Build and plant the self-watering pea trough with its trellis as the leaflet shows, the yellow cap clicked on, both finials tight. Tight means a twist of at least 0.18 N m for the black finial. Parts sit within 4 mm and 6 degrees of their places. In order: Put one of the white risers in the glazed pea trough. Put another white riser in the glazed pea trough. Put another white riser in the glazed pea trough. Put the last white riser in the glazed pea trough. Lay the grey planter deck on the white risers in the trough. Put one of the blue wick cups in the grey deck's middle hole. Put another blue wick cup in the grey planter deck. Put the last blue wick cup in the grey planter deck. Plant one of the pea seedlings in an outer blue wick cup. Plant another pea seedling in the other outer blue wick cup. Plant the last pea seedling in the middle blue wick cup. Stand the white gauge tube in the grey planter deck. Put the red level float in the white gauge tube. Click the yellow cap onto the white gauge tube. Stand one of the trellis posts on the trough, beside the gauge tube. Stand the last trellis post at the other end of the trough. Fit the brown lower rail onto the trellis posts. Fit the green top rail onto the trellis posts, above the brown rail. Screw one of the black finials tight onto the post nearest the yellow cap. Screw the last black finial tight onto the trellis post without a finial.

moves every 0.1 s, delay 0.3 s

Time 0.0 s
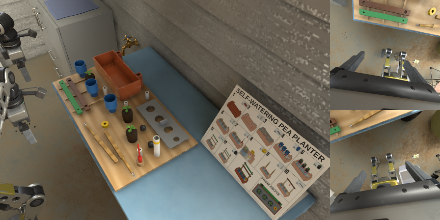C548 R388679387500600500551500414110e395636316 L357682463500600500550500414110e287641477

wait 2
R500501500e501498500 L500501500e500498501
Re502495499 Le499496502
Re503493499 Le499494503
Re503491499 Le499492503
Re504489499 Le499490504
Re504488499 Le499489504
Re504487499 Le499488504
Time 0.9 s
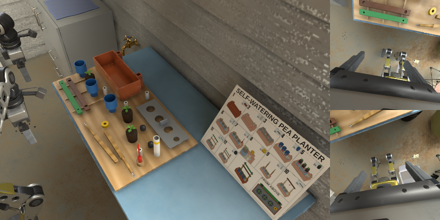C548 R388679387500600500551500414110e396634315 L357682463500600500550500414110e287639478

Re505486499 Le500487504
Re505486500 Le500486505
Re505486500 Le500486505
Re505485501 Le500486504
Re505485501 Le501486504
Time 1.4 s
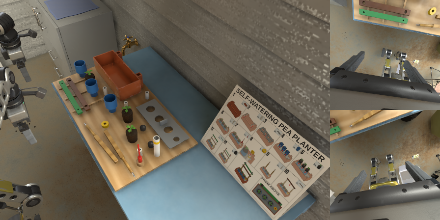C548 R388679387500600500551500414110e398627315 L357682463500600500550500414110e287633480

Re505485501 Le501486504
Re505485502 Le501486504
Re504486502 Le501487504
Re503489502 Le501489503
R500499500e503491502 L500499500e501491502
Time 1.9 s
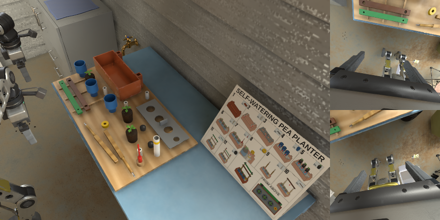C548 R388679386500600499551500414110e400619316 L357682463500600500550500414110e287625482

Re502493501 Le501493501
hold
Re501498501 Le500498501
hold
hold
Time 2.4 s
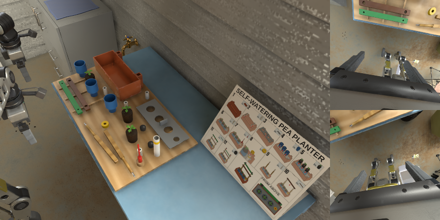C548 R388679386500600500551500414110e402613317 L357682463500600500550500414110e288619484

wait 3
L500499500
L501498500500501499500
L502497500500502497500e496497498
L502496500500503496500e494496497
L502494499500504496500e493496497
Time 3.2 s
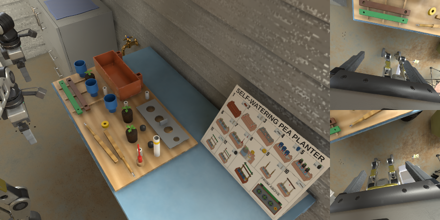C548 R388679386500600500551500414110e403613317 L357682463500600500550500414110e288619484

L502493499500504495500e492496497
L503492500500504494500e490495497
L504491500501505493500e489495496
L504490499501506492500e487495495
L505488499501507490500e485495495
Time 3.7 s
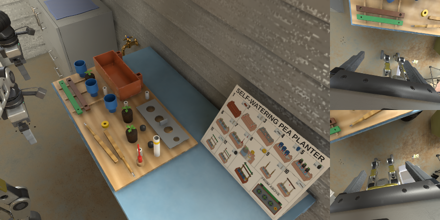C548 R388679386500600500551500414110e403613317 L358679463507600500545496411110e285617483

L505487499501508489500e484495494
L505486498501509489500e483495493
L505484497502509488500e482496493
L505481498503509487500e480497493
L505480497503510486500e479498492
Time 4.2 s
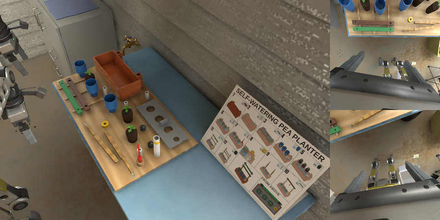C548 R388679386500600500551500414110e403613317 L361673463525597500533491406110e277614480

L505479497504510485500e478500491
L506477499506510483500e477502492
L508475506509510480500e475507495
L511477521513509477500e475516501
L513483534516507478500e481523507
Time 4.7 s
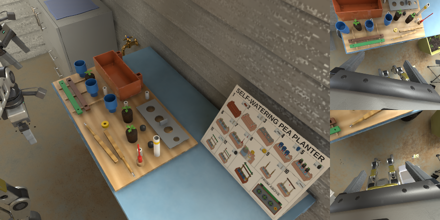C548 R388679386500600500551500414110e403613317 L364663461548588498512491401110e266613475

L513491538516504481500e488526510
L512495537516502484500e492526511
L511497533516502485500e494526511
L510498529517503486500e495527511
L510500524517504487500e497529511
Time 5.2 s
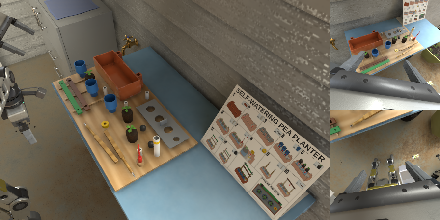C548 R388679387500600500551500414110e403613317 L370653474578562507497515401110e255622477

L510501519518505487500e498530510
L509502513518506487500e498531509
L509503506519508488500e499530508
L510503500521509488500e502532508
L510501493524511487500
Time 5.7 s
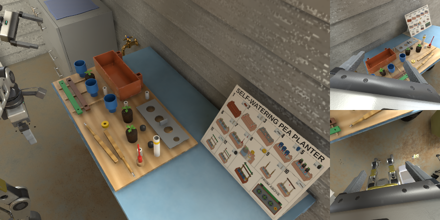C548 R388679386500600500551500414110e403613317 L375652489592535516498546411110e253638483

L509494484530513485500
L508484475538516482500
L506477466545518481500
L503478460549517479500
L500483454549517478500e515518506
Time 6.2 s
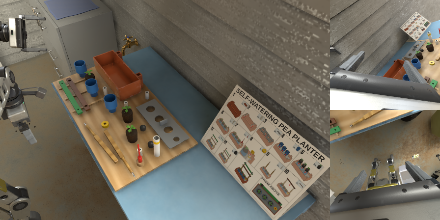C548 R388679387500600500551500414110e403613317 L380652487600505505499581441110e254655487

L498492451548517478500e518512506
L495498449548517477500e520510506
L493508448548517477500e520507506
L491515450547518477500e522505506
L489522453546519477500e522501506
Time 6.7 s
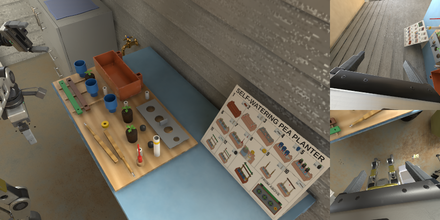C548 R388679386500600500551500414110e403613317 L382642463590479463531592523110e261665490

L488529458544520478500e522497506
L487534465543522479500e524496505
L487538473542522480500e523493504
L487541481540523481500e520489504
L488541490539524483500e522489503
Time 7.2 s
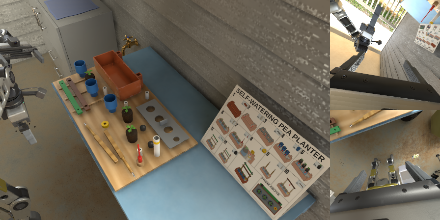C548 R388679386500600500551500414110e402613317 L377652437563499422576524561110e273667493

L489540499537523485500e521486502
L489539506535523487500e516484502
L490535513533523489500e517486501
L492530518532522492500e516485500
L494526523530521494500e515482499
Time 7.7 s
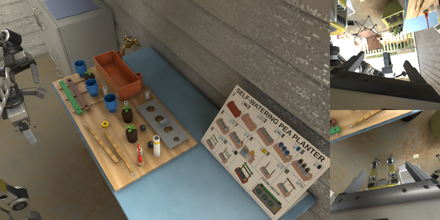C548 R388679386500600500551500414110e403613317 L370675428533546418591461514110e284662495

L495522526528519496500e512484499
L495517528526518497500e511485498
L495512529523516498500e507485498
L496508528521514500500e506485498
L497504527520513501500e507488498
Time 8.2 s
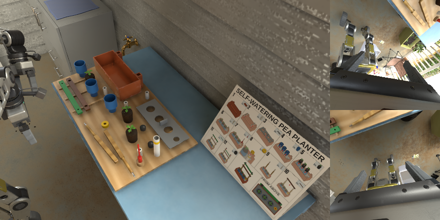C548 R388679386500600500551500414110e403613317 L366691439513584448577458452110e292653495

L498502525517511501500e505489498
L498501522514509502500e504489498
L498499519512507502500e503490498
L498498515510506501500e502492498
L499498512508504501500
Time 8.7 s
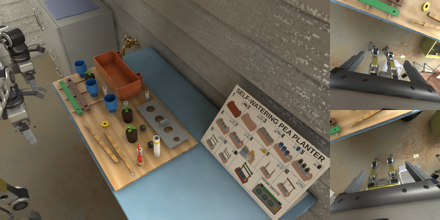C548 R388679386500600500551500414110e403613317 L363695454504598482559483421110e296646494

L499499508505503501500
hold
L500500501501500500500
hold
hold
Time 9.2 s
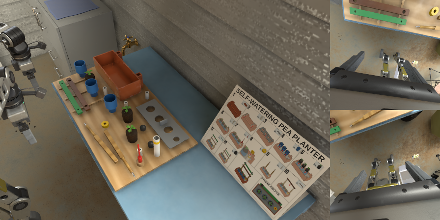C548 R388679386500600500551500414110e403613317 L362694462500600499550499414110e297642493

R501500500
R504501499
R512504497501498501500e509513493
R522508493502497501500e515526486
R532513488503498501500e517535480
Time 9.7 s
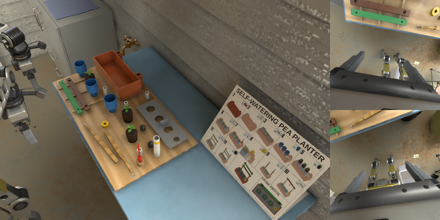C548 R388679386500600500551500414110e403613317 L362694462500600500550500414110e297642493

R538518483e516539475
R540522477500501499500e512540474
R537524473499502499500e507539475
R531522473498503499500e502531476
R522516477498502499500e499520483
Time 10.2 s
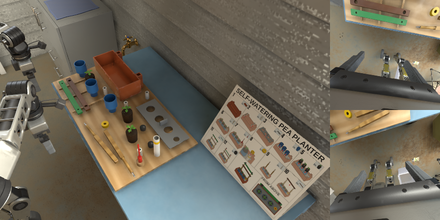C548 R404686380498600503553503415110e410627308 L363694462500600500550500414110e297642493

R512509487498501499500e499510490
R504503496e500503498
Re501503500
hold
hold
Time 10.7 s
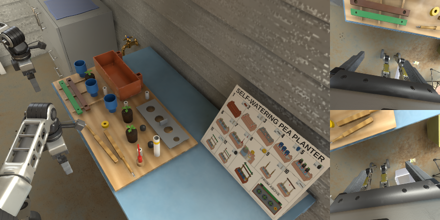C548 R417694369500600500550500414110e411642297 L362694462500600500550500414110e297642493

B500500501
R500500500 B501500506
B502500514
B504500523
B506500532
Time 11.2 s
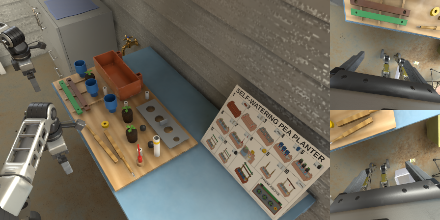C548 R417694369500600500551500414110e412642297 L362694462500600500551500414110e297642493

R500500501 L499500501 B507500540
B508500548
B509501555
B510501561
R500500501 B511501566
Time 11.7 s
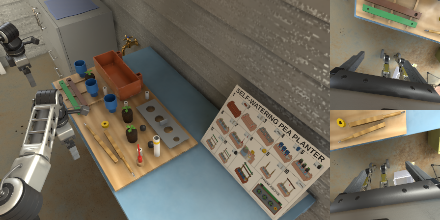C548 R418694384500600500560500420110e420642310 L353694470500600500560500420110e286642493

B512501571
B512501575
B513501577
R499500500 L499500500 B513501579
B513501580
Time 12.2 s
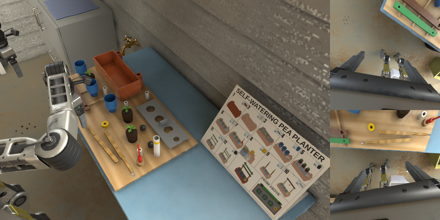C548 R415694416500600500578500438110e435642343 L330694482500600500578500438110e261642488

B513501580
B513501578
B513500576
B512500573
B511501569
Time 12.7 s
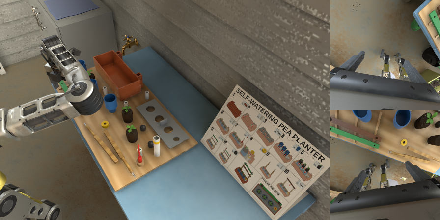C548 R400694451500600500594500465110e442642388 L299694489500600500594500465110e231642473

B511501563
L500500500 B510501557
R501500500 B508500551
B507500544
B506500535
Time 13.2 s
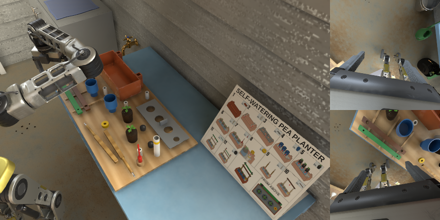C548 R379694477500600500600500491110e436642428 L272694487500600500600500491110e210642453

B505500527
R501500500 L501500501 B503500519
B501500510
R501500499 B503500502
B512500499
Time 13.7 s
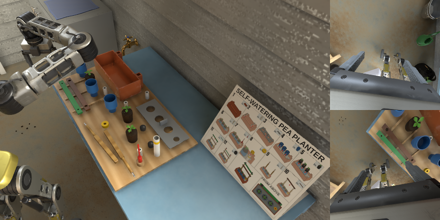C548 R365694489500600500600500505110e428642450 L258694483500600500600500505110e201642440

B524500500
B536500500
L500501502 B546500500
B554500500
B560500500
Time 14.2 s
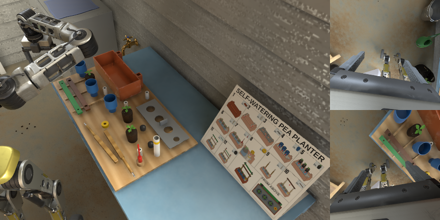C548 R364694496500600500600500506110e427642457 L257694490500600500600500506110e200642443

B563500500
B563500500
B560500500
B554500500
B547500500
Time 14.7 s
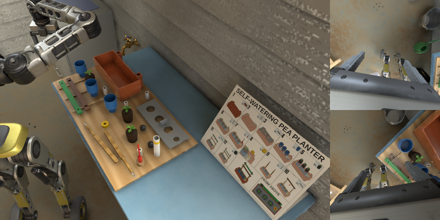C548 R363694528500600500600500506110e425642487 L255694522500600500600500506110e198642474

B538500500
B527500500
B514500500
B504500499
B501500493
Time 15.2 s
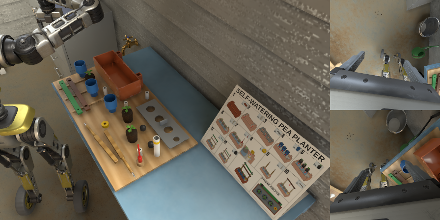C548 R361694555500600499600500506110e423642516 L254694549500600500600500506110e197642502

B502500483
B505500473
L501500501 B507500464
R501500500 B509500456
B510500448
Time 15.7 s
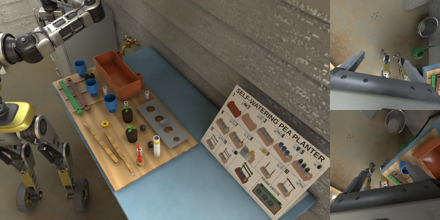C548 R364694555500600500600500502110e424642517 L257694553500600500600500502110e198642509

R501500500 L501500501 B511500441
B512499436
B513499431
L501500500500501500500 B514499426
B515499423
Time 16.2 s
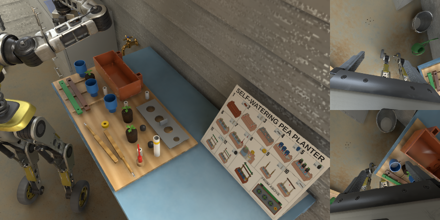C548 R383694549500600500599500483110e434642501 L277694568500600500599500483110e209642534

R500500499 B515499422
B514499421
B514499421
R500500500 B514499423
B514499426
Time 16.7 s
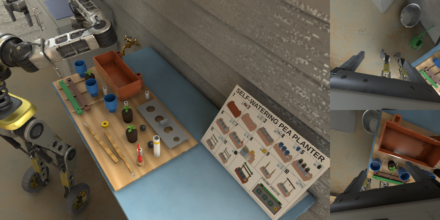C548 R408694532500600500589500455110e442643472 L312694581500600500589500454110e237642568

B513499430
B512499435
L499500500 B511499441
B510500447
B508500455
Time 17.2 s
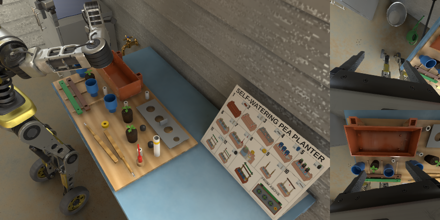C548 R426694510500600500573500432110e442643442 L348694584500600500572500431110e273642593

B507500463
B505500472
R500500501 L499500500 B503500481
L499500500500499500500 B502500491
L499500500
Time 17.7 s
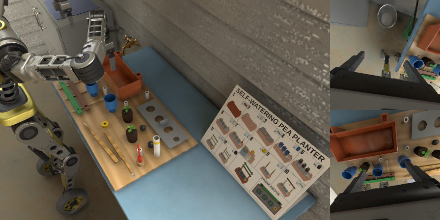C548 R434694494500600500560500420110e437643422 L370694580500600500559500419110e300642603

R500500501
hold
hold
hold
hold
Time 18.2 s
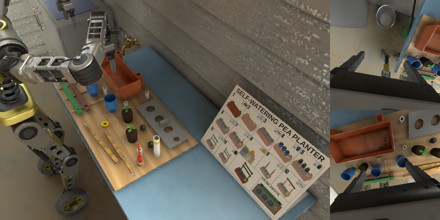C548 R435694492500600500558500418110e436642419 L373694580500600500558500418110e305642605

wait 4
R496506502
R491515505500500500460
R484527508500501500460
R479536511500501500460
R480542510500501500460
R485543507
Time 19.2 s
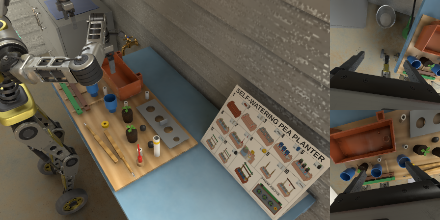C548 R433697493500600500558500418110e436643421 L373694580500600500558500418110e305642605

R492534504e503510509
R497522501
R500510500
hold
hold
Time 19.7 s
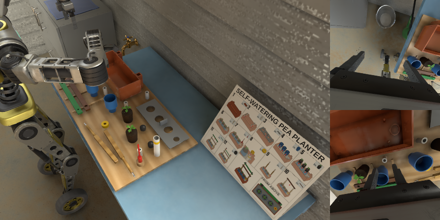C548 R424718497500600499556500417040e439650428 L373694580500600500558500418110e305642605

hold
hold
R500508500
R500517500
R500525500
R500529500
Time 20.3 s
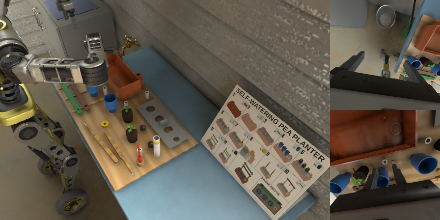C548 R424721497500600500556500417040e439651428 L373694580500600500558500418110e305642605

R500529500
R500525501
R500519500
R500513500
R500507500
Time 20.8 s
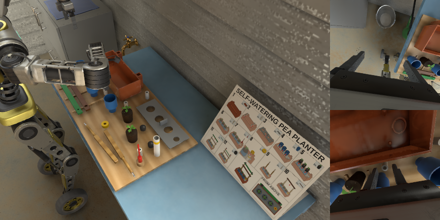C548 R424734497500600500556500417040e440658430 L373694580500600500558500418110e305642605

hold
R500500500
R500500500501500500460
hold
hold
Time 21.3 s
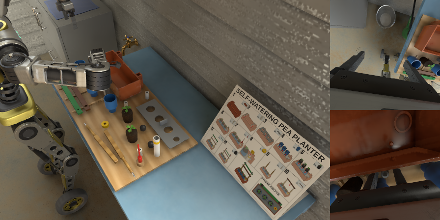C548 R424741497500600500556500417040e440661431 L373694580500600500558500418110e305642605

hold
hold
hold
R500493500
R500483500
R502470500
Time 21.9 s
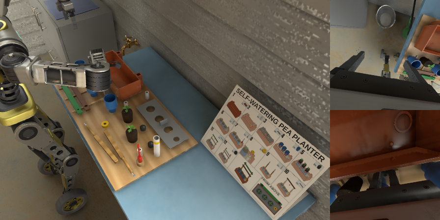C548 R424741497500600501556501417019e440661431 L373694580500600500558500418110e305642605

R504460500e498479496
R508455502
R515455503
R525462504499501500500
R532472504
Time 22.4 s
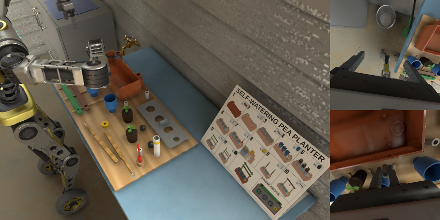C548 R425726497500600501556501417019e440655428 L373694579500600500558500418110e305643605

R529490504
R522507503
R512515502
R504515501
R500510500
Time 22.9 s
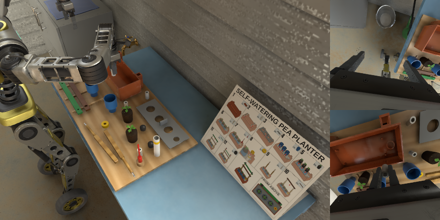C548 R439712499500600500556500417019e439648427 L373694580500600500558500418110e305643605

hold
R500500500
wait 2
R500507500
R500515500
R500522500
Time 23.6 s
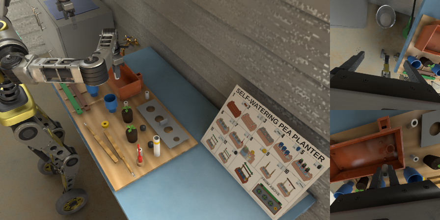C548 R441717500500600500556500417019e439651428 L373694580500600500558500418110e305643605

R500525501e501506503
R500526500500499500500
R500523500
R500518500
R500513500
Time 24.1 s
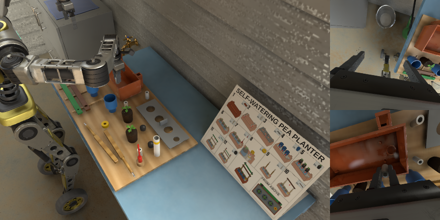C548 R441726500500600500556500417019e440654430 L373694580500600500558500418110e305643605

R500510500
R500509500
R500505500
hold
hold
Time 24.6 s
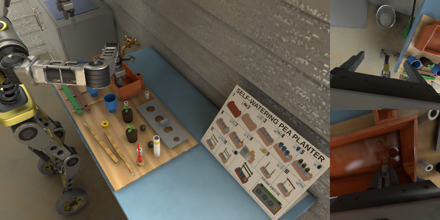C548 R441735500500600500556500417019e440658431 L373694580500600500558500418110e305643605

R500503500
R500506500
R500506500
R500505500
R500504500
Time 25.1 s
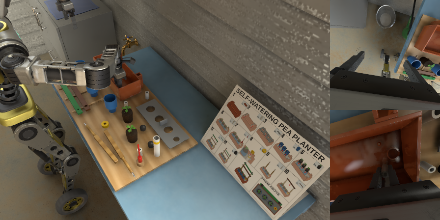C548 R441738500500600500556500417019e440659431 L373694580500600500558500418110e305643605

hold
hold
R500500500500500500510
hold
hold
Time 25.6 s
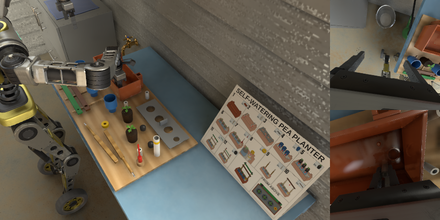C548 R441739500500600500556500417019e440660432 L373694579500600500558500418110e305643605

hold
R500496500
R500490500
R500480500
R500471500
R505464499
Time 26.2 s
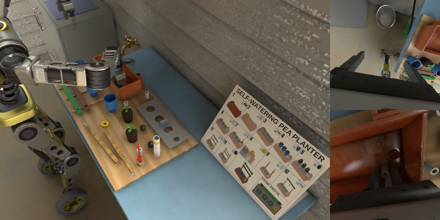C548 R441739500500600500556500417029e440660432 L373694580500600500558500418110e305643605

R512459498500501501500
R522463496499503504511
R533474493496507508500
R535484485495509512500
R527489474494510513500
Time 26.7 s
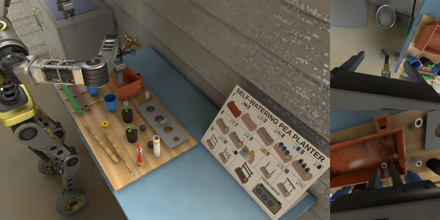C548 R444722499500600500556500417029e439653428 L373694580500600500558500418110e305643605

R513492462493511513500e498499489
R498494455493510512500e495497478
R490501457494508509500
R489512465496505505500
R493519477498502503500
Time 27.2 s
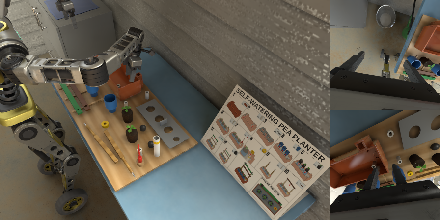C548 R458712488478597492541502409040e439652427 L373694580500600500558500418110e305643605

R497519491
R499513499
R500506500
hold
hold
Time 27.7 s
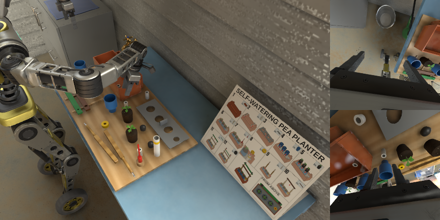C548 R454718472467594489533500406040e436654416 L373694579500600500558500418110e305643605

hold
hold
R500508500
R500517500
R500526500
R500530500
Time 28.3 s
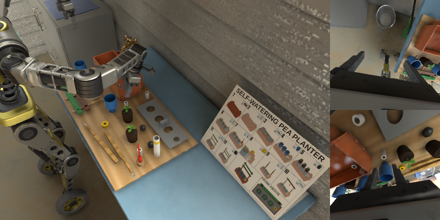C548 R454720472468594489533500406040e436655416 L373694580500600500558500418110e305643605

R500530500
R500527500
R500521500
R500514500
R500507500
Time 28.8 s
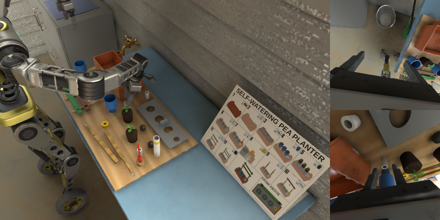C548 R454733472467594489533500406040e437660418 L373694580500600500558500418110e305643605

hold
hold
R500500500500500500460
hold
hold
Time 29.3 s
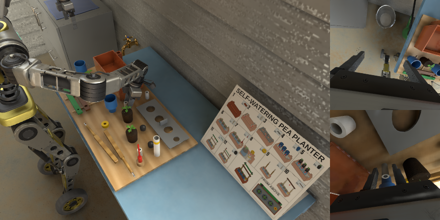C548 R454740472468594489533500406040e438663420 L373694580500600500558500418110e305643605

hold
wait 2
R500492501500501500500
R500483501
R498470504500502499500e499486495
R495460508500504499500e498483495
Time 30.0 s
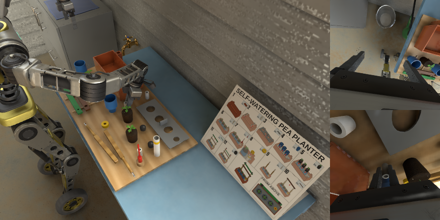C548 R454740472467594489533500406019e438663420 L373694580500600500558500418110e305643605

R491457515500506500500e499483499
R486459522500507501500
R482465531500507501500
R479472536500508500500
R477480540500509500500
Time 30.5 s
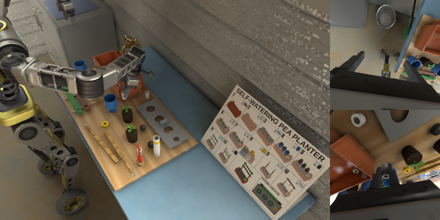C548 R452723476468594491527500404019e437656418 L373694579500600500558500418110e305643605

R476486543500509500500
R475491544500509500500e504492529
R475494544501509500500e503493531
R475497544501509501500e502496533
R474499544501509501500e500496533
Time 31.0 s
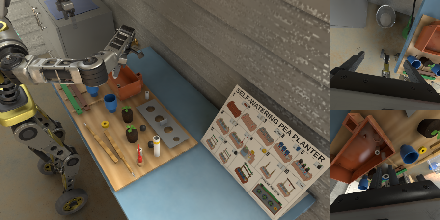C548 R440709496467594496511499401019e439651429 L373694580500600500558500418110e305643605

R474499544500509500500
R475499544500508500500
R475500544501507500500
R475504543501507501500
R478512538501506501500
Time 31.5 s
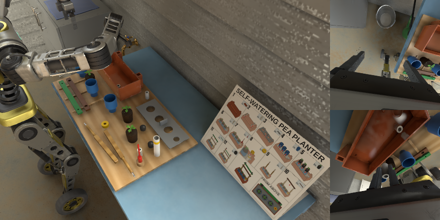C548 R425707520467594501494499400019e440647448 L373694580500600500558500418110e305643605

R483519530501505500500
R491521517500503500500
R498517505
R500510500
hold
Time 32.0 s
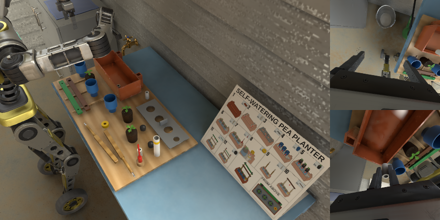C548 R413712542466594506482500402019e436651467 L373694580500600500558500418110e305643605

hold
hold
hold
R500507500
R500514500e500504500
R501522500e500508501
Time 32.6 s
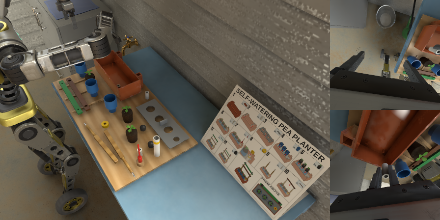C548 R412716543466594506481500402019e435653469 L373694580500600500558500418110e305643605

R501526500e499511502
R500527500
R500523500
R501517499
R500514499
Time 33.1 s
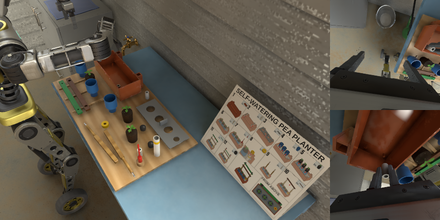C548 R412725543466594506481500402019e435657470 L373694579500600500558500418110e305643605

R500510500
R500508500
R500505500
hold
hold
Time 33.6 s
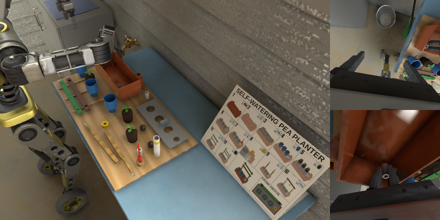C548 R412735543466594506481500402019e435662471 L373694580500600500558500418110e305644605

hold
R500503500 Le499495501
R500505500
R500507500
R500507500
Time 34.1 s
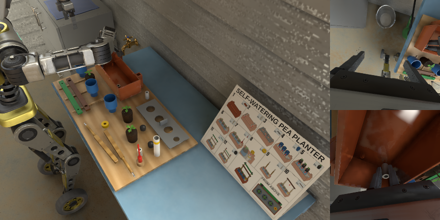C548 R412736543466594506481500402019e435663471 L373694580500600500558500418110e305644605

R501503500
hold
hold
R500500500500500499510
R500500500500500499504
R500499500
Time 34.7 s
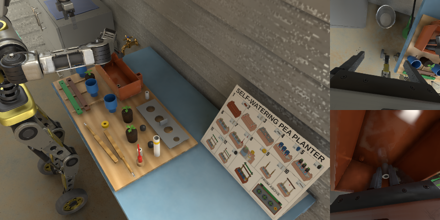C548 R412739543466594506481500402019e434663472 L373694579500600500558500418110e305642605

R500492500
R500483500
R500474500
R500467500
R501464499
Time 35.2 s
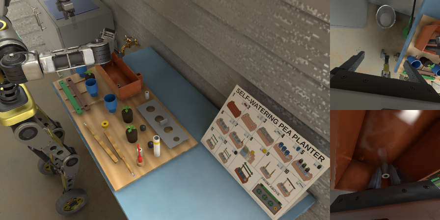C548 R412737543467594506481500402023e434662471 L373694580500600500558500418110e305643605

R502464494499501500518
R508469480498503499500
R515476465496504497500
R519484455495505496500e507480462
R521491452495506496500
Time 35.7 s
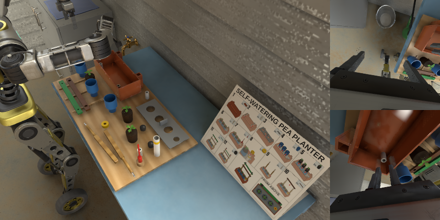C548 R413720542467594506481500402034e436653468 L373694580500600500558500418110e305642605

R521494451495506496500
R521495451494507496500
R521495451494507495500
R522495451494508494500
R522494451494508494500e493492461
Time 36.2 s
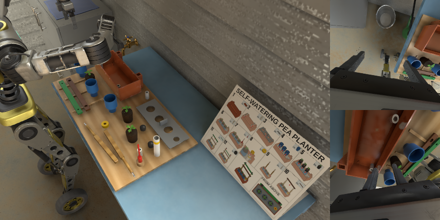C548 R423711519475597502470494405041e439645446 L373694580500600500558500418110e305643605

R522494451494508494500
R522494451494508493500
R522495451493509493500
R522494451494509493500
R522494451494508492500
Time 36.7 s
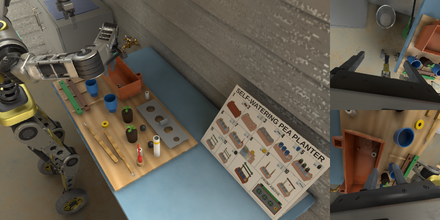C548 R435708491485599495455489411041e437642423 L373694580500600500558500418110e305643605

R522494451495508492500
R522494451495509492500e482509469
R522494450495509493500e481510471
R522494451495508493500
R522494451495508492500
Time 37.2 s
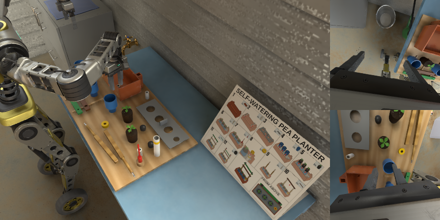C548 R448705464498599487439488421041e429646402 L373694580500600500558500418110e305643605

R523493451496507492500
R523493450497507493500
R522494450497507493500
R522495451497506493500
R522497452497506494500
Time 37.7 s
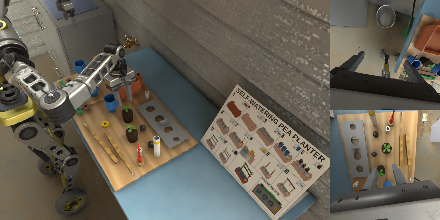C548 R460701437509597479427492433041e417654387 L373694580500600500558500418110e305642605

R519506457497505495500
R516515465498504495500e489512494
R510518480e492511496
R504516493499501498500
R501510499
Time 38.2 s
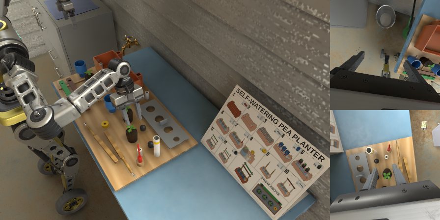C548 R471700411517595473418498442041e408662379 L373694580500600500558500418110e305642605

hold
hold
hold
hold
R500507500
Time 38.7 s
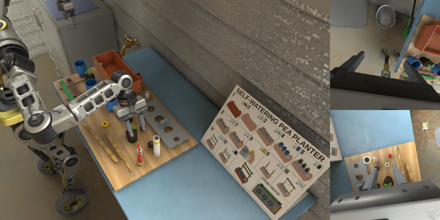C548 R473707406519594472417500444041e406665378 L373694580500600500558500418110e305642605

R500516500
R500524499
R500529499
R499531499
R499531499
R499531500e504494501
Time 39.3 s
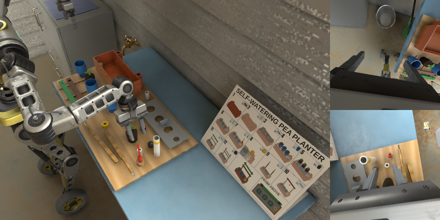C548 R474715405519594471417500444041e405665378 L373694580500600500558500418110e305642605

R500531500e505492502
R500528500e506494503
R500523500
R499518500
R500512500
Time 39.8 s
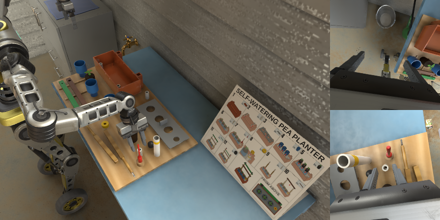C548 R473733405519594471417500444041e406663379 L373694580500600500558500418110e305643605

R500506500
hold
hold
R500499500500499500460
hold
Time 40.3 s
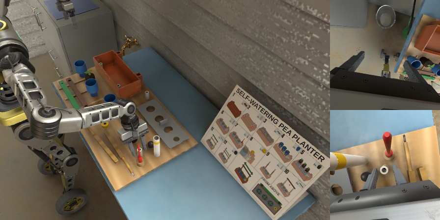C548 R473740405519594471417500444041e409662380 L373694580500600500558500418110e305642605

R500500500
hold
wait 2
R500493500
R500484501
R499471504501496501500
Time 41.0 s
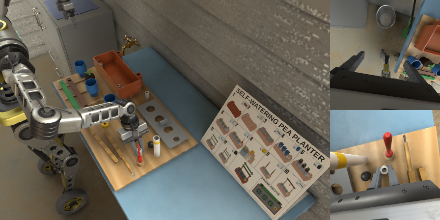C548 R473740405519594472418500443018e409662380 L373694580500600500558500418110e305642605

R499461509501492502500
R497458517501489502500
R496459527501487502500
R494465535501486502500
R493471541501485502500
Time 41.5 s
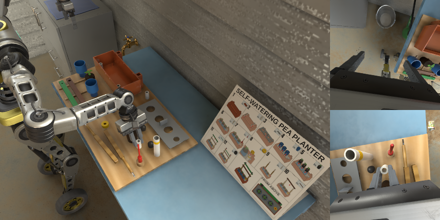C548 R473725408520595475422500437018e406662378 L373694579500600500558500418110e305642605

R492477545501484502500
R492481548501483501500
R492486550501482501500
R491490551501482501500
R491492551502482501500
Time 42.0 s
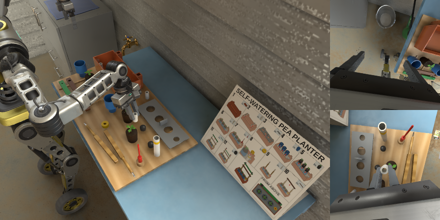C548 R469708430524596483444499417018e411660381 L373694580500600500558500418110e305642605

R491494551502481500500
R491495552501481499500e521485526
R491496552501481499500
R492496551501482499500
R491497551500483498500
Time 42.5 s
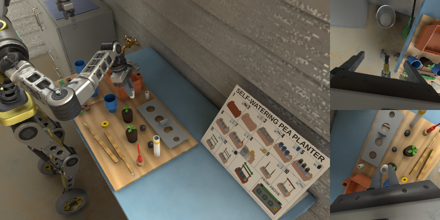C548 R464704458527596494477500403018e422654392 L373694579500600500558500418110e305642605

R491497552501483498500
R491500551501484498500e515491537
R491505551501485498500e513491540
R492510549500486497500
R493521540500488497500
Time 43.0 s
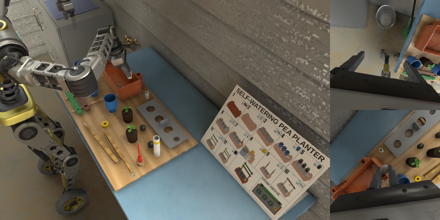C548 R458702487530595504510501401018e433647411 L373694580500600500558500418110e305642605

R494529529500491498500
R497527515501494499500
R500520505
R500511500
R500503499500500500500
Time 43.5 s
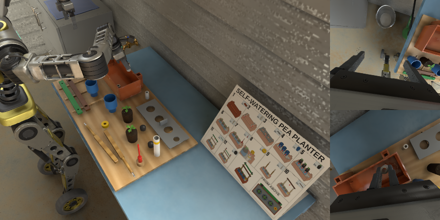C548 R454712509532594510532499405018e439647431 L373694580500600500558500418110e305643605

hold
hold
hold
R500507500
R500515500
R500522500
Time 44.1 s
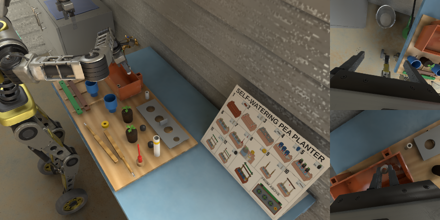C548 R454716509532594512533500406018e440649432 L373694580500600500558500418110e305643605

R500525500
R500526499
R500524499
R500519499
R500513500
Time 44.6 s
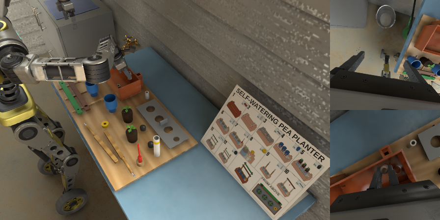C548 R454726509532594511533500406018e440653433 L373694580500600500558500418110e305643605

R499510500
R499509500
R500505500
hold
hold
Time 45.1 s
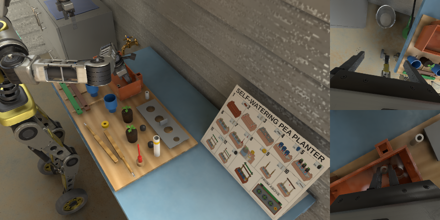C548 R454735509532594512533500406018e441658434 L373694580500600500558500418110e305643605

R500503499
R500506499
R500508499499500500500
R500507499
hold
hold
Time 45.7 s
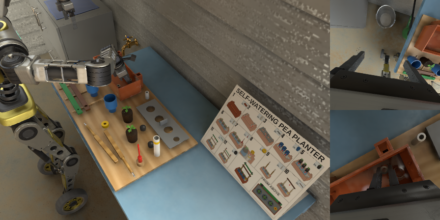C548 R454737509533594512533501406018e441659435 L373694580500600500558500418110e305643605

hold
R499501499499500500510
R499501499499500500505
R500499501
hold
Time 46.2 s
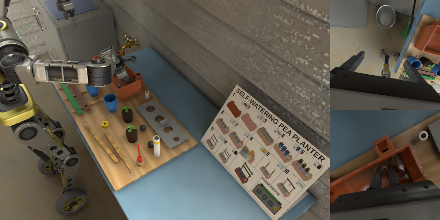C548 R454738509533594512533500406023e441660435 L373694580500600500558500418110e305643605

R500495501
R500489500e500491498 Le500499500
R500479500
R500470499
R500464495501501502500
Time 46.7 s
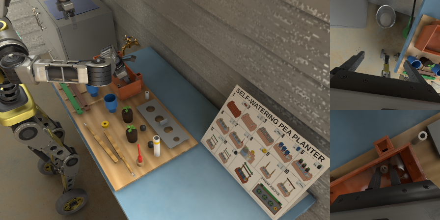C548 R454737509533594511534499406023e441659436 L373694580500600500558500418110e305643605

R500461486502504503500
R498469476504510508517
R498485468507519515500
R503497467509526519500
R510502471508528521500
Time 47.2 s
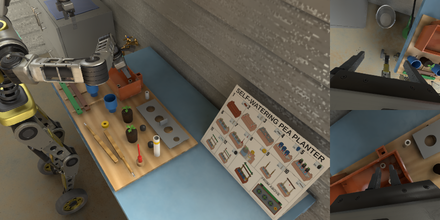C548 R454719504530595512529503404023e440652429 L373694580500600500558500418110e305642605

R518503479506529522500
R524503488504529523500
R528503494502528523500
R531504498500527523500e508502523
R533509500498523519500
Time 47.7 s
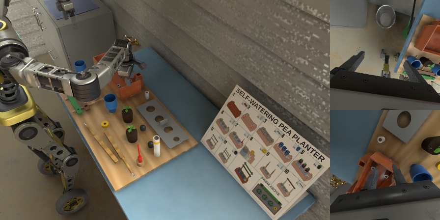C548 R459718489500598518475517405040e435654412 L373694579500600500558500418110e305642605

R533518500498515512500
R524523500499508506500
R512521500
R503514500
R500506499500500499500
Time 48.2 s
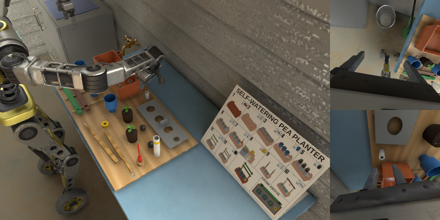C548 R476724489474594522436500423040e439658425 L373694580500600500558500418110e305643605

hold
hold
hold
hold
R500507500
R500515500
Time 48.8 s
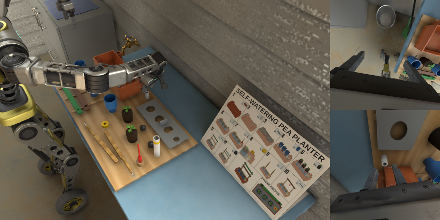C548 R478729489474594522435500424040e440661429 L373694580500600500558500418110e305643605

R500521500
R500521500
R500518500
R500512500
R500506500
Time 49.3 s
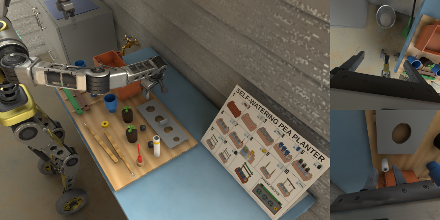C548 R478736489474594522435500424040e440664430 L373694580500600500558500418110e305643605

hold
hold
R500500500500500500460
hold
hold
hold
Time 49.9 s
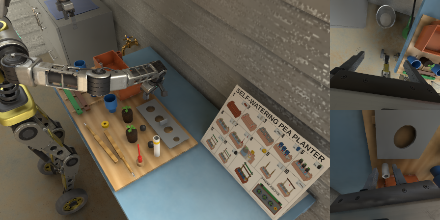C548 R478740489474594522435500424040e440666431 L373694580500600500558500418110e305643605

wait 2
R500493500
R500483500500501500500
R498470502499505500500
R495460506499508500500
R490456513499511499500
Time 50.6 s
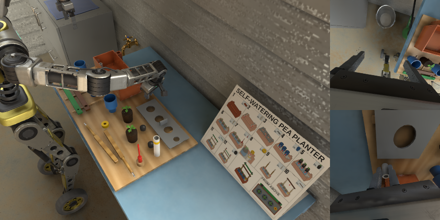C548 R478739489474594522435500424019e440666431 L373694580500600500558500418110e305643605

R484457519498513499500e498477492
R478464526498514500500e499478499
R474472532499516500500
R470480536499517499500
R468485538500518499500
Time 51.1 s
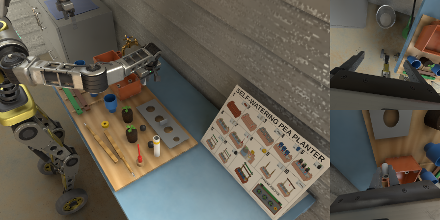C548 R473718494480595524423500436019e439656425 L373694579500600500558500418110e305642605

R468490539500518500500
R468494539500519500500
R468497540501519500500e501488525
R467499540502518500500e500488529
R467499540502517500500e498488531
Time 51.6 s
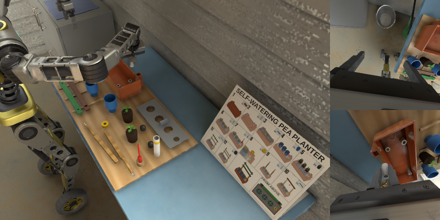C548 R457707514490596527407500464019e439648430 L373694579500600500558500418110e305642605

R467500539502517501500
R467500539502516501500
R468503539502514500500
R471511534502512500500
R477519527502510501500
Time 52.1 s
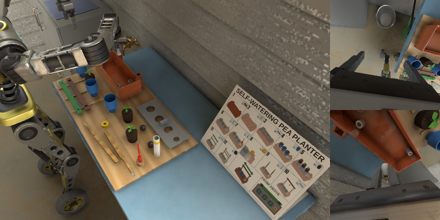C548 R439707536500595531400501498019e439642447 L373694580500600500558500418110e305643605

R487521516501506501500
R496518505501503500500
R500510500
hold
R500500500
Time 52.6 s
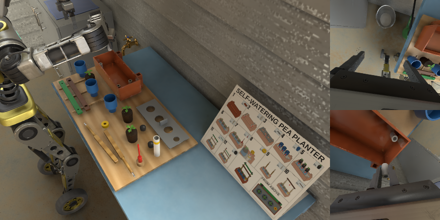C548 R425714552506594533402500518019e435643465 L373694580500600500558500418110e305643605

hold
hold
hold
R500507500
R500515500
R500522500
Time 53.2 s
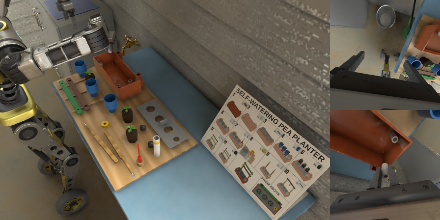C548 R425716552506594534402500519019e435644465 L373694580500600500558500418110e305643605

R501526499
R501526499e500510505
R500524499
R500518500
R500513500
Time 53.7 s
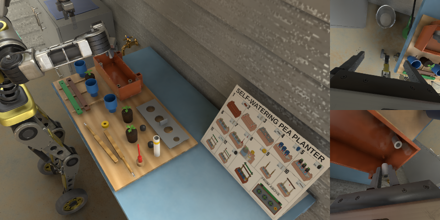C548 R425727552506594534402500519019e436648467 L373694580500600500558500418110e305643605

R500510500
R500508500
R500505500
R500502500
R500500500499500500500
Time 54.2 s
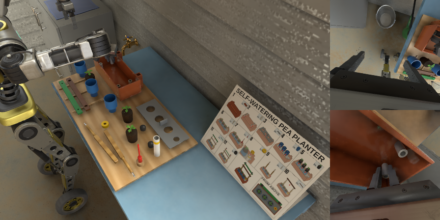C548 R425735552506594534402500519019e435653469 L373694580500600500558500418110e305642605

hold
hold
R500502500
R500505500
R500507500
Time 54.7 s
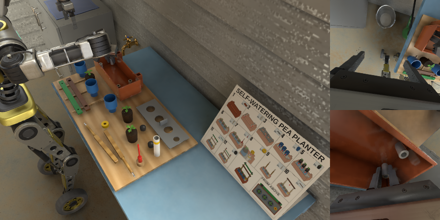C548 R425736552506594533402500519019e435654469 L373694580500600500558500418110e305642605

R500506500
R500503500
R500501500
hold
hold
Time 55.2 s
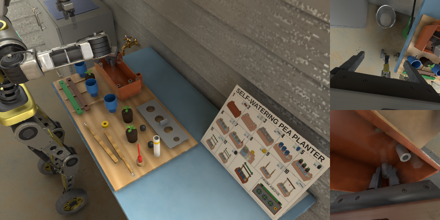C548 R425739552506594533402500519019e435655470 L373694580500600500558500418110e305642605

R500500500500500500510
R500500500500500500504
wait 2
R500496500
R500488500
R500478500
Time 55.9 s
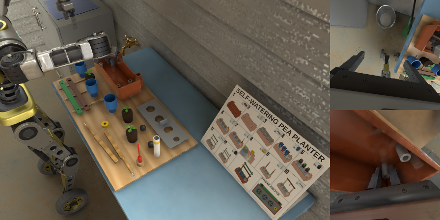C548 R425739552506594533402500519023e435655470 L373694580500600500558500418110e305642605

R500469500
R501464499
R502463497500501500500
R508469487499502501508
R519478472498504502500e505485472
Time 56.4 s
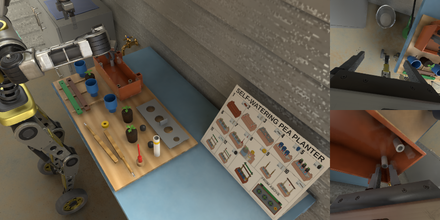C548 R425727552507594533402500519023e435650468 L373694580500600500558500418110e305642605

R526488462498506503500
R529496457497507504500
R530501455496508504500
R530503455496509503500
R530503455496509503500
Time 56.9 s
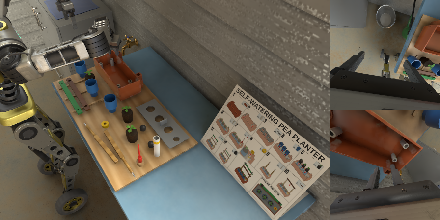C548 R434715538506595531404498526031e438642455 L373694579500600500558500418110e305643605

R530502455496510503500e498501466
R530502455496510503500e496500467
R530502455495510503500
R531502455495511503500
R530502455495511503500
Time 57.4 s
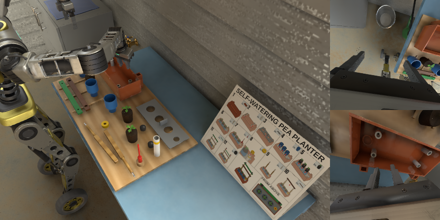C548 R451716513504597523410494543031e439644433 L373694580500600500558500418110e305643605

R530502455495511503500
R530502455496511503500
R530503455496510502500e495501485
R531502455495510501500e495501487
R531501455495510501500e496504489
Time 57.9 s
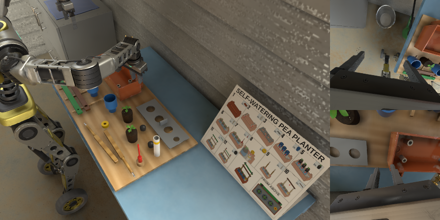C548 R468717488502599514421493561031e436646418 L373694580500600500558500418110e305643605

R530503455495510502500e497503493
R530503456496509501500
R530503456496508501500
R528509458497507501500
R525517463497506500500
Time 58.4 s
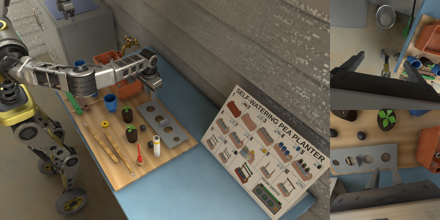C548 R485718463500600505435496576031e434648411 L373694579500600500558500418110e305642605

R518522474497505499500
R509521489
R502515498
hold
hold
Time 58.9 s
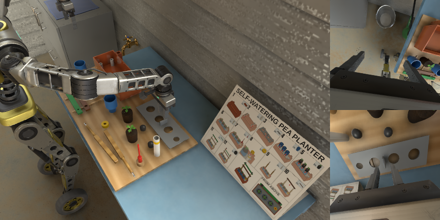C548 R498726444500600500444500583031e435653412 L373694579500600500558500418110e305642605

hold
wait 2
R500507500
R499515499
R499520499
R499521499500501501500
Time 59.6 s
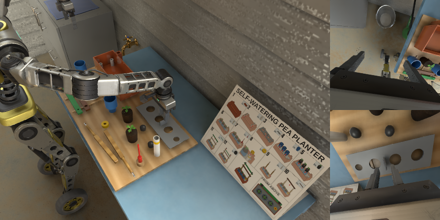C548 R498729444500600500444500583031e435654413 L373694580500600500558500418110e305642605

R499518499
R500513500500500500500
R500506500
hold
R500500500
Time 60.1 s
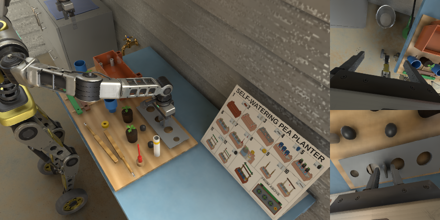C548 R497738444499600500444500583031e436658415 L373694580500600500558500418110e305642605

R500500500500500500469
hold
R500500500
hold
hold
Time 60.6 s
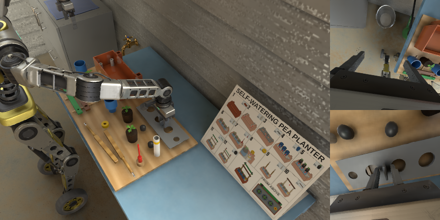C548 R497740444500600500444500583019e436659415 L373694580500600500558500418110e305642605

hold
R500492500
R499482502
R495469507
R489459514e495478491
R481460523
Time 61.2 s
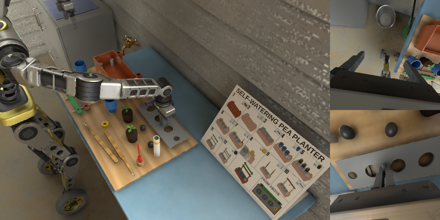C548 R497738444500600500444500583005e436658415 L373694580500600500558500418110e305642605

R475467532
R471475537
R468481541
R467486542
R467489542
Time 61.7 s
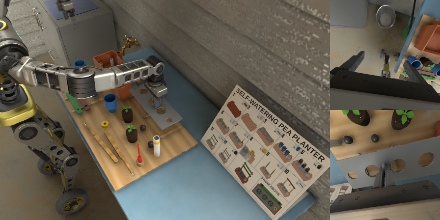C548 R488719456500600500444500583005e434649411 L373694580500600500558500418110e305642605

R467492543e505490517
R466494543e505489520
R466495543e506490525
R466495543e506492528
R467495543e505492530
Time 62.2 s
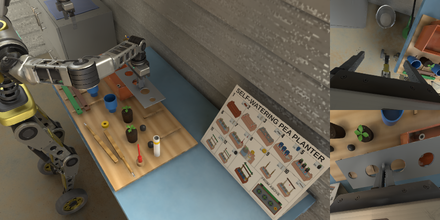C548 R469712479500600499444501583005e435644416 L373694580500600500558500418110e305642605

R467496542e504492533
R466496543e503493536
R467499542e501494538
R470507538e500498537
R475515531
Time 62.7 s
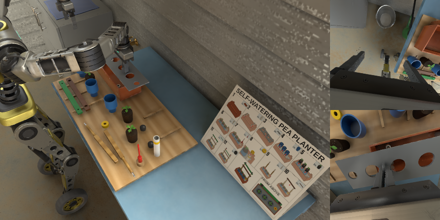C548 R450710503500600499444500583005e438639432 L373694580500600500558500418110e305642605

R486519519
R496518506
R500511500
hold
R499500500500499500500
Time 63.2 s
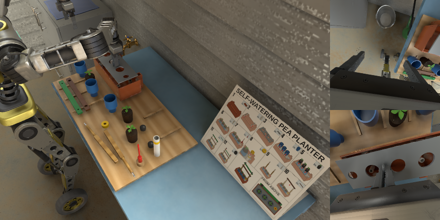C548 R438717519500600500444500583005e438639450 L373694580500600500558500418110e305642605

hold
R500499500
hold
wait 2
R500505500
R500511499501501500500
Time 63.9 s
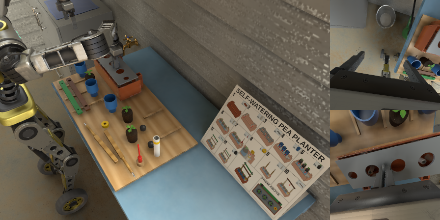C548 R438718519500600500444500583005e438641450 L373694580500600500558500418110e305642605

R500517499
R500521500
R500520500
R500516500
R500511500
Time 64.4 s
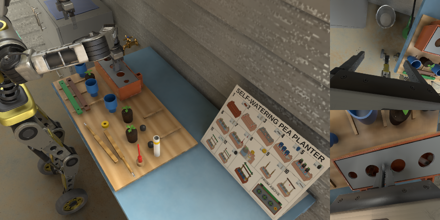C548 R438724518500600500444499583005e439643450 L373694579500600500558500418110e305642605

R500508500
hold
hold
R500501500
hold
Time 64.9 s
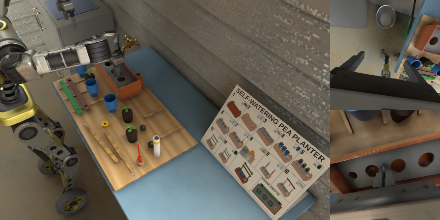C548 R438731518500600500444500583005e439647452 L373694580500600500558500418110e305642605

R500501500501500500515
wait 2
R500500500500500500500
R500499500
R500493500
R500485500
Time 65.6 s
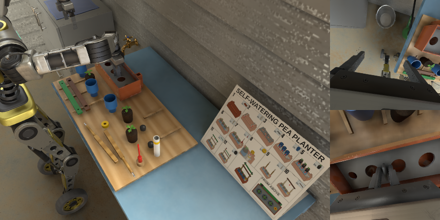C548 R438731518500600500444500583020e439647452 L373694580500600500558500418110e305642605

R499475500500499500500
R497469497500496500500e497482493
R487469489500488500500
R476473480500481500540
R468480474500475500540
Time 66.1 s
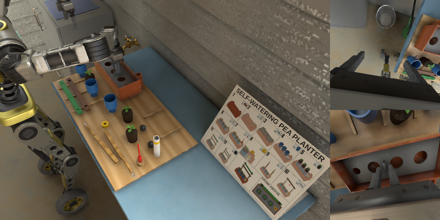C548 R437723518500600501443500582020e439644451 L373694580500600500558500418110e305642605

R464487471499471500540
R462493469499470500524
R463497470499472500500
R468506474499477501500e499500487
R475515480500482501500e500503493
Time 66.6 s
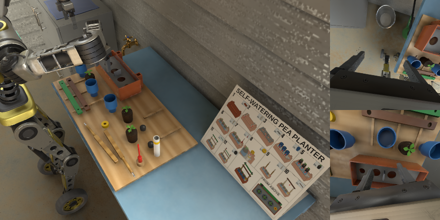C548 R422711505501600500414500551079e437636439 L373694580500600500558500418110e305642605

R486518489500490501500
R495516496499496501500
R499510500
R500503500500500500500
R500500500
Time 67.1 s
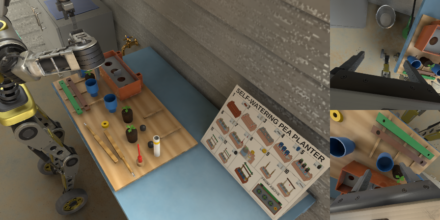C548 R409717495500600500402500519080e437637432 L373694579500600500558500418110e305642605

hold
hold
R501508500
R501516499
R500522499
R500523500
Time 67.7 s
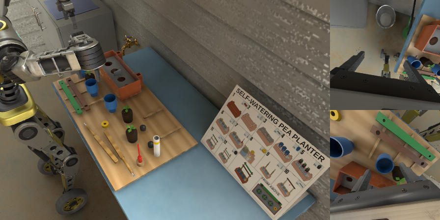C548 R409719495500600500402500519080e438639433 L373694580500600500558500418110e305642605

R500520500
R500514500
R500507499
hold
hold
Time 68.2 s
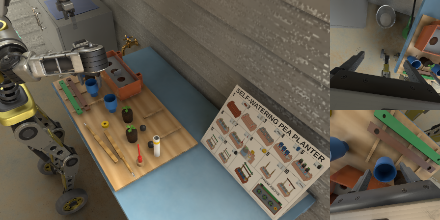C548 R409729495500600500402500519080e439645436 L373694580500600500558500418110e305642605

R500500500500500500473
hold
hold
hold
hold
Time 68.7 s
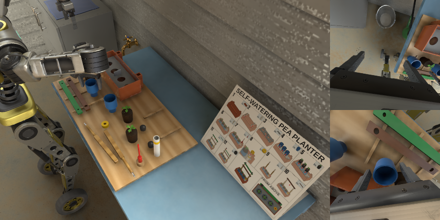C548 R409731494500600500402500519075e440646436 L373694580500600500558500418110e305642605

hold
R500492501
R500482501500499500500
R503468504500497500500e495481494
R506458508500495500500e494476493
R512456515500494500500e494479499
R518459523500493500500
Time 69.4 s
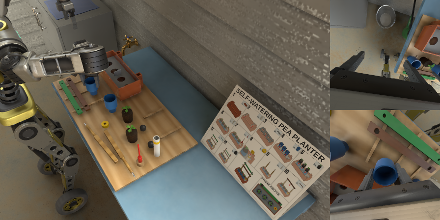C548 R409727495500600500402500518057e439644435 L373694580500600500558500418110e305642605

R523468531499492500500
R527476536499492500500
R529483539500492499500
R530490539501493499500
R527501535501494500500
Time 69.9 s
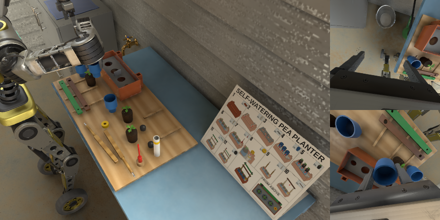C548 R417706505500600500400500506057e437634437 L373694579500600500558500418110e305642605

R522511529500496500500e499508527
R513516517500498499500e499506518
R505517506
R501511500501499499500
hold
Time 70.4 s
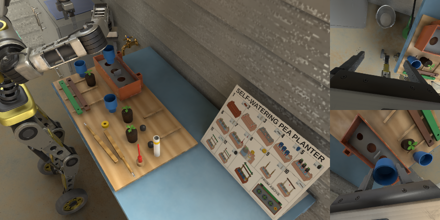C548 R432703525499600499400499494057e436636454 L373694580500600500558500418110e305642605

hold
hold
hold
R500506500
R500513500
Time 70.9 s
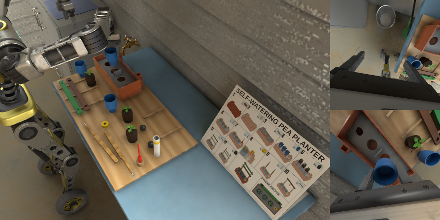C548 R433707526500600500400500492057e436638455 L373694580500600500558500418110e305642605

R500519499
R501523499
R501525499
R500525500
R500522500
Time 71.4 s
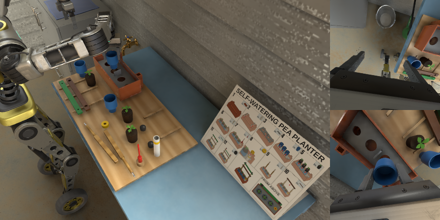C548 R433714526500600500400500492057e437640456 L373694580500600500558500418110e305642605

R500519500
R500514500
R500509500
R500504500
hold
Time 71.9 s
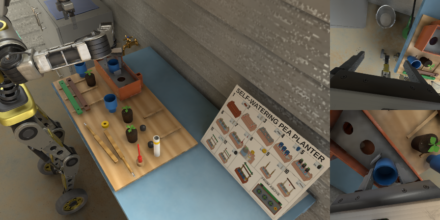C548 R433726526500600500400500492057e438646458 L373694580500600500558500418110e305642605

hold
R500501500500501500511
hold
R500500500500500500500
hold
R500496500
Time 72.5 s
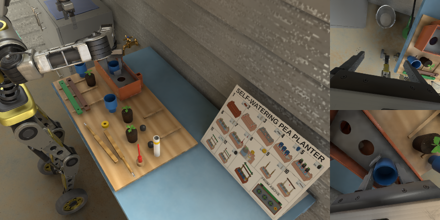C548 R433728526500600500400500493062e438648458 L373694580500600500558500418110e305642605

R500490500
R500481500
R500472500
R493469501500503500500
R480472503500507500500e495481502
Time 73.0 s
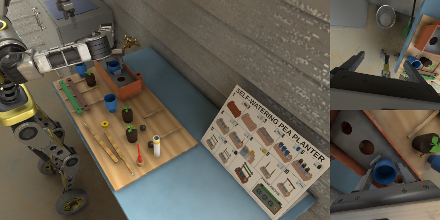C548 R433726526500600500400500493068e438647458 L373694580500600500558500418110e305642605

R467478505500510500512e493481508
R458487506500513500500e492484513
R453494506499515501500
R451498506499516501500
R451500507500516500500
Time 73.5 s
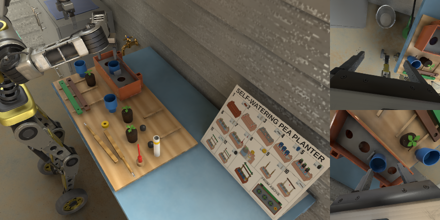C548 R425711527500600500400500502080e436638458 L373694580500600500558500418110e305642605

R452501507501516500500
R456507506500514500500
R464516505500512501500
R476521503500508501500
R490519501500504500500
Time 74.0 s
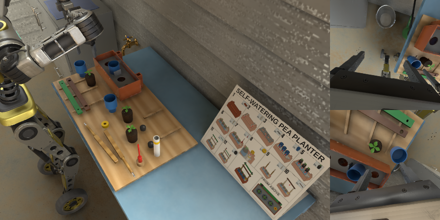C548 R398710530500600500405500532080e430632469 L373694580500600500558500418110e305642605

R498512500
R500505500
hold
hold
hold
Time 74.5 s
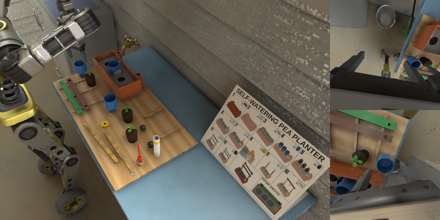C548 R387718532500600500410501544080e426634478 L373694580500600500558500418110e305642605

hold
R501508500
R501516500
R500522500
R500524500
R500520500e499508506
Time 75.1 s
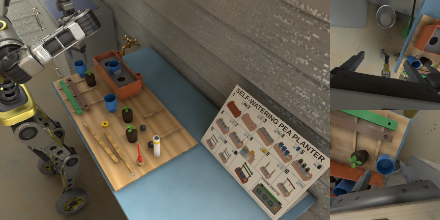C548 R387721532500600500410500544080e426635479 L373694579500600500558500418110e305642605

R500513500
R500506500
R500502500
hold
R500500500500500500473
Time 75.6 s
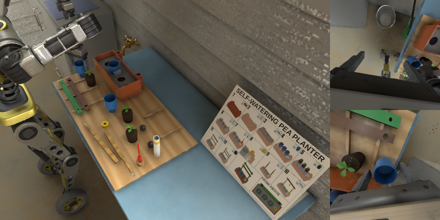C548 R387731532500600500410500544080e426641482 L373694580500600500558500418110e305642605

hold
hold
hold
hold
hold
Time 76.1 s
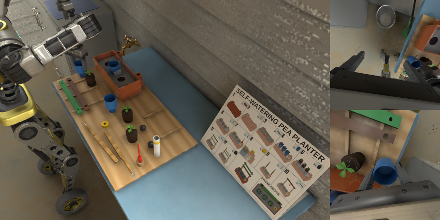C548 R387731532500600500410500544057e426641482 L373694580500600500558500418110e305642605

R500492501
R501483501500499500500
R504470501500497500500
R508460501500495501500
R516457504500494500500
R524459507500493500500
R533466509500492500500
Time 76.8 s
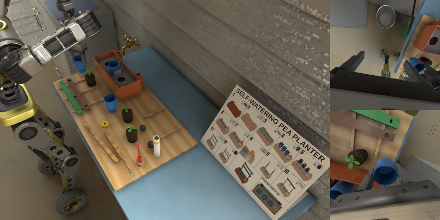C548 R388721532500600500409500541057e427637480 L373694580500600500558500418110e305642605

R541475511499492500500
R545482512499492500500
R546489513500493500500
R541501511501494499500
R531511508500496499500
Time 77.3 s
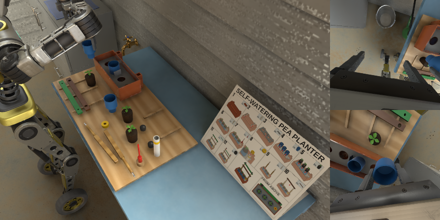C548 R406702537499600499404500527057e429632471 L373694579500600500558500418110e305642605

R517516505500498499500
R506516502
R501510500
hold
hold
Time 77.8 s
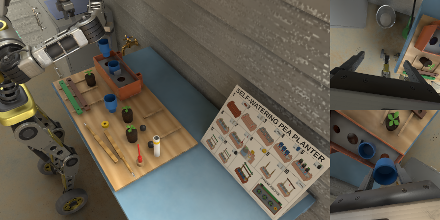C548 R422706542500600499402500520057e431637471 L373694580500600500558500418110e305642605

R500500500500499500500
hold
hold
R500508500
R500517500e500505502
R500525500e501509503
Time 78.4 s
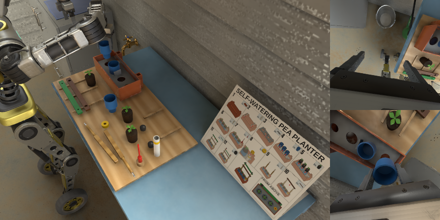C548 R422707542500600500402500519057e432638471 L373694580500600500558500418110e305642605

R500529501e502514503
R501530501501500500500e502515503
R501528500e501513503
R500520500
R499513500
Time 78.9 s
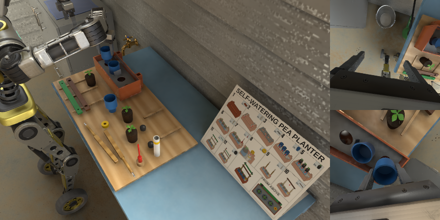C548 R422718542500600500402500519057e432643473 L373694580500600500558500418110e305642605

R500506500
hold
hold
R500500500500500500512
hold
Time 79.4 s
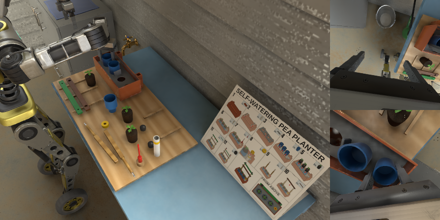C548 R422727542500600500402500519057e432648474 L373694580500600500558500418110e305643605

R500499500
R500492500
R500483500
R500474499
R500468495
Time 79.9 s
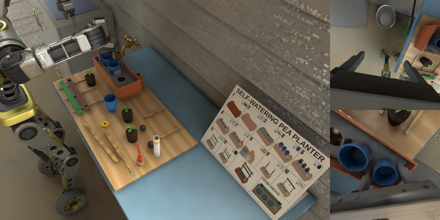C548 R422727542500600500402500519069e432648474 L373694580500600500558500418110e305643605

R503470482500499500500
R506476468500497500511
R508486457500496501500
R509494451500495501500
R509498449499495500500
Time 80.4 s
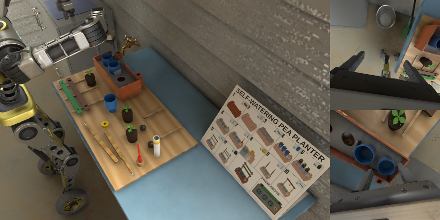C548 R423714538500600501402500518069e433640468 L373694580500600500558500418110e305643605

R509499449499494500500e503497451
R509500448499494500500e500500448
R510500448499494500500e497505447
R510500449499494500500e493507447
R509500449499495500500e489510447
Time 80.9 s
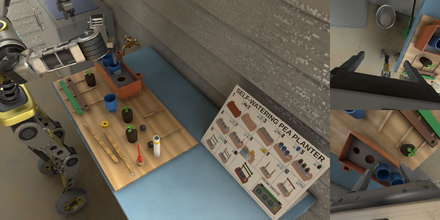C548 R428709512500600501400500508080e438637442 L373694580500600500558500418110e305642605

R509500449499495500500e485514447
R509503450500495500500e480515449
R508512455499496500500
R507519464499497500500
R504521480
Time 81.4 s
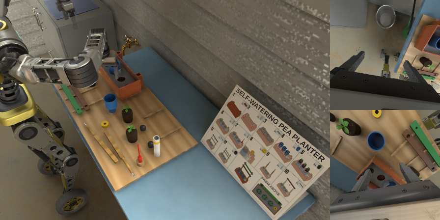C548 R433709483500600500400500498080e433642412 L373694580500600500558500418110e305642605

R501518493
R501510499
hold
R500500500
hold
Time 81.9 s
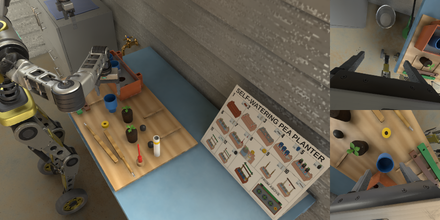C548 R436718468500600500400500493080e426650397 L373694579500600500558500418110e305643605

hold
hold
R500508500500499500500
R499516500
R499522500
R500524500e503509502
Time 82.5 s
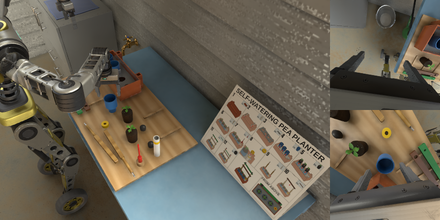C548 R436719468500600500400500493080e426650397 L373694580500600500558500418110e305642605

R500520500
R500513500
R500506500
R500502500
hold
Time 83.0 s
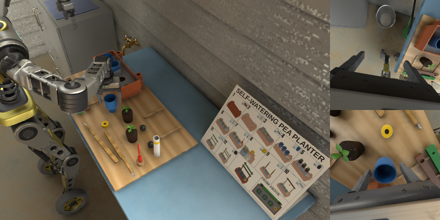C548 R436730468500600500400500492080e428653399 L373694580500600500558500418110e305643605

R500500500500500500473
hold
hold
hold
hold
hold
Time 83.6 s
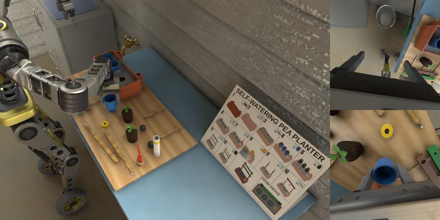C548 R436731468500600500400500492057e428654399 L373694580500600500558500418110e305643605

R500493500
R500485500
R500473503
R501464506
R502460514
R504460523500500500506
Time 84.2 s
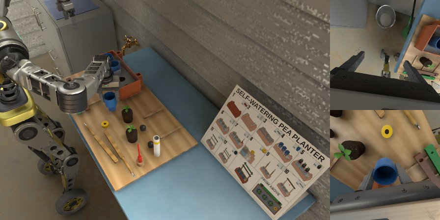C548 R436726468500600500400500492057e427653399 L373694580500600500558500418110e305643605

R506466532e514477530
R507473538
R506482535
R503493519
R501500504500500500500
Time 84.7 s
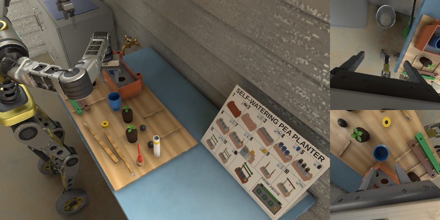C548 R438706480500600500400500492054e431645406 L373694580500600500558500418110e305642605

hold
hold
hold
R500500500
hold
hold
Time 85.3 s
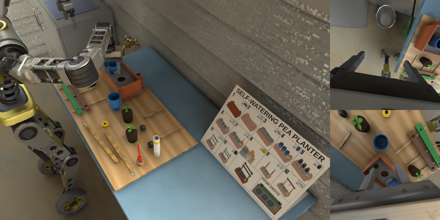C548 R439703487500600500400500492054e434641415 L373694580500600500558500418110e305642605

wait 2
R500502494
R501505486500501500526
R502509474500503500500
R503515466500504500500
R502524469500504500500
R501530477500503500500
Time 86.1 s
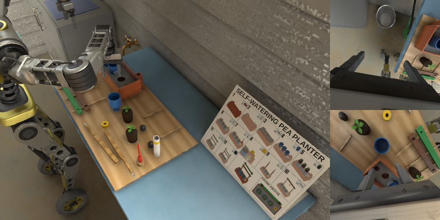C548 R440704483500600500400500494074e433642412 L373694580500600500558500418110e305642605

R501526488500502500500
R501518496
R500509500
hold
hold
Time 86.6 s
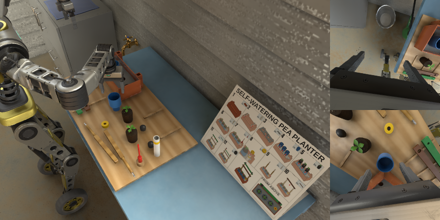C548 R441717470500600500400500499080e428650400 L373694580500600500558500418110e305642605

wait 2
R500507500
R500516500
R500522500
R500523500e503502505
R500520500
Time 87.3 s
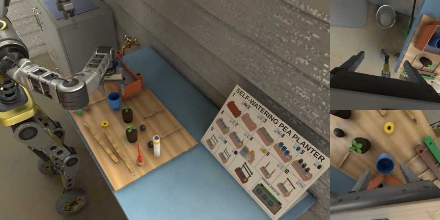C548 R440720470500600500400500499080e428651400 L373694580500600500558500418110e305642605

R500513500
R499507500
hold
hold
R500500500500500500474
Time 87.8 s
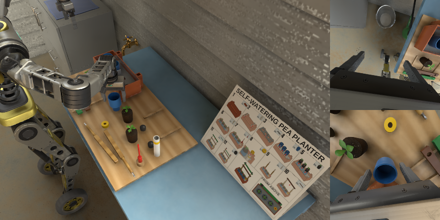C548 R440731470500600500400500499080e430653402 L373694580500600500558500418110e305643605

hold
hold
hold
hold
hold
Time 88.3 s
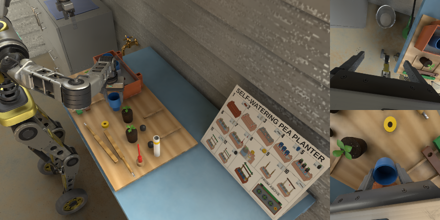C548 R440731470500600500400500499057e430653402 L373694580500600500558500418110e305643605

R500493500
R500484500
R500471502
R500461504500499500500
R501456509499498500500
R502455515
R502459524500499500500e509479522
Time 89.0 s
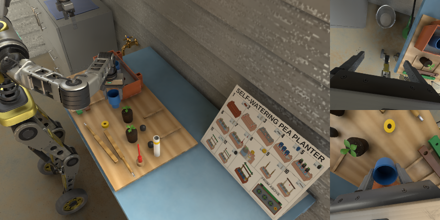C548 R440724471500600500400500499057e429652401 L373694579500600500558500418110e305643605

R502467532500498500500e511476530
R503478540
R504488546500498500500
R505495548
R504502547501499500500
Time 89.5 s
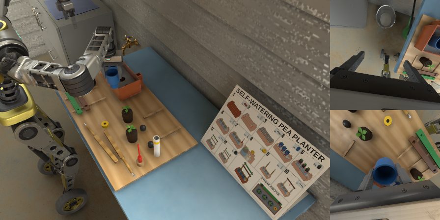C548 R441701481500600500400500496057e432642410 L373694579500600500558500418110e305642605

R503511541501499500500
R503520531
R502521517
R501517505
R500509500
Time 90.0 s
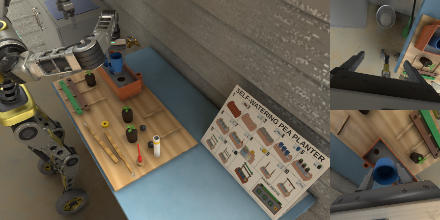C548 R443700506500600499400500494057e438638435 L373694580500600500558500418110e305642605

R500503499500499500500
hold
hold
hold
R500508500
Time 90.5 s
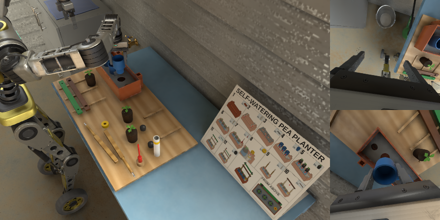C548 R443707511500600500400500493057e439641440 L373694579500600500558500418110e305642605

R500517500e501504502
R500525500e502508502
R500529500e502510502
R500530500
R500527500
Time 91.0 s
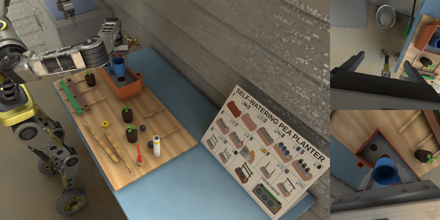C548 R443712511500600500400500493057e439642440 L373694580500600500558500418110e305643605

R500520500
R500513500
R500506500
R500502500501500500500
hold
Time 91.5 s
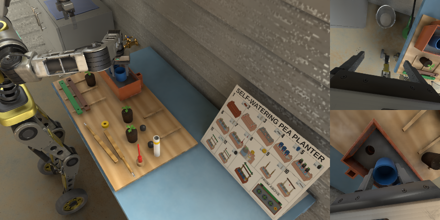C548 R443726511500600500400500493057e440648442 L373694580500600500558500418110e305643605

hold
R500500500500500500511
hold
hold
hold
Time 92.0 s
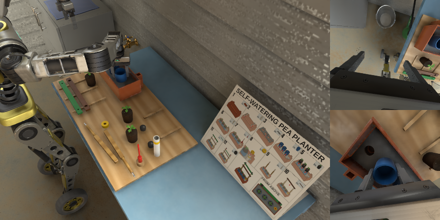C548 R443727511500600501400500493057e440649442 L373694580500600500558500418110e305643605

R500499500
R500492500
R500483500
R499474500
R495468500
R482469502
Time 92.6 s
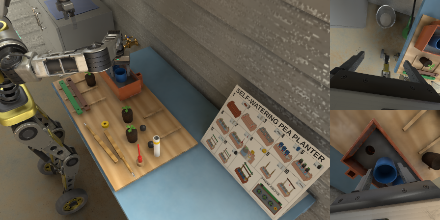C548 R443725511500600501400500493068e440648442 L373694580500600500558500418110e305643605

R467475503499500500504
R455484504
R450492505e497487513
R448497506e496487519
R449502505
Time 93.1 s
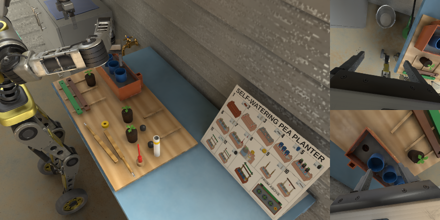C548 R433710512500600500400500493072e439641440 L373694580500600500558500418110e305643605

R454510504
R463518503
R479520502
R493518501
R499511500
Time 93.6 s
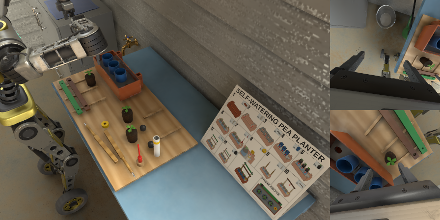C548 R406712514501600500400501493072e437636450 L373694580500600500558500418110e305642605

hold
hold
hold
hold
R500505500
R500512500
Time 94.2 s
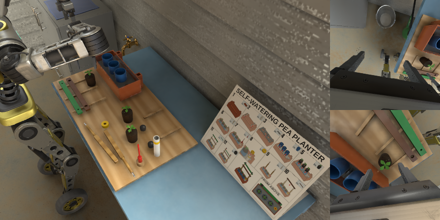C548 R402718514500600500400500493072e437639455 L373694580500600500558500418110e305642605

R500520500
R501525500
R501524501
R500519500
R499514500
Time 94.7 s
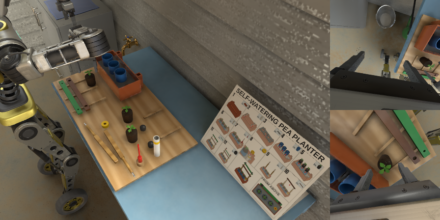C548 R402724514500600500400500492072e437642457 L373694580500600500558500418110e305642605

R500510500e499501504
R500506500e499500503
hold
hold
R500500500500500500474
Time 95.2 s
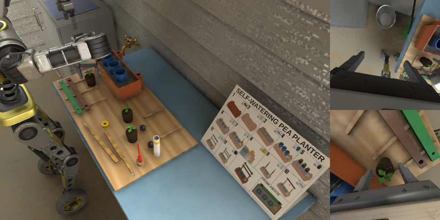C548 R402733514500600500400500493072e438647459 L373694580500600500558500418110e305643605

R500500500
hold
hold
hold
hold
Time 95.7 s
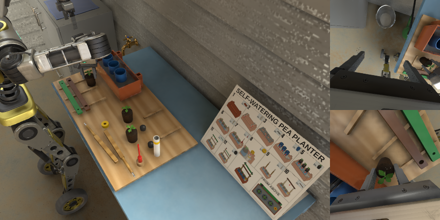C548 R402733514500600500400500492048e438647459 L373694580500600500558500418110e305643605

R500492500
R501483500
R502470503
R504459506
R509455512
R514457519
R519463526
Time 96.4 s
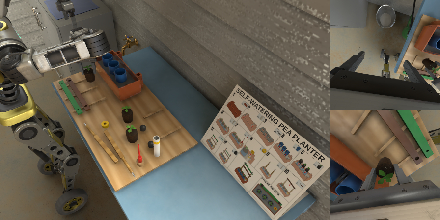C548 R403723515500600500400500493048e437644457 L373694580500600500558500418110e305643605

R523470531
R525477535e492493521
R526484537
R524495532
R519507525
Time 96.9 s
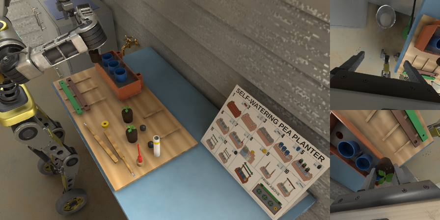C548 R413703528500600500400500493048e435636459 L373694580500600500558500418110e305643605

R511514514
R503516505
R500510500
hold
hold
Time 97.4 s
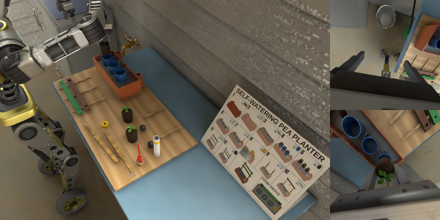C548 R422704542500600499400500492048e432638471 L373694580500600500558500418110e305642605

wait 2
R501506500
R501512500
R501518500
R500521500
R499521500
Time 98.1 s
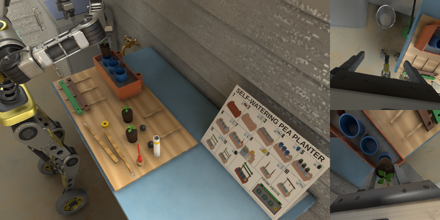C548 R422707542500600500400500493048e432640471 L373694580500600500558500418110e305642605

R500518500
R500514500
R500509500
hold
R500501500
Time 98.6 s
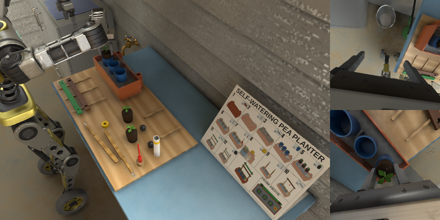C548 R422717542500600500400500492048e433645472 L373694580500600500558500418110e305642605

hold
hold
R500500500500500500512
hold
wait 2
R500496500
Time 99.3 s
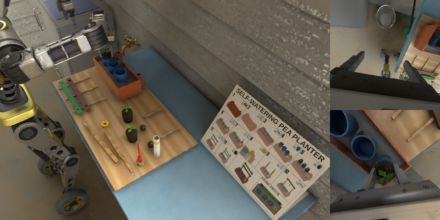C548 R422720542500600500400500492057e433646472 L373694580500600500558500418110e305642605

R500488500
R500478500
R500469500
R501466496
R504467489
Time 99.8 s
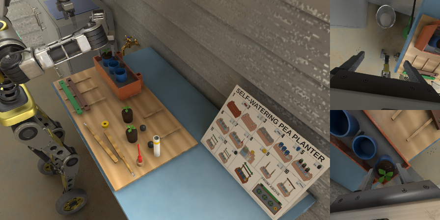C548 R422717542500600500400500492060e433645472 L373694580500600500558500418110e305643605

R509475476500500500512e505484475
R515487462e509489461
R518498452e511497453
R519503450e509502450
R519505450e506505451
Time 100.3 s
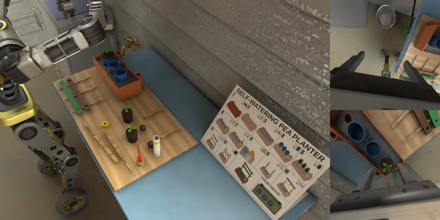C548 R425701536500600500400500492072e434637465 L373694580500600500558500418110e305642605

R518506451e502505451
R518506450
R519505450
R519505451
R519506451
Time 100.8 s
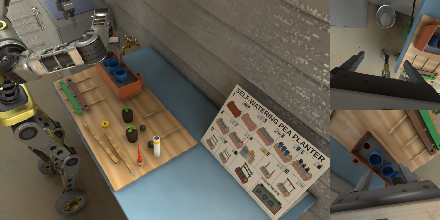C548 R435702509500600501400500493072e438637437 L373694580500600500558500418110e305642605

R518506450
R518505450
R519506451
R519507451
R517512454
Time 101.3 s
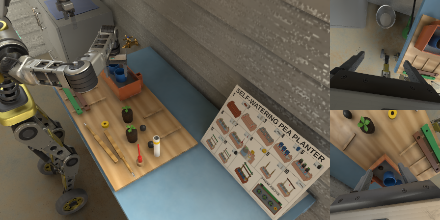C548 R445705482500600501400500492072e433645410 L373694580500600500558500418110e305643605

R515520460
R511524472
R505522487
R501515497
R500507500
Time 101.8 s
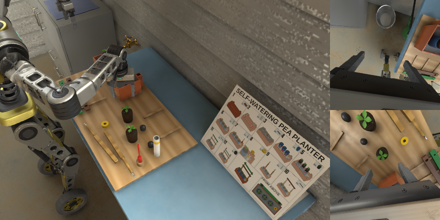C548 R455711456500600501400500492072e422654392 L373694579500600500558500418110e305643605

hold
hold
hold
hold
R500505500
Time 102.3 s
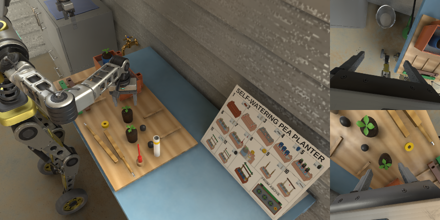C548 R457718452500600500400500493072e420656390 L373694580500600500558500418110e305643605

R500512500
R500520500e501498503
R499525499
R500523500
R500519500
R500514500
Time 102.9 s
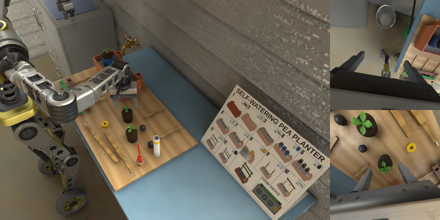C548 R456724452500600500400500493072e421656391 L373694580500600500558500418110e305642605

R500511500
R500506500
hold
hold
R500499500500501500474
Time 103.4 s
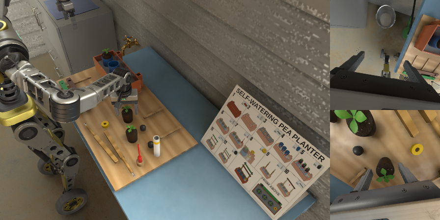C548 R456733452500600500400500492072e422656392 L373694580500600500558500418110e305642605

hold
R500500500500500500500
hold
hold
hold
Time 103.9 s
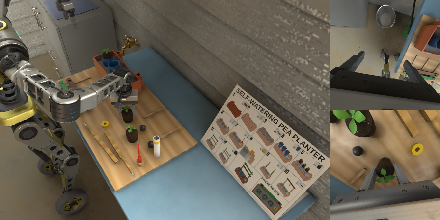C548 R456733452500600500400500493049e422656392 L373694580500600500558500418110e305642605

R500493500
R500485501
R499474507
R497465515
R494464525
R492468533
R491473540e518480528
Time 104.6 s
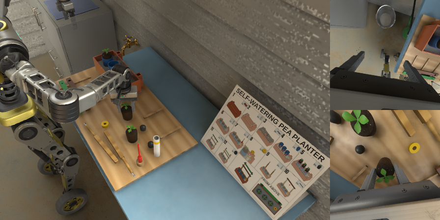C548 R456727454500600500400500493049e422656392 L373694579500600500558500418110e305642605

R491476543e519479534
R491479544
R491482545
R491484545
R490484546
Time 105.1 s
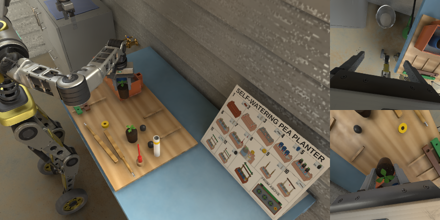C548 R452710472500600500400500493049e430647404 L373694580500600500558500418110e305642605

R490485546
R490489545e505486542
R492499538e503492537
R494509529
R496515516
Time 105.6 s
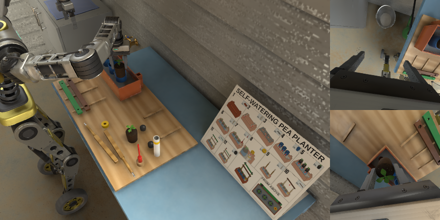C548 R446701498500600500400500493049e437640426 L373694580500600500558500418110e305642605

R499515505
R500509500
hold
R500500500
hold
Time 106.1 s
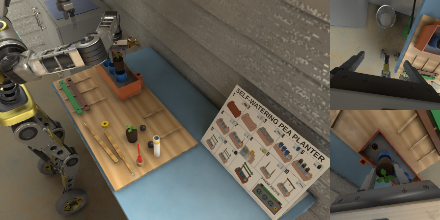C548 R443705511500600500400500493049e438639440 L373694580500600500558500418110e305643605

hold
R500505500
R500511500
R500518500
R500522500
R499522499
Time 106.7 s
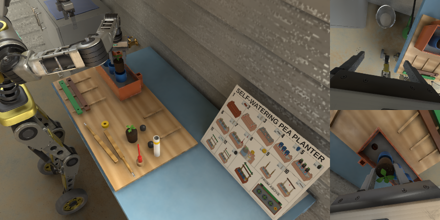C548 R443707511500600500400500493049e438640439 L373694580500600500558500418110e305643605

R500518499
R500513500
R500508500
R500504500
hold
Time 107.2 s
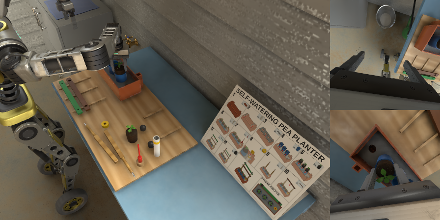C548 R443718511500600500400500493049e440645440 L373694580500600500558500418110e305643605

hold
R500500500500500500511
hold
hold
hold
R500496500
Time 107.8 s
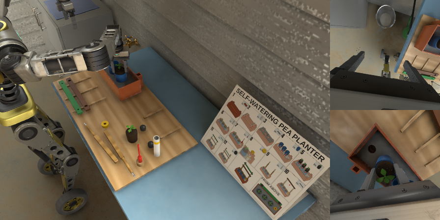C548 R443720511500600500400500493054e440646441 L373694580500600500558500418110e305643605

R500487500
R500477500
R500468500
R502466494e496483492
R505470482
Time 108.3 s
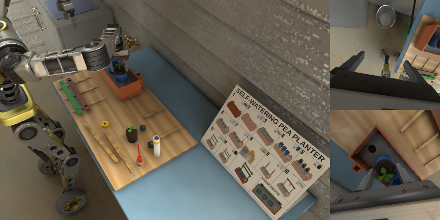C548 R443717511500600500400500493060e440645440 L373694580500600500558500418110e305643605

R507479467500500500512
R510491455
R512500449
R513505447
R513506447
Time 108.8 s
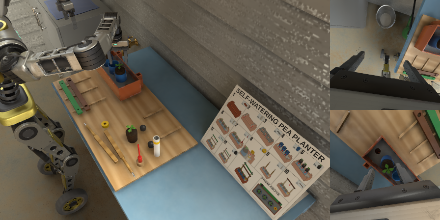C548 R445701503500600500400500493065e437638431 L373694580500600500558500418110e305642605

R512505447
R512505447
R512506447
R512506447
R513505447
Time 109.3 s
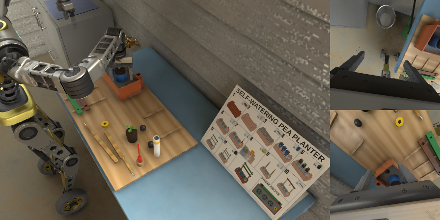C548 R452703474500600501400500493072e430646404 L373694580500600500558500418110e305642605

R513506448
R513507448
R512512450
R510520456
R507524469e487510492
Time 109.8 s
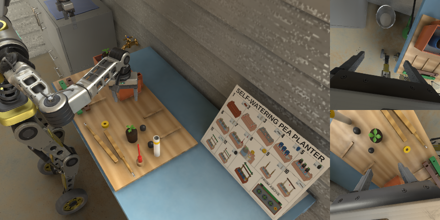C548 R459706444500600501400500493072e416656386 L373694580500600500558500418110e305642605

R503523485e493507497
R502515497e499503500
R501506500
R500502500
hold
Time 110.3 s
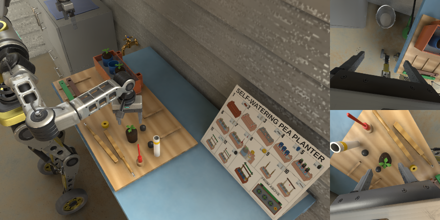C548 R464716424500600500400500493072e407662379 L373694579500600500558500418110e305643605

hold
hold
R499505500
R499512500
R499520500
R499524501
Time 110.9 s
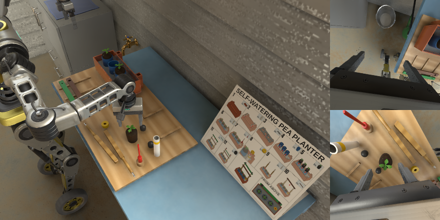C548 R464718424500600500400500493072e408662379 L373694580500600500558500418110e305642605

R499523501
R500520500
R501515500
R500510500
R500505500
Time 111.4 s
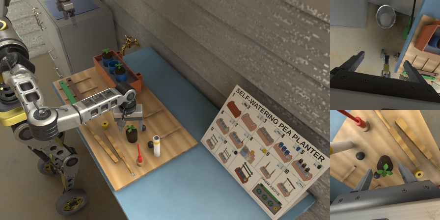C548 R464728425500600500400500493072e408662380 L373694580500600500558500418110e305642605

hold
hold
R500500500500500500475
hold
hold
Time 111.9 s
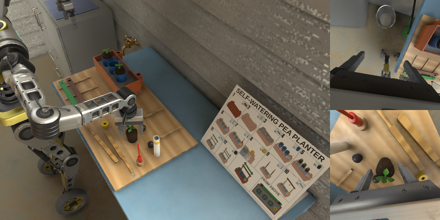C548 R464733425500600500400500493072e409662380 L373694580500600500558500418110e305642605

hold
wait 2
R500492500
R499483502
R497472510
R494464519
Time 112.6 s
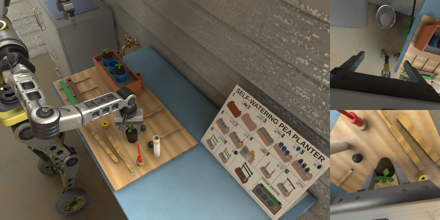C548 R464733425500600500400500493049e409662380 L373694580500600500558500418110e305642605

R491464530
R489469538
R488475542
R487479544
R486481545
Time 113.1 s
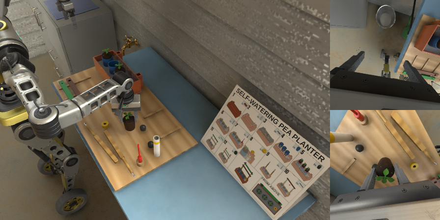C548 R461718433500600500400500493049e410660381 L373694579500600500558500418110e305642605

R486483546
R487484546e523481529
R487484546e522478533
R486483547
R486484546
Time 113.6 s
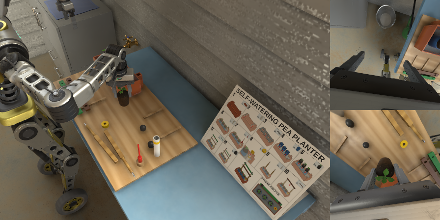C548 R454706457500600500400500493049e422653392 L373694580500600500558500418110e305642605

R487484546
R486484546
R486485547
R486487547e508484545
R486490548e505485546
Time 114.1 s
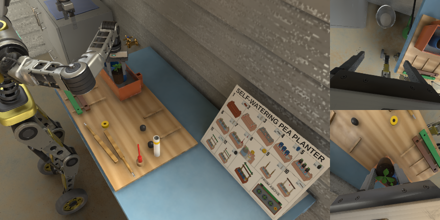C548 R446697483500600500400500493049e433642412 L373694580500600500558500418110e305642605

R486494548e502489547
R486502548
R487509545
R490522536
R493533524
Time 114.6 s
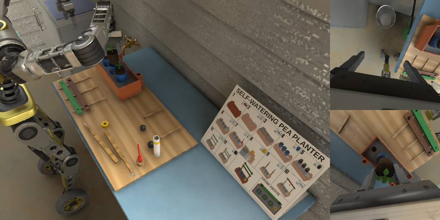C548 R438691509500600499400500493049e437634437 L373694580500600500558500418110e305642605

R497530511
R500520503
R500510500
hold
hold
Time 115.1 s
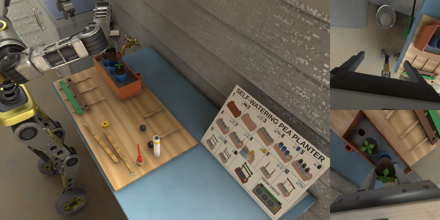C548 R433703526500600500400500493049e437639455 L373694580500600500558500418110e305643605

hold
hold
R500505499
R500512499
R500518500
R500522500
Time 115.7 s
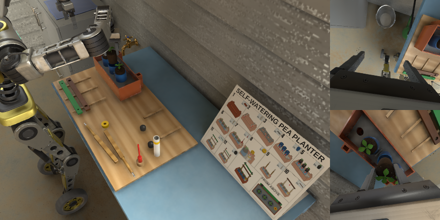C548 R433706526500600500400500493049e437640455 L373694580500600500558500418110e305643605

R500521500
R500518500e500504505
R500513500e500503503
R500509500
hold
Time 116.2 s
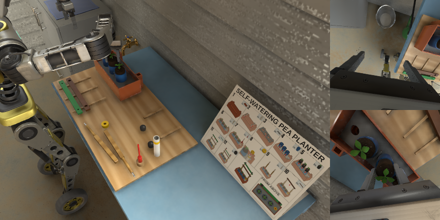C548 R433716526500600500400500493049e438645456 L373694580500600500558500418110e305643605

hold
R500500500
hold
R500500500500500500511
hold
R500499500
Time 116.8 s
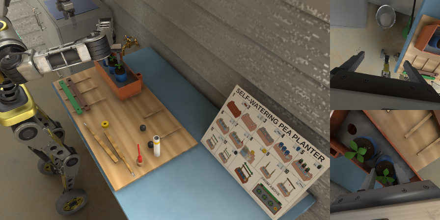C548 R433720526500600500400500493049e438646456 L373694580500600500558500418110e305643605

R500492500
R500482500
R500473500
R500467499
R504465492
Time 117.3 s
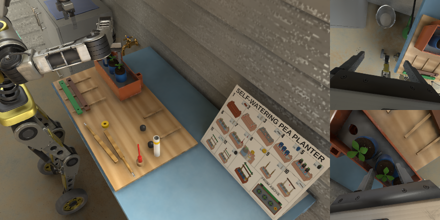C548 R433717526500600500400500493060e438645456 L373694580500600500558500418110e305643605

R509468482499499500484
R515479468499498500500
R520490457500498500500
R523497452500498500500e500502452
R524500451500497500500e497503454
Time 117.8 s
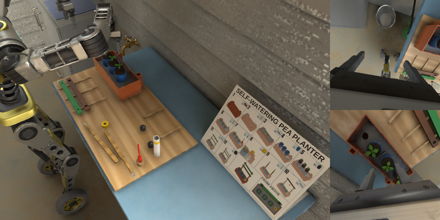C548 R436700521501600500400500492044e437638450 L373694580500600500558500418110e305643605

R523502451499497500500e494506454
R523502451499497500500
R523501452500497500500
R523501452500497500500
R523501452499496500500
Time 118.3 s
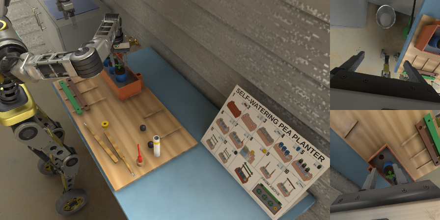C548 R449699494501600500401501487044e437640425 L373694580500600500558500418110e305642605

R524501452499496500500
R524501451500497500500
R523501451500497500500
R523501452499496500500
R523501452499496500500
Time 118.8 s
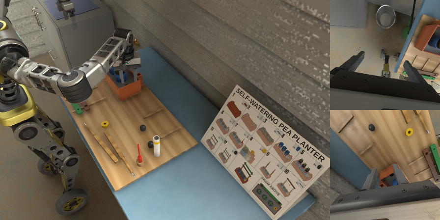C548 R462700467500600500402500480044e430647404 L373694580500600500558500418110e305642605

R523502452499497500500
R523502451500497500500
R524501451500497499500
R524501452499497499500
R523502452499497500500e496498498
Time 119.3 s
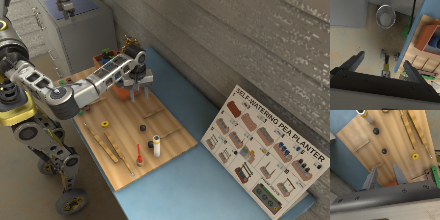C548 R475700440500600500403500474044e422653392 L373694580500600500558500418110e305642605

R523505453500497500500
R521512458
R517520465499498500500
R511522480
R504519494
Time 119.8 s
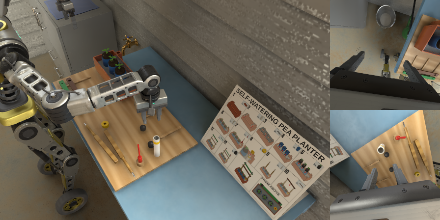C548 R488702413500600501405500469044e420654389 L373694580500600500558500418110e305642605

R501511500
R500503500500500499500
hold
hold
R500500501
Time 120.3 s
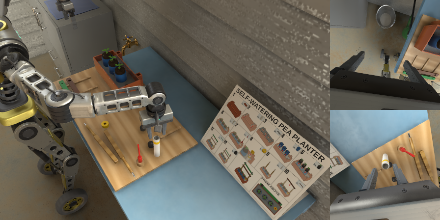C548 R491711406500600500406500467044e421655391 L373694580500600500558500418110e305642605

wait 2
R500508500
R499516500
R499521500
R499523500
R500520500
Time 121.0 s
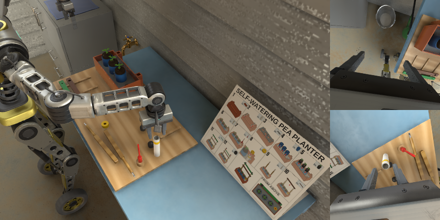C548 R491712406500600500406500467044e421655390 L373694580500600500558500418110e305642605

R500513500
R500506500
hold
R500500500
R500500500500500500474
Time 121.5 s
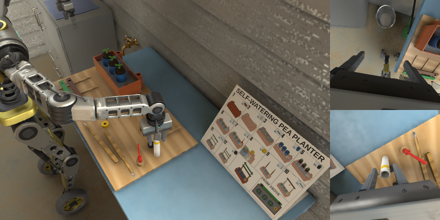C548 R491723406500600500406500467044e421657391 L373694580500600500558500418110e305642605

hold
hold
hold
hold
hold
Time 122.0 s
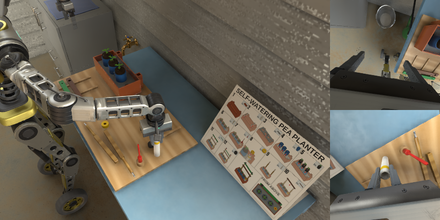C548 R491723406500600500406500467024e421657391 L373694580500600500558500418110e305642605

R500492500
R500484500
R500477501
R498473504
R493471518
R487472532
R483479542
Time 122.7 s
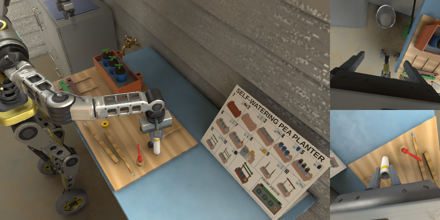C548 R491717406500600500406500467024e420656390 L373694580500600500558500418110e305642605

R480486547
R480489548e504493506
R480490549
R480490549
R480491549
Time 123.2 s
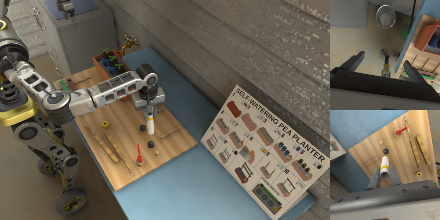C548 R484704424501600499405500467024e420655389 L373694580500600500558500418110e305642605

R480491548
R480491548
R480491548e513485522
R480490548
R481489548
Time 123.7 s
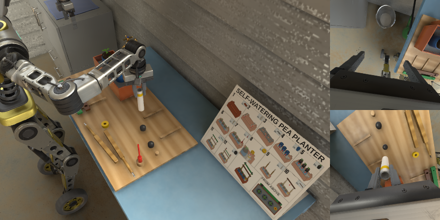C548 R472699451501600499405500467024e425650396 L373694580500600500558500418110e305642605

R480491549
R480492549
R481494547
R483503542e508491533
R486512535e506495528
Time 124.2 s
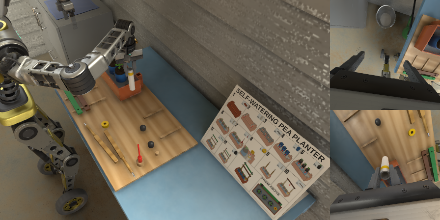C548 R461693478500600499406500467024e433642411 L373694580500600500558500418110e305642605

R492517520e504501516
R498517506
R500511500
hold
hold
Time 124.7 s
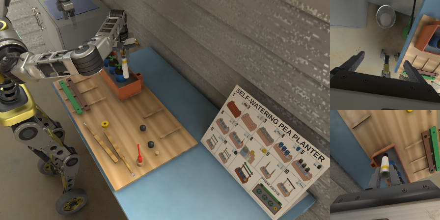C548 R453697498500600499406500467024e437639427 L373694580500600500558500418110e305643605

hold
hold
R500506500
R500513500
R499519499
R499520499
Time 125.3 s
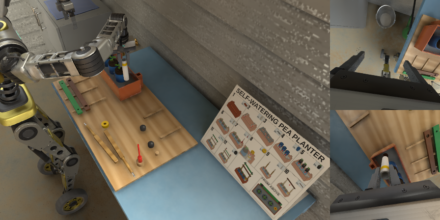C548 R453699498500600500406500467024e437640427 L373694580500600500558500418110e305643605

R499517499
R500513500
R500510500
R500508500
R500504500
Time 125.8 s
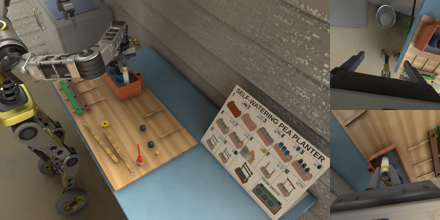C548 R452708498500600500406500467024e438644427 L373694580500600500558500418110e305643605

hold
R500500500
hold
R500501500
R500506500
R500513500
R500518500
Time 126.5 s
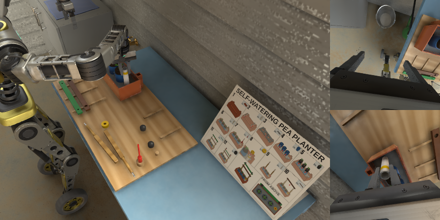C548 R452712498500600500406500467024e438645427 L373694580500600500558500418110e305643605

R500519500
R500515500
R500510500
hold
R500501500
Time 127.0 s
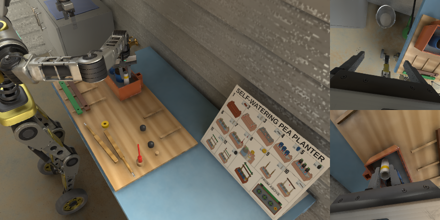C548 R452719498500600500406500467024e439648428 L373694580500600500558500418110e305643605

hold
hold
R500500500500500500511
hold
hold
hold
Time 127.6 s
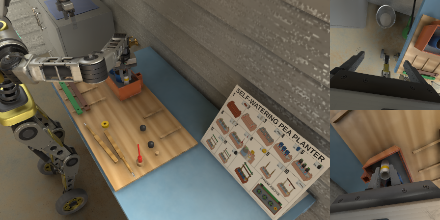C548 R452722498500600500406500467024e439649429 L373694580500600500558500418110e305643605

R500496500
R500487500
R500477499
R500468498e497486496
R503466488500500500491e494485485
R507471470e491491471
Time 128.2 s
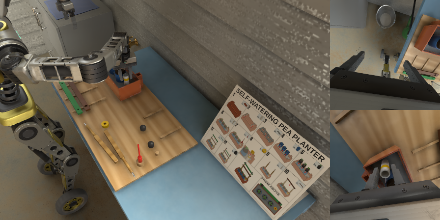C548 R452719498500600500406500467035e439648428 L373694580500600500558500418110e305643605

R509480456
R510488449
R511493447
R512494447
R512495447
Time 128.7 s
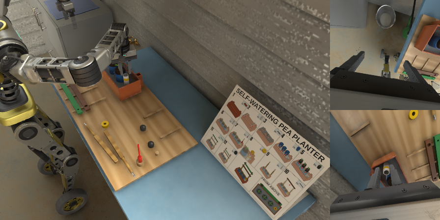C548 R455704486501600500406501467026e435644416 L373694580500600500558500418110e305642605

R512495447
R511495447
R511495447
R512495447
R512495447
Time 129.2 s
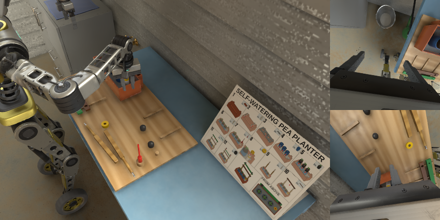C548 R461700456500600500406501467026e424651394 L373694580500600500558500418110e305642605

R511495446
R511495446
R512495447
R512496447e491508494
R511502450e493508497
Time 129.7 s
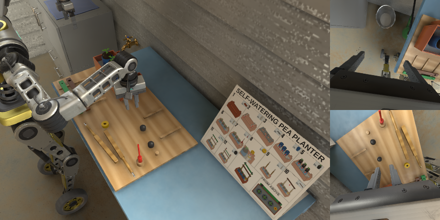C548 R468697426500600500406500467026e412658382 L373694580500600500558500418110e305642605

R510511456e494507497
R508517469
R504520485
R501516496
R500507500
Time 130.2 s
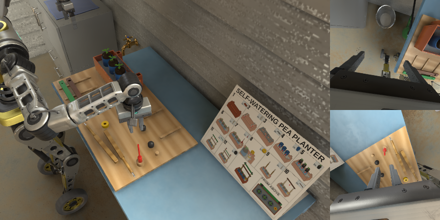C548 R474698399500600501406500467026e407662379 L373694580500600500558500418110e305643605

hold
hold
hold
hold
R500507500
R500515500
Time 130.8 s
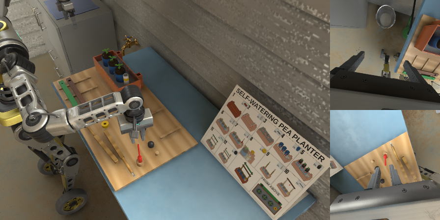C548 R475704395500600500406500467026e406663378 L373694580500600500558500418110e305643605

R499520499
R499521499
R500517500
R500512501
R500506500
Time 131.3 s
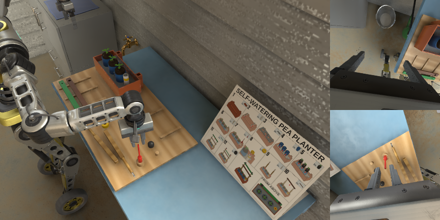C548 R475711394500600500405500467026e405664378 L373694580500600500558500418110e305643605

R500502500
hold
R500500500500500500474
hold
hold
hold
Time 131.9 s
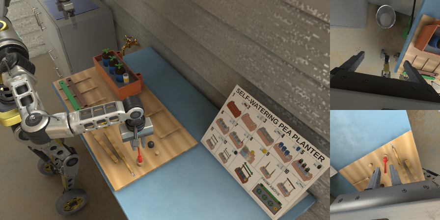C548 R475715394500600500405500467026e404664377 L373694580500600500558500418110e305643605

hold
hold
R500493500
R500485500
R500477501
R499472504
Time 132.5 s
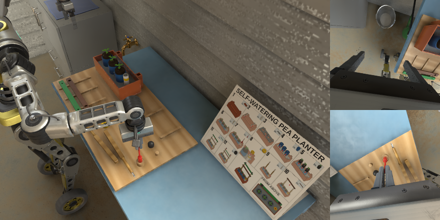C548 R475715394500600500405500467005e404664377 L373694580500600500558500418110e305643605

R496470517
R494470531
R492475541
R490480546
R490484548
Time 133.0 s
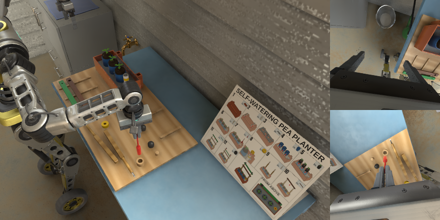C548 R473701400501600500406501467005e406663378 L373694579500600500558500418110e305643605

R490486549
R490486549
R489485549
R489485549e517482518
R490485549e518479520
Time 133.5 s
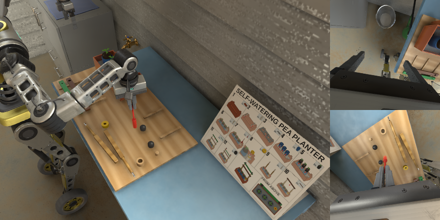C548 R468690425501600499405500467005e412658383 L373694580500600500558500418110e305643605

R490485549e518478523
R490486549
R490485549
R490486548
R490485548
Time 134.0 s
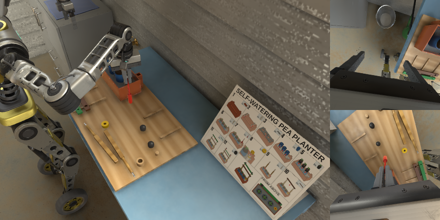C548 R462682453501600499405500467005e422648393 L373694580500600500558500418110e305642605

R490486549
R490487550e510479538
R490490548
R491498542
R493509534
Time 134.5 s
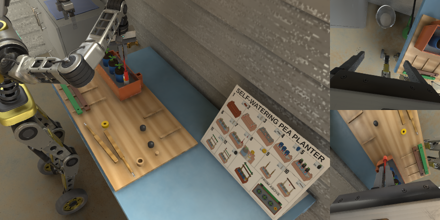C548 R456674480500600499405500467005e431637412 L373694580500600500558500418110e305642605

R496515519
R499517506
R500510500
R500503499
R500500500
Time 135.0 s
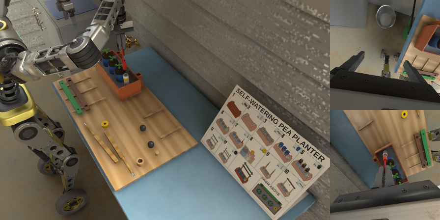C548 R452677498500600499406500467005e435632428 L373694580500600500558500418110e305642605

hold
hold
R500506500
R500512500
R500513500
R500511500
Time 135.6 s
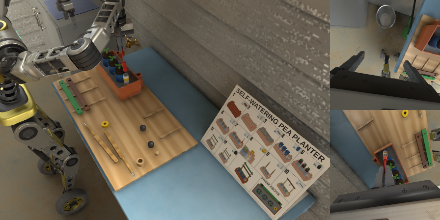C548 R452679498500600500406500467005e435634428 L373694580500600500558500418110e305642605

R500510500
R500509500
hold
R500502499
hold
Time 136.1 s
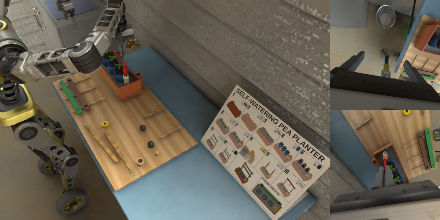C548 R452686498500600500406500467005e436636427 L373694580500600500558500418110e305642605

R500500500
R500501500
R500506500
R500513500
R500520500
R500524500e501505498
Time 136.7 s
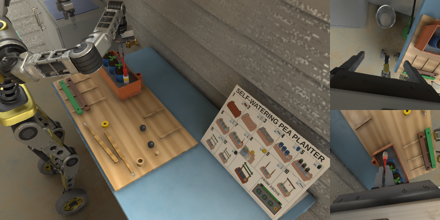C548 R452687497500600500406500467005e436637427 L373694580500600500558500418110e305642605

R500526500
R500526501
R500527500
R500527500
R500524500
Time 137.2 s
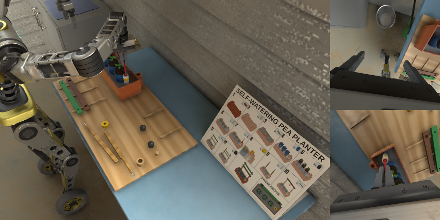C548 R452699497500600500406500467005e437640427 L373694580500600500558500418110e305642605

R500520500
R500514500
R500509500
R500504500
hold
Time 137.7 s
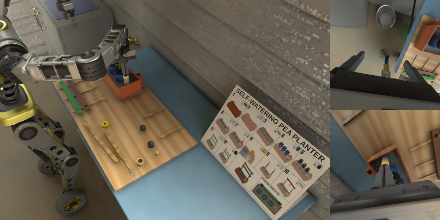C548 R452712498500600500406500467005e438646427 L373694580500600500558500418110e305642605

hold
R500500500500500500512
hold
hold
hold
R500496500
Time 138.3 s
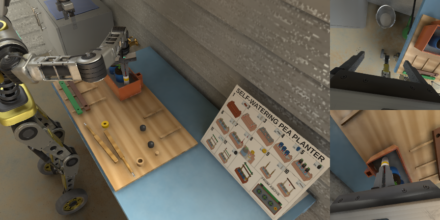C548 R452714498500600500406500467006e439647427 L373694580500600500558500418110e305642605

R500489500
R500481498
R498475496
R494479487500500500536
R489491473
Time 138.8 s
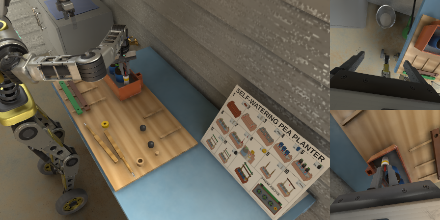C548 R452711497500600500406500467017e438646427 L373694580500600500558500418110e305642605

R485503462e488503461
R484513458
R483518458
R482519458
R482519457
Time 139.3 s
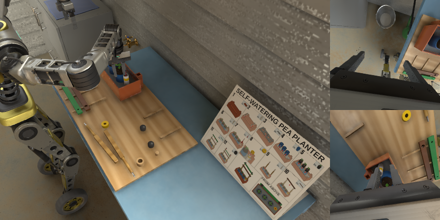C548 R447705484501600500406501467043e435644415 L373694579500600500558500418110e305642605

R483519457
R483520458
R483522459
R485526463
R488530470
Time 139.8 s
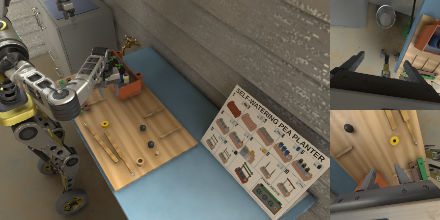C548 R438716460501600500406501467053e422654392 L373694580500600500558500418110e305643605

R492529480
R497523491
R500514498
hold
hold
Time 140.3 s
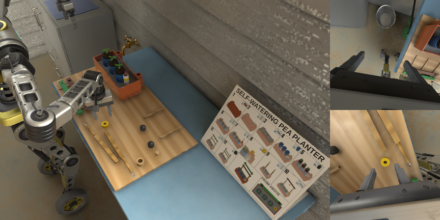C548 R431731444500600500406500467053e406662378 L373694579500600500558500418110e305643605

R500500500
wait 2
R500507500
R500514500500500501500
R500519500
R500521500
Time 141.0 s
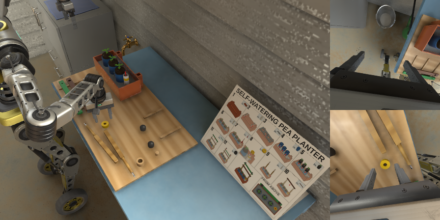C548 R431733444501600500406500467053e406662378 L373694580500600500558500418110e305642605

R500518500
R500512500
R499506500
hold
hold
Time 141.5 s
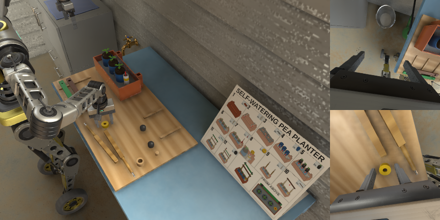C548 R431743444500600500406499467053e410661381 L373694580500600500558500418110e305642605

R501500500500500500460
R501500500500500500460
R500500500500500500460
R500500500500500500490
R500500500500500500490
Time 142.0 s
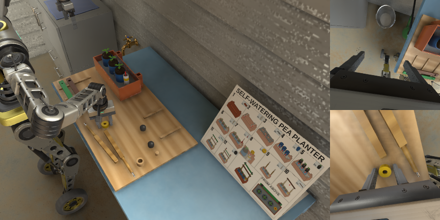C548 R431744444500600500406500467032e410661381 L373694580500600500558500418110e305642605

R500500500500500500490
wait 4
R500493500
R501484502
R504474511
R508467520
R511467529500500500500
R514470535
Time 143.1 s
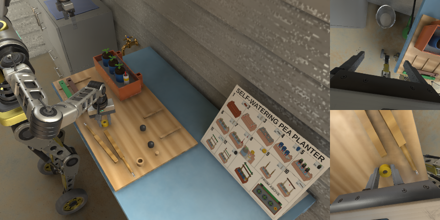C548 R431741444500600500405500467032e409661380 L373694580500600500558500418110e305642605

R516472537
R516473538
R516474539
R515474539e523483535
R515474539
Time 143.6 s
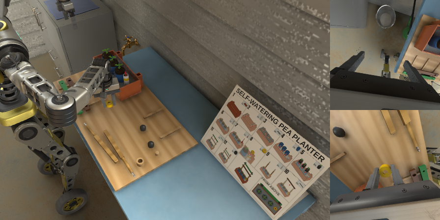C548 R438724460500600500405500467032e421657391 L373694580500600500558500418110e305642605

R516474539
R516474539
R516476538
R513484531500500499500
R510494524
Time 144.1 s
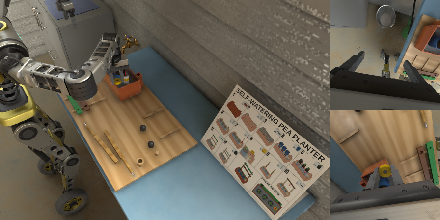C548 R446709482500600500405499467032e434649411 L373694580500600500558500418110e305643605

R505504513
R502510504
R501508500
hold
hold
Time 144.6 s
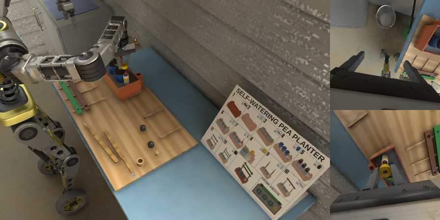C548 R452703497500600500405500467032e438645427 L373694580500600500558500418110e305643605

hold
hold
R500505499
R500511499
R500516500
R500518501e501503502
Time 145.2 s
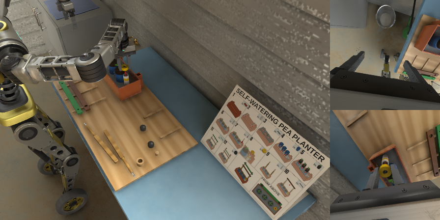C548 R452705498500600500405500467032e438646427 L373694580500600500558500418110e305643605

R500515500
R500510500
R500509500
R500508500
hold
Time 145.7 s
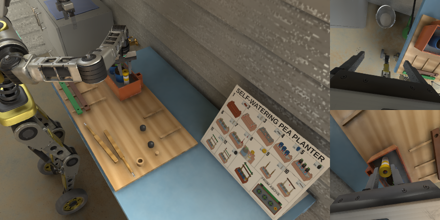C548 R452713497500600500405500467032e439648427 L373694580500600500558500418110e305643605

hold
R500500500
hold
hold
R500503500
R500506500
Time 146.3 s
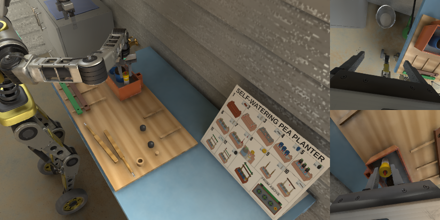C548 R452716497500600500405500467032e439649427 L373694580500600500558500418110e305643605

R500507500
R500509500
hold
hold
hold
R500505500
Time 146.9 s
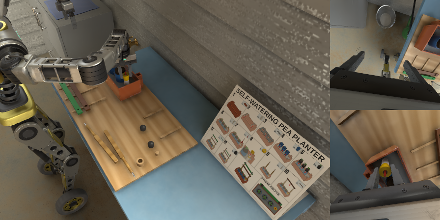C548 R452717497501600500405501467032e439650427 L373694579500600500558500418110e305642605

R500502500
R500499500
R500497500
R500496500
hold
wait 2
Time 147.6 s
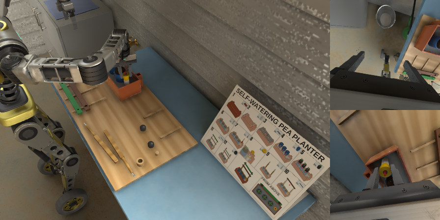C548 R452716497500600500405500467032e439650427 L373694580500600500558500418110e305643605

hold
R500502500
R500504500
hold
R500501500
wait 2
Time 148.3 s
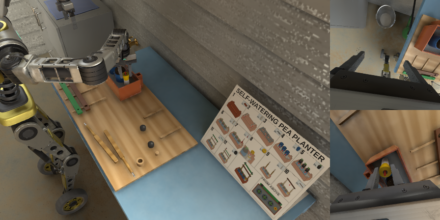C548 R452716497500600500405500467032e439650427 L373694580500600500558500418110e305643605

R500500500500500500512
hold
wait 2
R500496500
R500488500
R500479496
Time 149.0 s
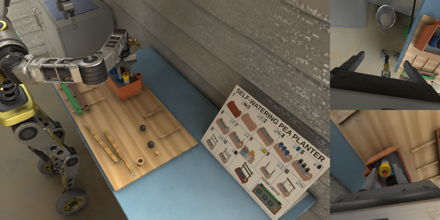C548 R452717497500600500405500467044e439650427 L373694580500600500558500418110e305643605

R499474488500498500500
R497479475500497501490
R496491459500496501500
R496502450500495500500
R495508447500494500500
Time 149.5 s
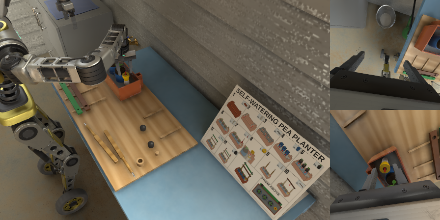C548 R452708495500600500406500466044e438647424 L373694580500600500558500418110e305643605

R493510447499493500500
R491510448499493500500
R489510449500493500500
R487510449500492500500
R485510449499492500500
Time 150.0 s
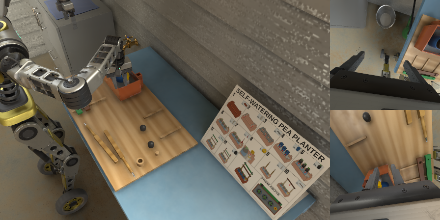C548 R450709469500600500410500457034e428652399 L373694580500600500558500418110e305643605

R483510450499493500500
R482511451500494501500e451521473
R481511451499494501500
R482516455499494500500
R483524460499495500500
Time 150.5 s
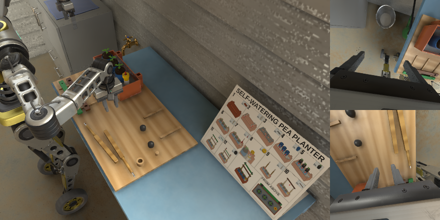C548 R442714440501600500417501444034e405661378 L373694580500600500558500418110e305643605

R488526472500496500500
R495523487e486503498
R499516497
hold
R500501500
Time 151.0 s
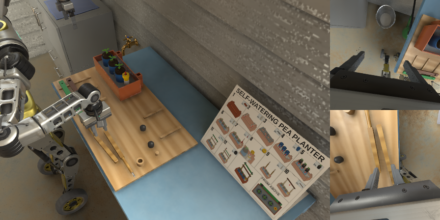C548 R433725418500600500423500436034e380669369 L373694579500600500558500418110e305642605

hold
hold
hold
R500506500
R500513500
R499520499500499500500
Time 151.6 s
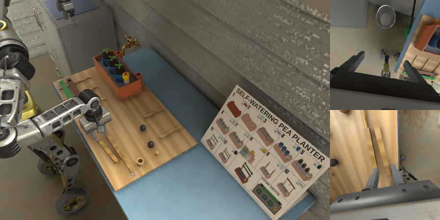C548 R433729417500600500423500436034e379669369 L373694580500600500558500418110e305642605

R498524499e502501501
R499523500e505502502
R500519500500500500500e505500501
R500514500e504500501
R500510500
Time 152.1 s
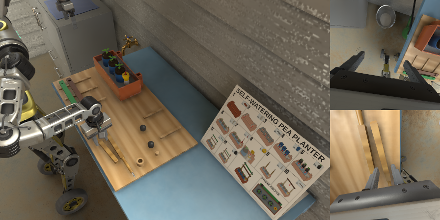C548 R432738417500600500424500435034e380669369 L373694580500600500558500418110e305642605

R500505500
hold
hold
R500500500500500500466
hold
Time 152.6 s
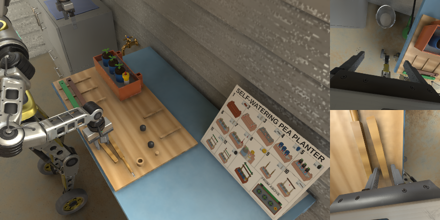C548 R432744417500600500424500435034e382669369 L373694580500600500558500418110e305642605

hold
hold
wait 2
R500493500
R500484502501500501500
R503475511505500503500
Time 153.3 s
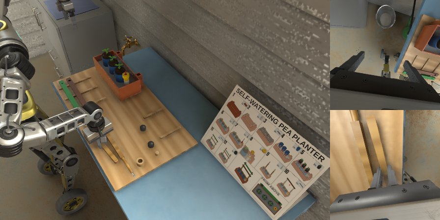C548 R432744417500600500424500435015e382669369 L373694580500600500558500418110e305642605

R507468523509501506500e512503503
R512468534512501509500e525502506
R514473542515501511500e535497510
R515476546517501512500e537493512
R516477547518502512500
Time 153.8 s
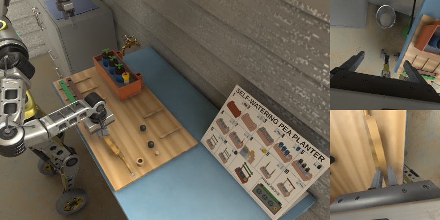C548 R434732424494599510423501436015e383669369 L373694580500600500558500418110e305642605

R516477547519502513500
R515476548520502514500
R516475547521502514500
R516475547521501515500
R516475547521501515500
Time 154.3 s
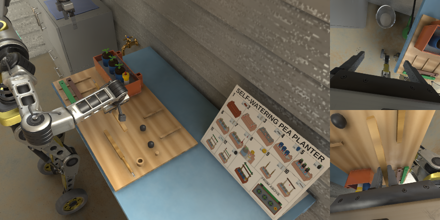C548 R443719449471586542421503439015e403664377 L373694580500600500558500418110e305642605

R516475547521502515500
R516474546520502515500
R516473545520501515500
R517473545519501514500
R517474545518501513500
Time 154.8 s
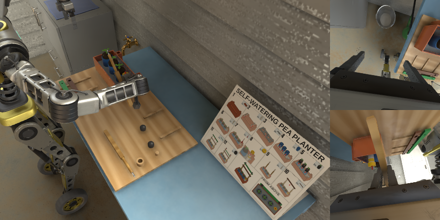C548 R451705476452553570419503442015e422656392 L373694580500600500558500418110e305642605

R517474544516501512500
R517476542514501511500
R515484537511501509500
R512493529508500506500
R507503516504500503500
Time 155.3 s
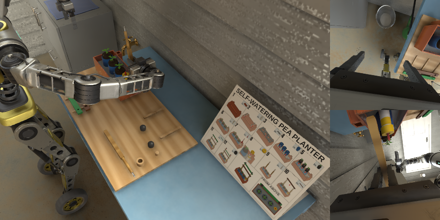C548 R461690500444513582417501444015e435659413 L373694580500600500558500418110e305642605

R503510506502501501500
R500508501
hold
R500500499
hold
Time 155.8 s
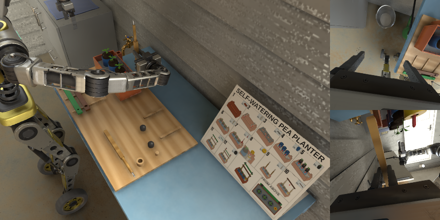C548 R465690511444500583417500444015e439665428 L373694580500600500558500418110e305642605

hold
R500500500
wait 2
R500505500e501498504
R500509500500499501500e500502506
R500510501e499506505
R500511501e499507504
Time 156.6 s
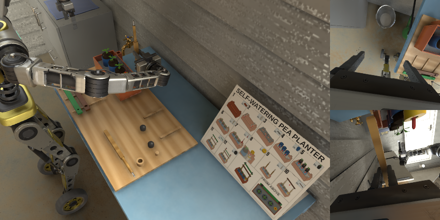C548 R465690511444500583417501444015e439665427 L373694580500600500558500418110e305642605

R500509500e499504503
R500508500
R500504500
R500502500
hold
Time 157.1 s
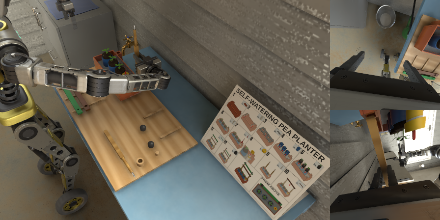C548 R465695511444500583417500444015e440668430 L373694580500600500558500418110e305642605

hold
R500496500
R500492500
R500490500
R500491500
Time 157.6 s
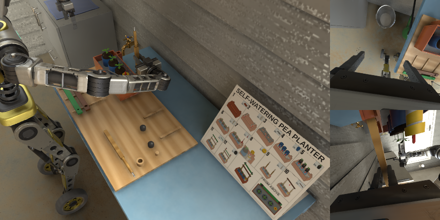C548 R465696511444500583417500444015e440668431 L373694580500600500558500418110e305642605

R500492500
R500493500
R500494500
R500495500
hold
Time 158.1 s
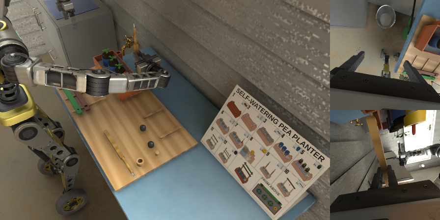C548 R465692511444500583417500444015e440666429 L373694580500600500558500418110e305642605

hold
R500500500
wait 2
R500505501
R500509501
R500511501500501500500
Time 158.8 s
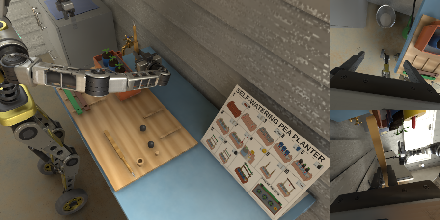C548 R465690511444500583417500444015e439665428 L373694580500600500558500418110e305642605

R500510501
R500509501
R500508501
hold
R500503500
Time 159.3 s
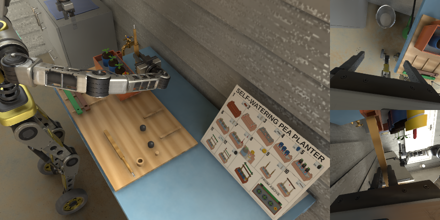C548 R465695512444500583417500444015e439667430 L373694579500600500558500418110e305642605

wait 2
R500499500
R500495500
R500491500
R500490500
R500492500
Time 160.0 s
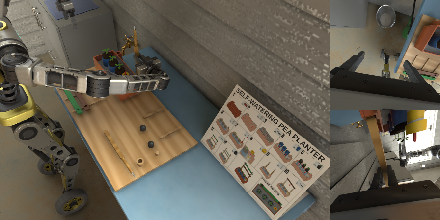C548 R465695512444500583417500444015e439668430 L373694580500600500558500418110e305643605

R500494500
R500494500
R500494500
hold
hold
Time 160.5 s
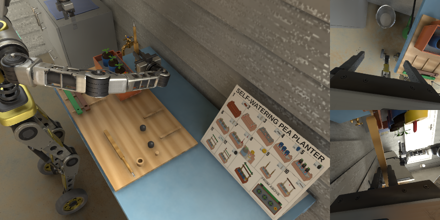C548 R465691512444500583417500444015e439666428 L373694580500600500558500418110e305642605

hold
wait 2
R500505499
R500509497e501501503
R500510497
R501509498
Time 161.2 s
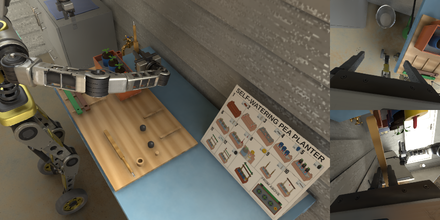C548 R465690512444500583417500444015e439665428 L373694580500600500558500418110e305642605

R500510498
R500509499
R500505500
hold
hold
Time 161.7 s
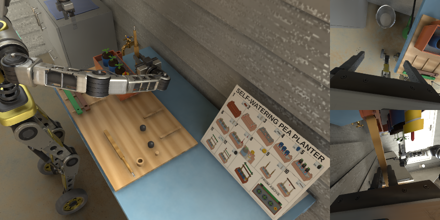C548 R465695510444499583417500444015e439667429 L373694580500600500558500418110e305642605

R500501500
R500497500
R500493500
R500490500
R500492500
R500493500
R500494500
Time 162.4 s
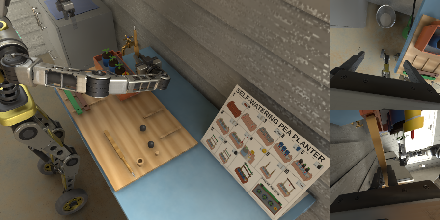C548 R465694510444500583417500444015e439667429 L373694580500600500558500418110e305643605

R500495500
R500497500
hold
hold
hold
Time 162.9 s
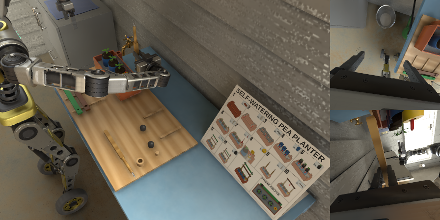C548 R465690510444500583417500444015e439665427 L373694580500600500558500418110e305642605

hold
R501505501
R502510502
R501511502500499500500
R501510502
R501509501
R500508501
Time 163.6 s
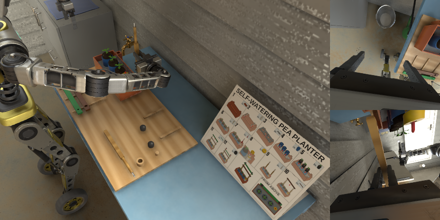C548 R466692511444500583417500444015e439666429 L373694580500600500558500418110e305642605

R500505500
hold
hold
R500501501
R500497501
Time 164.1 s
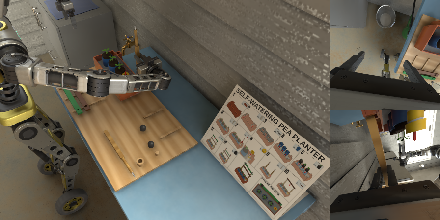C548 R466695511444499583417500444015e440669431 L373694579500600500558500418110e305642605

R500493500
R500491500
R500492500
R500493500
R500494500
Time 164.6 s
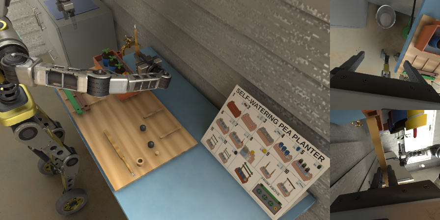C548 R466693511444500583417500444015e440668431 L373694580500600500558500418110e305643605

R500495500
R500496500
hold
hold
hold
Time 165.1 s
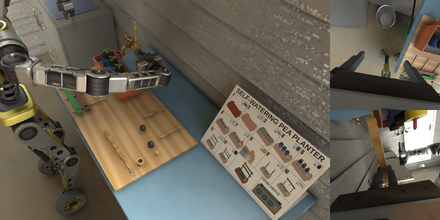C548 R466690511444500583417500444015e440666429 L373694580500600500558500418110e305642605

hold
R498505499
R496510499e499499499
R496511500e499502499
R497510500e499504500
R499510499
R500508500
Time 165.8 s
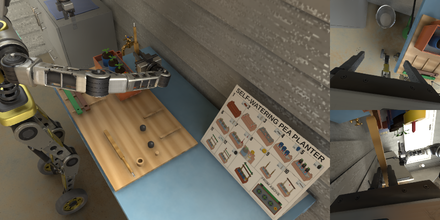C548 R465692511444500583417500444015e440666429 L373694580500600500558500418110e305642605

hold
R499502500
hold
hold
R500507500
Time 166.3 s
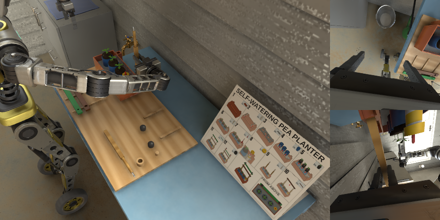C548 R465696511444500583417501444015e439668430 L373694580500600500558500418110e305642605

R500514500
R499520500
R499523500
R499523499
R499520499499500500500
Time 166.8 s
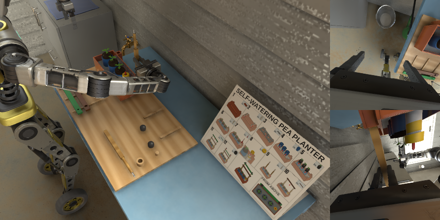C548 R465700511444500583417501444015e439670431 L373694580500600500558500418110e305642605

R499515500
R499510500
R499506499
hold
hold
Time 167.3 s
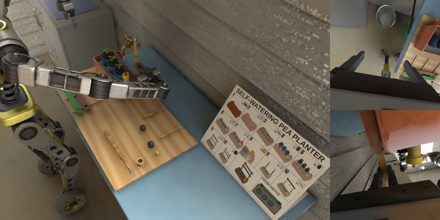C548 R465711511444500583417501444015e438677436 L373694580500600500558500418110e305642605

R499501500499500501516
hold
hold
hold
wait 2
R503499496
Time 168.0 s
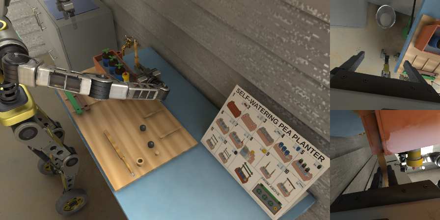C548 R465711511445500583417500445015e438678436 L373694580500600500558500418110e305642605

R507499490
R510501480499500499500
R513501469498500498500
R509501458495500497503
R501502452493500495500e500481465
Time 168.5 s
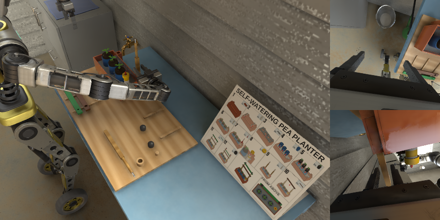C548 R466712508444501583417500444031e438678436 L373694580500600500558500418110e305642605

R494503449492500494500
R489503449491500494500
R486504450489500493500
R486504450488500493500
R486503449488499493500
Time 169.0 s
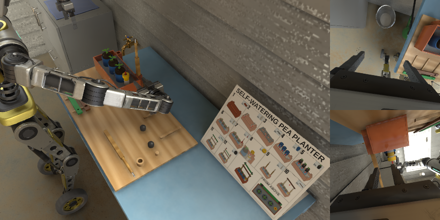C548 R468713483445515582417500445034e437672423 L373694580500600500558500418110e305642605

R487503449488499493500
R487504449489500492500
R487504449489500492500
R487503449488500493500
R487503450488500493500
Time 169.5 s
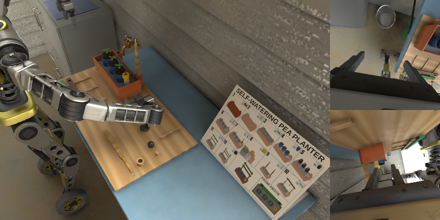C548 R460715455449540576417500445034e427662398 L373694580500600500558500418110e305642605

R487504449490500493500
R487504449491499494500e472505481
R488509453491499495500e476508486
R489518460492500496500e484506490
R493523472495500497500
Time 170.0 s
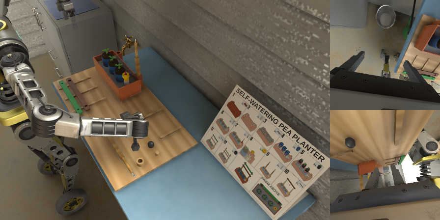C548 R453717426457562566416500445034e410660381 L373694580500600500558500418110e305642605

R497522487
R500515497499500499500
R500506500
hold
hold
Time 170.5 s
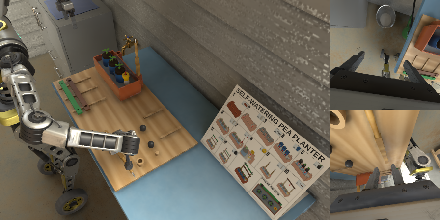C548 R449727411461570559416500445034e403662376 L373694579500600500558500418110e305642605

hold
hold
R500506500
R500513500500499500500
R500520499
R500524498
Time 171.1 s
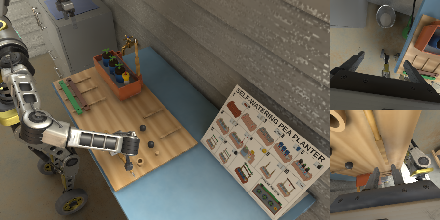C548 R449728411462571559416500445034e403662376 L373694580500600500558500418110e305642605

R499523498
R499520499
R500515500499500500500
R501510500
R500505500
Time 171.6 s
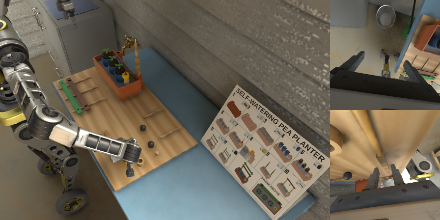C548 R449739410461571559417500444034e409662380 L373694580500600500558500418110e305642605

R500502500
hold
R500500500500500500466
hold
hold
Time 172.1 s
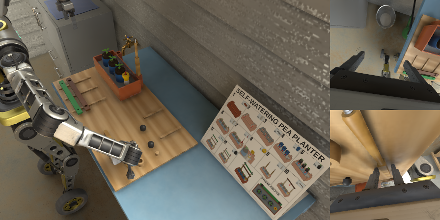C548 R449743410461571558417500444034e412662382 L373694580500600500558500418110e305642605

hold
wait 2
R500492500
R500483502501499499500
R499472512501497495500e479497485
R497465523501496492500e473497482
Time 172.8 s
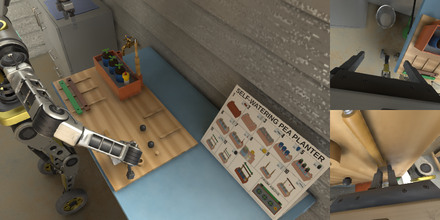C548 R449743410461571558417500444015e412662382 L373694580500600500558500418110e305642605

R496466534502496489500e473498484
R494470541502495488500
R494472545502493486500
R495474547503493485500
R495475547502492485500
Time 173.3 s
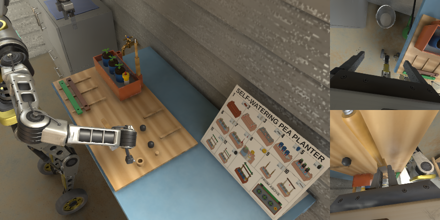C548 R448728420466574558421510440015e400661375 L373694580500600500558500418110e305642605

R495475546502492484500
R495475547501491483500
R495475547500491482500
R495475547500490482500
R495475546500490481500
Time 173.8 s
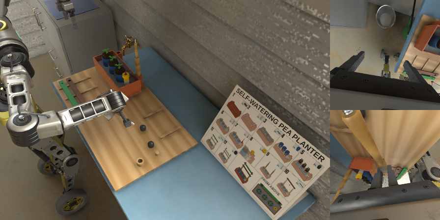C548 R445714445481581556437533430015e396660373 L373694580500600500558500418110e305642605

R496475546499490481500
R496475547498489481500
R496476547498489481500
R497476547497489481500e536488532
R497475547496489481500e537482539
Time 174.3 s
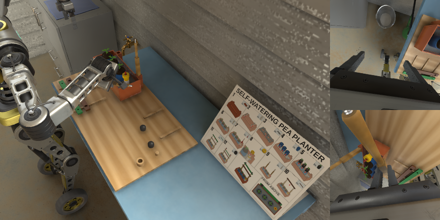C548 R442700471500585553466550420015e407659379 L373694579500600500558500418110e305642605

R496475547495490481500
R497475547495490481500
R497475547495490482500
R497476547494490483500
R497476547494490483500
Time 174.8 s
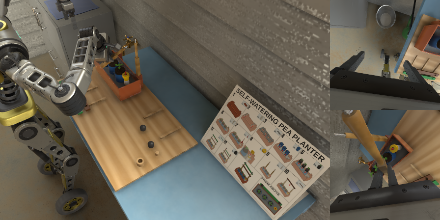C548 R440686497521585549503550413015e427651399 L373694579500600500558500418110e305642605

R497477548493491483500
R496480549493491484500
R496485551493492485500e496477558
R496492551493493486500e492482556
R496506549494493487500e490492553
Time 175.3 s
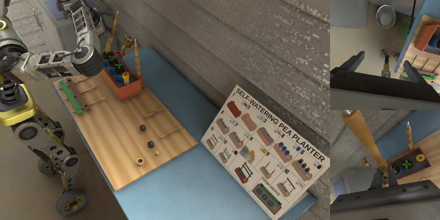C548 R438673524540580545534533412015e437638430 L373694580500600500558500418110e305642605

R497521543494493488500
R498535530494494489500
R499543517495496491500
R500536506497497495500
R501524501499498498500
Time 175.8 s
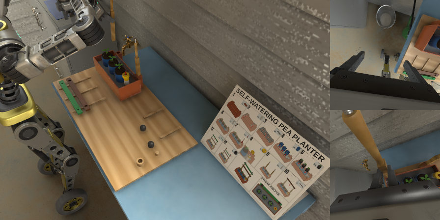C548 R436673551554573541552510415015e433631461 L373694580500600500558500418110e305642605

R500512499
hold
hold
hold
hold
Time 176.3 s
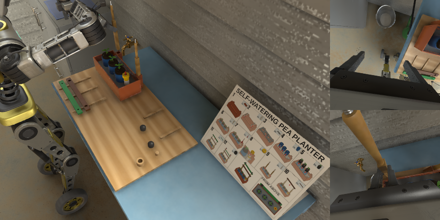C548 R436688555559570540556500417015e433637468 L373694579500600500558500418110e305642605

R500505500
R500510500
R500511500
R500510500
R500509500
R500508500
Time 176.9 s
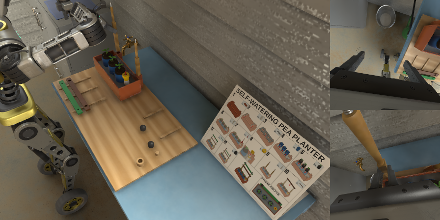C548 R436691555559570540556500417015e433638468 L373694580500600500558500418110e305642605

R500505500
hold
hold
R500506500
R500513500
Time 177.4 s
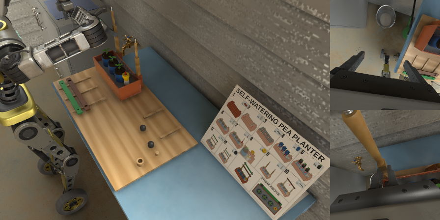C548 R436695555559570540556500417015e433641469 L373694580500600500558500418110e305642605

R500519500
R500523500
R500523500
R500520500
R500515500
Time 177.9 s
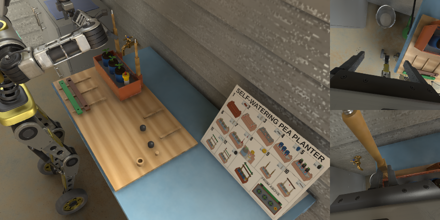C548 R436700555559570540556500417015e433643470 L373694580500600500558500418110e305642605

R500509500
R500504500
hold
hold
R500503500499500500516
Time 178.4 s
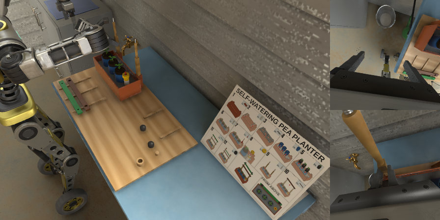C548 R436710555559570540556500417015e434648472 L373694580500600500558500418110e305642605

hold
R501502500
hold
R499499499
R495494497
R490487493501501501500
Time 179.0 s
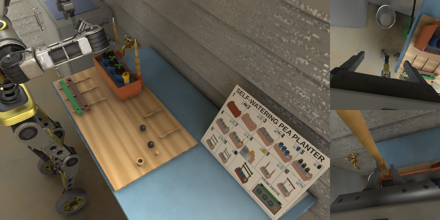C548 R436710555559570540556500417031e434649472 L373694580500600500558500418110e305642605

R481481487502504504500
R473479480504507509505
R466486472506513517500
R461496466508520523500
R461506464509525526500
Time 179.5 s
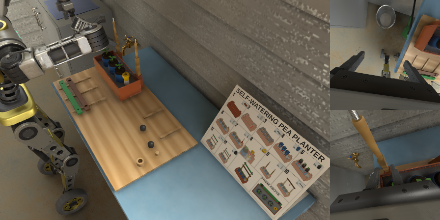C548 R431705552558571540554503416031e434646470 L373694580500600500558500418110e305642605

R464512465508527527500
R466516466506528527500
R467519467504529527500e505520486
R467520467502530526500e504520486
R467520467500530525500
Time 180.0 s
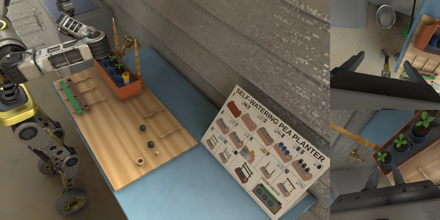C548 R411704534539586533512531406036e437649462 L373694580500600500558500418110e305642605

R466522466498531524500
R466524466496531523500
R469530469495528520500
R475534474495524516500
R485530485496515511500
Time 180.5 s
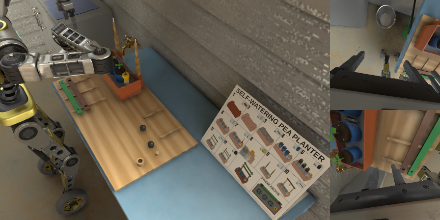C548 R393715516509597522446523419036e440662454 L373694580500600500558500418110e305642605

R494521495498506505500
R499511499
hold
R500500500500500500500
hold
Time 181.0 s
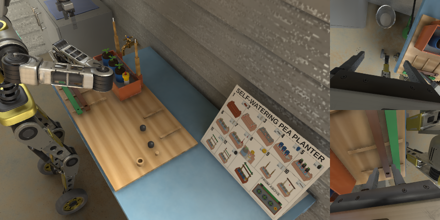C548 R382730504490599514417500444036e439676446 L373694579500600500558500418110e305642605

hold
R501507501
R502515502
R502520502
R501521501
R500517501
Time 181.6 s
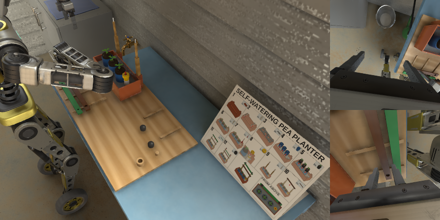C548 R382733505490599514417500444036e438677446 L373694580500600500558500418110e305642605

R500512500
R500506500
R500502500
hold
R500500500500500500464
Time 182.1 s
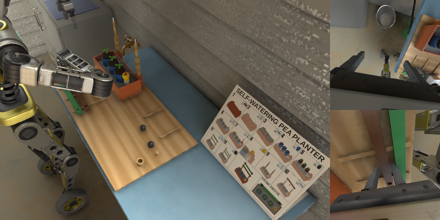C548 R382742505490599514417500444036e437682445 L373694580500600500558500418110e305642605

hold
hold
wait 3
R500492500e502493502
R501482501e504487503
R507470505
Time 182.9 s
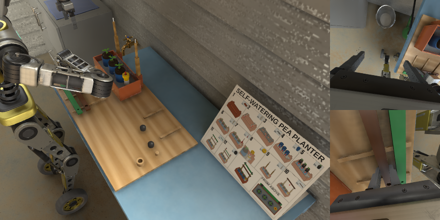C548 R382742505490599514417500444023e437683445 L373694580500600500558500418110e305642605

R514461509
R522458513
R527459516
R530461519
R531462520
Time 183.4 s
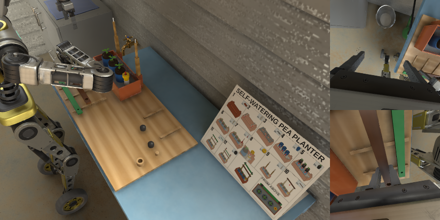C548 R385730507491598515417500444023e439674446 L373694580500600500558500418110e305642605

R531462520
R531462519
R532462519
R532462520
R531462520
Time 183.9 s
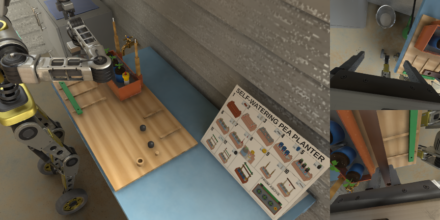C548 R402708518490599514417500444023e441662446 L373694580500600500558500418110e305642605

R531462519
R531462519
R531462520
R531462520
R531464519
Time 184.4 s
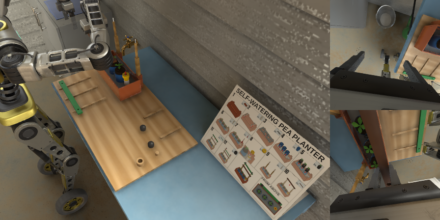C548 R419686528490598514417500444023e440652453 L373694580500600500558500418110e305642605

R528472517
R522483513
R513499508
R505510503
R501509500
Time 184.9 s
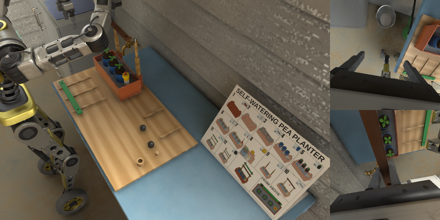C548 R436667539489598514417499444023e435641465 L373694580500600500558500418110e305642605

hold
R500500500
hold
hold
R505502503
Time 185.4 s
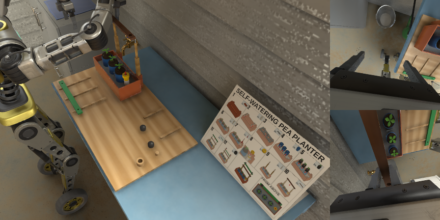C548 R439668541490599514417500444023e434641467 L373694580500600500558500418110e305642605

R509505506
R510507507
R508507506
R504504504500500499500
R502501501
hold
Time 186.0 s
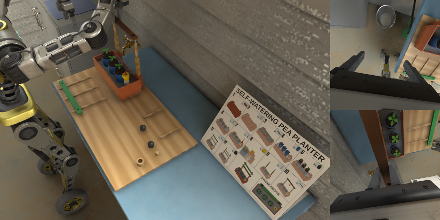C548 R442670543490599514417500444023e433642469 L373694580500600500558500418110e305642605

hold
hold
hold
R500500500
R500501500
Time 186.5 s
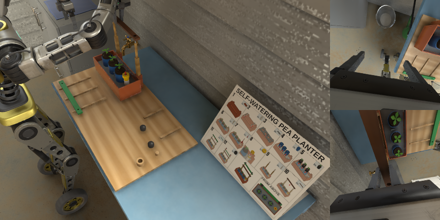C548 R443671544491599514417500444023e433642470 L373694580500600500558500418110e305642605

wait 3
R500506500
R500511500
R500513500
R500512500500501501500
R499510500
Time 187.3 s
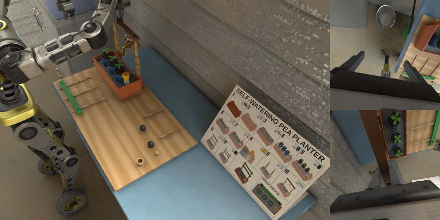C548 R443672544491599514417500444023e433643470 L373694580500600500558500418110e305642605

R500508500500500500500
R500505500
hold
R500500500
hold
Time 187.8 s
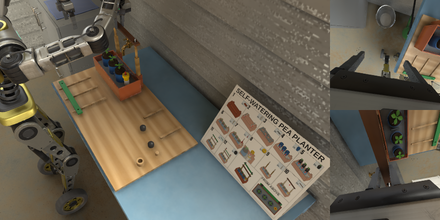C548 R443678544491599514417500444023e435646469 L373694580500600500558500418110e305642605

R500501500
R500507500
R500515500
R500523500
R500528500
R500528500
R500525500
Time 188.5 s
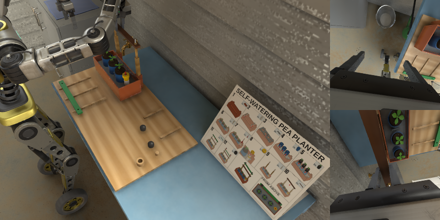C548 R443682544491599514417500444023e435648468 L373694580500600500558500418110e305642605

R500518500
R500511500
R500505500
hold
R500500500
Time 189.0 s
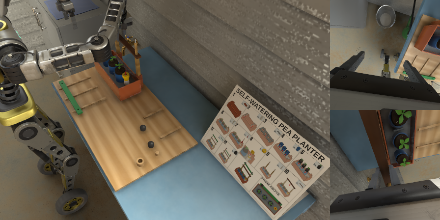C548 R443696544491599514417500444023e437655466 L373694580500600500558500418110e305642605

hold
R500500500500500500511 L500500499
L503502493499498500500
R500499500 L507504484499495499460
R500493500 L512508471498491498460
R500485499 L516511460496487498460
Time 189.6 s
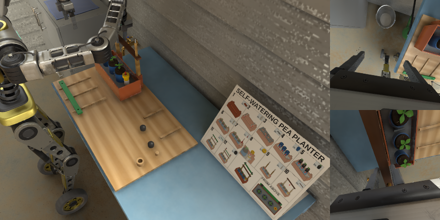C548 R443697544491599514417500444034e437656466 L373694579500600500558500419110e305642605

R499477494500498499500 L519512454494483498466e530498495
R498474487500495499510 L520513452493480497500e531498493
R497481472500490498500 L518513451492478497500e531500491
R495492458499486497500 L517513450491477498500
R494501451499484497500 L516513449491476499500
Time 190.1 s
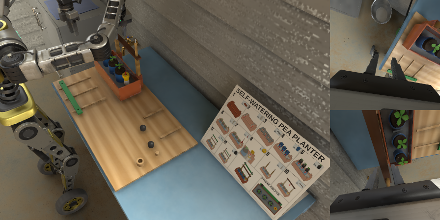C548 R443690542491599514418501442034e437653466 L382700560504600493576492435036e317642603

R493506450499482497500 L513513449490475499500
R493508449499480497500e502503452 L510513449489474499500
R493508449498479497500e499503453 L506513449489475500500e528504485
R493508449498478497500 L503513448488475501500e528504483
R493509450498477497500 L501513448488476502500
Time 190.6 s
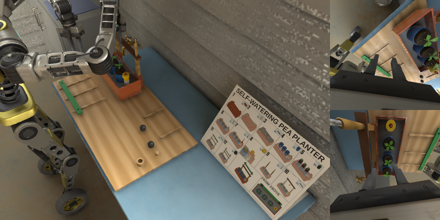C548 R440688518494599511438505421044e441653445 L390707532513597481596483477036e335643597

R493509450498477497500 L497513448488477503500
R494508450498478497500 L494512448488478503500
R493508449497478498500 L493514449488480503500
R493508450497479498500 L494517451489481503500
R494508451498481498500 L494523457491484503500
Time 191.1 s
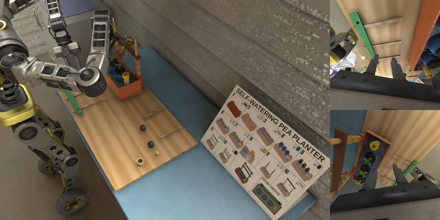C548 R437692491497600507477506403044e438656420 L390714503521592468596487526036e351647587

R494508451498482498500 L495528466492487503500
R493507452498484499500 L497526481495492502500
R493507456498487499500 L499519494498496500500
R495505467498491499500 L500510499
R497503479499494500500 L500504501499500500500
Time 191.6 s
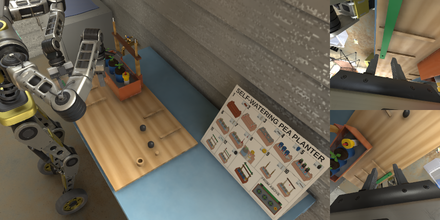C548 R433696463500600502514502401044e424658394 L387727479527587459584500554036e364662573

R500501491 L501500501
R500501498
R500500500
L500500500
hold
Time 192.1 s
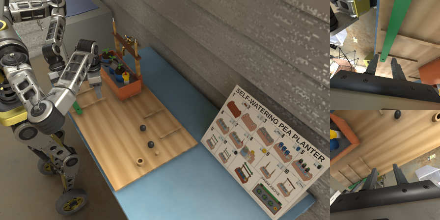C548 R431698450500600501527501404044e411657381 L387730479528586458583500555036e364667572

hold
L500507500
L500515500
L500520501e500509496
L499521501e499510498
L500517500
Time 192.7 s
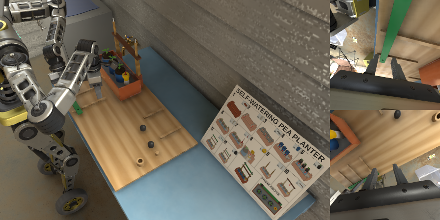C548 R431698450500600501527501404044e411657381 L388732479528586458583500556036e364668572

L500512500
L500507500
hold
hold
L500499500501500500464
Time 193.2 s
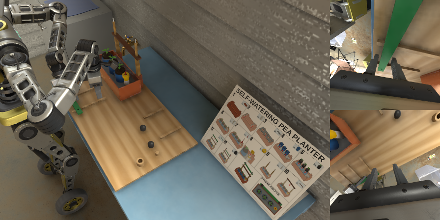C548 R431698450500600501527501404044e411657381 L387741479528586458583500555036e364674571

hold
L500500500500500500500
hold
hold
hold
L500492500
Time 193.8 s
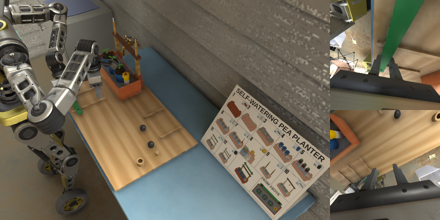C548 R431698450500600501527501404044e411657381 L387742479528587459583500556023e364674571

L500482500
L501468501
L502456502e502467505
L504451503
L507449504
L510449506
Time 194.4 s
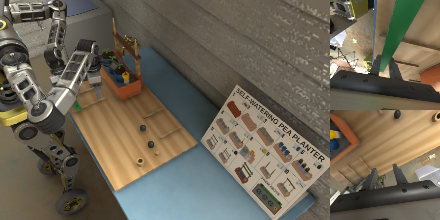C548 R431698450500600501527501404044e411657381 L388734479528587458583500555023e364669572

L513451508
L518453511
L522455514
L527460518
L532465521
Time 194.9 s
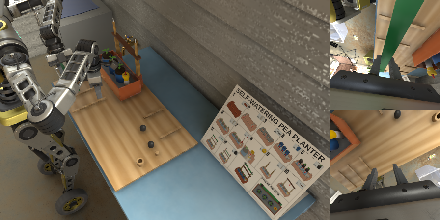C548 R431698450500600501527501404044e411657381 L392706482528587459583500555023e362651575

L536472523
L539478525
L541484527
L542488528
L543489528
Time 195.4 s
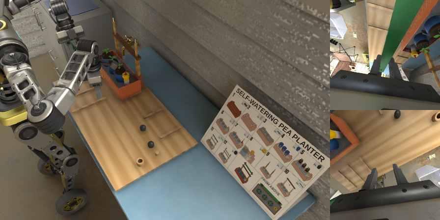C548 R431698450500600501527501404044e411657381 L408685493527587458583500555023e358644579

L543489528
L543488528
L542486527
L540481524
L536478520
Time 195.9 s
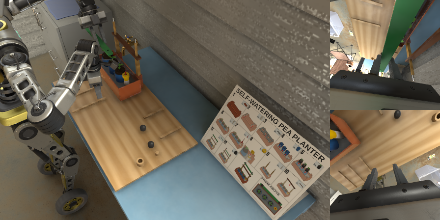C548 R431698450500600501527501404044e411657381 L431677508527587458583501555023e361645575

L526478512501499499500
L517483506
L509496503
L503508501
L501508500
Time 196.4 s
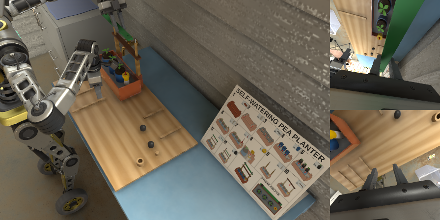C548 R431698450500600501527501404044e411657381 L451667520527587458583501555023e369641560

L500503500
hold
hold
hold
L504502503
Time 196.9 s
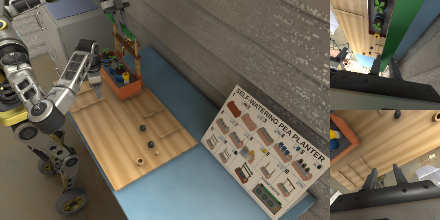C548 R431698450500600501527501404044e411657381 L453668521528587459583500556023e370641558

L509504506
L510506506
L508506505
L504504503
hold
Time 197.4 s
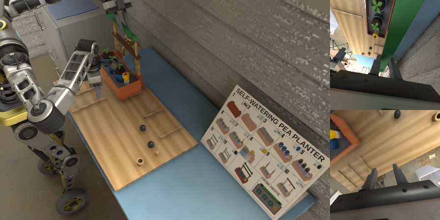C548 R431698450500600501527501404044e411657381 L455669522528587458583500556023e371641555

hold
hold
L500503500
L500505500
L500507501
L500506500
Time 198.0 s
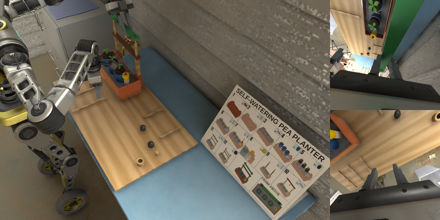C548 R431698450500600501527501404044e411657381 L457671523528587459583500556023e372642552

L500504500
hold
hold
hold
L499503499
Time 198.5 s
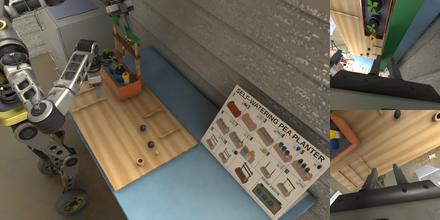C548 R431698450500600501527501404044e411657381 L457674524528587459583500556023e372643554

L500506499
L500508500
L500507501
hold
L500501500
hold
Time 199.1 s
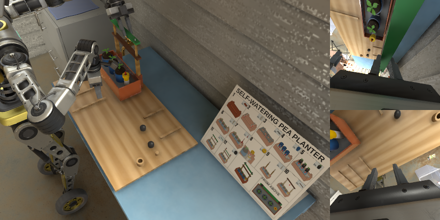C548 R431698450500600501527501404044e411657381 L457676523528587459583500556023e372645555

hold
R506503496499501500500 L500500500500500501511
R514507491499502500504 L500499500
R525511484500504500500 L500493499
R534515478500507500500 L499485500
R538517475500509500500 L495479499501501499500
R539518475500509500500 L490478497503503499510
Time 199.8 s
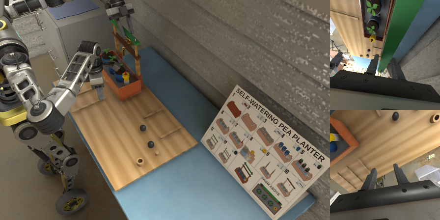C548 R434700448500600500525500403048e410657381 L457677524527587459583501556034e372645555

R535516477500509499500 L482489496504505499500
R531513481500508499500 L474502494504506499500
R530513482500508499500 L468510493504507499500
R534515479500510500500 L462517492505509499500
R538518475500511500500 L457523490507511500500
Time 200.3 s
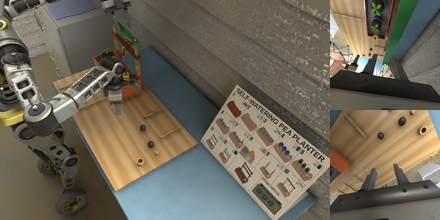C548 R454709435500600500510500400048e408657380 L452668522527588461585497552044e370640558

R540519475500510499500 L455525490508513500500
R539522475499509499500 L455525491509515499500e486502520
R533528479499508499500 L454525493509516499500
R525531484500507499500 L453524497509516500500
R514526492500504499500 L453523503510517501500
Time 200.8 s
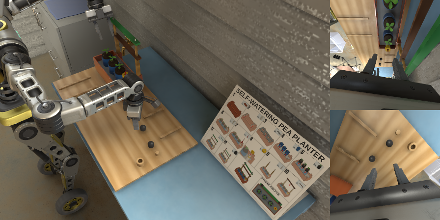C548 R473718423499600501491501400048e413658383 L431677517522592467593490535044e361644575

R505519498 L453521510510518501500
R501509501 L453518517509517501500
R500502501 L455516523508517502500
L458513529508518503500
R500500500500501500500 L462510535508517503500
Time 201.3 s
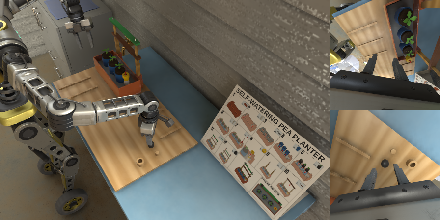C548 R485732416500600500482500402048e419662389 L405690517515597479599485502044e352645585

L465508539508516503500
L468506542507516503500e462501520
L469504544506515503500
L470503544506514503500
L472503542505512503500
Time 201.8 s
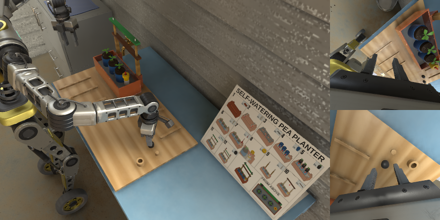C548 R485732416500600500481500402048e419662389 L383696534507599490595490469044e336647597

L475503538504510503500
L481502528503507502500
L488501518502504501500
L495501508
hold
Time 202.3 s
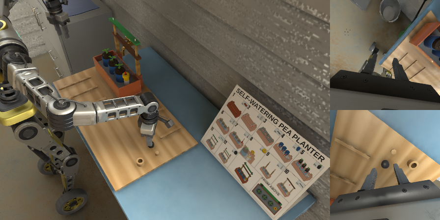C548 R485732416500600500481500402048e419662389 L367698557501600499584498446044e313650605

L500500500
hold
R500502500
R500508500
R499515500
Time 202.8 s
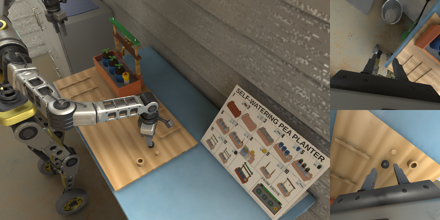C548 R485732416500600500481500402048e419662389 L364698562500600500582500443044e307651606

R499519500
R499520500
R500517500
R500512500e504501503
R500506500e503497502
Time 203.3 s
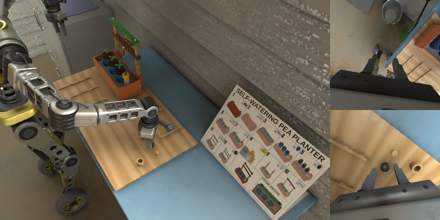C548 R484739416500600500481500402048e420663390 L364698562500600500582500443044e307651606

Re501498501
hold
R499501500500499500460
R500500500500499500460
R500500500500500500470
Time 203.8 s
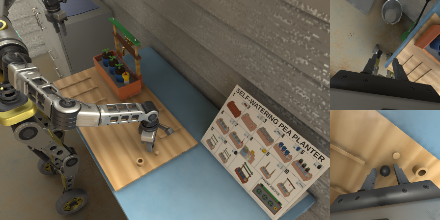C548 R485743416500600500481500402048e421664391 L364698562500600500582500443044e307651606

hold
hold
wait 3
R500492500
R500482503500499500500
R498470512500497500500
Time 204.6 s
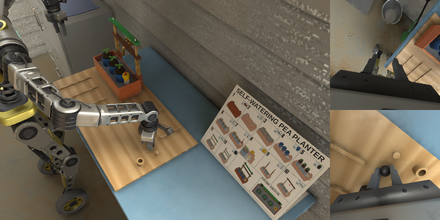C548 R484744416500600500481500402027e421664391 L364698562500600500582500443044e307651606

R496462522500495500500
R494461531499493500500
R493464537499492501500
R492466540500491501500
R492466540501490500500
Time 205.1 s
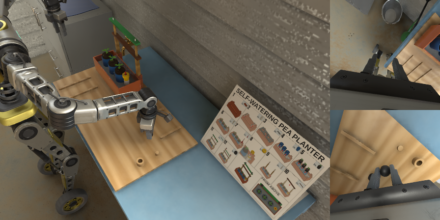C548 R483729423501600500487500401027e420662390 L364698562500600500582500443044e307651606

R492467541500489500500
R493467541500489500500
R493467541500489500500
R492467541500489501500
R492467541500489501500e516489527 Le500501500
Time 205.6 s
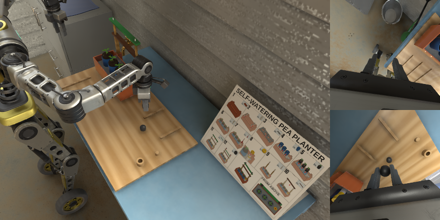C548 R479710445501600500506500400027e425660395 L364698562500600500582500443044e307651606

R493467541501489500500
R493466541500489500500
R492467541500489500500
R492467541500489500500e510481534
R492467541500489500500e507473534 Le499496499
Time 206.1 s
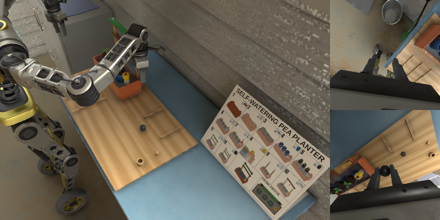C548 R475691468500600500527500404027e433655409 L364698562500600500582500443044e307651606

R493466541501490500500e503467535
R493467541501491500500e498463535
R493467541500492499500e496468539
R492468540500493499500e495476540
R493477534500494500500e494484536
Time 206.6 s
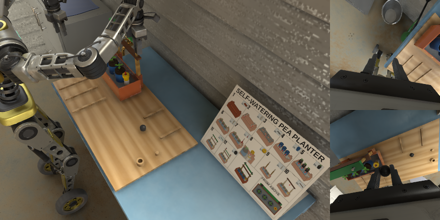C548 R470673491500600500546500411027e438643428 L364698562500600500582500443044e307650606

R495487527500496500500
R498500515
R500509505501499500500
R500509500
hold
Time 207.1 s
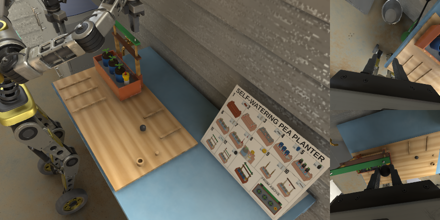C548 R466660509500600500556500417027e435631448 L364698562500600500582500443044e307650606

hold
hold
hold
R500508500
R500515501499500500500
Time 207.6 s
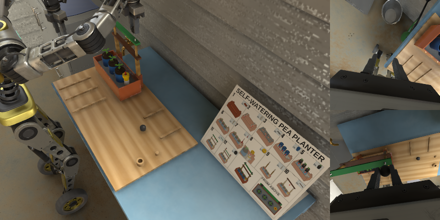C548 R466663510500600501556501417027e436632448 L364698562500600500582500443044e307650606

R500517501
R499514501
R499512500
R500510500
hold
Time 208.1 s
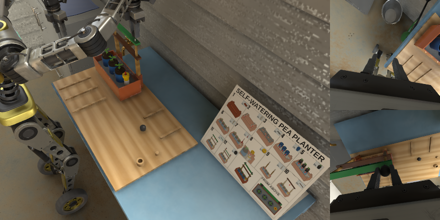C548 R466669510500600500556500417027e437634448 L364698562500600500582500443044e307650606

hold
R500500500
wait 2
R500501500
R500502500
R500502499
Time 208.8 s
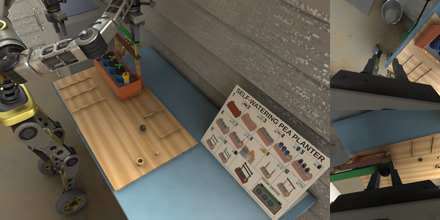C548 R466672510500600500556500417027e437636447 L364698562500600500582500443044e307650606

hold
R500501500
hold
R500501500500503500500
R500501500500523500500
R500501499500544500500
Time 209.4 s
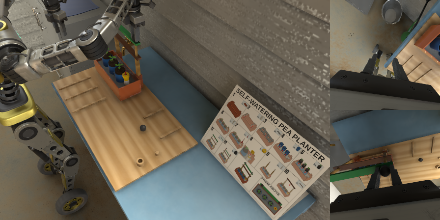C548 R466673510500600500556500417027e437637446 L364698562500600500582500443044e307650606

R500501499500553500500
R500501499500555500500
R500501500500555500500e498493499
R500501500500555500500
R499501500500555500500
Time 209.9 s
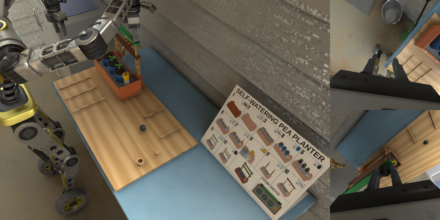C548 R466673510501600500504500400027e437636446 L364698562500600500582500443044e307650606

R499501499500554500500
R499501500501554500500
R499501500501555500500
R499501500501555500500
R499501501501555500500
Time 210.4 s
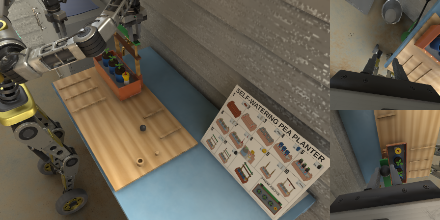C548 R466673510501600499416500446027e437634446 L364698562500600500582500443044e307650606

R499501501501555500500e498494500
R499501501500554500500
R500501501501554500500
R500501501501555500500
R500501502501555500500
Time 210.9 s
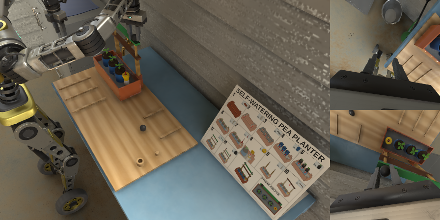C548 R465673509501600499411501547027e436632445 L364698562500600500582500443044e307650606

R500501502501555500500
R501501502501555500500e497493501
R501501502501555500500
R501501501501554500500
R501501501501554500500
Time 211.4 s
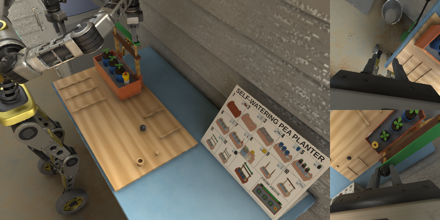C548 R465673510500600499496501600027e435630446 L364698562500600500582500443044e307650606

R501501501501555500500
R501501501501555500500
R501501501500555500500
R501501501500551500500e496492501
R501501501501531500500
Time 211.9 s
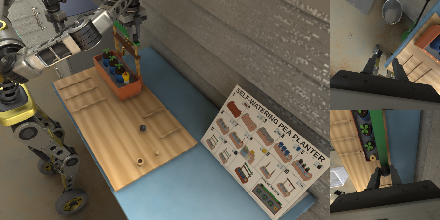C548 R465673510500600499584500554027e434627446 L364698562500600500582500443044e307650606

R501501500500510500500
R500501500500502500500
hold
hold
R500501500500499500511
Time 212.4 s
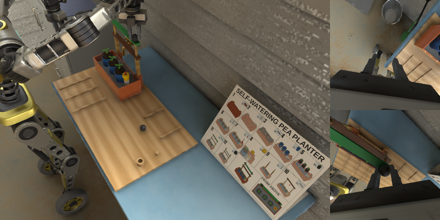C548 R466673510500600500599500487027e432624447 L364698562500600500582500443044e307650606

hold
hold
hold
R500500500500496500500
R500500500500476500500
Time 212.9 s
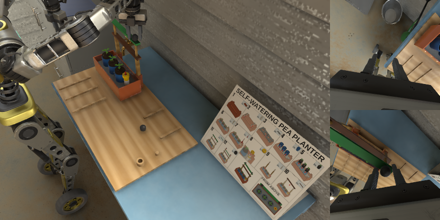C548 R466673510500600500599500487038e432624447 L364698562500600500582500443044e307650606

R500500500500454500500
R500500500500444500500
R499500500500442500500
R499500500500442500500
R499500500500442500500
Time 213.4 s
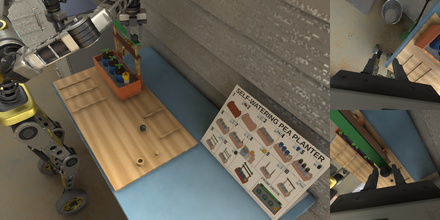C548 R466673510500600500597500523038e433626446 L364698562500600500582500443044e307650606

R500500499500442500500
R500500499500442500500e501502499
R500500500500442500500
R500500500500442500500
R500500499500443500500
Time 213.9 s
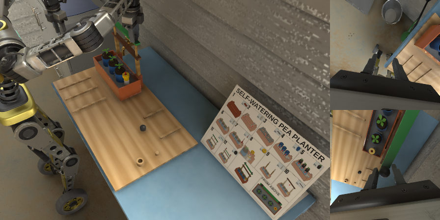C548 R465673510500600500523501597038e435629446 L364698562500600500582500443044e307650606

R500500499500443499500
R500500499500442500500
R501500499500442500500
R501500500500442500500
R501500500499442500500e500501502
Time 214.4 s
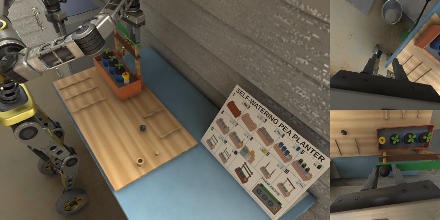C548 R465673510500600499423501564038e436632445 L364698562500600500582500443044e307650606

R501500500499442500500
R500500500500442500500
R501500500500443500500
R501500500500443500500
R500500501500442500500
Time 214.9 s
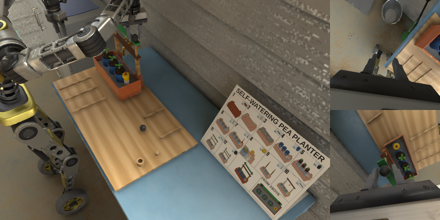C548 R466673510501600499409500460038e437634446 L364698562500600500582500443044e307650606

R500500501499442500500
R500500501499442500500e500500502
R500500501500442500500
R500500500500442500500
R500501500499446500462
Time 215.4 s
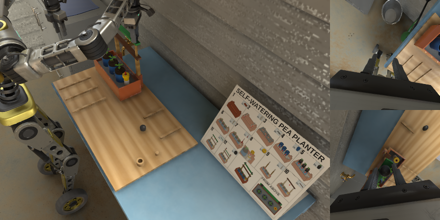C548 R466673510501600500495500400038e437636446 L364698562500600500582500443044e307650606

R500500500499467500500
R500500501500489500500
R500500500
R500500500500504500500
R500500500500525500500
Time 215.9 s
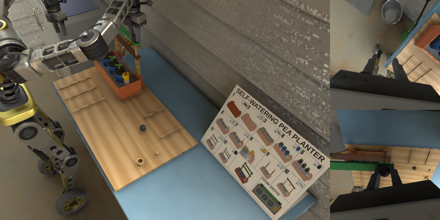C548 R466673510501600500578499438027e438637446 L364698562500600500582500443044e307650606

R500500499500547500500
R500500499501556500500e499496498
R500500499501557500500
R500500500500558500500
R500500500500558500500
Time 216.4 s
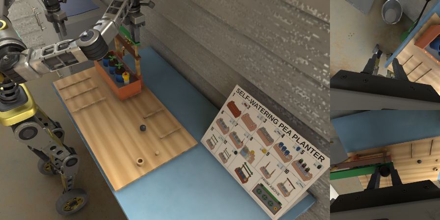C548 R466673510501600499551499414027e438637446 L364698562500600500582500443044e307650606

R499500500501558500500e498494497
R499500500501558500500
R499500500501558500500
R499500500501558500500
R499500500501558500500
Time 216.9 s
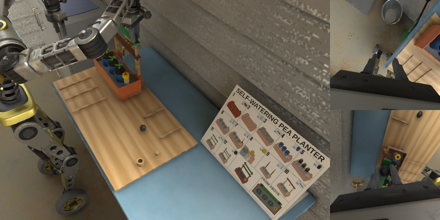C548 R466673510500600499447500415027e437635446 L364698562500600500582500443044e307650606

R500500501500557500500
R500500501500557500500
R499500501500558500500e497493499
R499500500501558499500
R500500500501558499500
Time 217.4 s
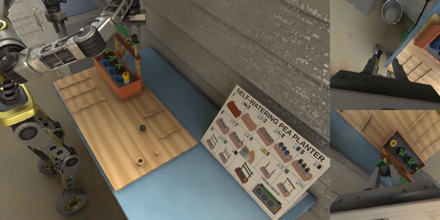C548 R466673510500600499400500510027e436633446 L364698562500600500582500443044e307650606

R500500501500558500500
R500500501500558500500
R500500501500558500500
R500500501500558500500
R501500501500558500500e496492501
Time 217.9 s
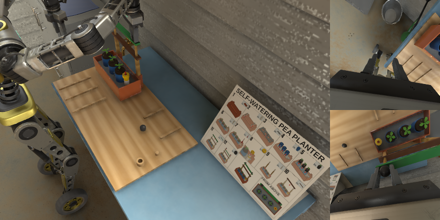C548 R465673510500600499464501593027e435630445 L364698562500600500582500443044e307650606

R501500501500558500500
R500500500500558500500
R500500500501558500500
R500500500501558500500
R501500500500554500500
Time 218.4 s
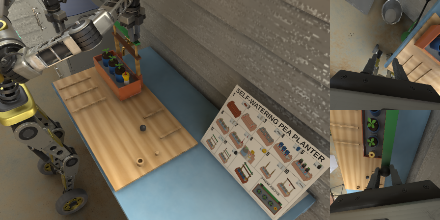C548 R466674510500600499568501574027e434627446 L364698562500600500582500443044e307650606

R501500500500533500500
R500500500500511500500
hold
hold
R500500500500500500511
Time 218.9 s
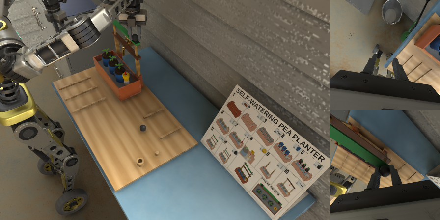C548 R466674510500600500599500488027e433625446 L364698562500600500582500443044e307650606

hold
R500500500500496500500
R500500500500475500500
R500500500500454500500
R499500500500444500500
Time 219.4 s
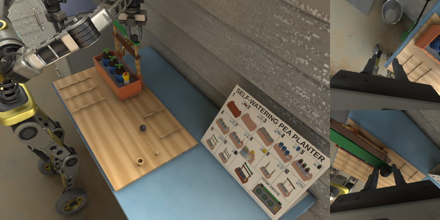C548 R466674510500600500599500487038e433625446 L364698562500600500582500443044e307650606

R499500500500442500500e502503500
R499500500499442500500
R500500500500442500500
R500500500500443500500
R500500499500443500500
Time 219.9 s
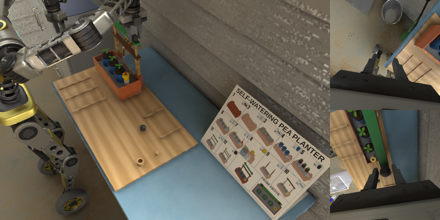C548 R466674510500600500578500563038e434627446 L364698562500600500582500443044e307650606

R499500499500442500500
R500500499500442500500
R501500499500442500500e501502500
R501500499500442500500
R500500500500442499500
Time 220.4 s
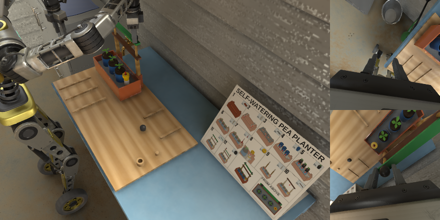C548 R465673510500600500479500598038e435631445 L364698562500600500582500443044e307650606

R500501500499442499500
R500500500499442500500
R501500500500442500500
R501500500500443500500
R501500500499443500500e500501501
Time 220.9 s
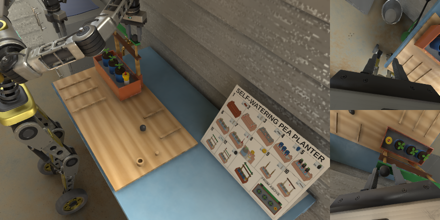C548 R466674510501600499403501525038e436633445 L364698562500600500582500443044e307650606

R500500500499442500500
R500500500500442500500
R501500500500442501500
R501500501499442500500
R500500502500442500500
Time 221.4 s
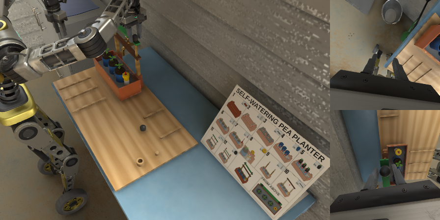C548 R466673510501600499434500424038e437635445 L364698562500600500582500443044e307650606

R499500501500442500500
R500500500499443500500e500500502
R500500500499446500462
R500500501500466500500
R500500500
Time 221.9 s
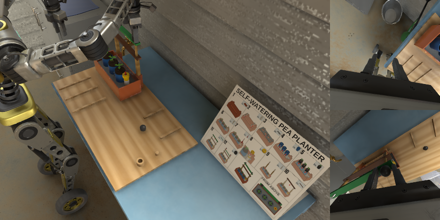C548 R466673510500600500539500408038e438637446 L364698562500600500582500443044e307650606

hold
R500500500500504500500
R500500500500525500500
R500500499500547500500
R500500499500556500500
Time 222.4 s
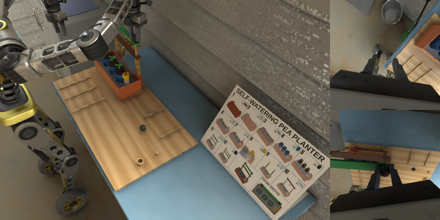C548 R466673510500600500579500439027e438637446 L364698562500600500582500443044e307650606

R500500499500557500500
R500500499500558500500e498494498
R500500499500558500500
R499500500500558500500
R499500500500558500500
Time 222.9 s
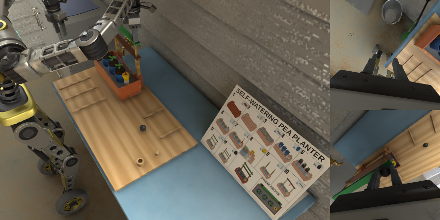C548 R466673510500600500510500401027e438637446 L364698562500600500582500443044e307650606

R499500500500558500500
R499500500500558500500
R499500500501558500500e498494498
R499500500501558500500
R499500501500558500500
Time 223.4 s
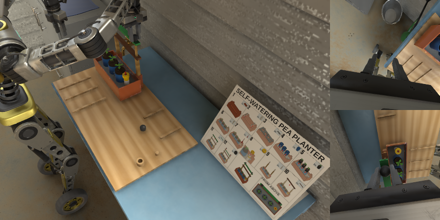C548 R466673510500600499415500447027e437635446 L364698562500600500582500443044e307650606

R499500501500557500500
R500500501500558500500
R500500500501558500500
R500500501501558500500e497493499
R500500501500558500500
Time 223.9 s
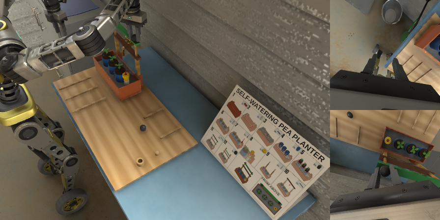C548 R465674510500600499414501551027e436632445 L364698562500600500582500443044e307650606

R500500501500558500500
R500500501500558500500
R500500501500558500500
R501500501500557500500
R501500500501557500500
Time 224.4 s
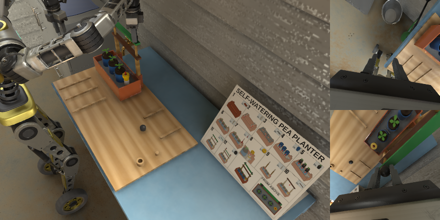C548 R465674510500600499508501600027e435629446 L364698562500600500582500443044e307650606

R500500500501558500500e497492500
R501500500500558500500
R501500500500554500500
R500500500500534500500
hold
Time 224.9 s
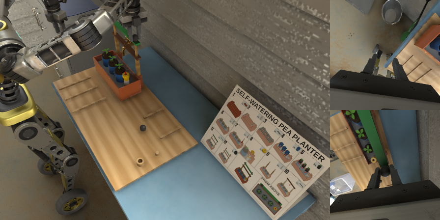C548 R466674510500600500593500538027e434627446 L364698562500600500582500443044e307650606

hold
R500500500500500500500
hold
R500500500500500500512
hold
hold
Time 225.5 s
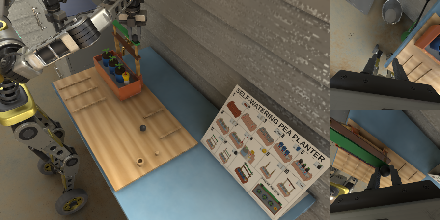C548 R466674510500600500599500487027e433625446 L364698562500600500582500443044e307650606

hold
R500500500500496500500
R500500500500476500500
R500500500500454500500
R500500500500444500500
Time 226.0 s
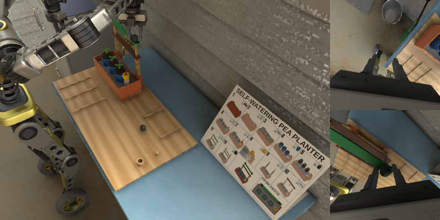C548 R466674510500600500599500487039e433625446 L364698562500600500582500443044e307650606

R499500500500442500500
R499500500500442500500
R500500500500442500500e501503499
R500501499500442500500
R499500499500442499500
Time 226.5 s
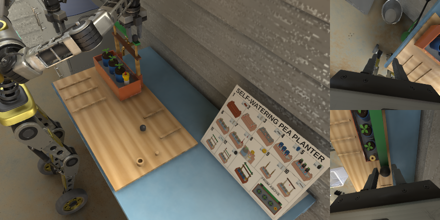C548 R466673510500600500571500571039e434628446 L364698562500600500582500443044e307650606

R499500499500442499500
R500500500499443500500
R501500500499443500500
R500500500500442500500
R500500499500442500500e501502498
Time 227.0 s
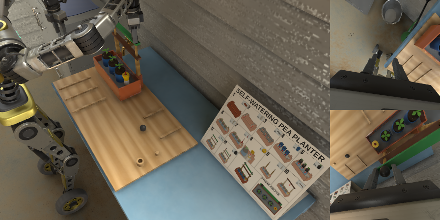C548 R465674510500600500468500595039e435631445 L364698562500600500582500443044e307650606

R501500499500442500500
R501500500500442500500
R501501500500442500500
R500500499499442500500
R500499500499442500500
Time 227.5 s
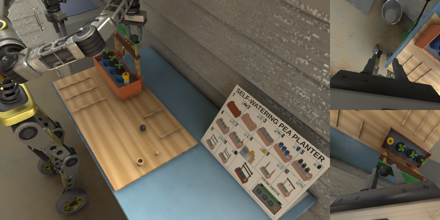C548 R466674510500600500401501514039e436633445 L364698562500600500582500443044e307650606

R500500501500442500500
R501501501500443500500e500501500
R501500500500443500500
R500499500499442500500
R501500500499442500500
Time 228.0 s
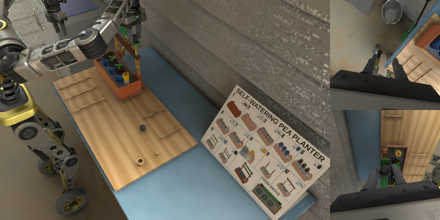C548 R466674510501600500443500418039e437636445 L364698562500600500582500443044e307650606

R500500501500442500500
R500500501500442500500
R500500501499446500462
R500500501499467500500
R500501500500489500500
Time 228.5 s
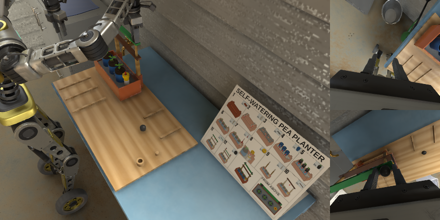C548 R466674510501600500548500412039e438637446 L364698562500600500582500443044e307650606

hold
hold
hold
R500500500500504500500
R500500500500524500500e499495500
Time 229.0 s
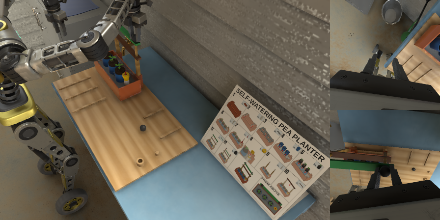C548 R466674510500600500579500439027e438638446 L364698562500600500582500443044e307650606

R500500500500546500500
R500500499501556500500
R500500499501558500500
R500500500501558500500
R499500500501558500500
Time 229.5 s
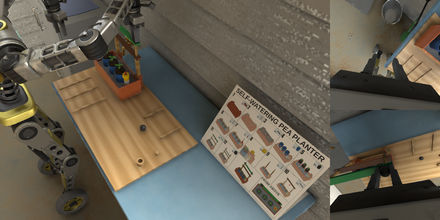C548 R466674510501600500542499409027e438637446 L364698562500600500582500443044e307650606

R499500500501558500500e498494498
R500500500501558500500
R500500500501558500500
R499500500501558500500
R499500501500558500500
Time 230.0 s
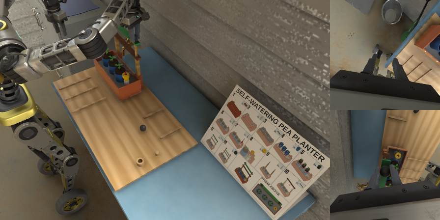C548 R466674509500600499438500422027e437635445 L364698562500600500582500443044e307650606

R500500501500558500500
R500500501501558499500
R499500500501558499500e498493497
R500500500500558500500
R500500501500558500500
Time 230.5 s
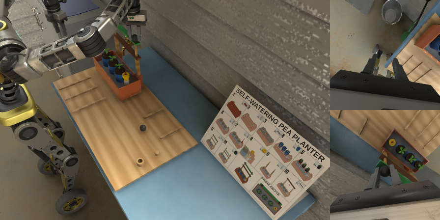C548 R466674510500600499402500521027e436634446 L364698562500600500582500443044e307650606

R500500501500558500500
R500500501500558500500
R500500501500558500500
R500500501500557500500e497493501
R500500500500557500500
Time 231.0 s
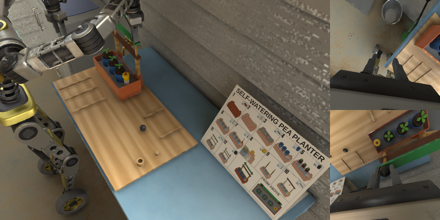C548 R466674510500600499475500597027e436631445 L364698562500600500582500443044e307650606

R500500500500558500500
R501500500501558500500
R501500501500558500500
R501500501500558500500
R500500500501554500500e497492500
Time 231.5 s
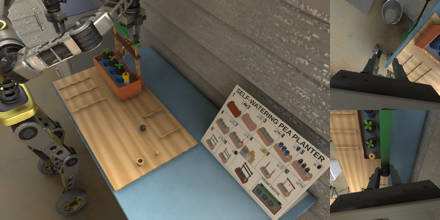C548 R466674510500600500575500566027e434628446 L364698562500600500582500443044e307650606

R500500500501533500500
R500500500500511500500
R500500500500502500500
hold
hold
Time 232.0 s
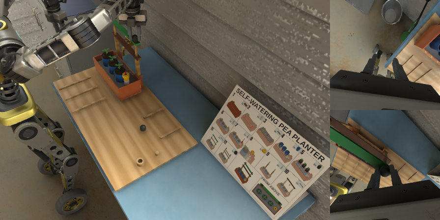C548 R466674510500600500599500487027e433625446 L364698562500600500582500443044e307650606

R500500500500500500511
hold
hold
hold
R500500500500496500500
R500500500500477500500
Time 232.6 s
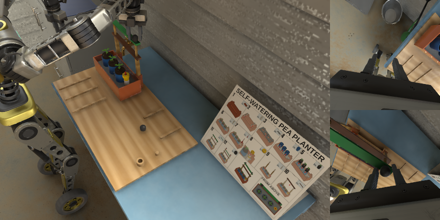C548 R466674510500600500599500486038e433625446 L364698562500600500582500443044e307650606

R500500500500456500500
R500500500500447500500
R499500500500446500500
R499500500500446500500
R500500500500446500500
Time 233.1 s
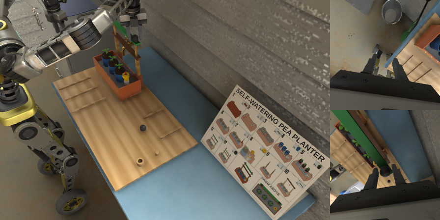C548 R466674510500600500595500531038e434626446 L364698562500600500582500443044e307650606

R500501500499445500500
R500500499499445500500e500502499
R499500499500446500500
R499500499500446500500
R500501499500445500500
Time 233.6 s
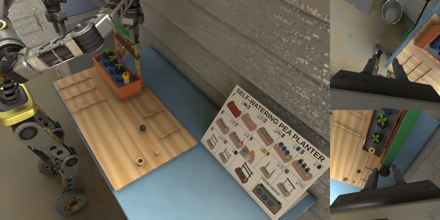C548 R466674510500600499521501598038e435630446 L364698562500600500582500443044e307650606

R501500500500445500500
R501500500500446500500
R500500500500446500500
R500500499500446500500e500501498
R500500499500446500500
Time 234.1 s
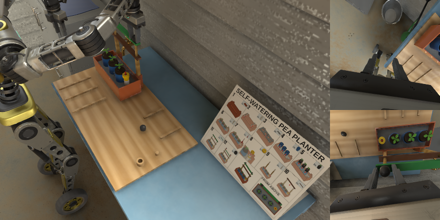C548 R466674510500600499426501567038e436632445 L364698562500600500582500443044e307650606

R501500500500445500500
R501500500499445500500
R501500500500446500500
R500500500500446500500
R500500500500445500500
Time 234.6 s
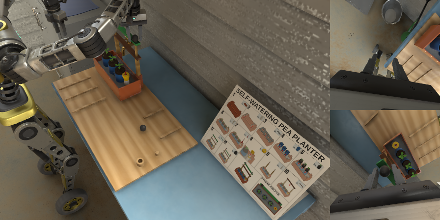C548 R466674509500600500405500470038e437634445 L364698562500600500582500443044e307650606

R501500501499445500500
R501500501499446500500e499499501
R500500501500450500462
R500500500500469500500
R500500500500489500500
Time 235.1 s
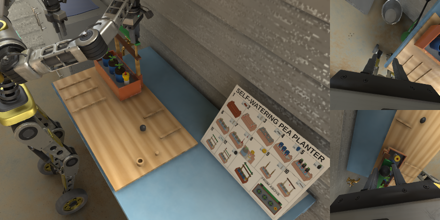C548 R466674510500600499478499402038e437637446 L364698562500600500582500443044e307650606

R500500500
R500500500500504500500
R500500500500524500500
R500500500500545500500
R499500499500554500500
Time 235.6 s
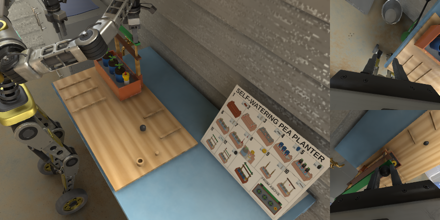C548 R466674510500600500516500401027e437636446 L364698562500600500582500443044e307650606

R499500499501556500500
R499500500501556500500
R499500500500556500500
R499500500500556500500e498494499
R500500500501556500500
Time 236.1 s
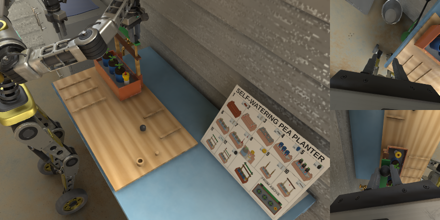C548 R466674509501600500433500425027e437636445 L364698562500600500582500443044e307650606

R500500500501555500500
R500500501500556500500
R499500501500556500500
R499500501501556499500
R500500500501556499500e498493499
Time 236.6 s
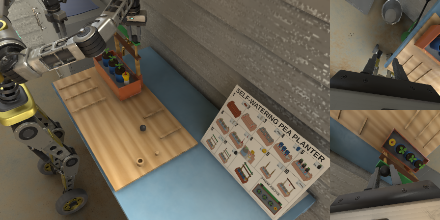C548 R466674509500600499402500522027e437634445 L364698562500600500582500443044e307650606

R500500501500556500500
R500500501500556500500
R500500501500556500500
R500500501500557500500
R500500502500557500500
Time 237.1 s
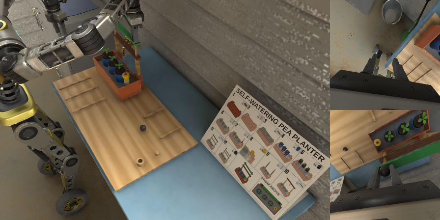C548 R466674510500600500472500596027e436631445 L364698562500600500582500443044e307650606

R501500501500557500500e496492501
R501500501500554500500
R500500501500535500500
hold
hold
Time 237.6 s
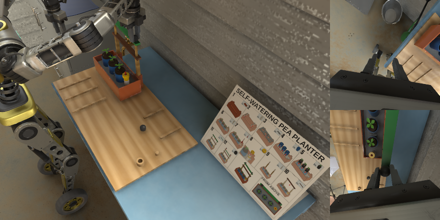C548 R466674510500600500569500572027e434628446 L364698562500600500582500443044e307650606

hold
R501500500500502500514
hold
R500500500
hold
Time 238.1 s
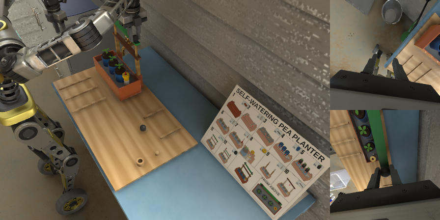C548 R466674510500600500582500558029e434627446 L364698562500600500582500443044e307650606

R500495500
R500487500
R500479497500498500500
R500473492500495500500
R502481482500490500507
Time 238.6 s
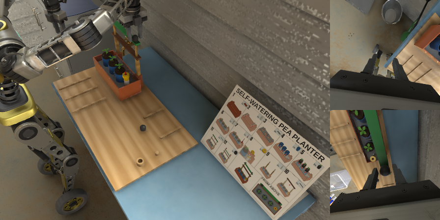C548 R466672510500600499583500556041e434627446 L364698562500600500582500443044e307650606

R504501468500486500500
R505520459500482500500
R505531457500479500500
R505536458500476500500
R504538460500474500500
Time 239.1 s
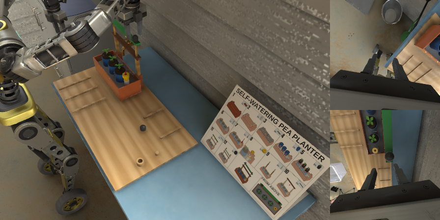C548 R467666500500600500571500570048e433625440 L364698562500600500582500443044e307650606

R504538460500472500500
R505538460499471500500
R505537460499472500500
R504538461500472501500
R504538460500472501500e487516471
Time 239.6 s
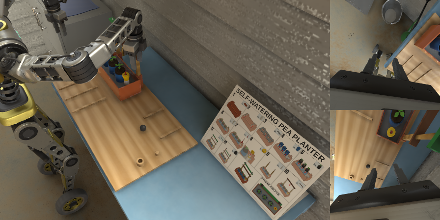C548 R470686476500600500529500596048e433637416 L364698562500600500582500443044e307650606

R505538460500472500500e486516473
R505537461500474499500
R504539461500476500500
R504541465500478500500
R504543470500481500500
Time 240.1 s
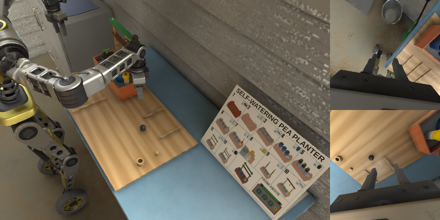C548 R472708454500600500477500597048e428648400 L364698562500600500582500443044e307650606

R503539479500486500500
R501529491500492499500
R500517498
hold
R500501500
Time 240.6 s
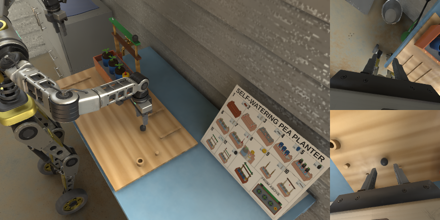C548 R474729439499600500445499584048e422656392 L364698562500600500582500443044e307650606

R500500500500500500500
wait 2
R500507500
R500514500
R500519500
R500521501
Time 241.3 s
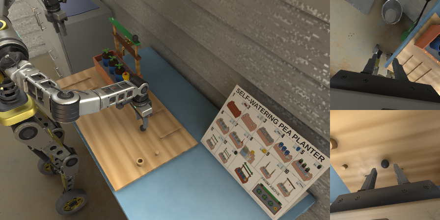C548 R474733439500600500444500583048e423657392 L364698562500600500582500443044e307650606

R500518500
R500512499
R500506500
hold
hold
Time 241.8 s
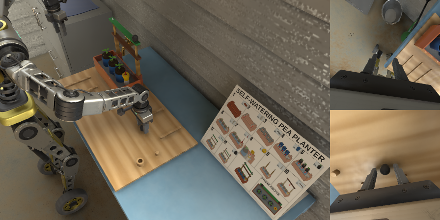C548 R474743438500600500444500583048e425658395 L364698562500600500582500443044e307650606

R500500500500500500460
R500500500500500500460
R500500500500500500470
hold
hold
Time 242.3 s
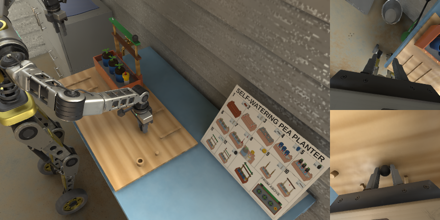C548 R474744439500600500444500583027e425658395 L364698562500600500582500443044e307650606

hold
R499491500500498500500
R498482502500496500500
R492471511500489500500
R486464521500482500500
R480464529500477500500
R476467534500474501500
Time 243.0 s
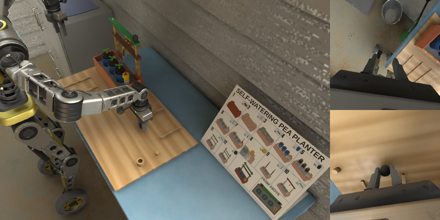C548 R473738439500600500440500580027e424658394 L364698562500600500582500443044e307650606

R475469536499472501500e507488510
R475470537500470500500
R475471537500467500500
R475472538500466501500
R477471539500465501500
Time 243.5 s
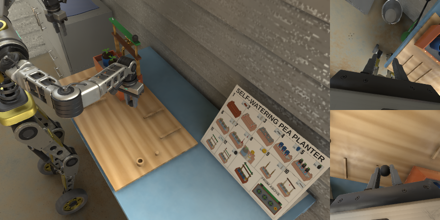C548 R461719457501600500409501542027e424654395 L364698562500600500582500443044e307650606

R479471539500463500500
R481471540500463500500
R483472541500463500500e512480534
R486472542500463500500e510479537
R488473542500463500500e508482539
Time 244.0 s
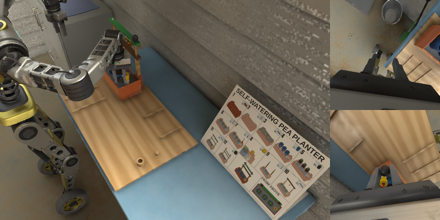C548 R449703478501600500403500475027e431647406 L364698562500600500582500443044e307650606

R489473543501463500500e506485541
R490473544501463500500e504486543
R492473546500463500500e502488546
R494473546500463500500e498488547
R495474546500464500500
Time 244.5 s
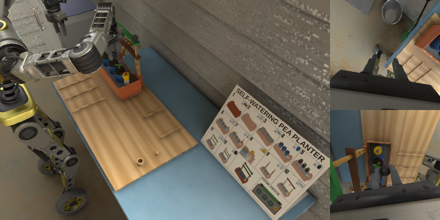C548 R441687502500600500443500418027e436637427 L364698562500600500582500443044e307650606

R496473547500466500500
R497474547500468500500
R497474547501470499500
R497474548501472499500
R497475547501475499500
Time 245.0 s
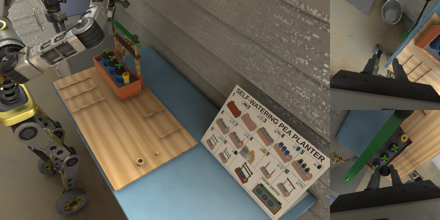C548 R438672528499600499508499400027e434630454 L364698562500600500582500443044e307650606

R498482541501481499500
R499491533500486499500
R500502519500492499500
R500510506501497499500
R502508500
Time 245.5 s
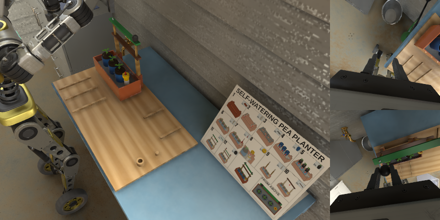C548 R435660552499600500551500414027e420628483 L364698562500600500582500443044e307650606

R502503499500500500500
hold
hold
hold
hold
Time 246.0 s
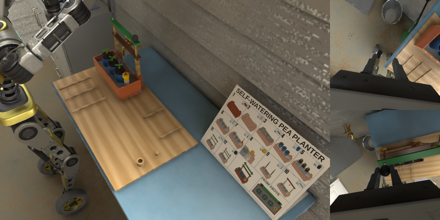C548 R435663555500600500556500417027e416629489 L364698562500600500582500443044e307650606

hold
R500508500
R500515500
R500516500
R500514500500500501500
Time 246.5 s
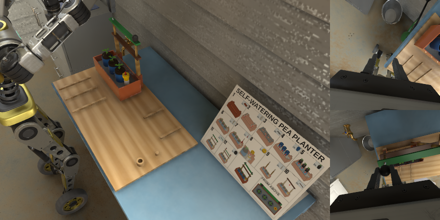C548 R435663555500600500556500417027e416629489 L364698562500600500582500443044e307650606

R500512501
R500510501
R500506500
hold
hold
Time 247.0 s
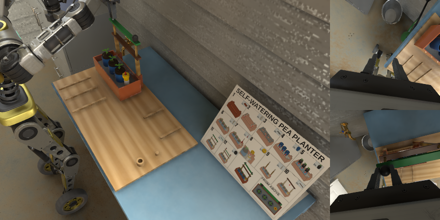C548 R435671555500600500556500417027e419633487 L364698562500600500582500443044e307650606

R501501500
R501497500
R500494500
R499490500
R499489500
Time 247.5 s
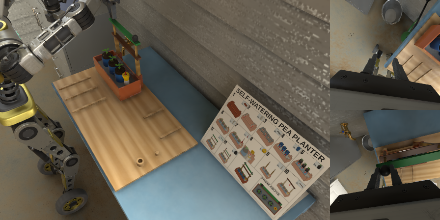C548 R436671555500600500556500417027e420633487 L364699562500600500582500443044e307650606

R500488500
R500488500
R500489500
R500493500
hold
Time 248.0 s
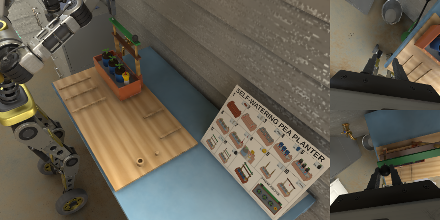C548 R435666555500600500556500417027e417631488 L364698562500600500582500443044e307650606

hold
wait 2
R500508500
R501516500
R501517500
R500514500
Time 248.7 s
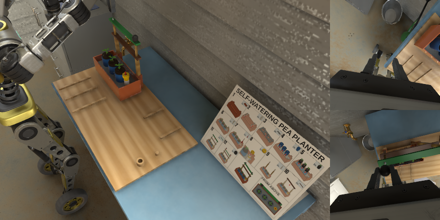C548 R435663555500600500556500417027e415630489 L364698562500600500582500443044e307650606

R499512500
R500510501
R500506500
hold
hold
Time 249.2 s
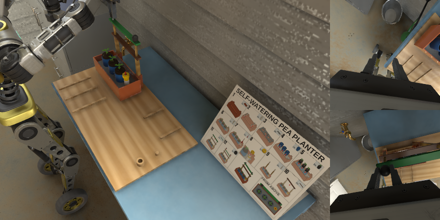C548 R435671555500600500556500417027e419633487 L364698562500600500582500443044e307650606

hold
R500501500
R500502500500500499500
hold
hold
R501501501
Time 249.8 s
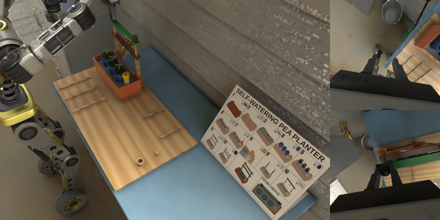C548 R435673555500600500556500417027e420634487 L364698562500600500582500443044e307650606

hold
hold
R501501500500524500500
R501501500500548500500
R500501500500556500500e499494497
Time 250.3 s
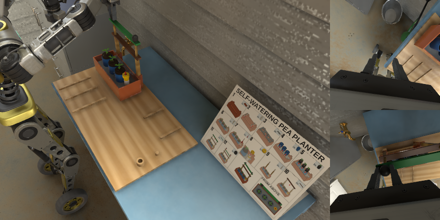C548 R435673555500600500556500417027e420634487 L364698562500600500582500443044e307650606

R500501500500557500500
R500501499500557500500
R500501500500557500500
R500501500500557500500
R500501500500557500500
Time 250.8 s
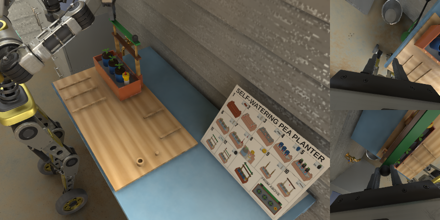C548 R435673555500600500480500402027e420632486 L364698562500600500582500443044e307650606

R500501500500557500500
R500501500500557500500
R500501500500557500500
R500501500500557500500
R499501501500557500500
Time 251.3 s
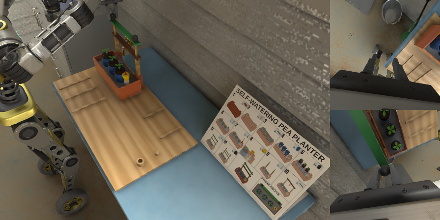C548 R435673555500600500404500472027e419631486 L364698562500600500582500443044e307650606

R499501501500557500500e496494501
R500501501500557500500
R501501501500557500500
R501501501500557500500
R500501500500557500500
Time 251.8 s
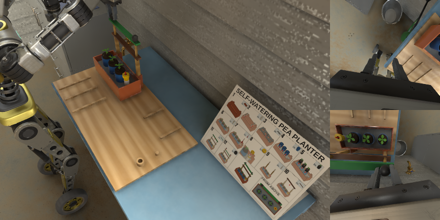C548 R435673555500600500431500573027e418628486 L364698562500600500582500443044e307650606

R500501500501557500500
R501501500501557500500
R501501501500557501500
R501501501500557500500
R500501501500557500500e495493500
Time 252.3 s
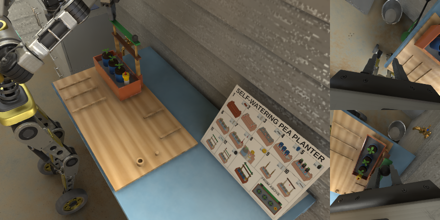C548 R435673555500600500533500595027e417626486 L364698562500600500582500443044e307650606

R500501500501553500500
R501501500500533500500
R501501501500512500500
hold
hold
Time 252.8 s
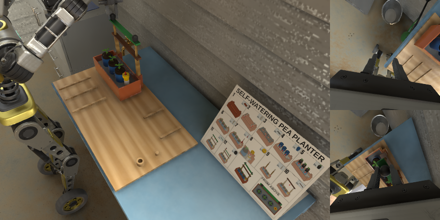C548 R435673555500600500599500517027e415624486 L364698562500600500582500443044e307650606

R500501500500499500511
hold
hold
hold
R500499500501496500500
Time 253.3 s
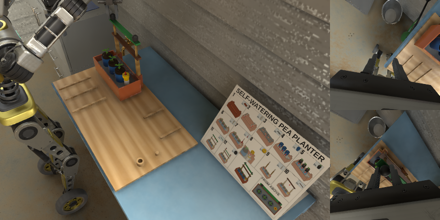C548 R435673555500600500600500506032e414624487 L364698562500600500582500443044e307650606

R500499500500475500500
R500500500500453499500
R499501501500444500500
R500500500500443500500
R500500500500442500500
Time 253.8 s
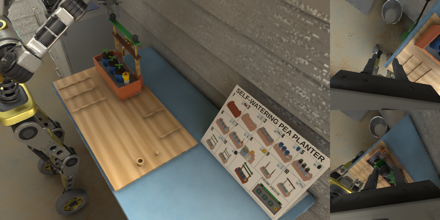C548 R435673555500600500597500523038e415624486 L364698562500600500582500443044e307650606

R500500499500442499500
R499500499500442499500
R499500499500442500500
R500500500500443500500
R501500500500443500500
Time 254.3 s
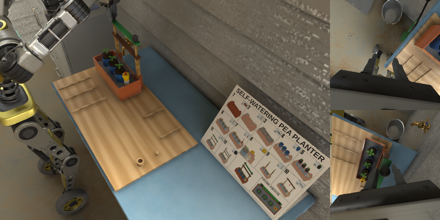C548 R435673555500600500524500597038e417627486 L364698562500600500582500443044e307650606

R501500499500442499500
R500500499500442499500
R500501500499442500500e499502501
R500501500499442500500
R500500500500442500500
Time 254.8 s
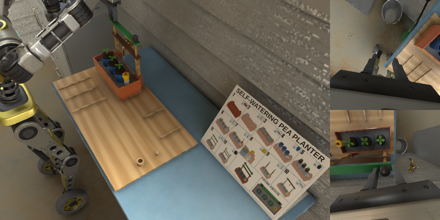C548 R435673555500600500424500565038e419629485 L364698562500600500582500443044e307650606

R501500500500442500500
R501500500500442500500
R500500500500442500500
R501500500500443500500
R501500501500443500500
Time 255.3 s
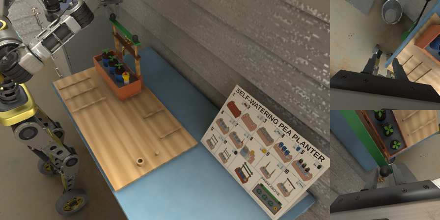C548 R435673555500600500408500461038e420631486 L364698562500600500582500443044e307650606

R500500501500442500500
R500500501500442499500
R500500501500442499500
R500500500499442500500
R499500501499442500500
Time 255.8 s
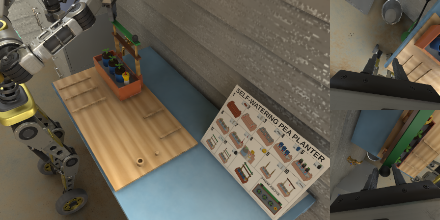C548 R436673555500600500493500400038e420633486 L364698562500600500582500443044e307650606

R500500501500446500462
R500500500500467500500
R500500500500489500500
R500500500
R500500500500504500500
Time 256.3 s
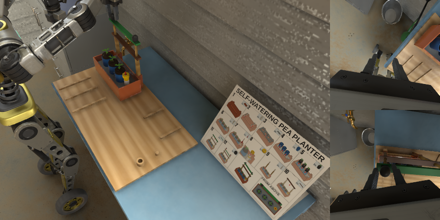C548 R436673556500600500585500448036e421635487 L364698562500600500582500443044e307650606

R500500500500525500500
R501500499500547500500e499495498
R501500499500556500500
R500500499500558500500
R500500499500558500500
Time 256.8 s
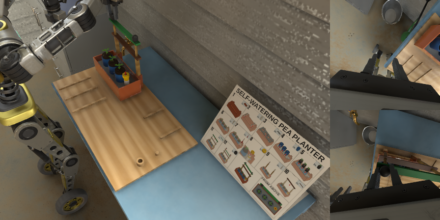C548 R436673556500600500582500442027e421635487 L364698562500600500582500443044e307650606

R500500499500558500500
R500500499500558500500
R499500500500558500500
R499500500500558500500
R499500500501557500500
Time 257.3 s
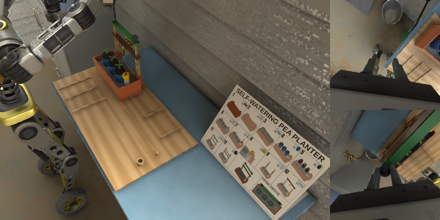C548 R436673555500600500486500401027e420633486 L364698562500600500582500443044e307650606

R499500500501557500500e499494498
R500500500500558500500
R499500501500558500500
R499500501500558500500
R500500501501558500500
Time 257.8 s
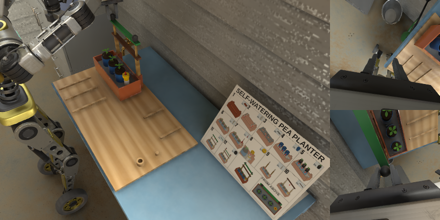C548 R435673555500600500405500467027e420631486 L364698562500600500582500443044e307650606

R500500501501558500500
R500500501500558500500
R500500501500558500500
R500500501500558500500e495493500
R500500501500558500500
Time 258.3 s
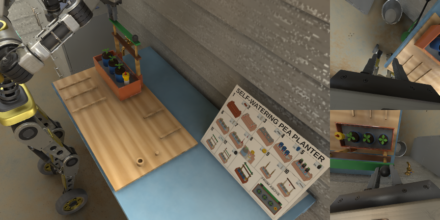C548 R435673555500600500429500570027e418629486 L364698562500600500582500443044e307650606

R501500501500558500500
R501500501500558500500
R501500500501558500500
R501500500501558500500
R501500500500558500500
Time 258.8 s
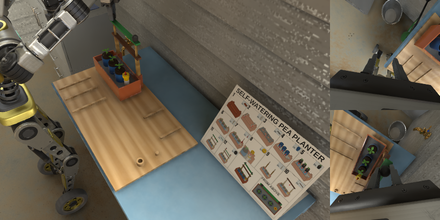C548 R435673556500600499531501595027e416627487 L364698562500600500582500443044e307650606

R501500501500554500500
R500500500500533500500
R500500500500511500500
hold
hold
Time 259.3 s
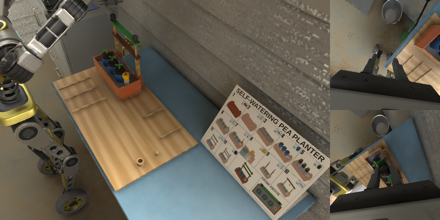C548 R435674556500600500599501517027e415625487 L364698562500600500582500443044e307650606

R500500500501500499511
hold
R500500500500500500500
hold
hold
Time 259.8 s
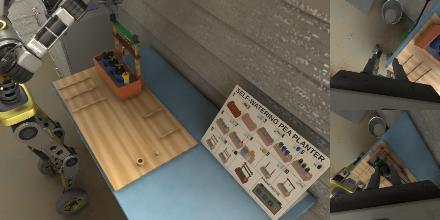C548 R435674556500600500600500507027e415624486 L364698562500600500582500443044e307650606

hold
R500500500500487500500
R500500500500463500500
R500500500500447500500
R500500500500443499500
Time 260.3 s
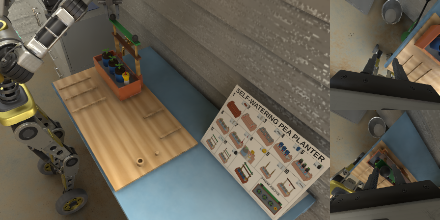C548 R435674556500600500600500507038e415624486 L364698562500600500582500443044e307650606

R500500500500443499500
R499500500500442500500
R500500500500442500500
R500500499500442500500
R499500499500442500500e501501499
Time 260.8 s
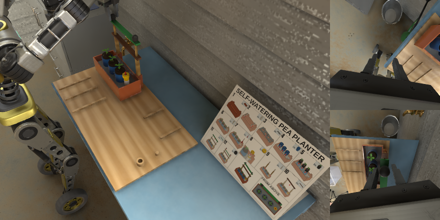C548 R435673556500600500555500584038e417626486 L364698562500600500582500443044e307650606

R500501499500442499500
R500500500500442499500
R500500500500443500500
R500500500500443500500
R501500499500442500500
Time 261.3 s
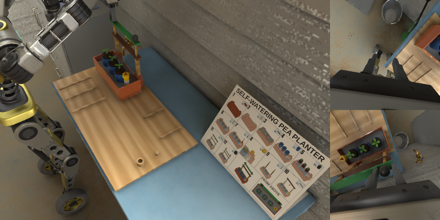C548 R435674555500600500449500586038e418628486 L364698562500600500582500443044e307650606

R501500499500442500500
R501500500500442499500
R501500500500442499500
R500500500499442500500
R500500500499442500500
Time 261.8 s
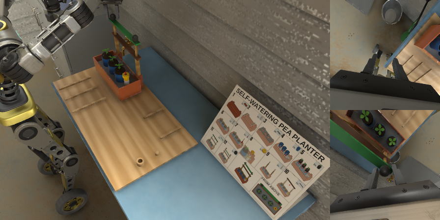C548 R435674555500600500400500494038e419631486 L364698562500600500582500443044e307650606

R500500501500442500500
R501500501500443500500
R501500500500443500500
R500501501500442500500e500500500
R500501501500442500500
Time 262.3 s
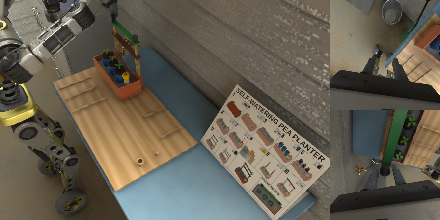C548 R435673555500600500461500408038e420633486 L364698562500600500582500443044e307650606

R500500501500442499500
R500500500500442499500
R500500500499455500462
R500500500500479500500
R499500500500495500500
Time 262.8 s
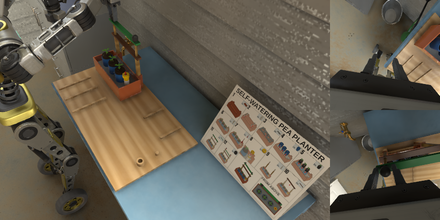C548 R436674556500600500565500424038e420634486 L364698562500600500582500443044e307650606

R500500500
R500500500500514500500
R500500500500537500500
R500500500501553500500
R500500500501557500500
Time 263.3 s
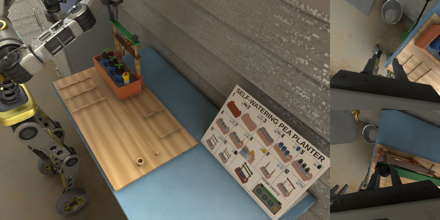C548 R436674556500600500590500457027e420634487 L364698562500600500582500443044e307650606

R500500500501558501500
R500500500501558501500
R500500500501558500500
R500500500501558500500e499494498
R499500500501558500500
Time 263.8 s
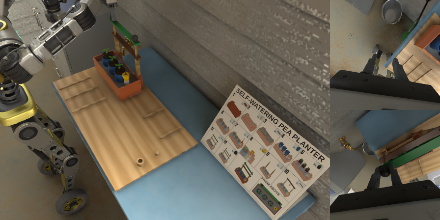C548 R436674555500600500519500402027e420634486 L364698562500600500582500443044e307650606

R499500500501558500500
R500500501501557500500
R500500501500558500500
R499500501500558499500
R499500501501558499500
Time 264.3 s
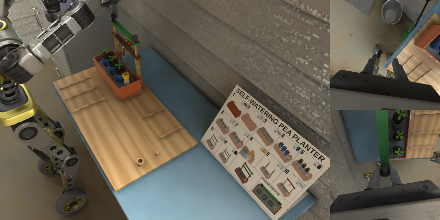C548 R435674555500600499421500439027e420631486 L364698562500600500582500443044e307650606

R500500501501558499500
R501500501500558500500
R501500501500558500500
R500500501500558499500e496493500
R500500500500558499500
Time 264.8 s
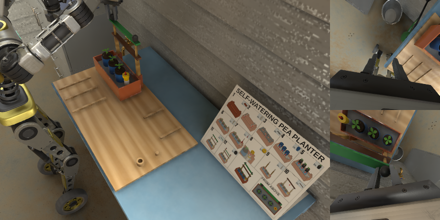C548 R435674555500600500410500543027e419630486 L364698562500600500582500443044e307650606

R500500500500558500500
R501500501500558500500
R501500501500557500500
R500500500500558500500
R501500500500558500500
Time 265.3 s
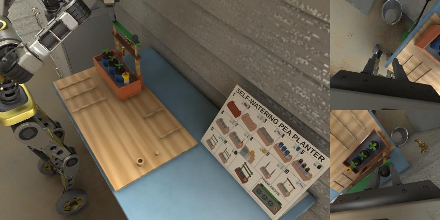C548 R435674555500600500499500600027e418627486 L364698562500600500582500443044e307650606

R501500500500558500500
R501500500500558500500
R501500500501545500500
R500500500501521500500
hold
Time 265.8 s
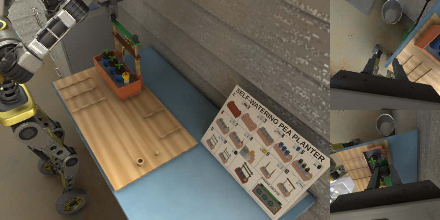C548 R435674556500600500589500546027e416626486 L364698562500600500582500443044e307650606

hold
R500500501500500500512
hold
R500500500
hold
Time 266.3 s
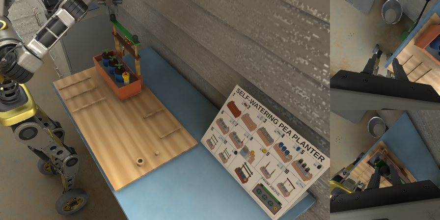C548 R435674556500600500600500507027e415625486 L364698562500600500582500443044e307650606

R500500500500496500500
R500500500500475500500
R500500500500454500500e501501500
R500500500500444500500
R499499500500442500500
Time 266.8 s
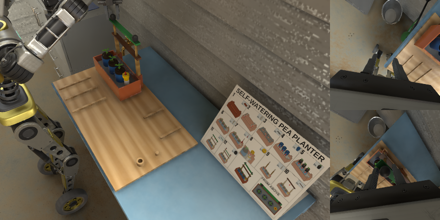C548 R435674556500600500600500509039e415625486 L364698562500600500582500443044e307650606

R499500499500442500500
R500500499500442500500
R500500500500442499500
R500500500500443499500
R499501499499443500500
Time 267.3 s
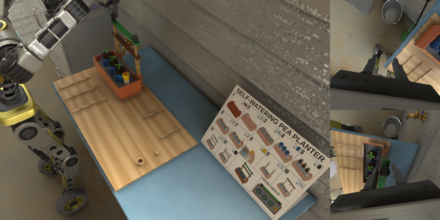C548 R435674556500600500545500589039e417627486 L364698562500600500582500443044e307650606

R500501499499442500500
R500500500500442500500
R500499500500442500500
R501500499500442500500
R501500499500442500500
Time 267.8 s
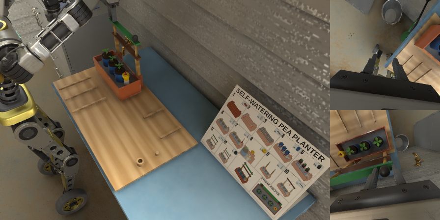C548 R435674555500600499440501580039e418629486 L364698562500600500582500443044e307650606

R501500500500442500500e501500499
R500500500500442500500
R500500500500443500500
R501501500500443500500
R501500501500442500500
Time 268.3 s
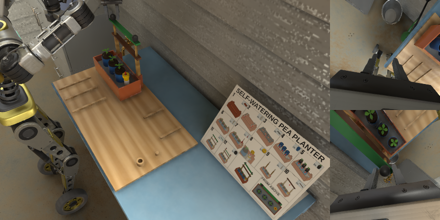C548 R435674555500600500402500482039e420631486 L364698562500600500582500443044e307650606

R500500501500442500500
R500500501500442500500
R501500500500442499500
R500500500500442499500
R500500501500442500500
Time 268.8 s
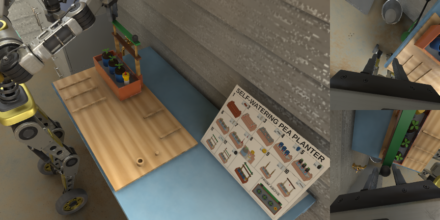C548 R436674555500600500471500404039e420633486 L364698562500600500582500443044e307650606

R499500501499442500500
R499500501499447499462
R500500500500467500500
hold
R500500500500498500500
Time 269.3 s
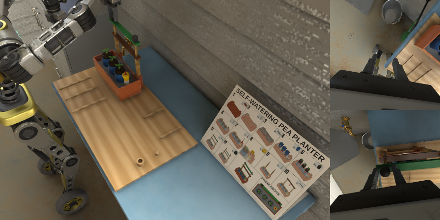C548 R436674555500600500573500432039e421634486 L364698562500600500582500443044e307650606

R500500500500504500500
R500500500500525500500
R500500500500547500500
R500500500500556500500
R500500499501557500500e500494498
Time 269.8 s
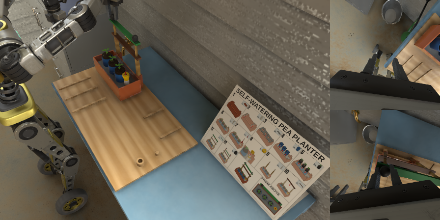C548 R436674556500600500589500454027e421635486 L364698562500600500582500443044e307650606

R500500499501558500500
R500500500501558501500
R500500500501558501500
R499500500500558500500
R499500500500558500500
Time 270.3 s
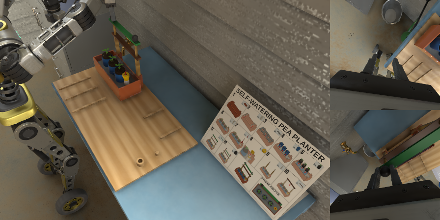C548 R436674555501600500509500400027e420633486 L364698562500600500582500443044e307650606

R499500500501558500500
R500500500501558500500
R500500501500558500500
R499500501500558500500e497494500
R499500501500558499500
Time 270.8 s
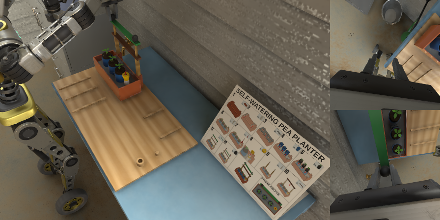C548 R435674555500600500415500448027e420632486 L364698562500600500582500443044e307650606

R500500501501558499500
R500500501501557500500
R500500501500558500500
R500500501500558500500
R500500501500558500500
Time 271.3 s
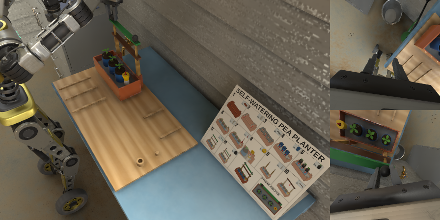C548 R435674555500600500415500553027e419629486 L364698562500600500582500443044e307650606

R500500501500558500500
R501500501500558500500
R501500500500558500500e496495500
R501500500501558500500
R501500500501558500500
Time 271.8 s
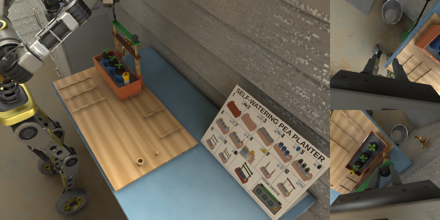C548 R435674556500600500510500600027e418628486 L364698562500600500582500443044e307650606

R501500501500558500500
R501500501500553500500
R501500500501533500500
R500500500
R500500500500502500500
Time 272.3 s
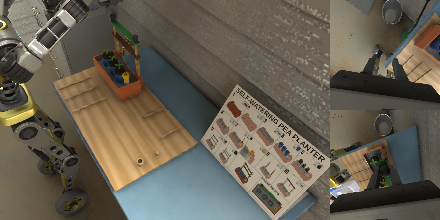C548 R435674556500600500593500536027e416626487 L364698562500600500582500443044e307650606

hold
hold
R500500500500500500512
hold
hold
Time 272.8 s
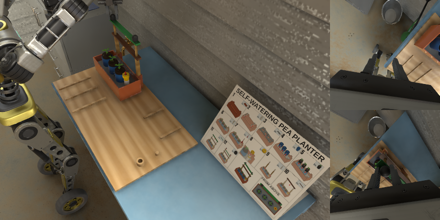C548 R435674556500600500600500507027e415625487 L364698562500600500582500443044e307650606

hold
R500500500500496500500
R500500500500476500500
R500500500500454500500
R500500500500445500500
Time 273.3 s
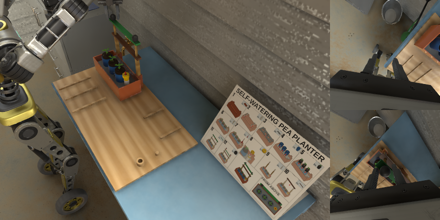C548 R435674556500600500600500507039e415625487 L364698562500600500582500443044e307650606

R499500500500444500500e501501499
R499500500500443500500
R499500499500443499500
R500501499500443500500
R500500499500443500500
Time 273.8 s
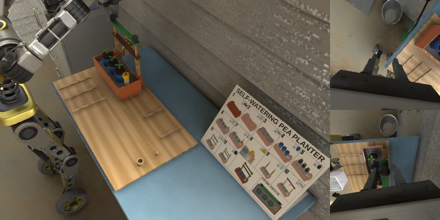C548 R435674556499600500565500576039e416626486 L364698562500600500582500443044e307650606

R500500500500443500500
R500500500500443500500
R500500500500444500500
R500500499500444499500
R501500499500443500500
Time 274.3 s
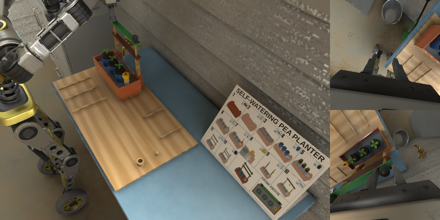C548 R435674555500600500462500593039e418629486 L364698562500600500582500443044e307650606

R501500499500443500500
R500500500500443500500
R500500500500443500500
R501500500500444500500
R501501500500444500500
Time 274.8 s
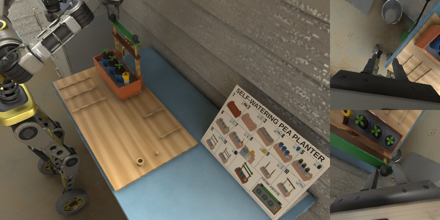C548 R435674555500600500401500510039e420631486 L364698562500600500582500443044e307650606

R501500500500443499500
R500500501500443499500e500501500
R500500501500443500500
R500500501500443500500
R500500501500443500500
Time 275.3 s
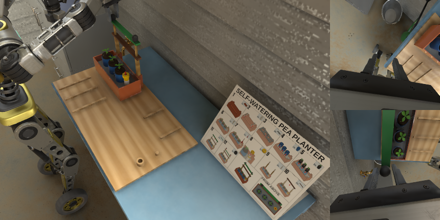C548 R436674555500600500445500417039e421633486 L364698562500600500582500443044e307650606

R500500500499448500462
R500500500499468500500
R500500500500489500500
hold
R500500500500504500500
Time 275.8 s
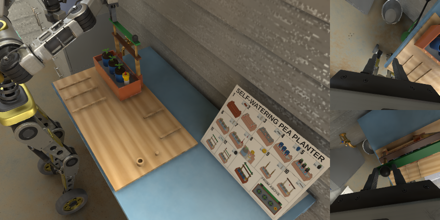C548 R436674555500600500546500411030e421634486 L364698562500600500582500443044e307650606

R500500500500523500500
R500500500500543500500
R500500500500551500500
R500500500500553500500e498495498
R500500499501553500500
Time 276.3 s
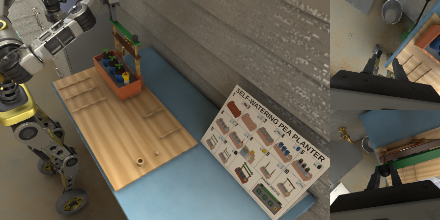C548 R436674555500600500541500409027e421634486 L364698562500600500582500443044e307650606

R500500499500553500500
R500500500500553500500
R499500500500553500500
R499500500500553500500
R499500500500553500500
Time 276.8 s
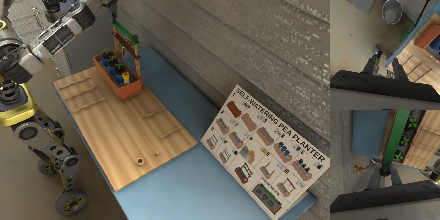C548 R436674555500600500446500416027e420632486 L364698562500600500582500443044e307650606

R499500500500554500500
R499500501500554500500
R500500501500553500500
R500500501500553500500e496493500
R500500501500553500500
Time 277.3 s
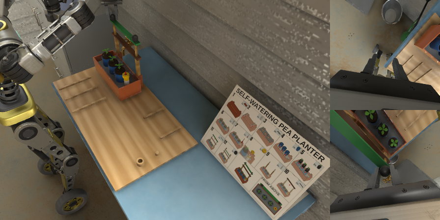C548 R435674555500600500400500503027e420631486 L364698562500600500582500443044e307650606

R500500501500553499500
R500500501500554499500
R500500501500554500500
R500500501500554500500
R500500501500554500500
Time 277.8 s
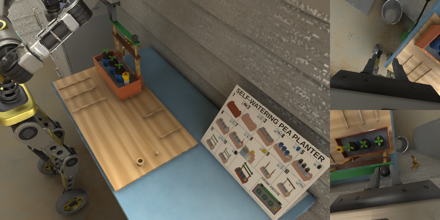C548 R435674555500600499449500586027e418629486 L364698562500600500582500443044e307650606

R500500501500555500500
R501500501500551500500
R501500501501532500500
R500500500501513500500
hold
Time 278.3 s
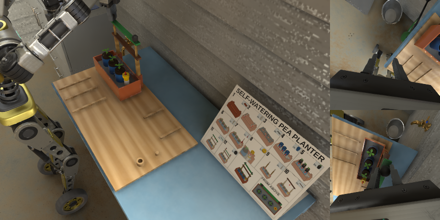C548 R435674556500600500546500589027e417627486 L364698562500600500582500443044e307650606

hold
R501500500500523500500
R501500500500540500500
R501500500500530500500
hold
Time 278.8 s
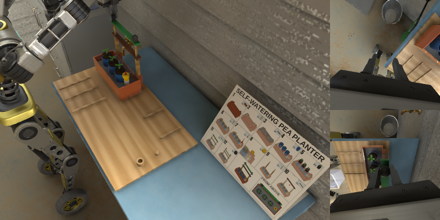C548 R435674556500600500569500573027e417626486 L364698562500600500582500443044e307650606

R500500501500503500500
hold
R500500501500501500513
hold
R500500500
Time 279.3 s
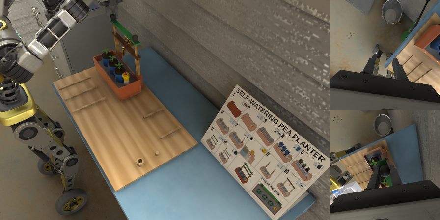C548 R435674556500600500591500542027e416626486 L364698562500600500582500443044e307650606

hold
hold
hold
R500493500
R500485499
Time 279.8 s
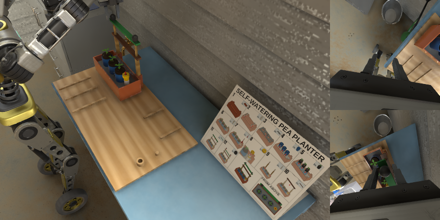C548 R435674556500600500591500541040e416626486 L364698562500600500582500443044e307650606

R499478496
R498475490500500500520
R498483475500499500500
R497494460e517476453
R496503453500499500500
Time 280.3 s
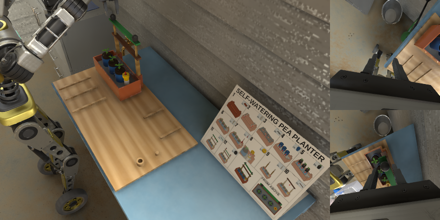C548 R435667554500600500591500541040e415624486 L364698562500600500582500443044e307650606

R495508452500498501500
R494511453
R495512453499499500500
R496512453499498500500
R495511453
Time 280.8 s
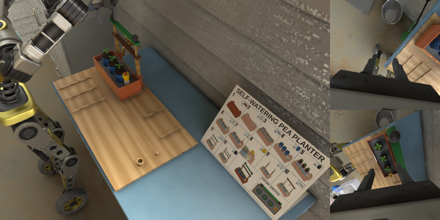C548 R433666532500600501590500543060e422614463 L364698562500600500582500443044e307650606

R495511454500499501500
R496510458
R497507469499499500500
R499505481499499500500
R499503492
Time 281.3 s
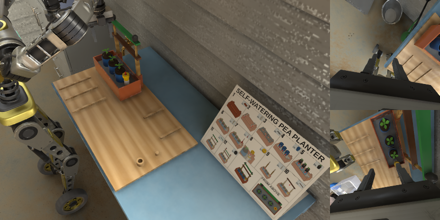C548 R431672506500600501589500545060e427615436 L364698562500600500582500443044e307650606

R500501498
hold
hold
hold
hold
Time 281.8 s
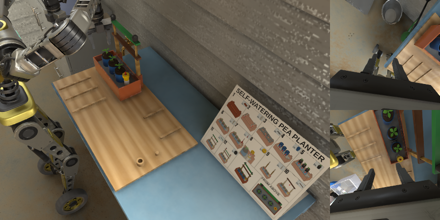C548 R430674499500600500589500546060e427617426 L364698562500600500582500443044e307650606

hold
hold
hold
hold
hold
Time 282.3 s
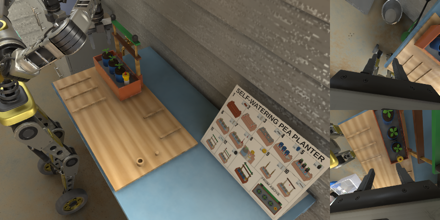C548 R430674499500600500589500546060e427617426 L364698562500600500582500443044e307650606

done
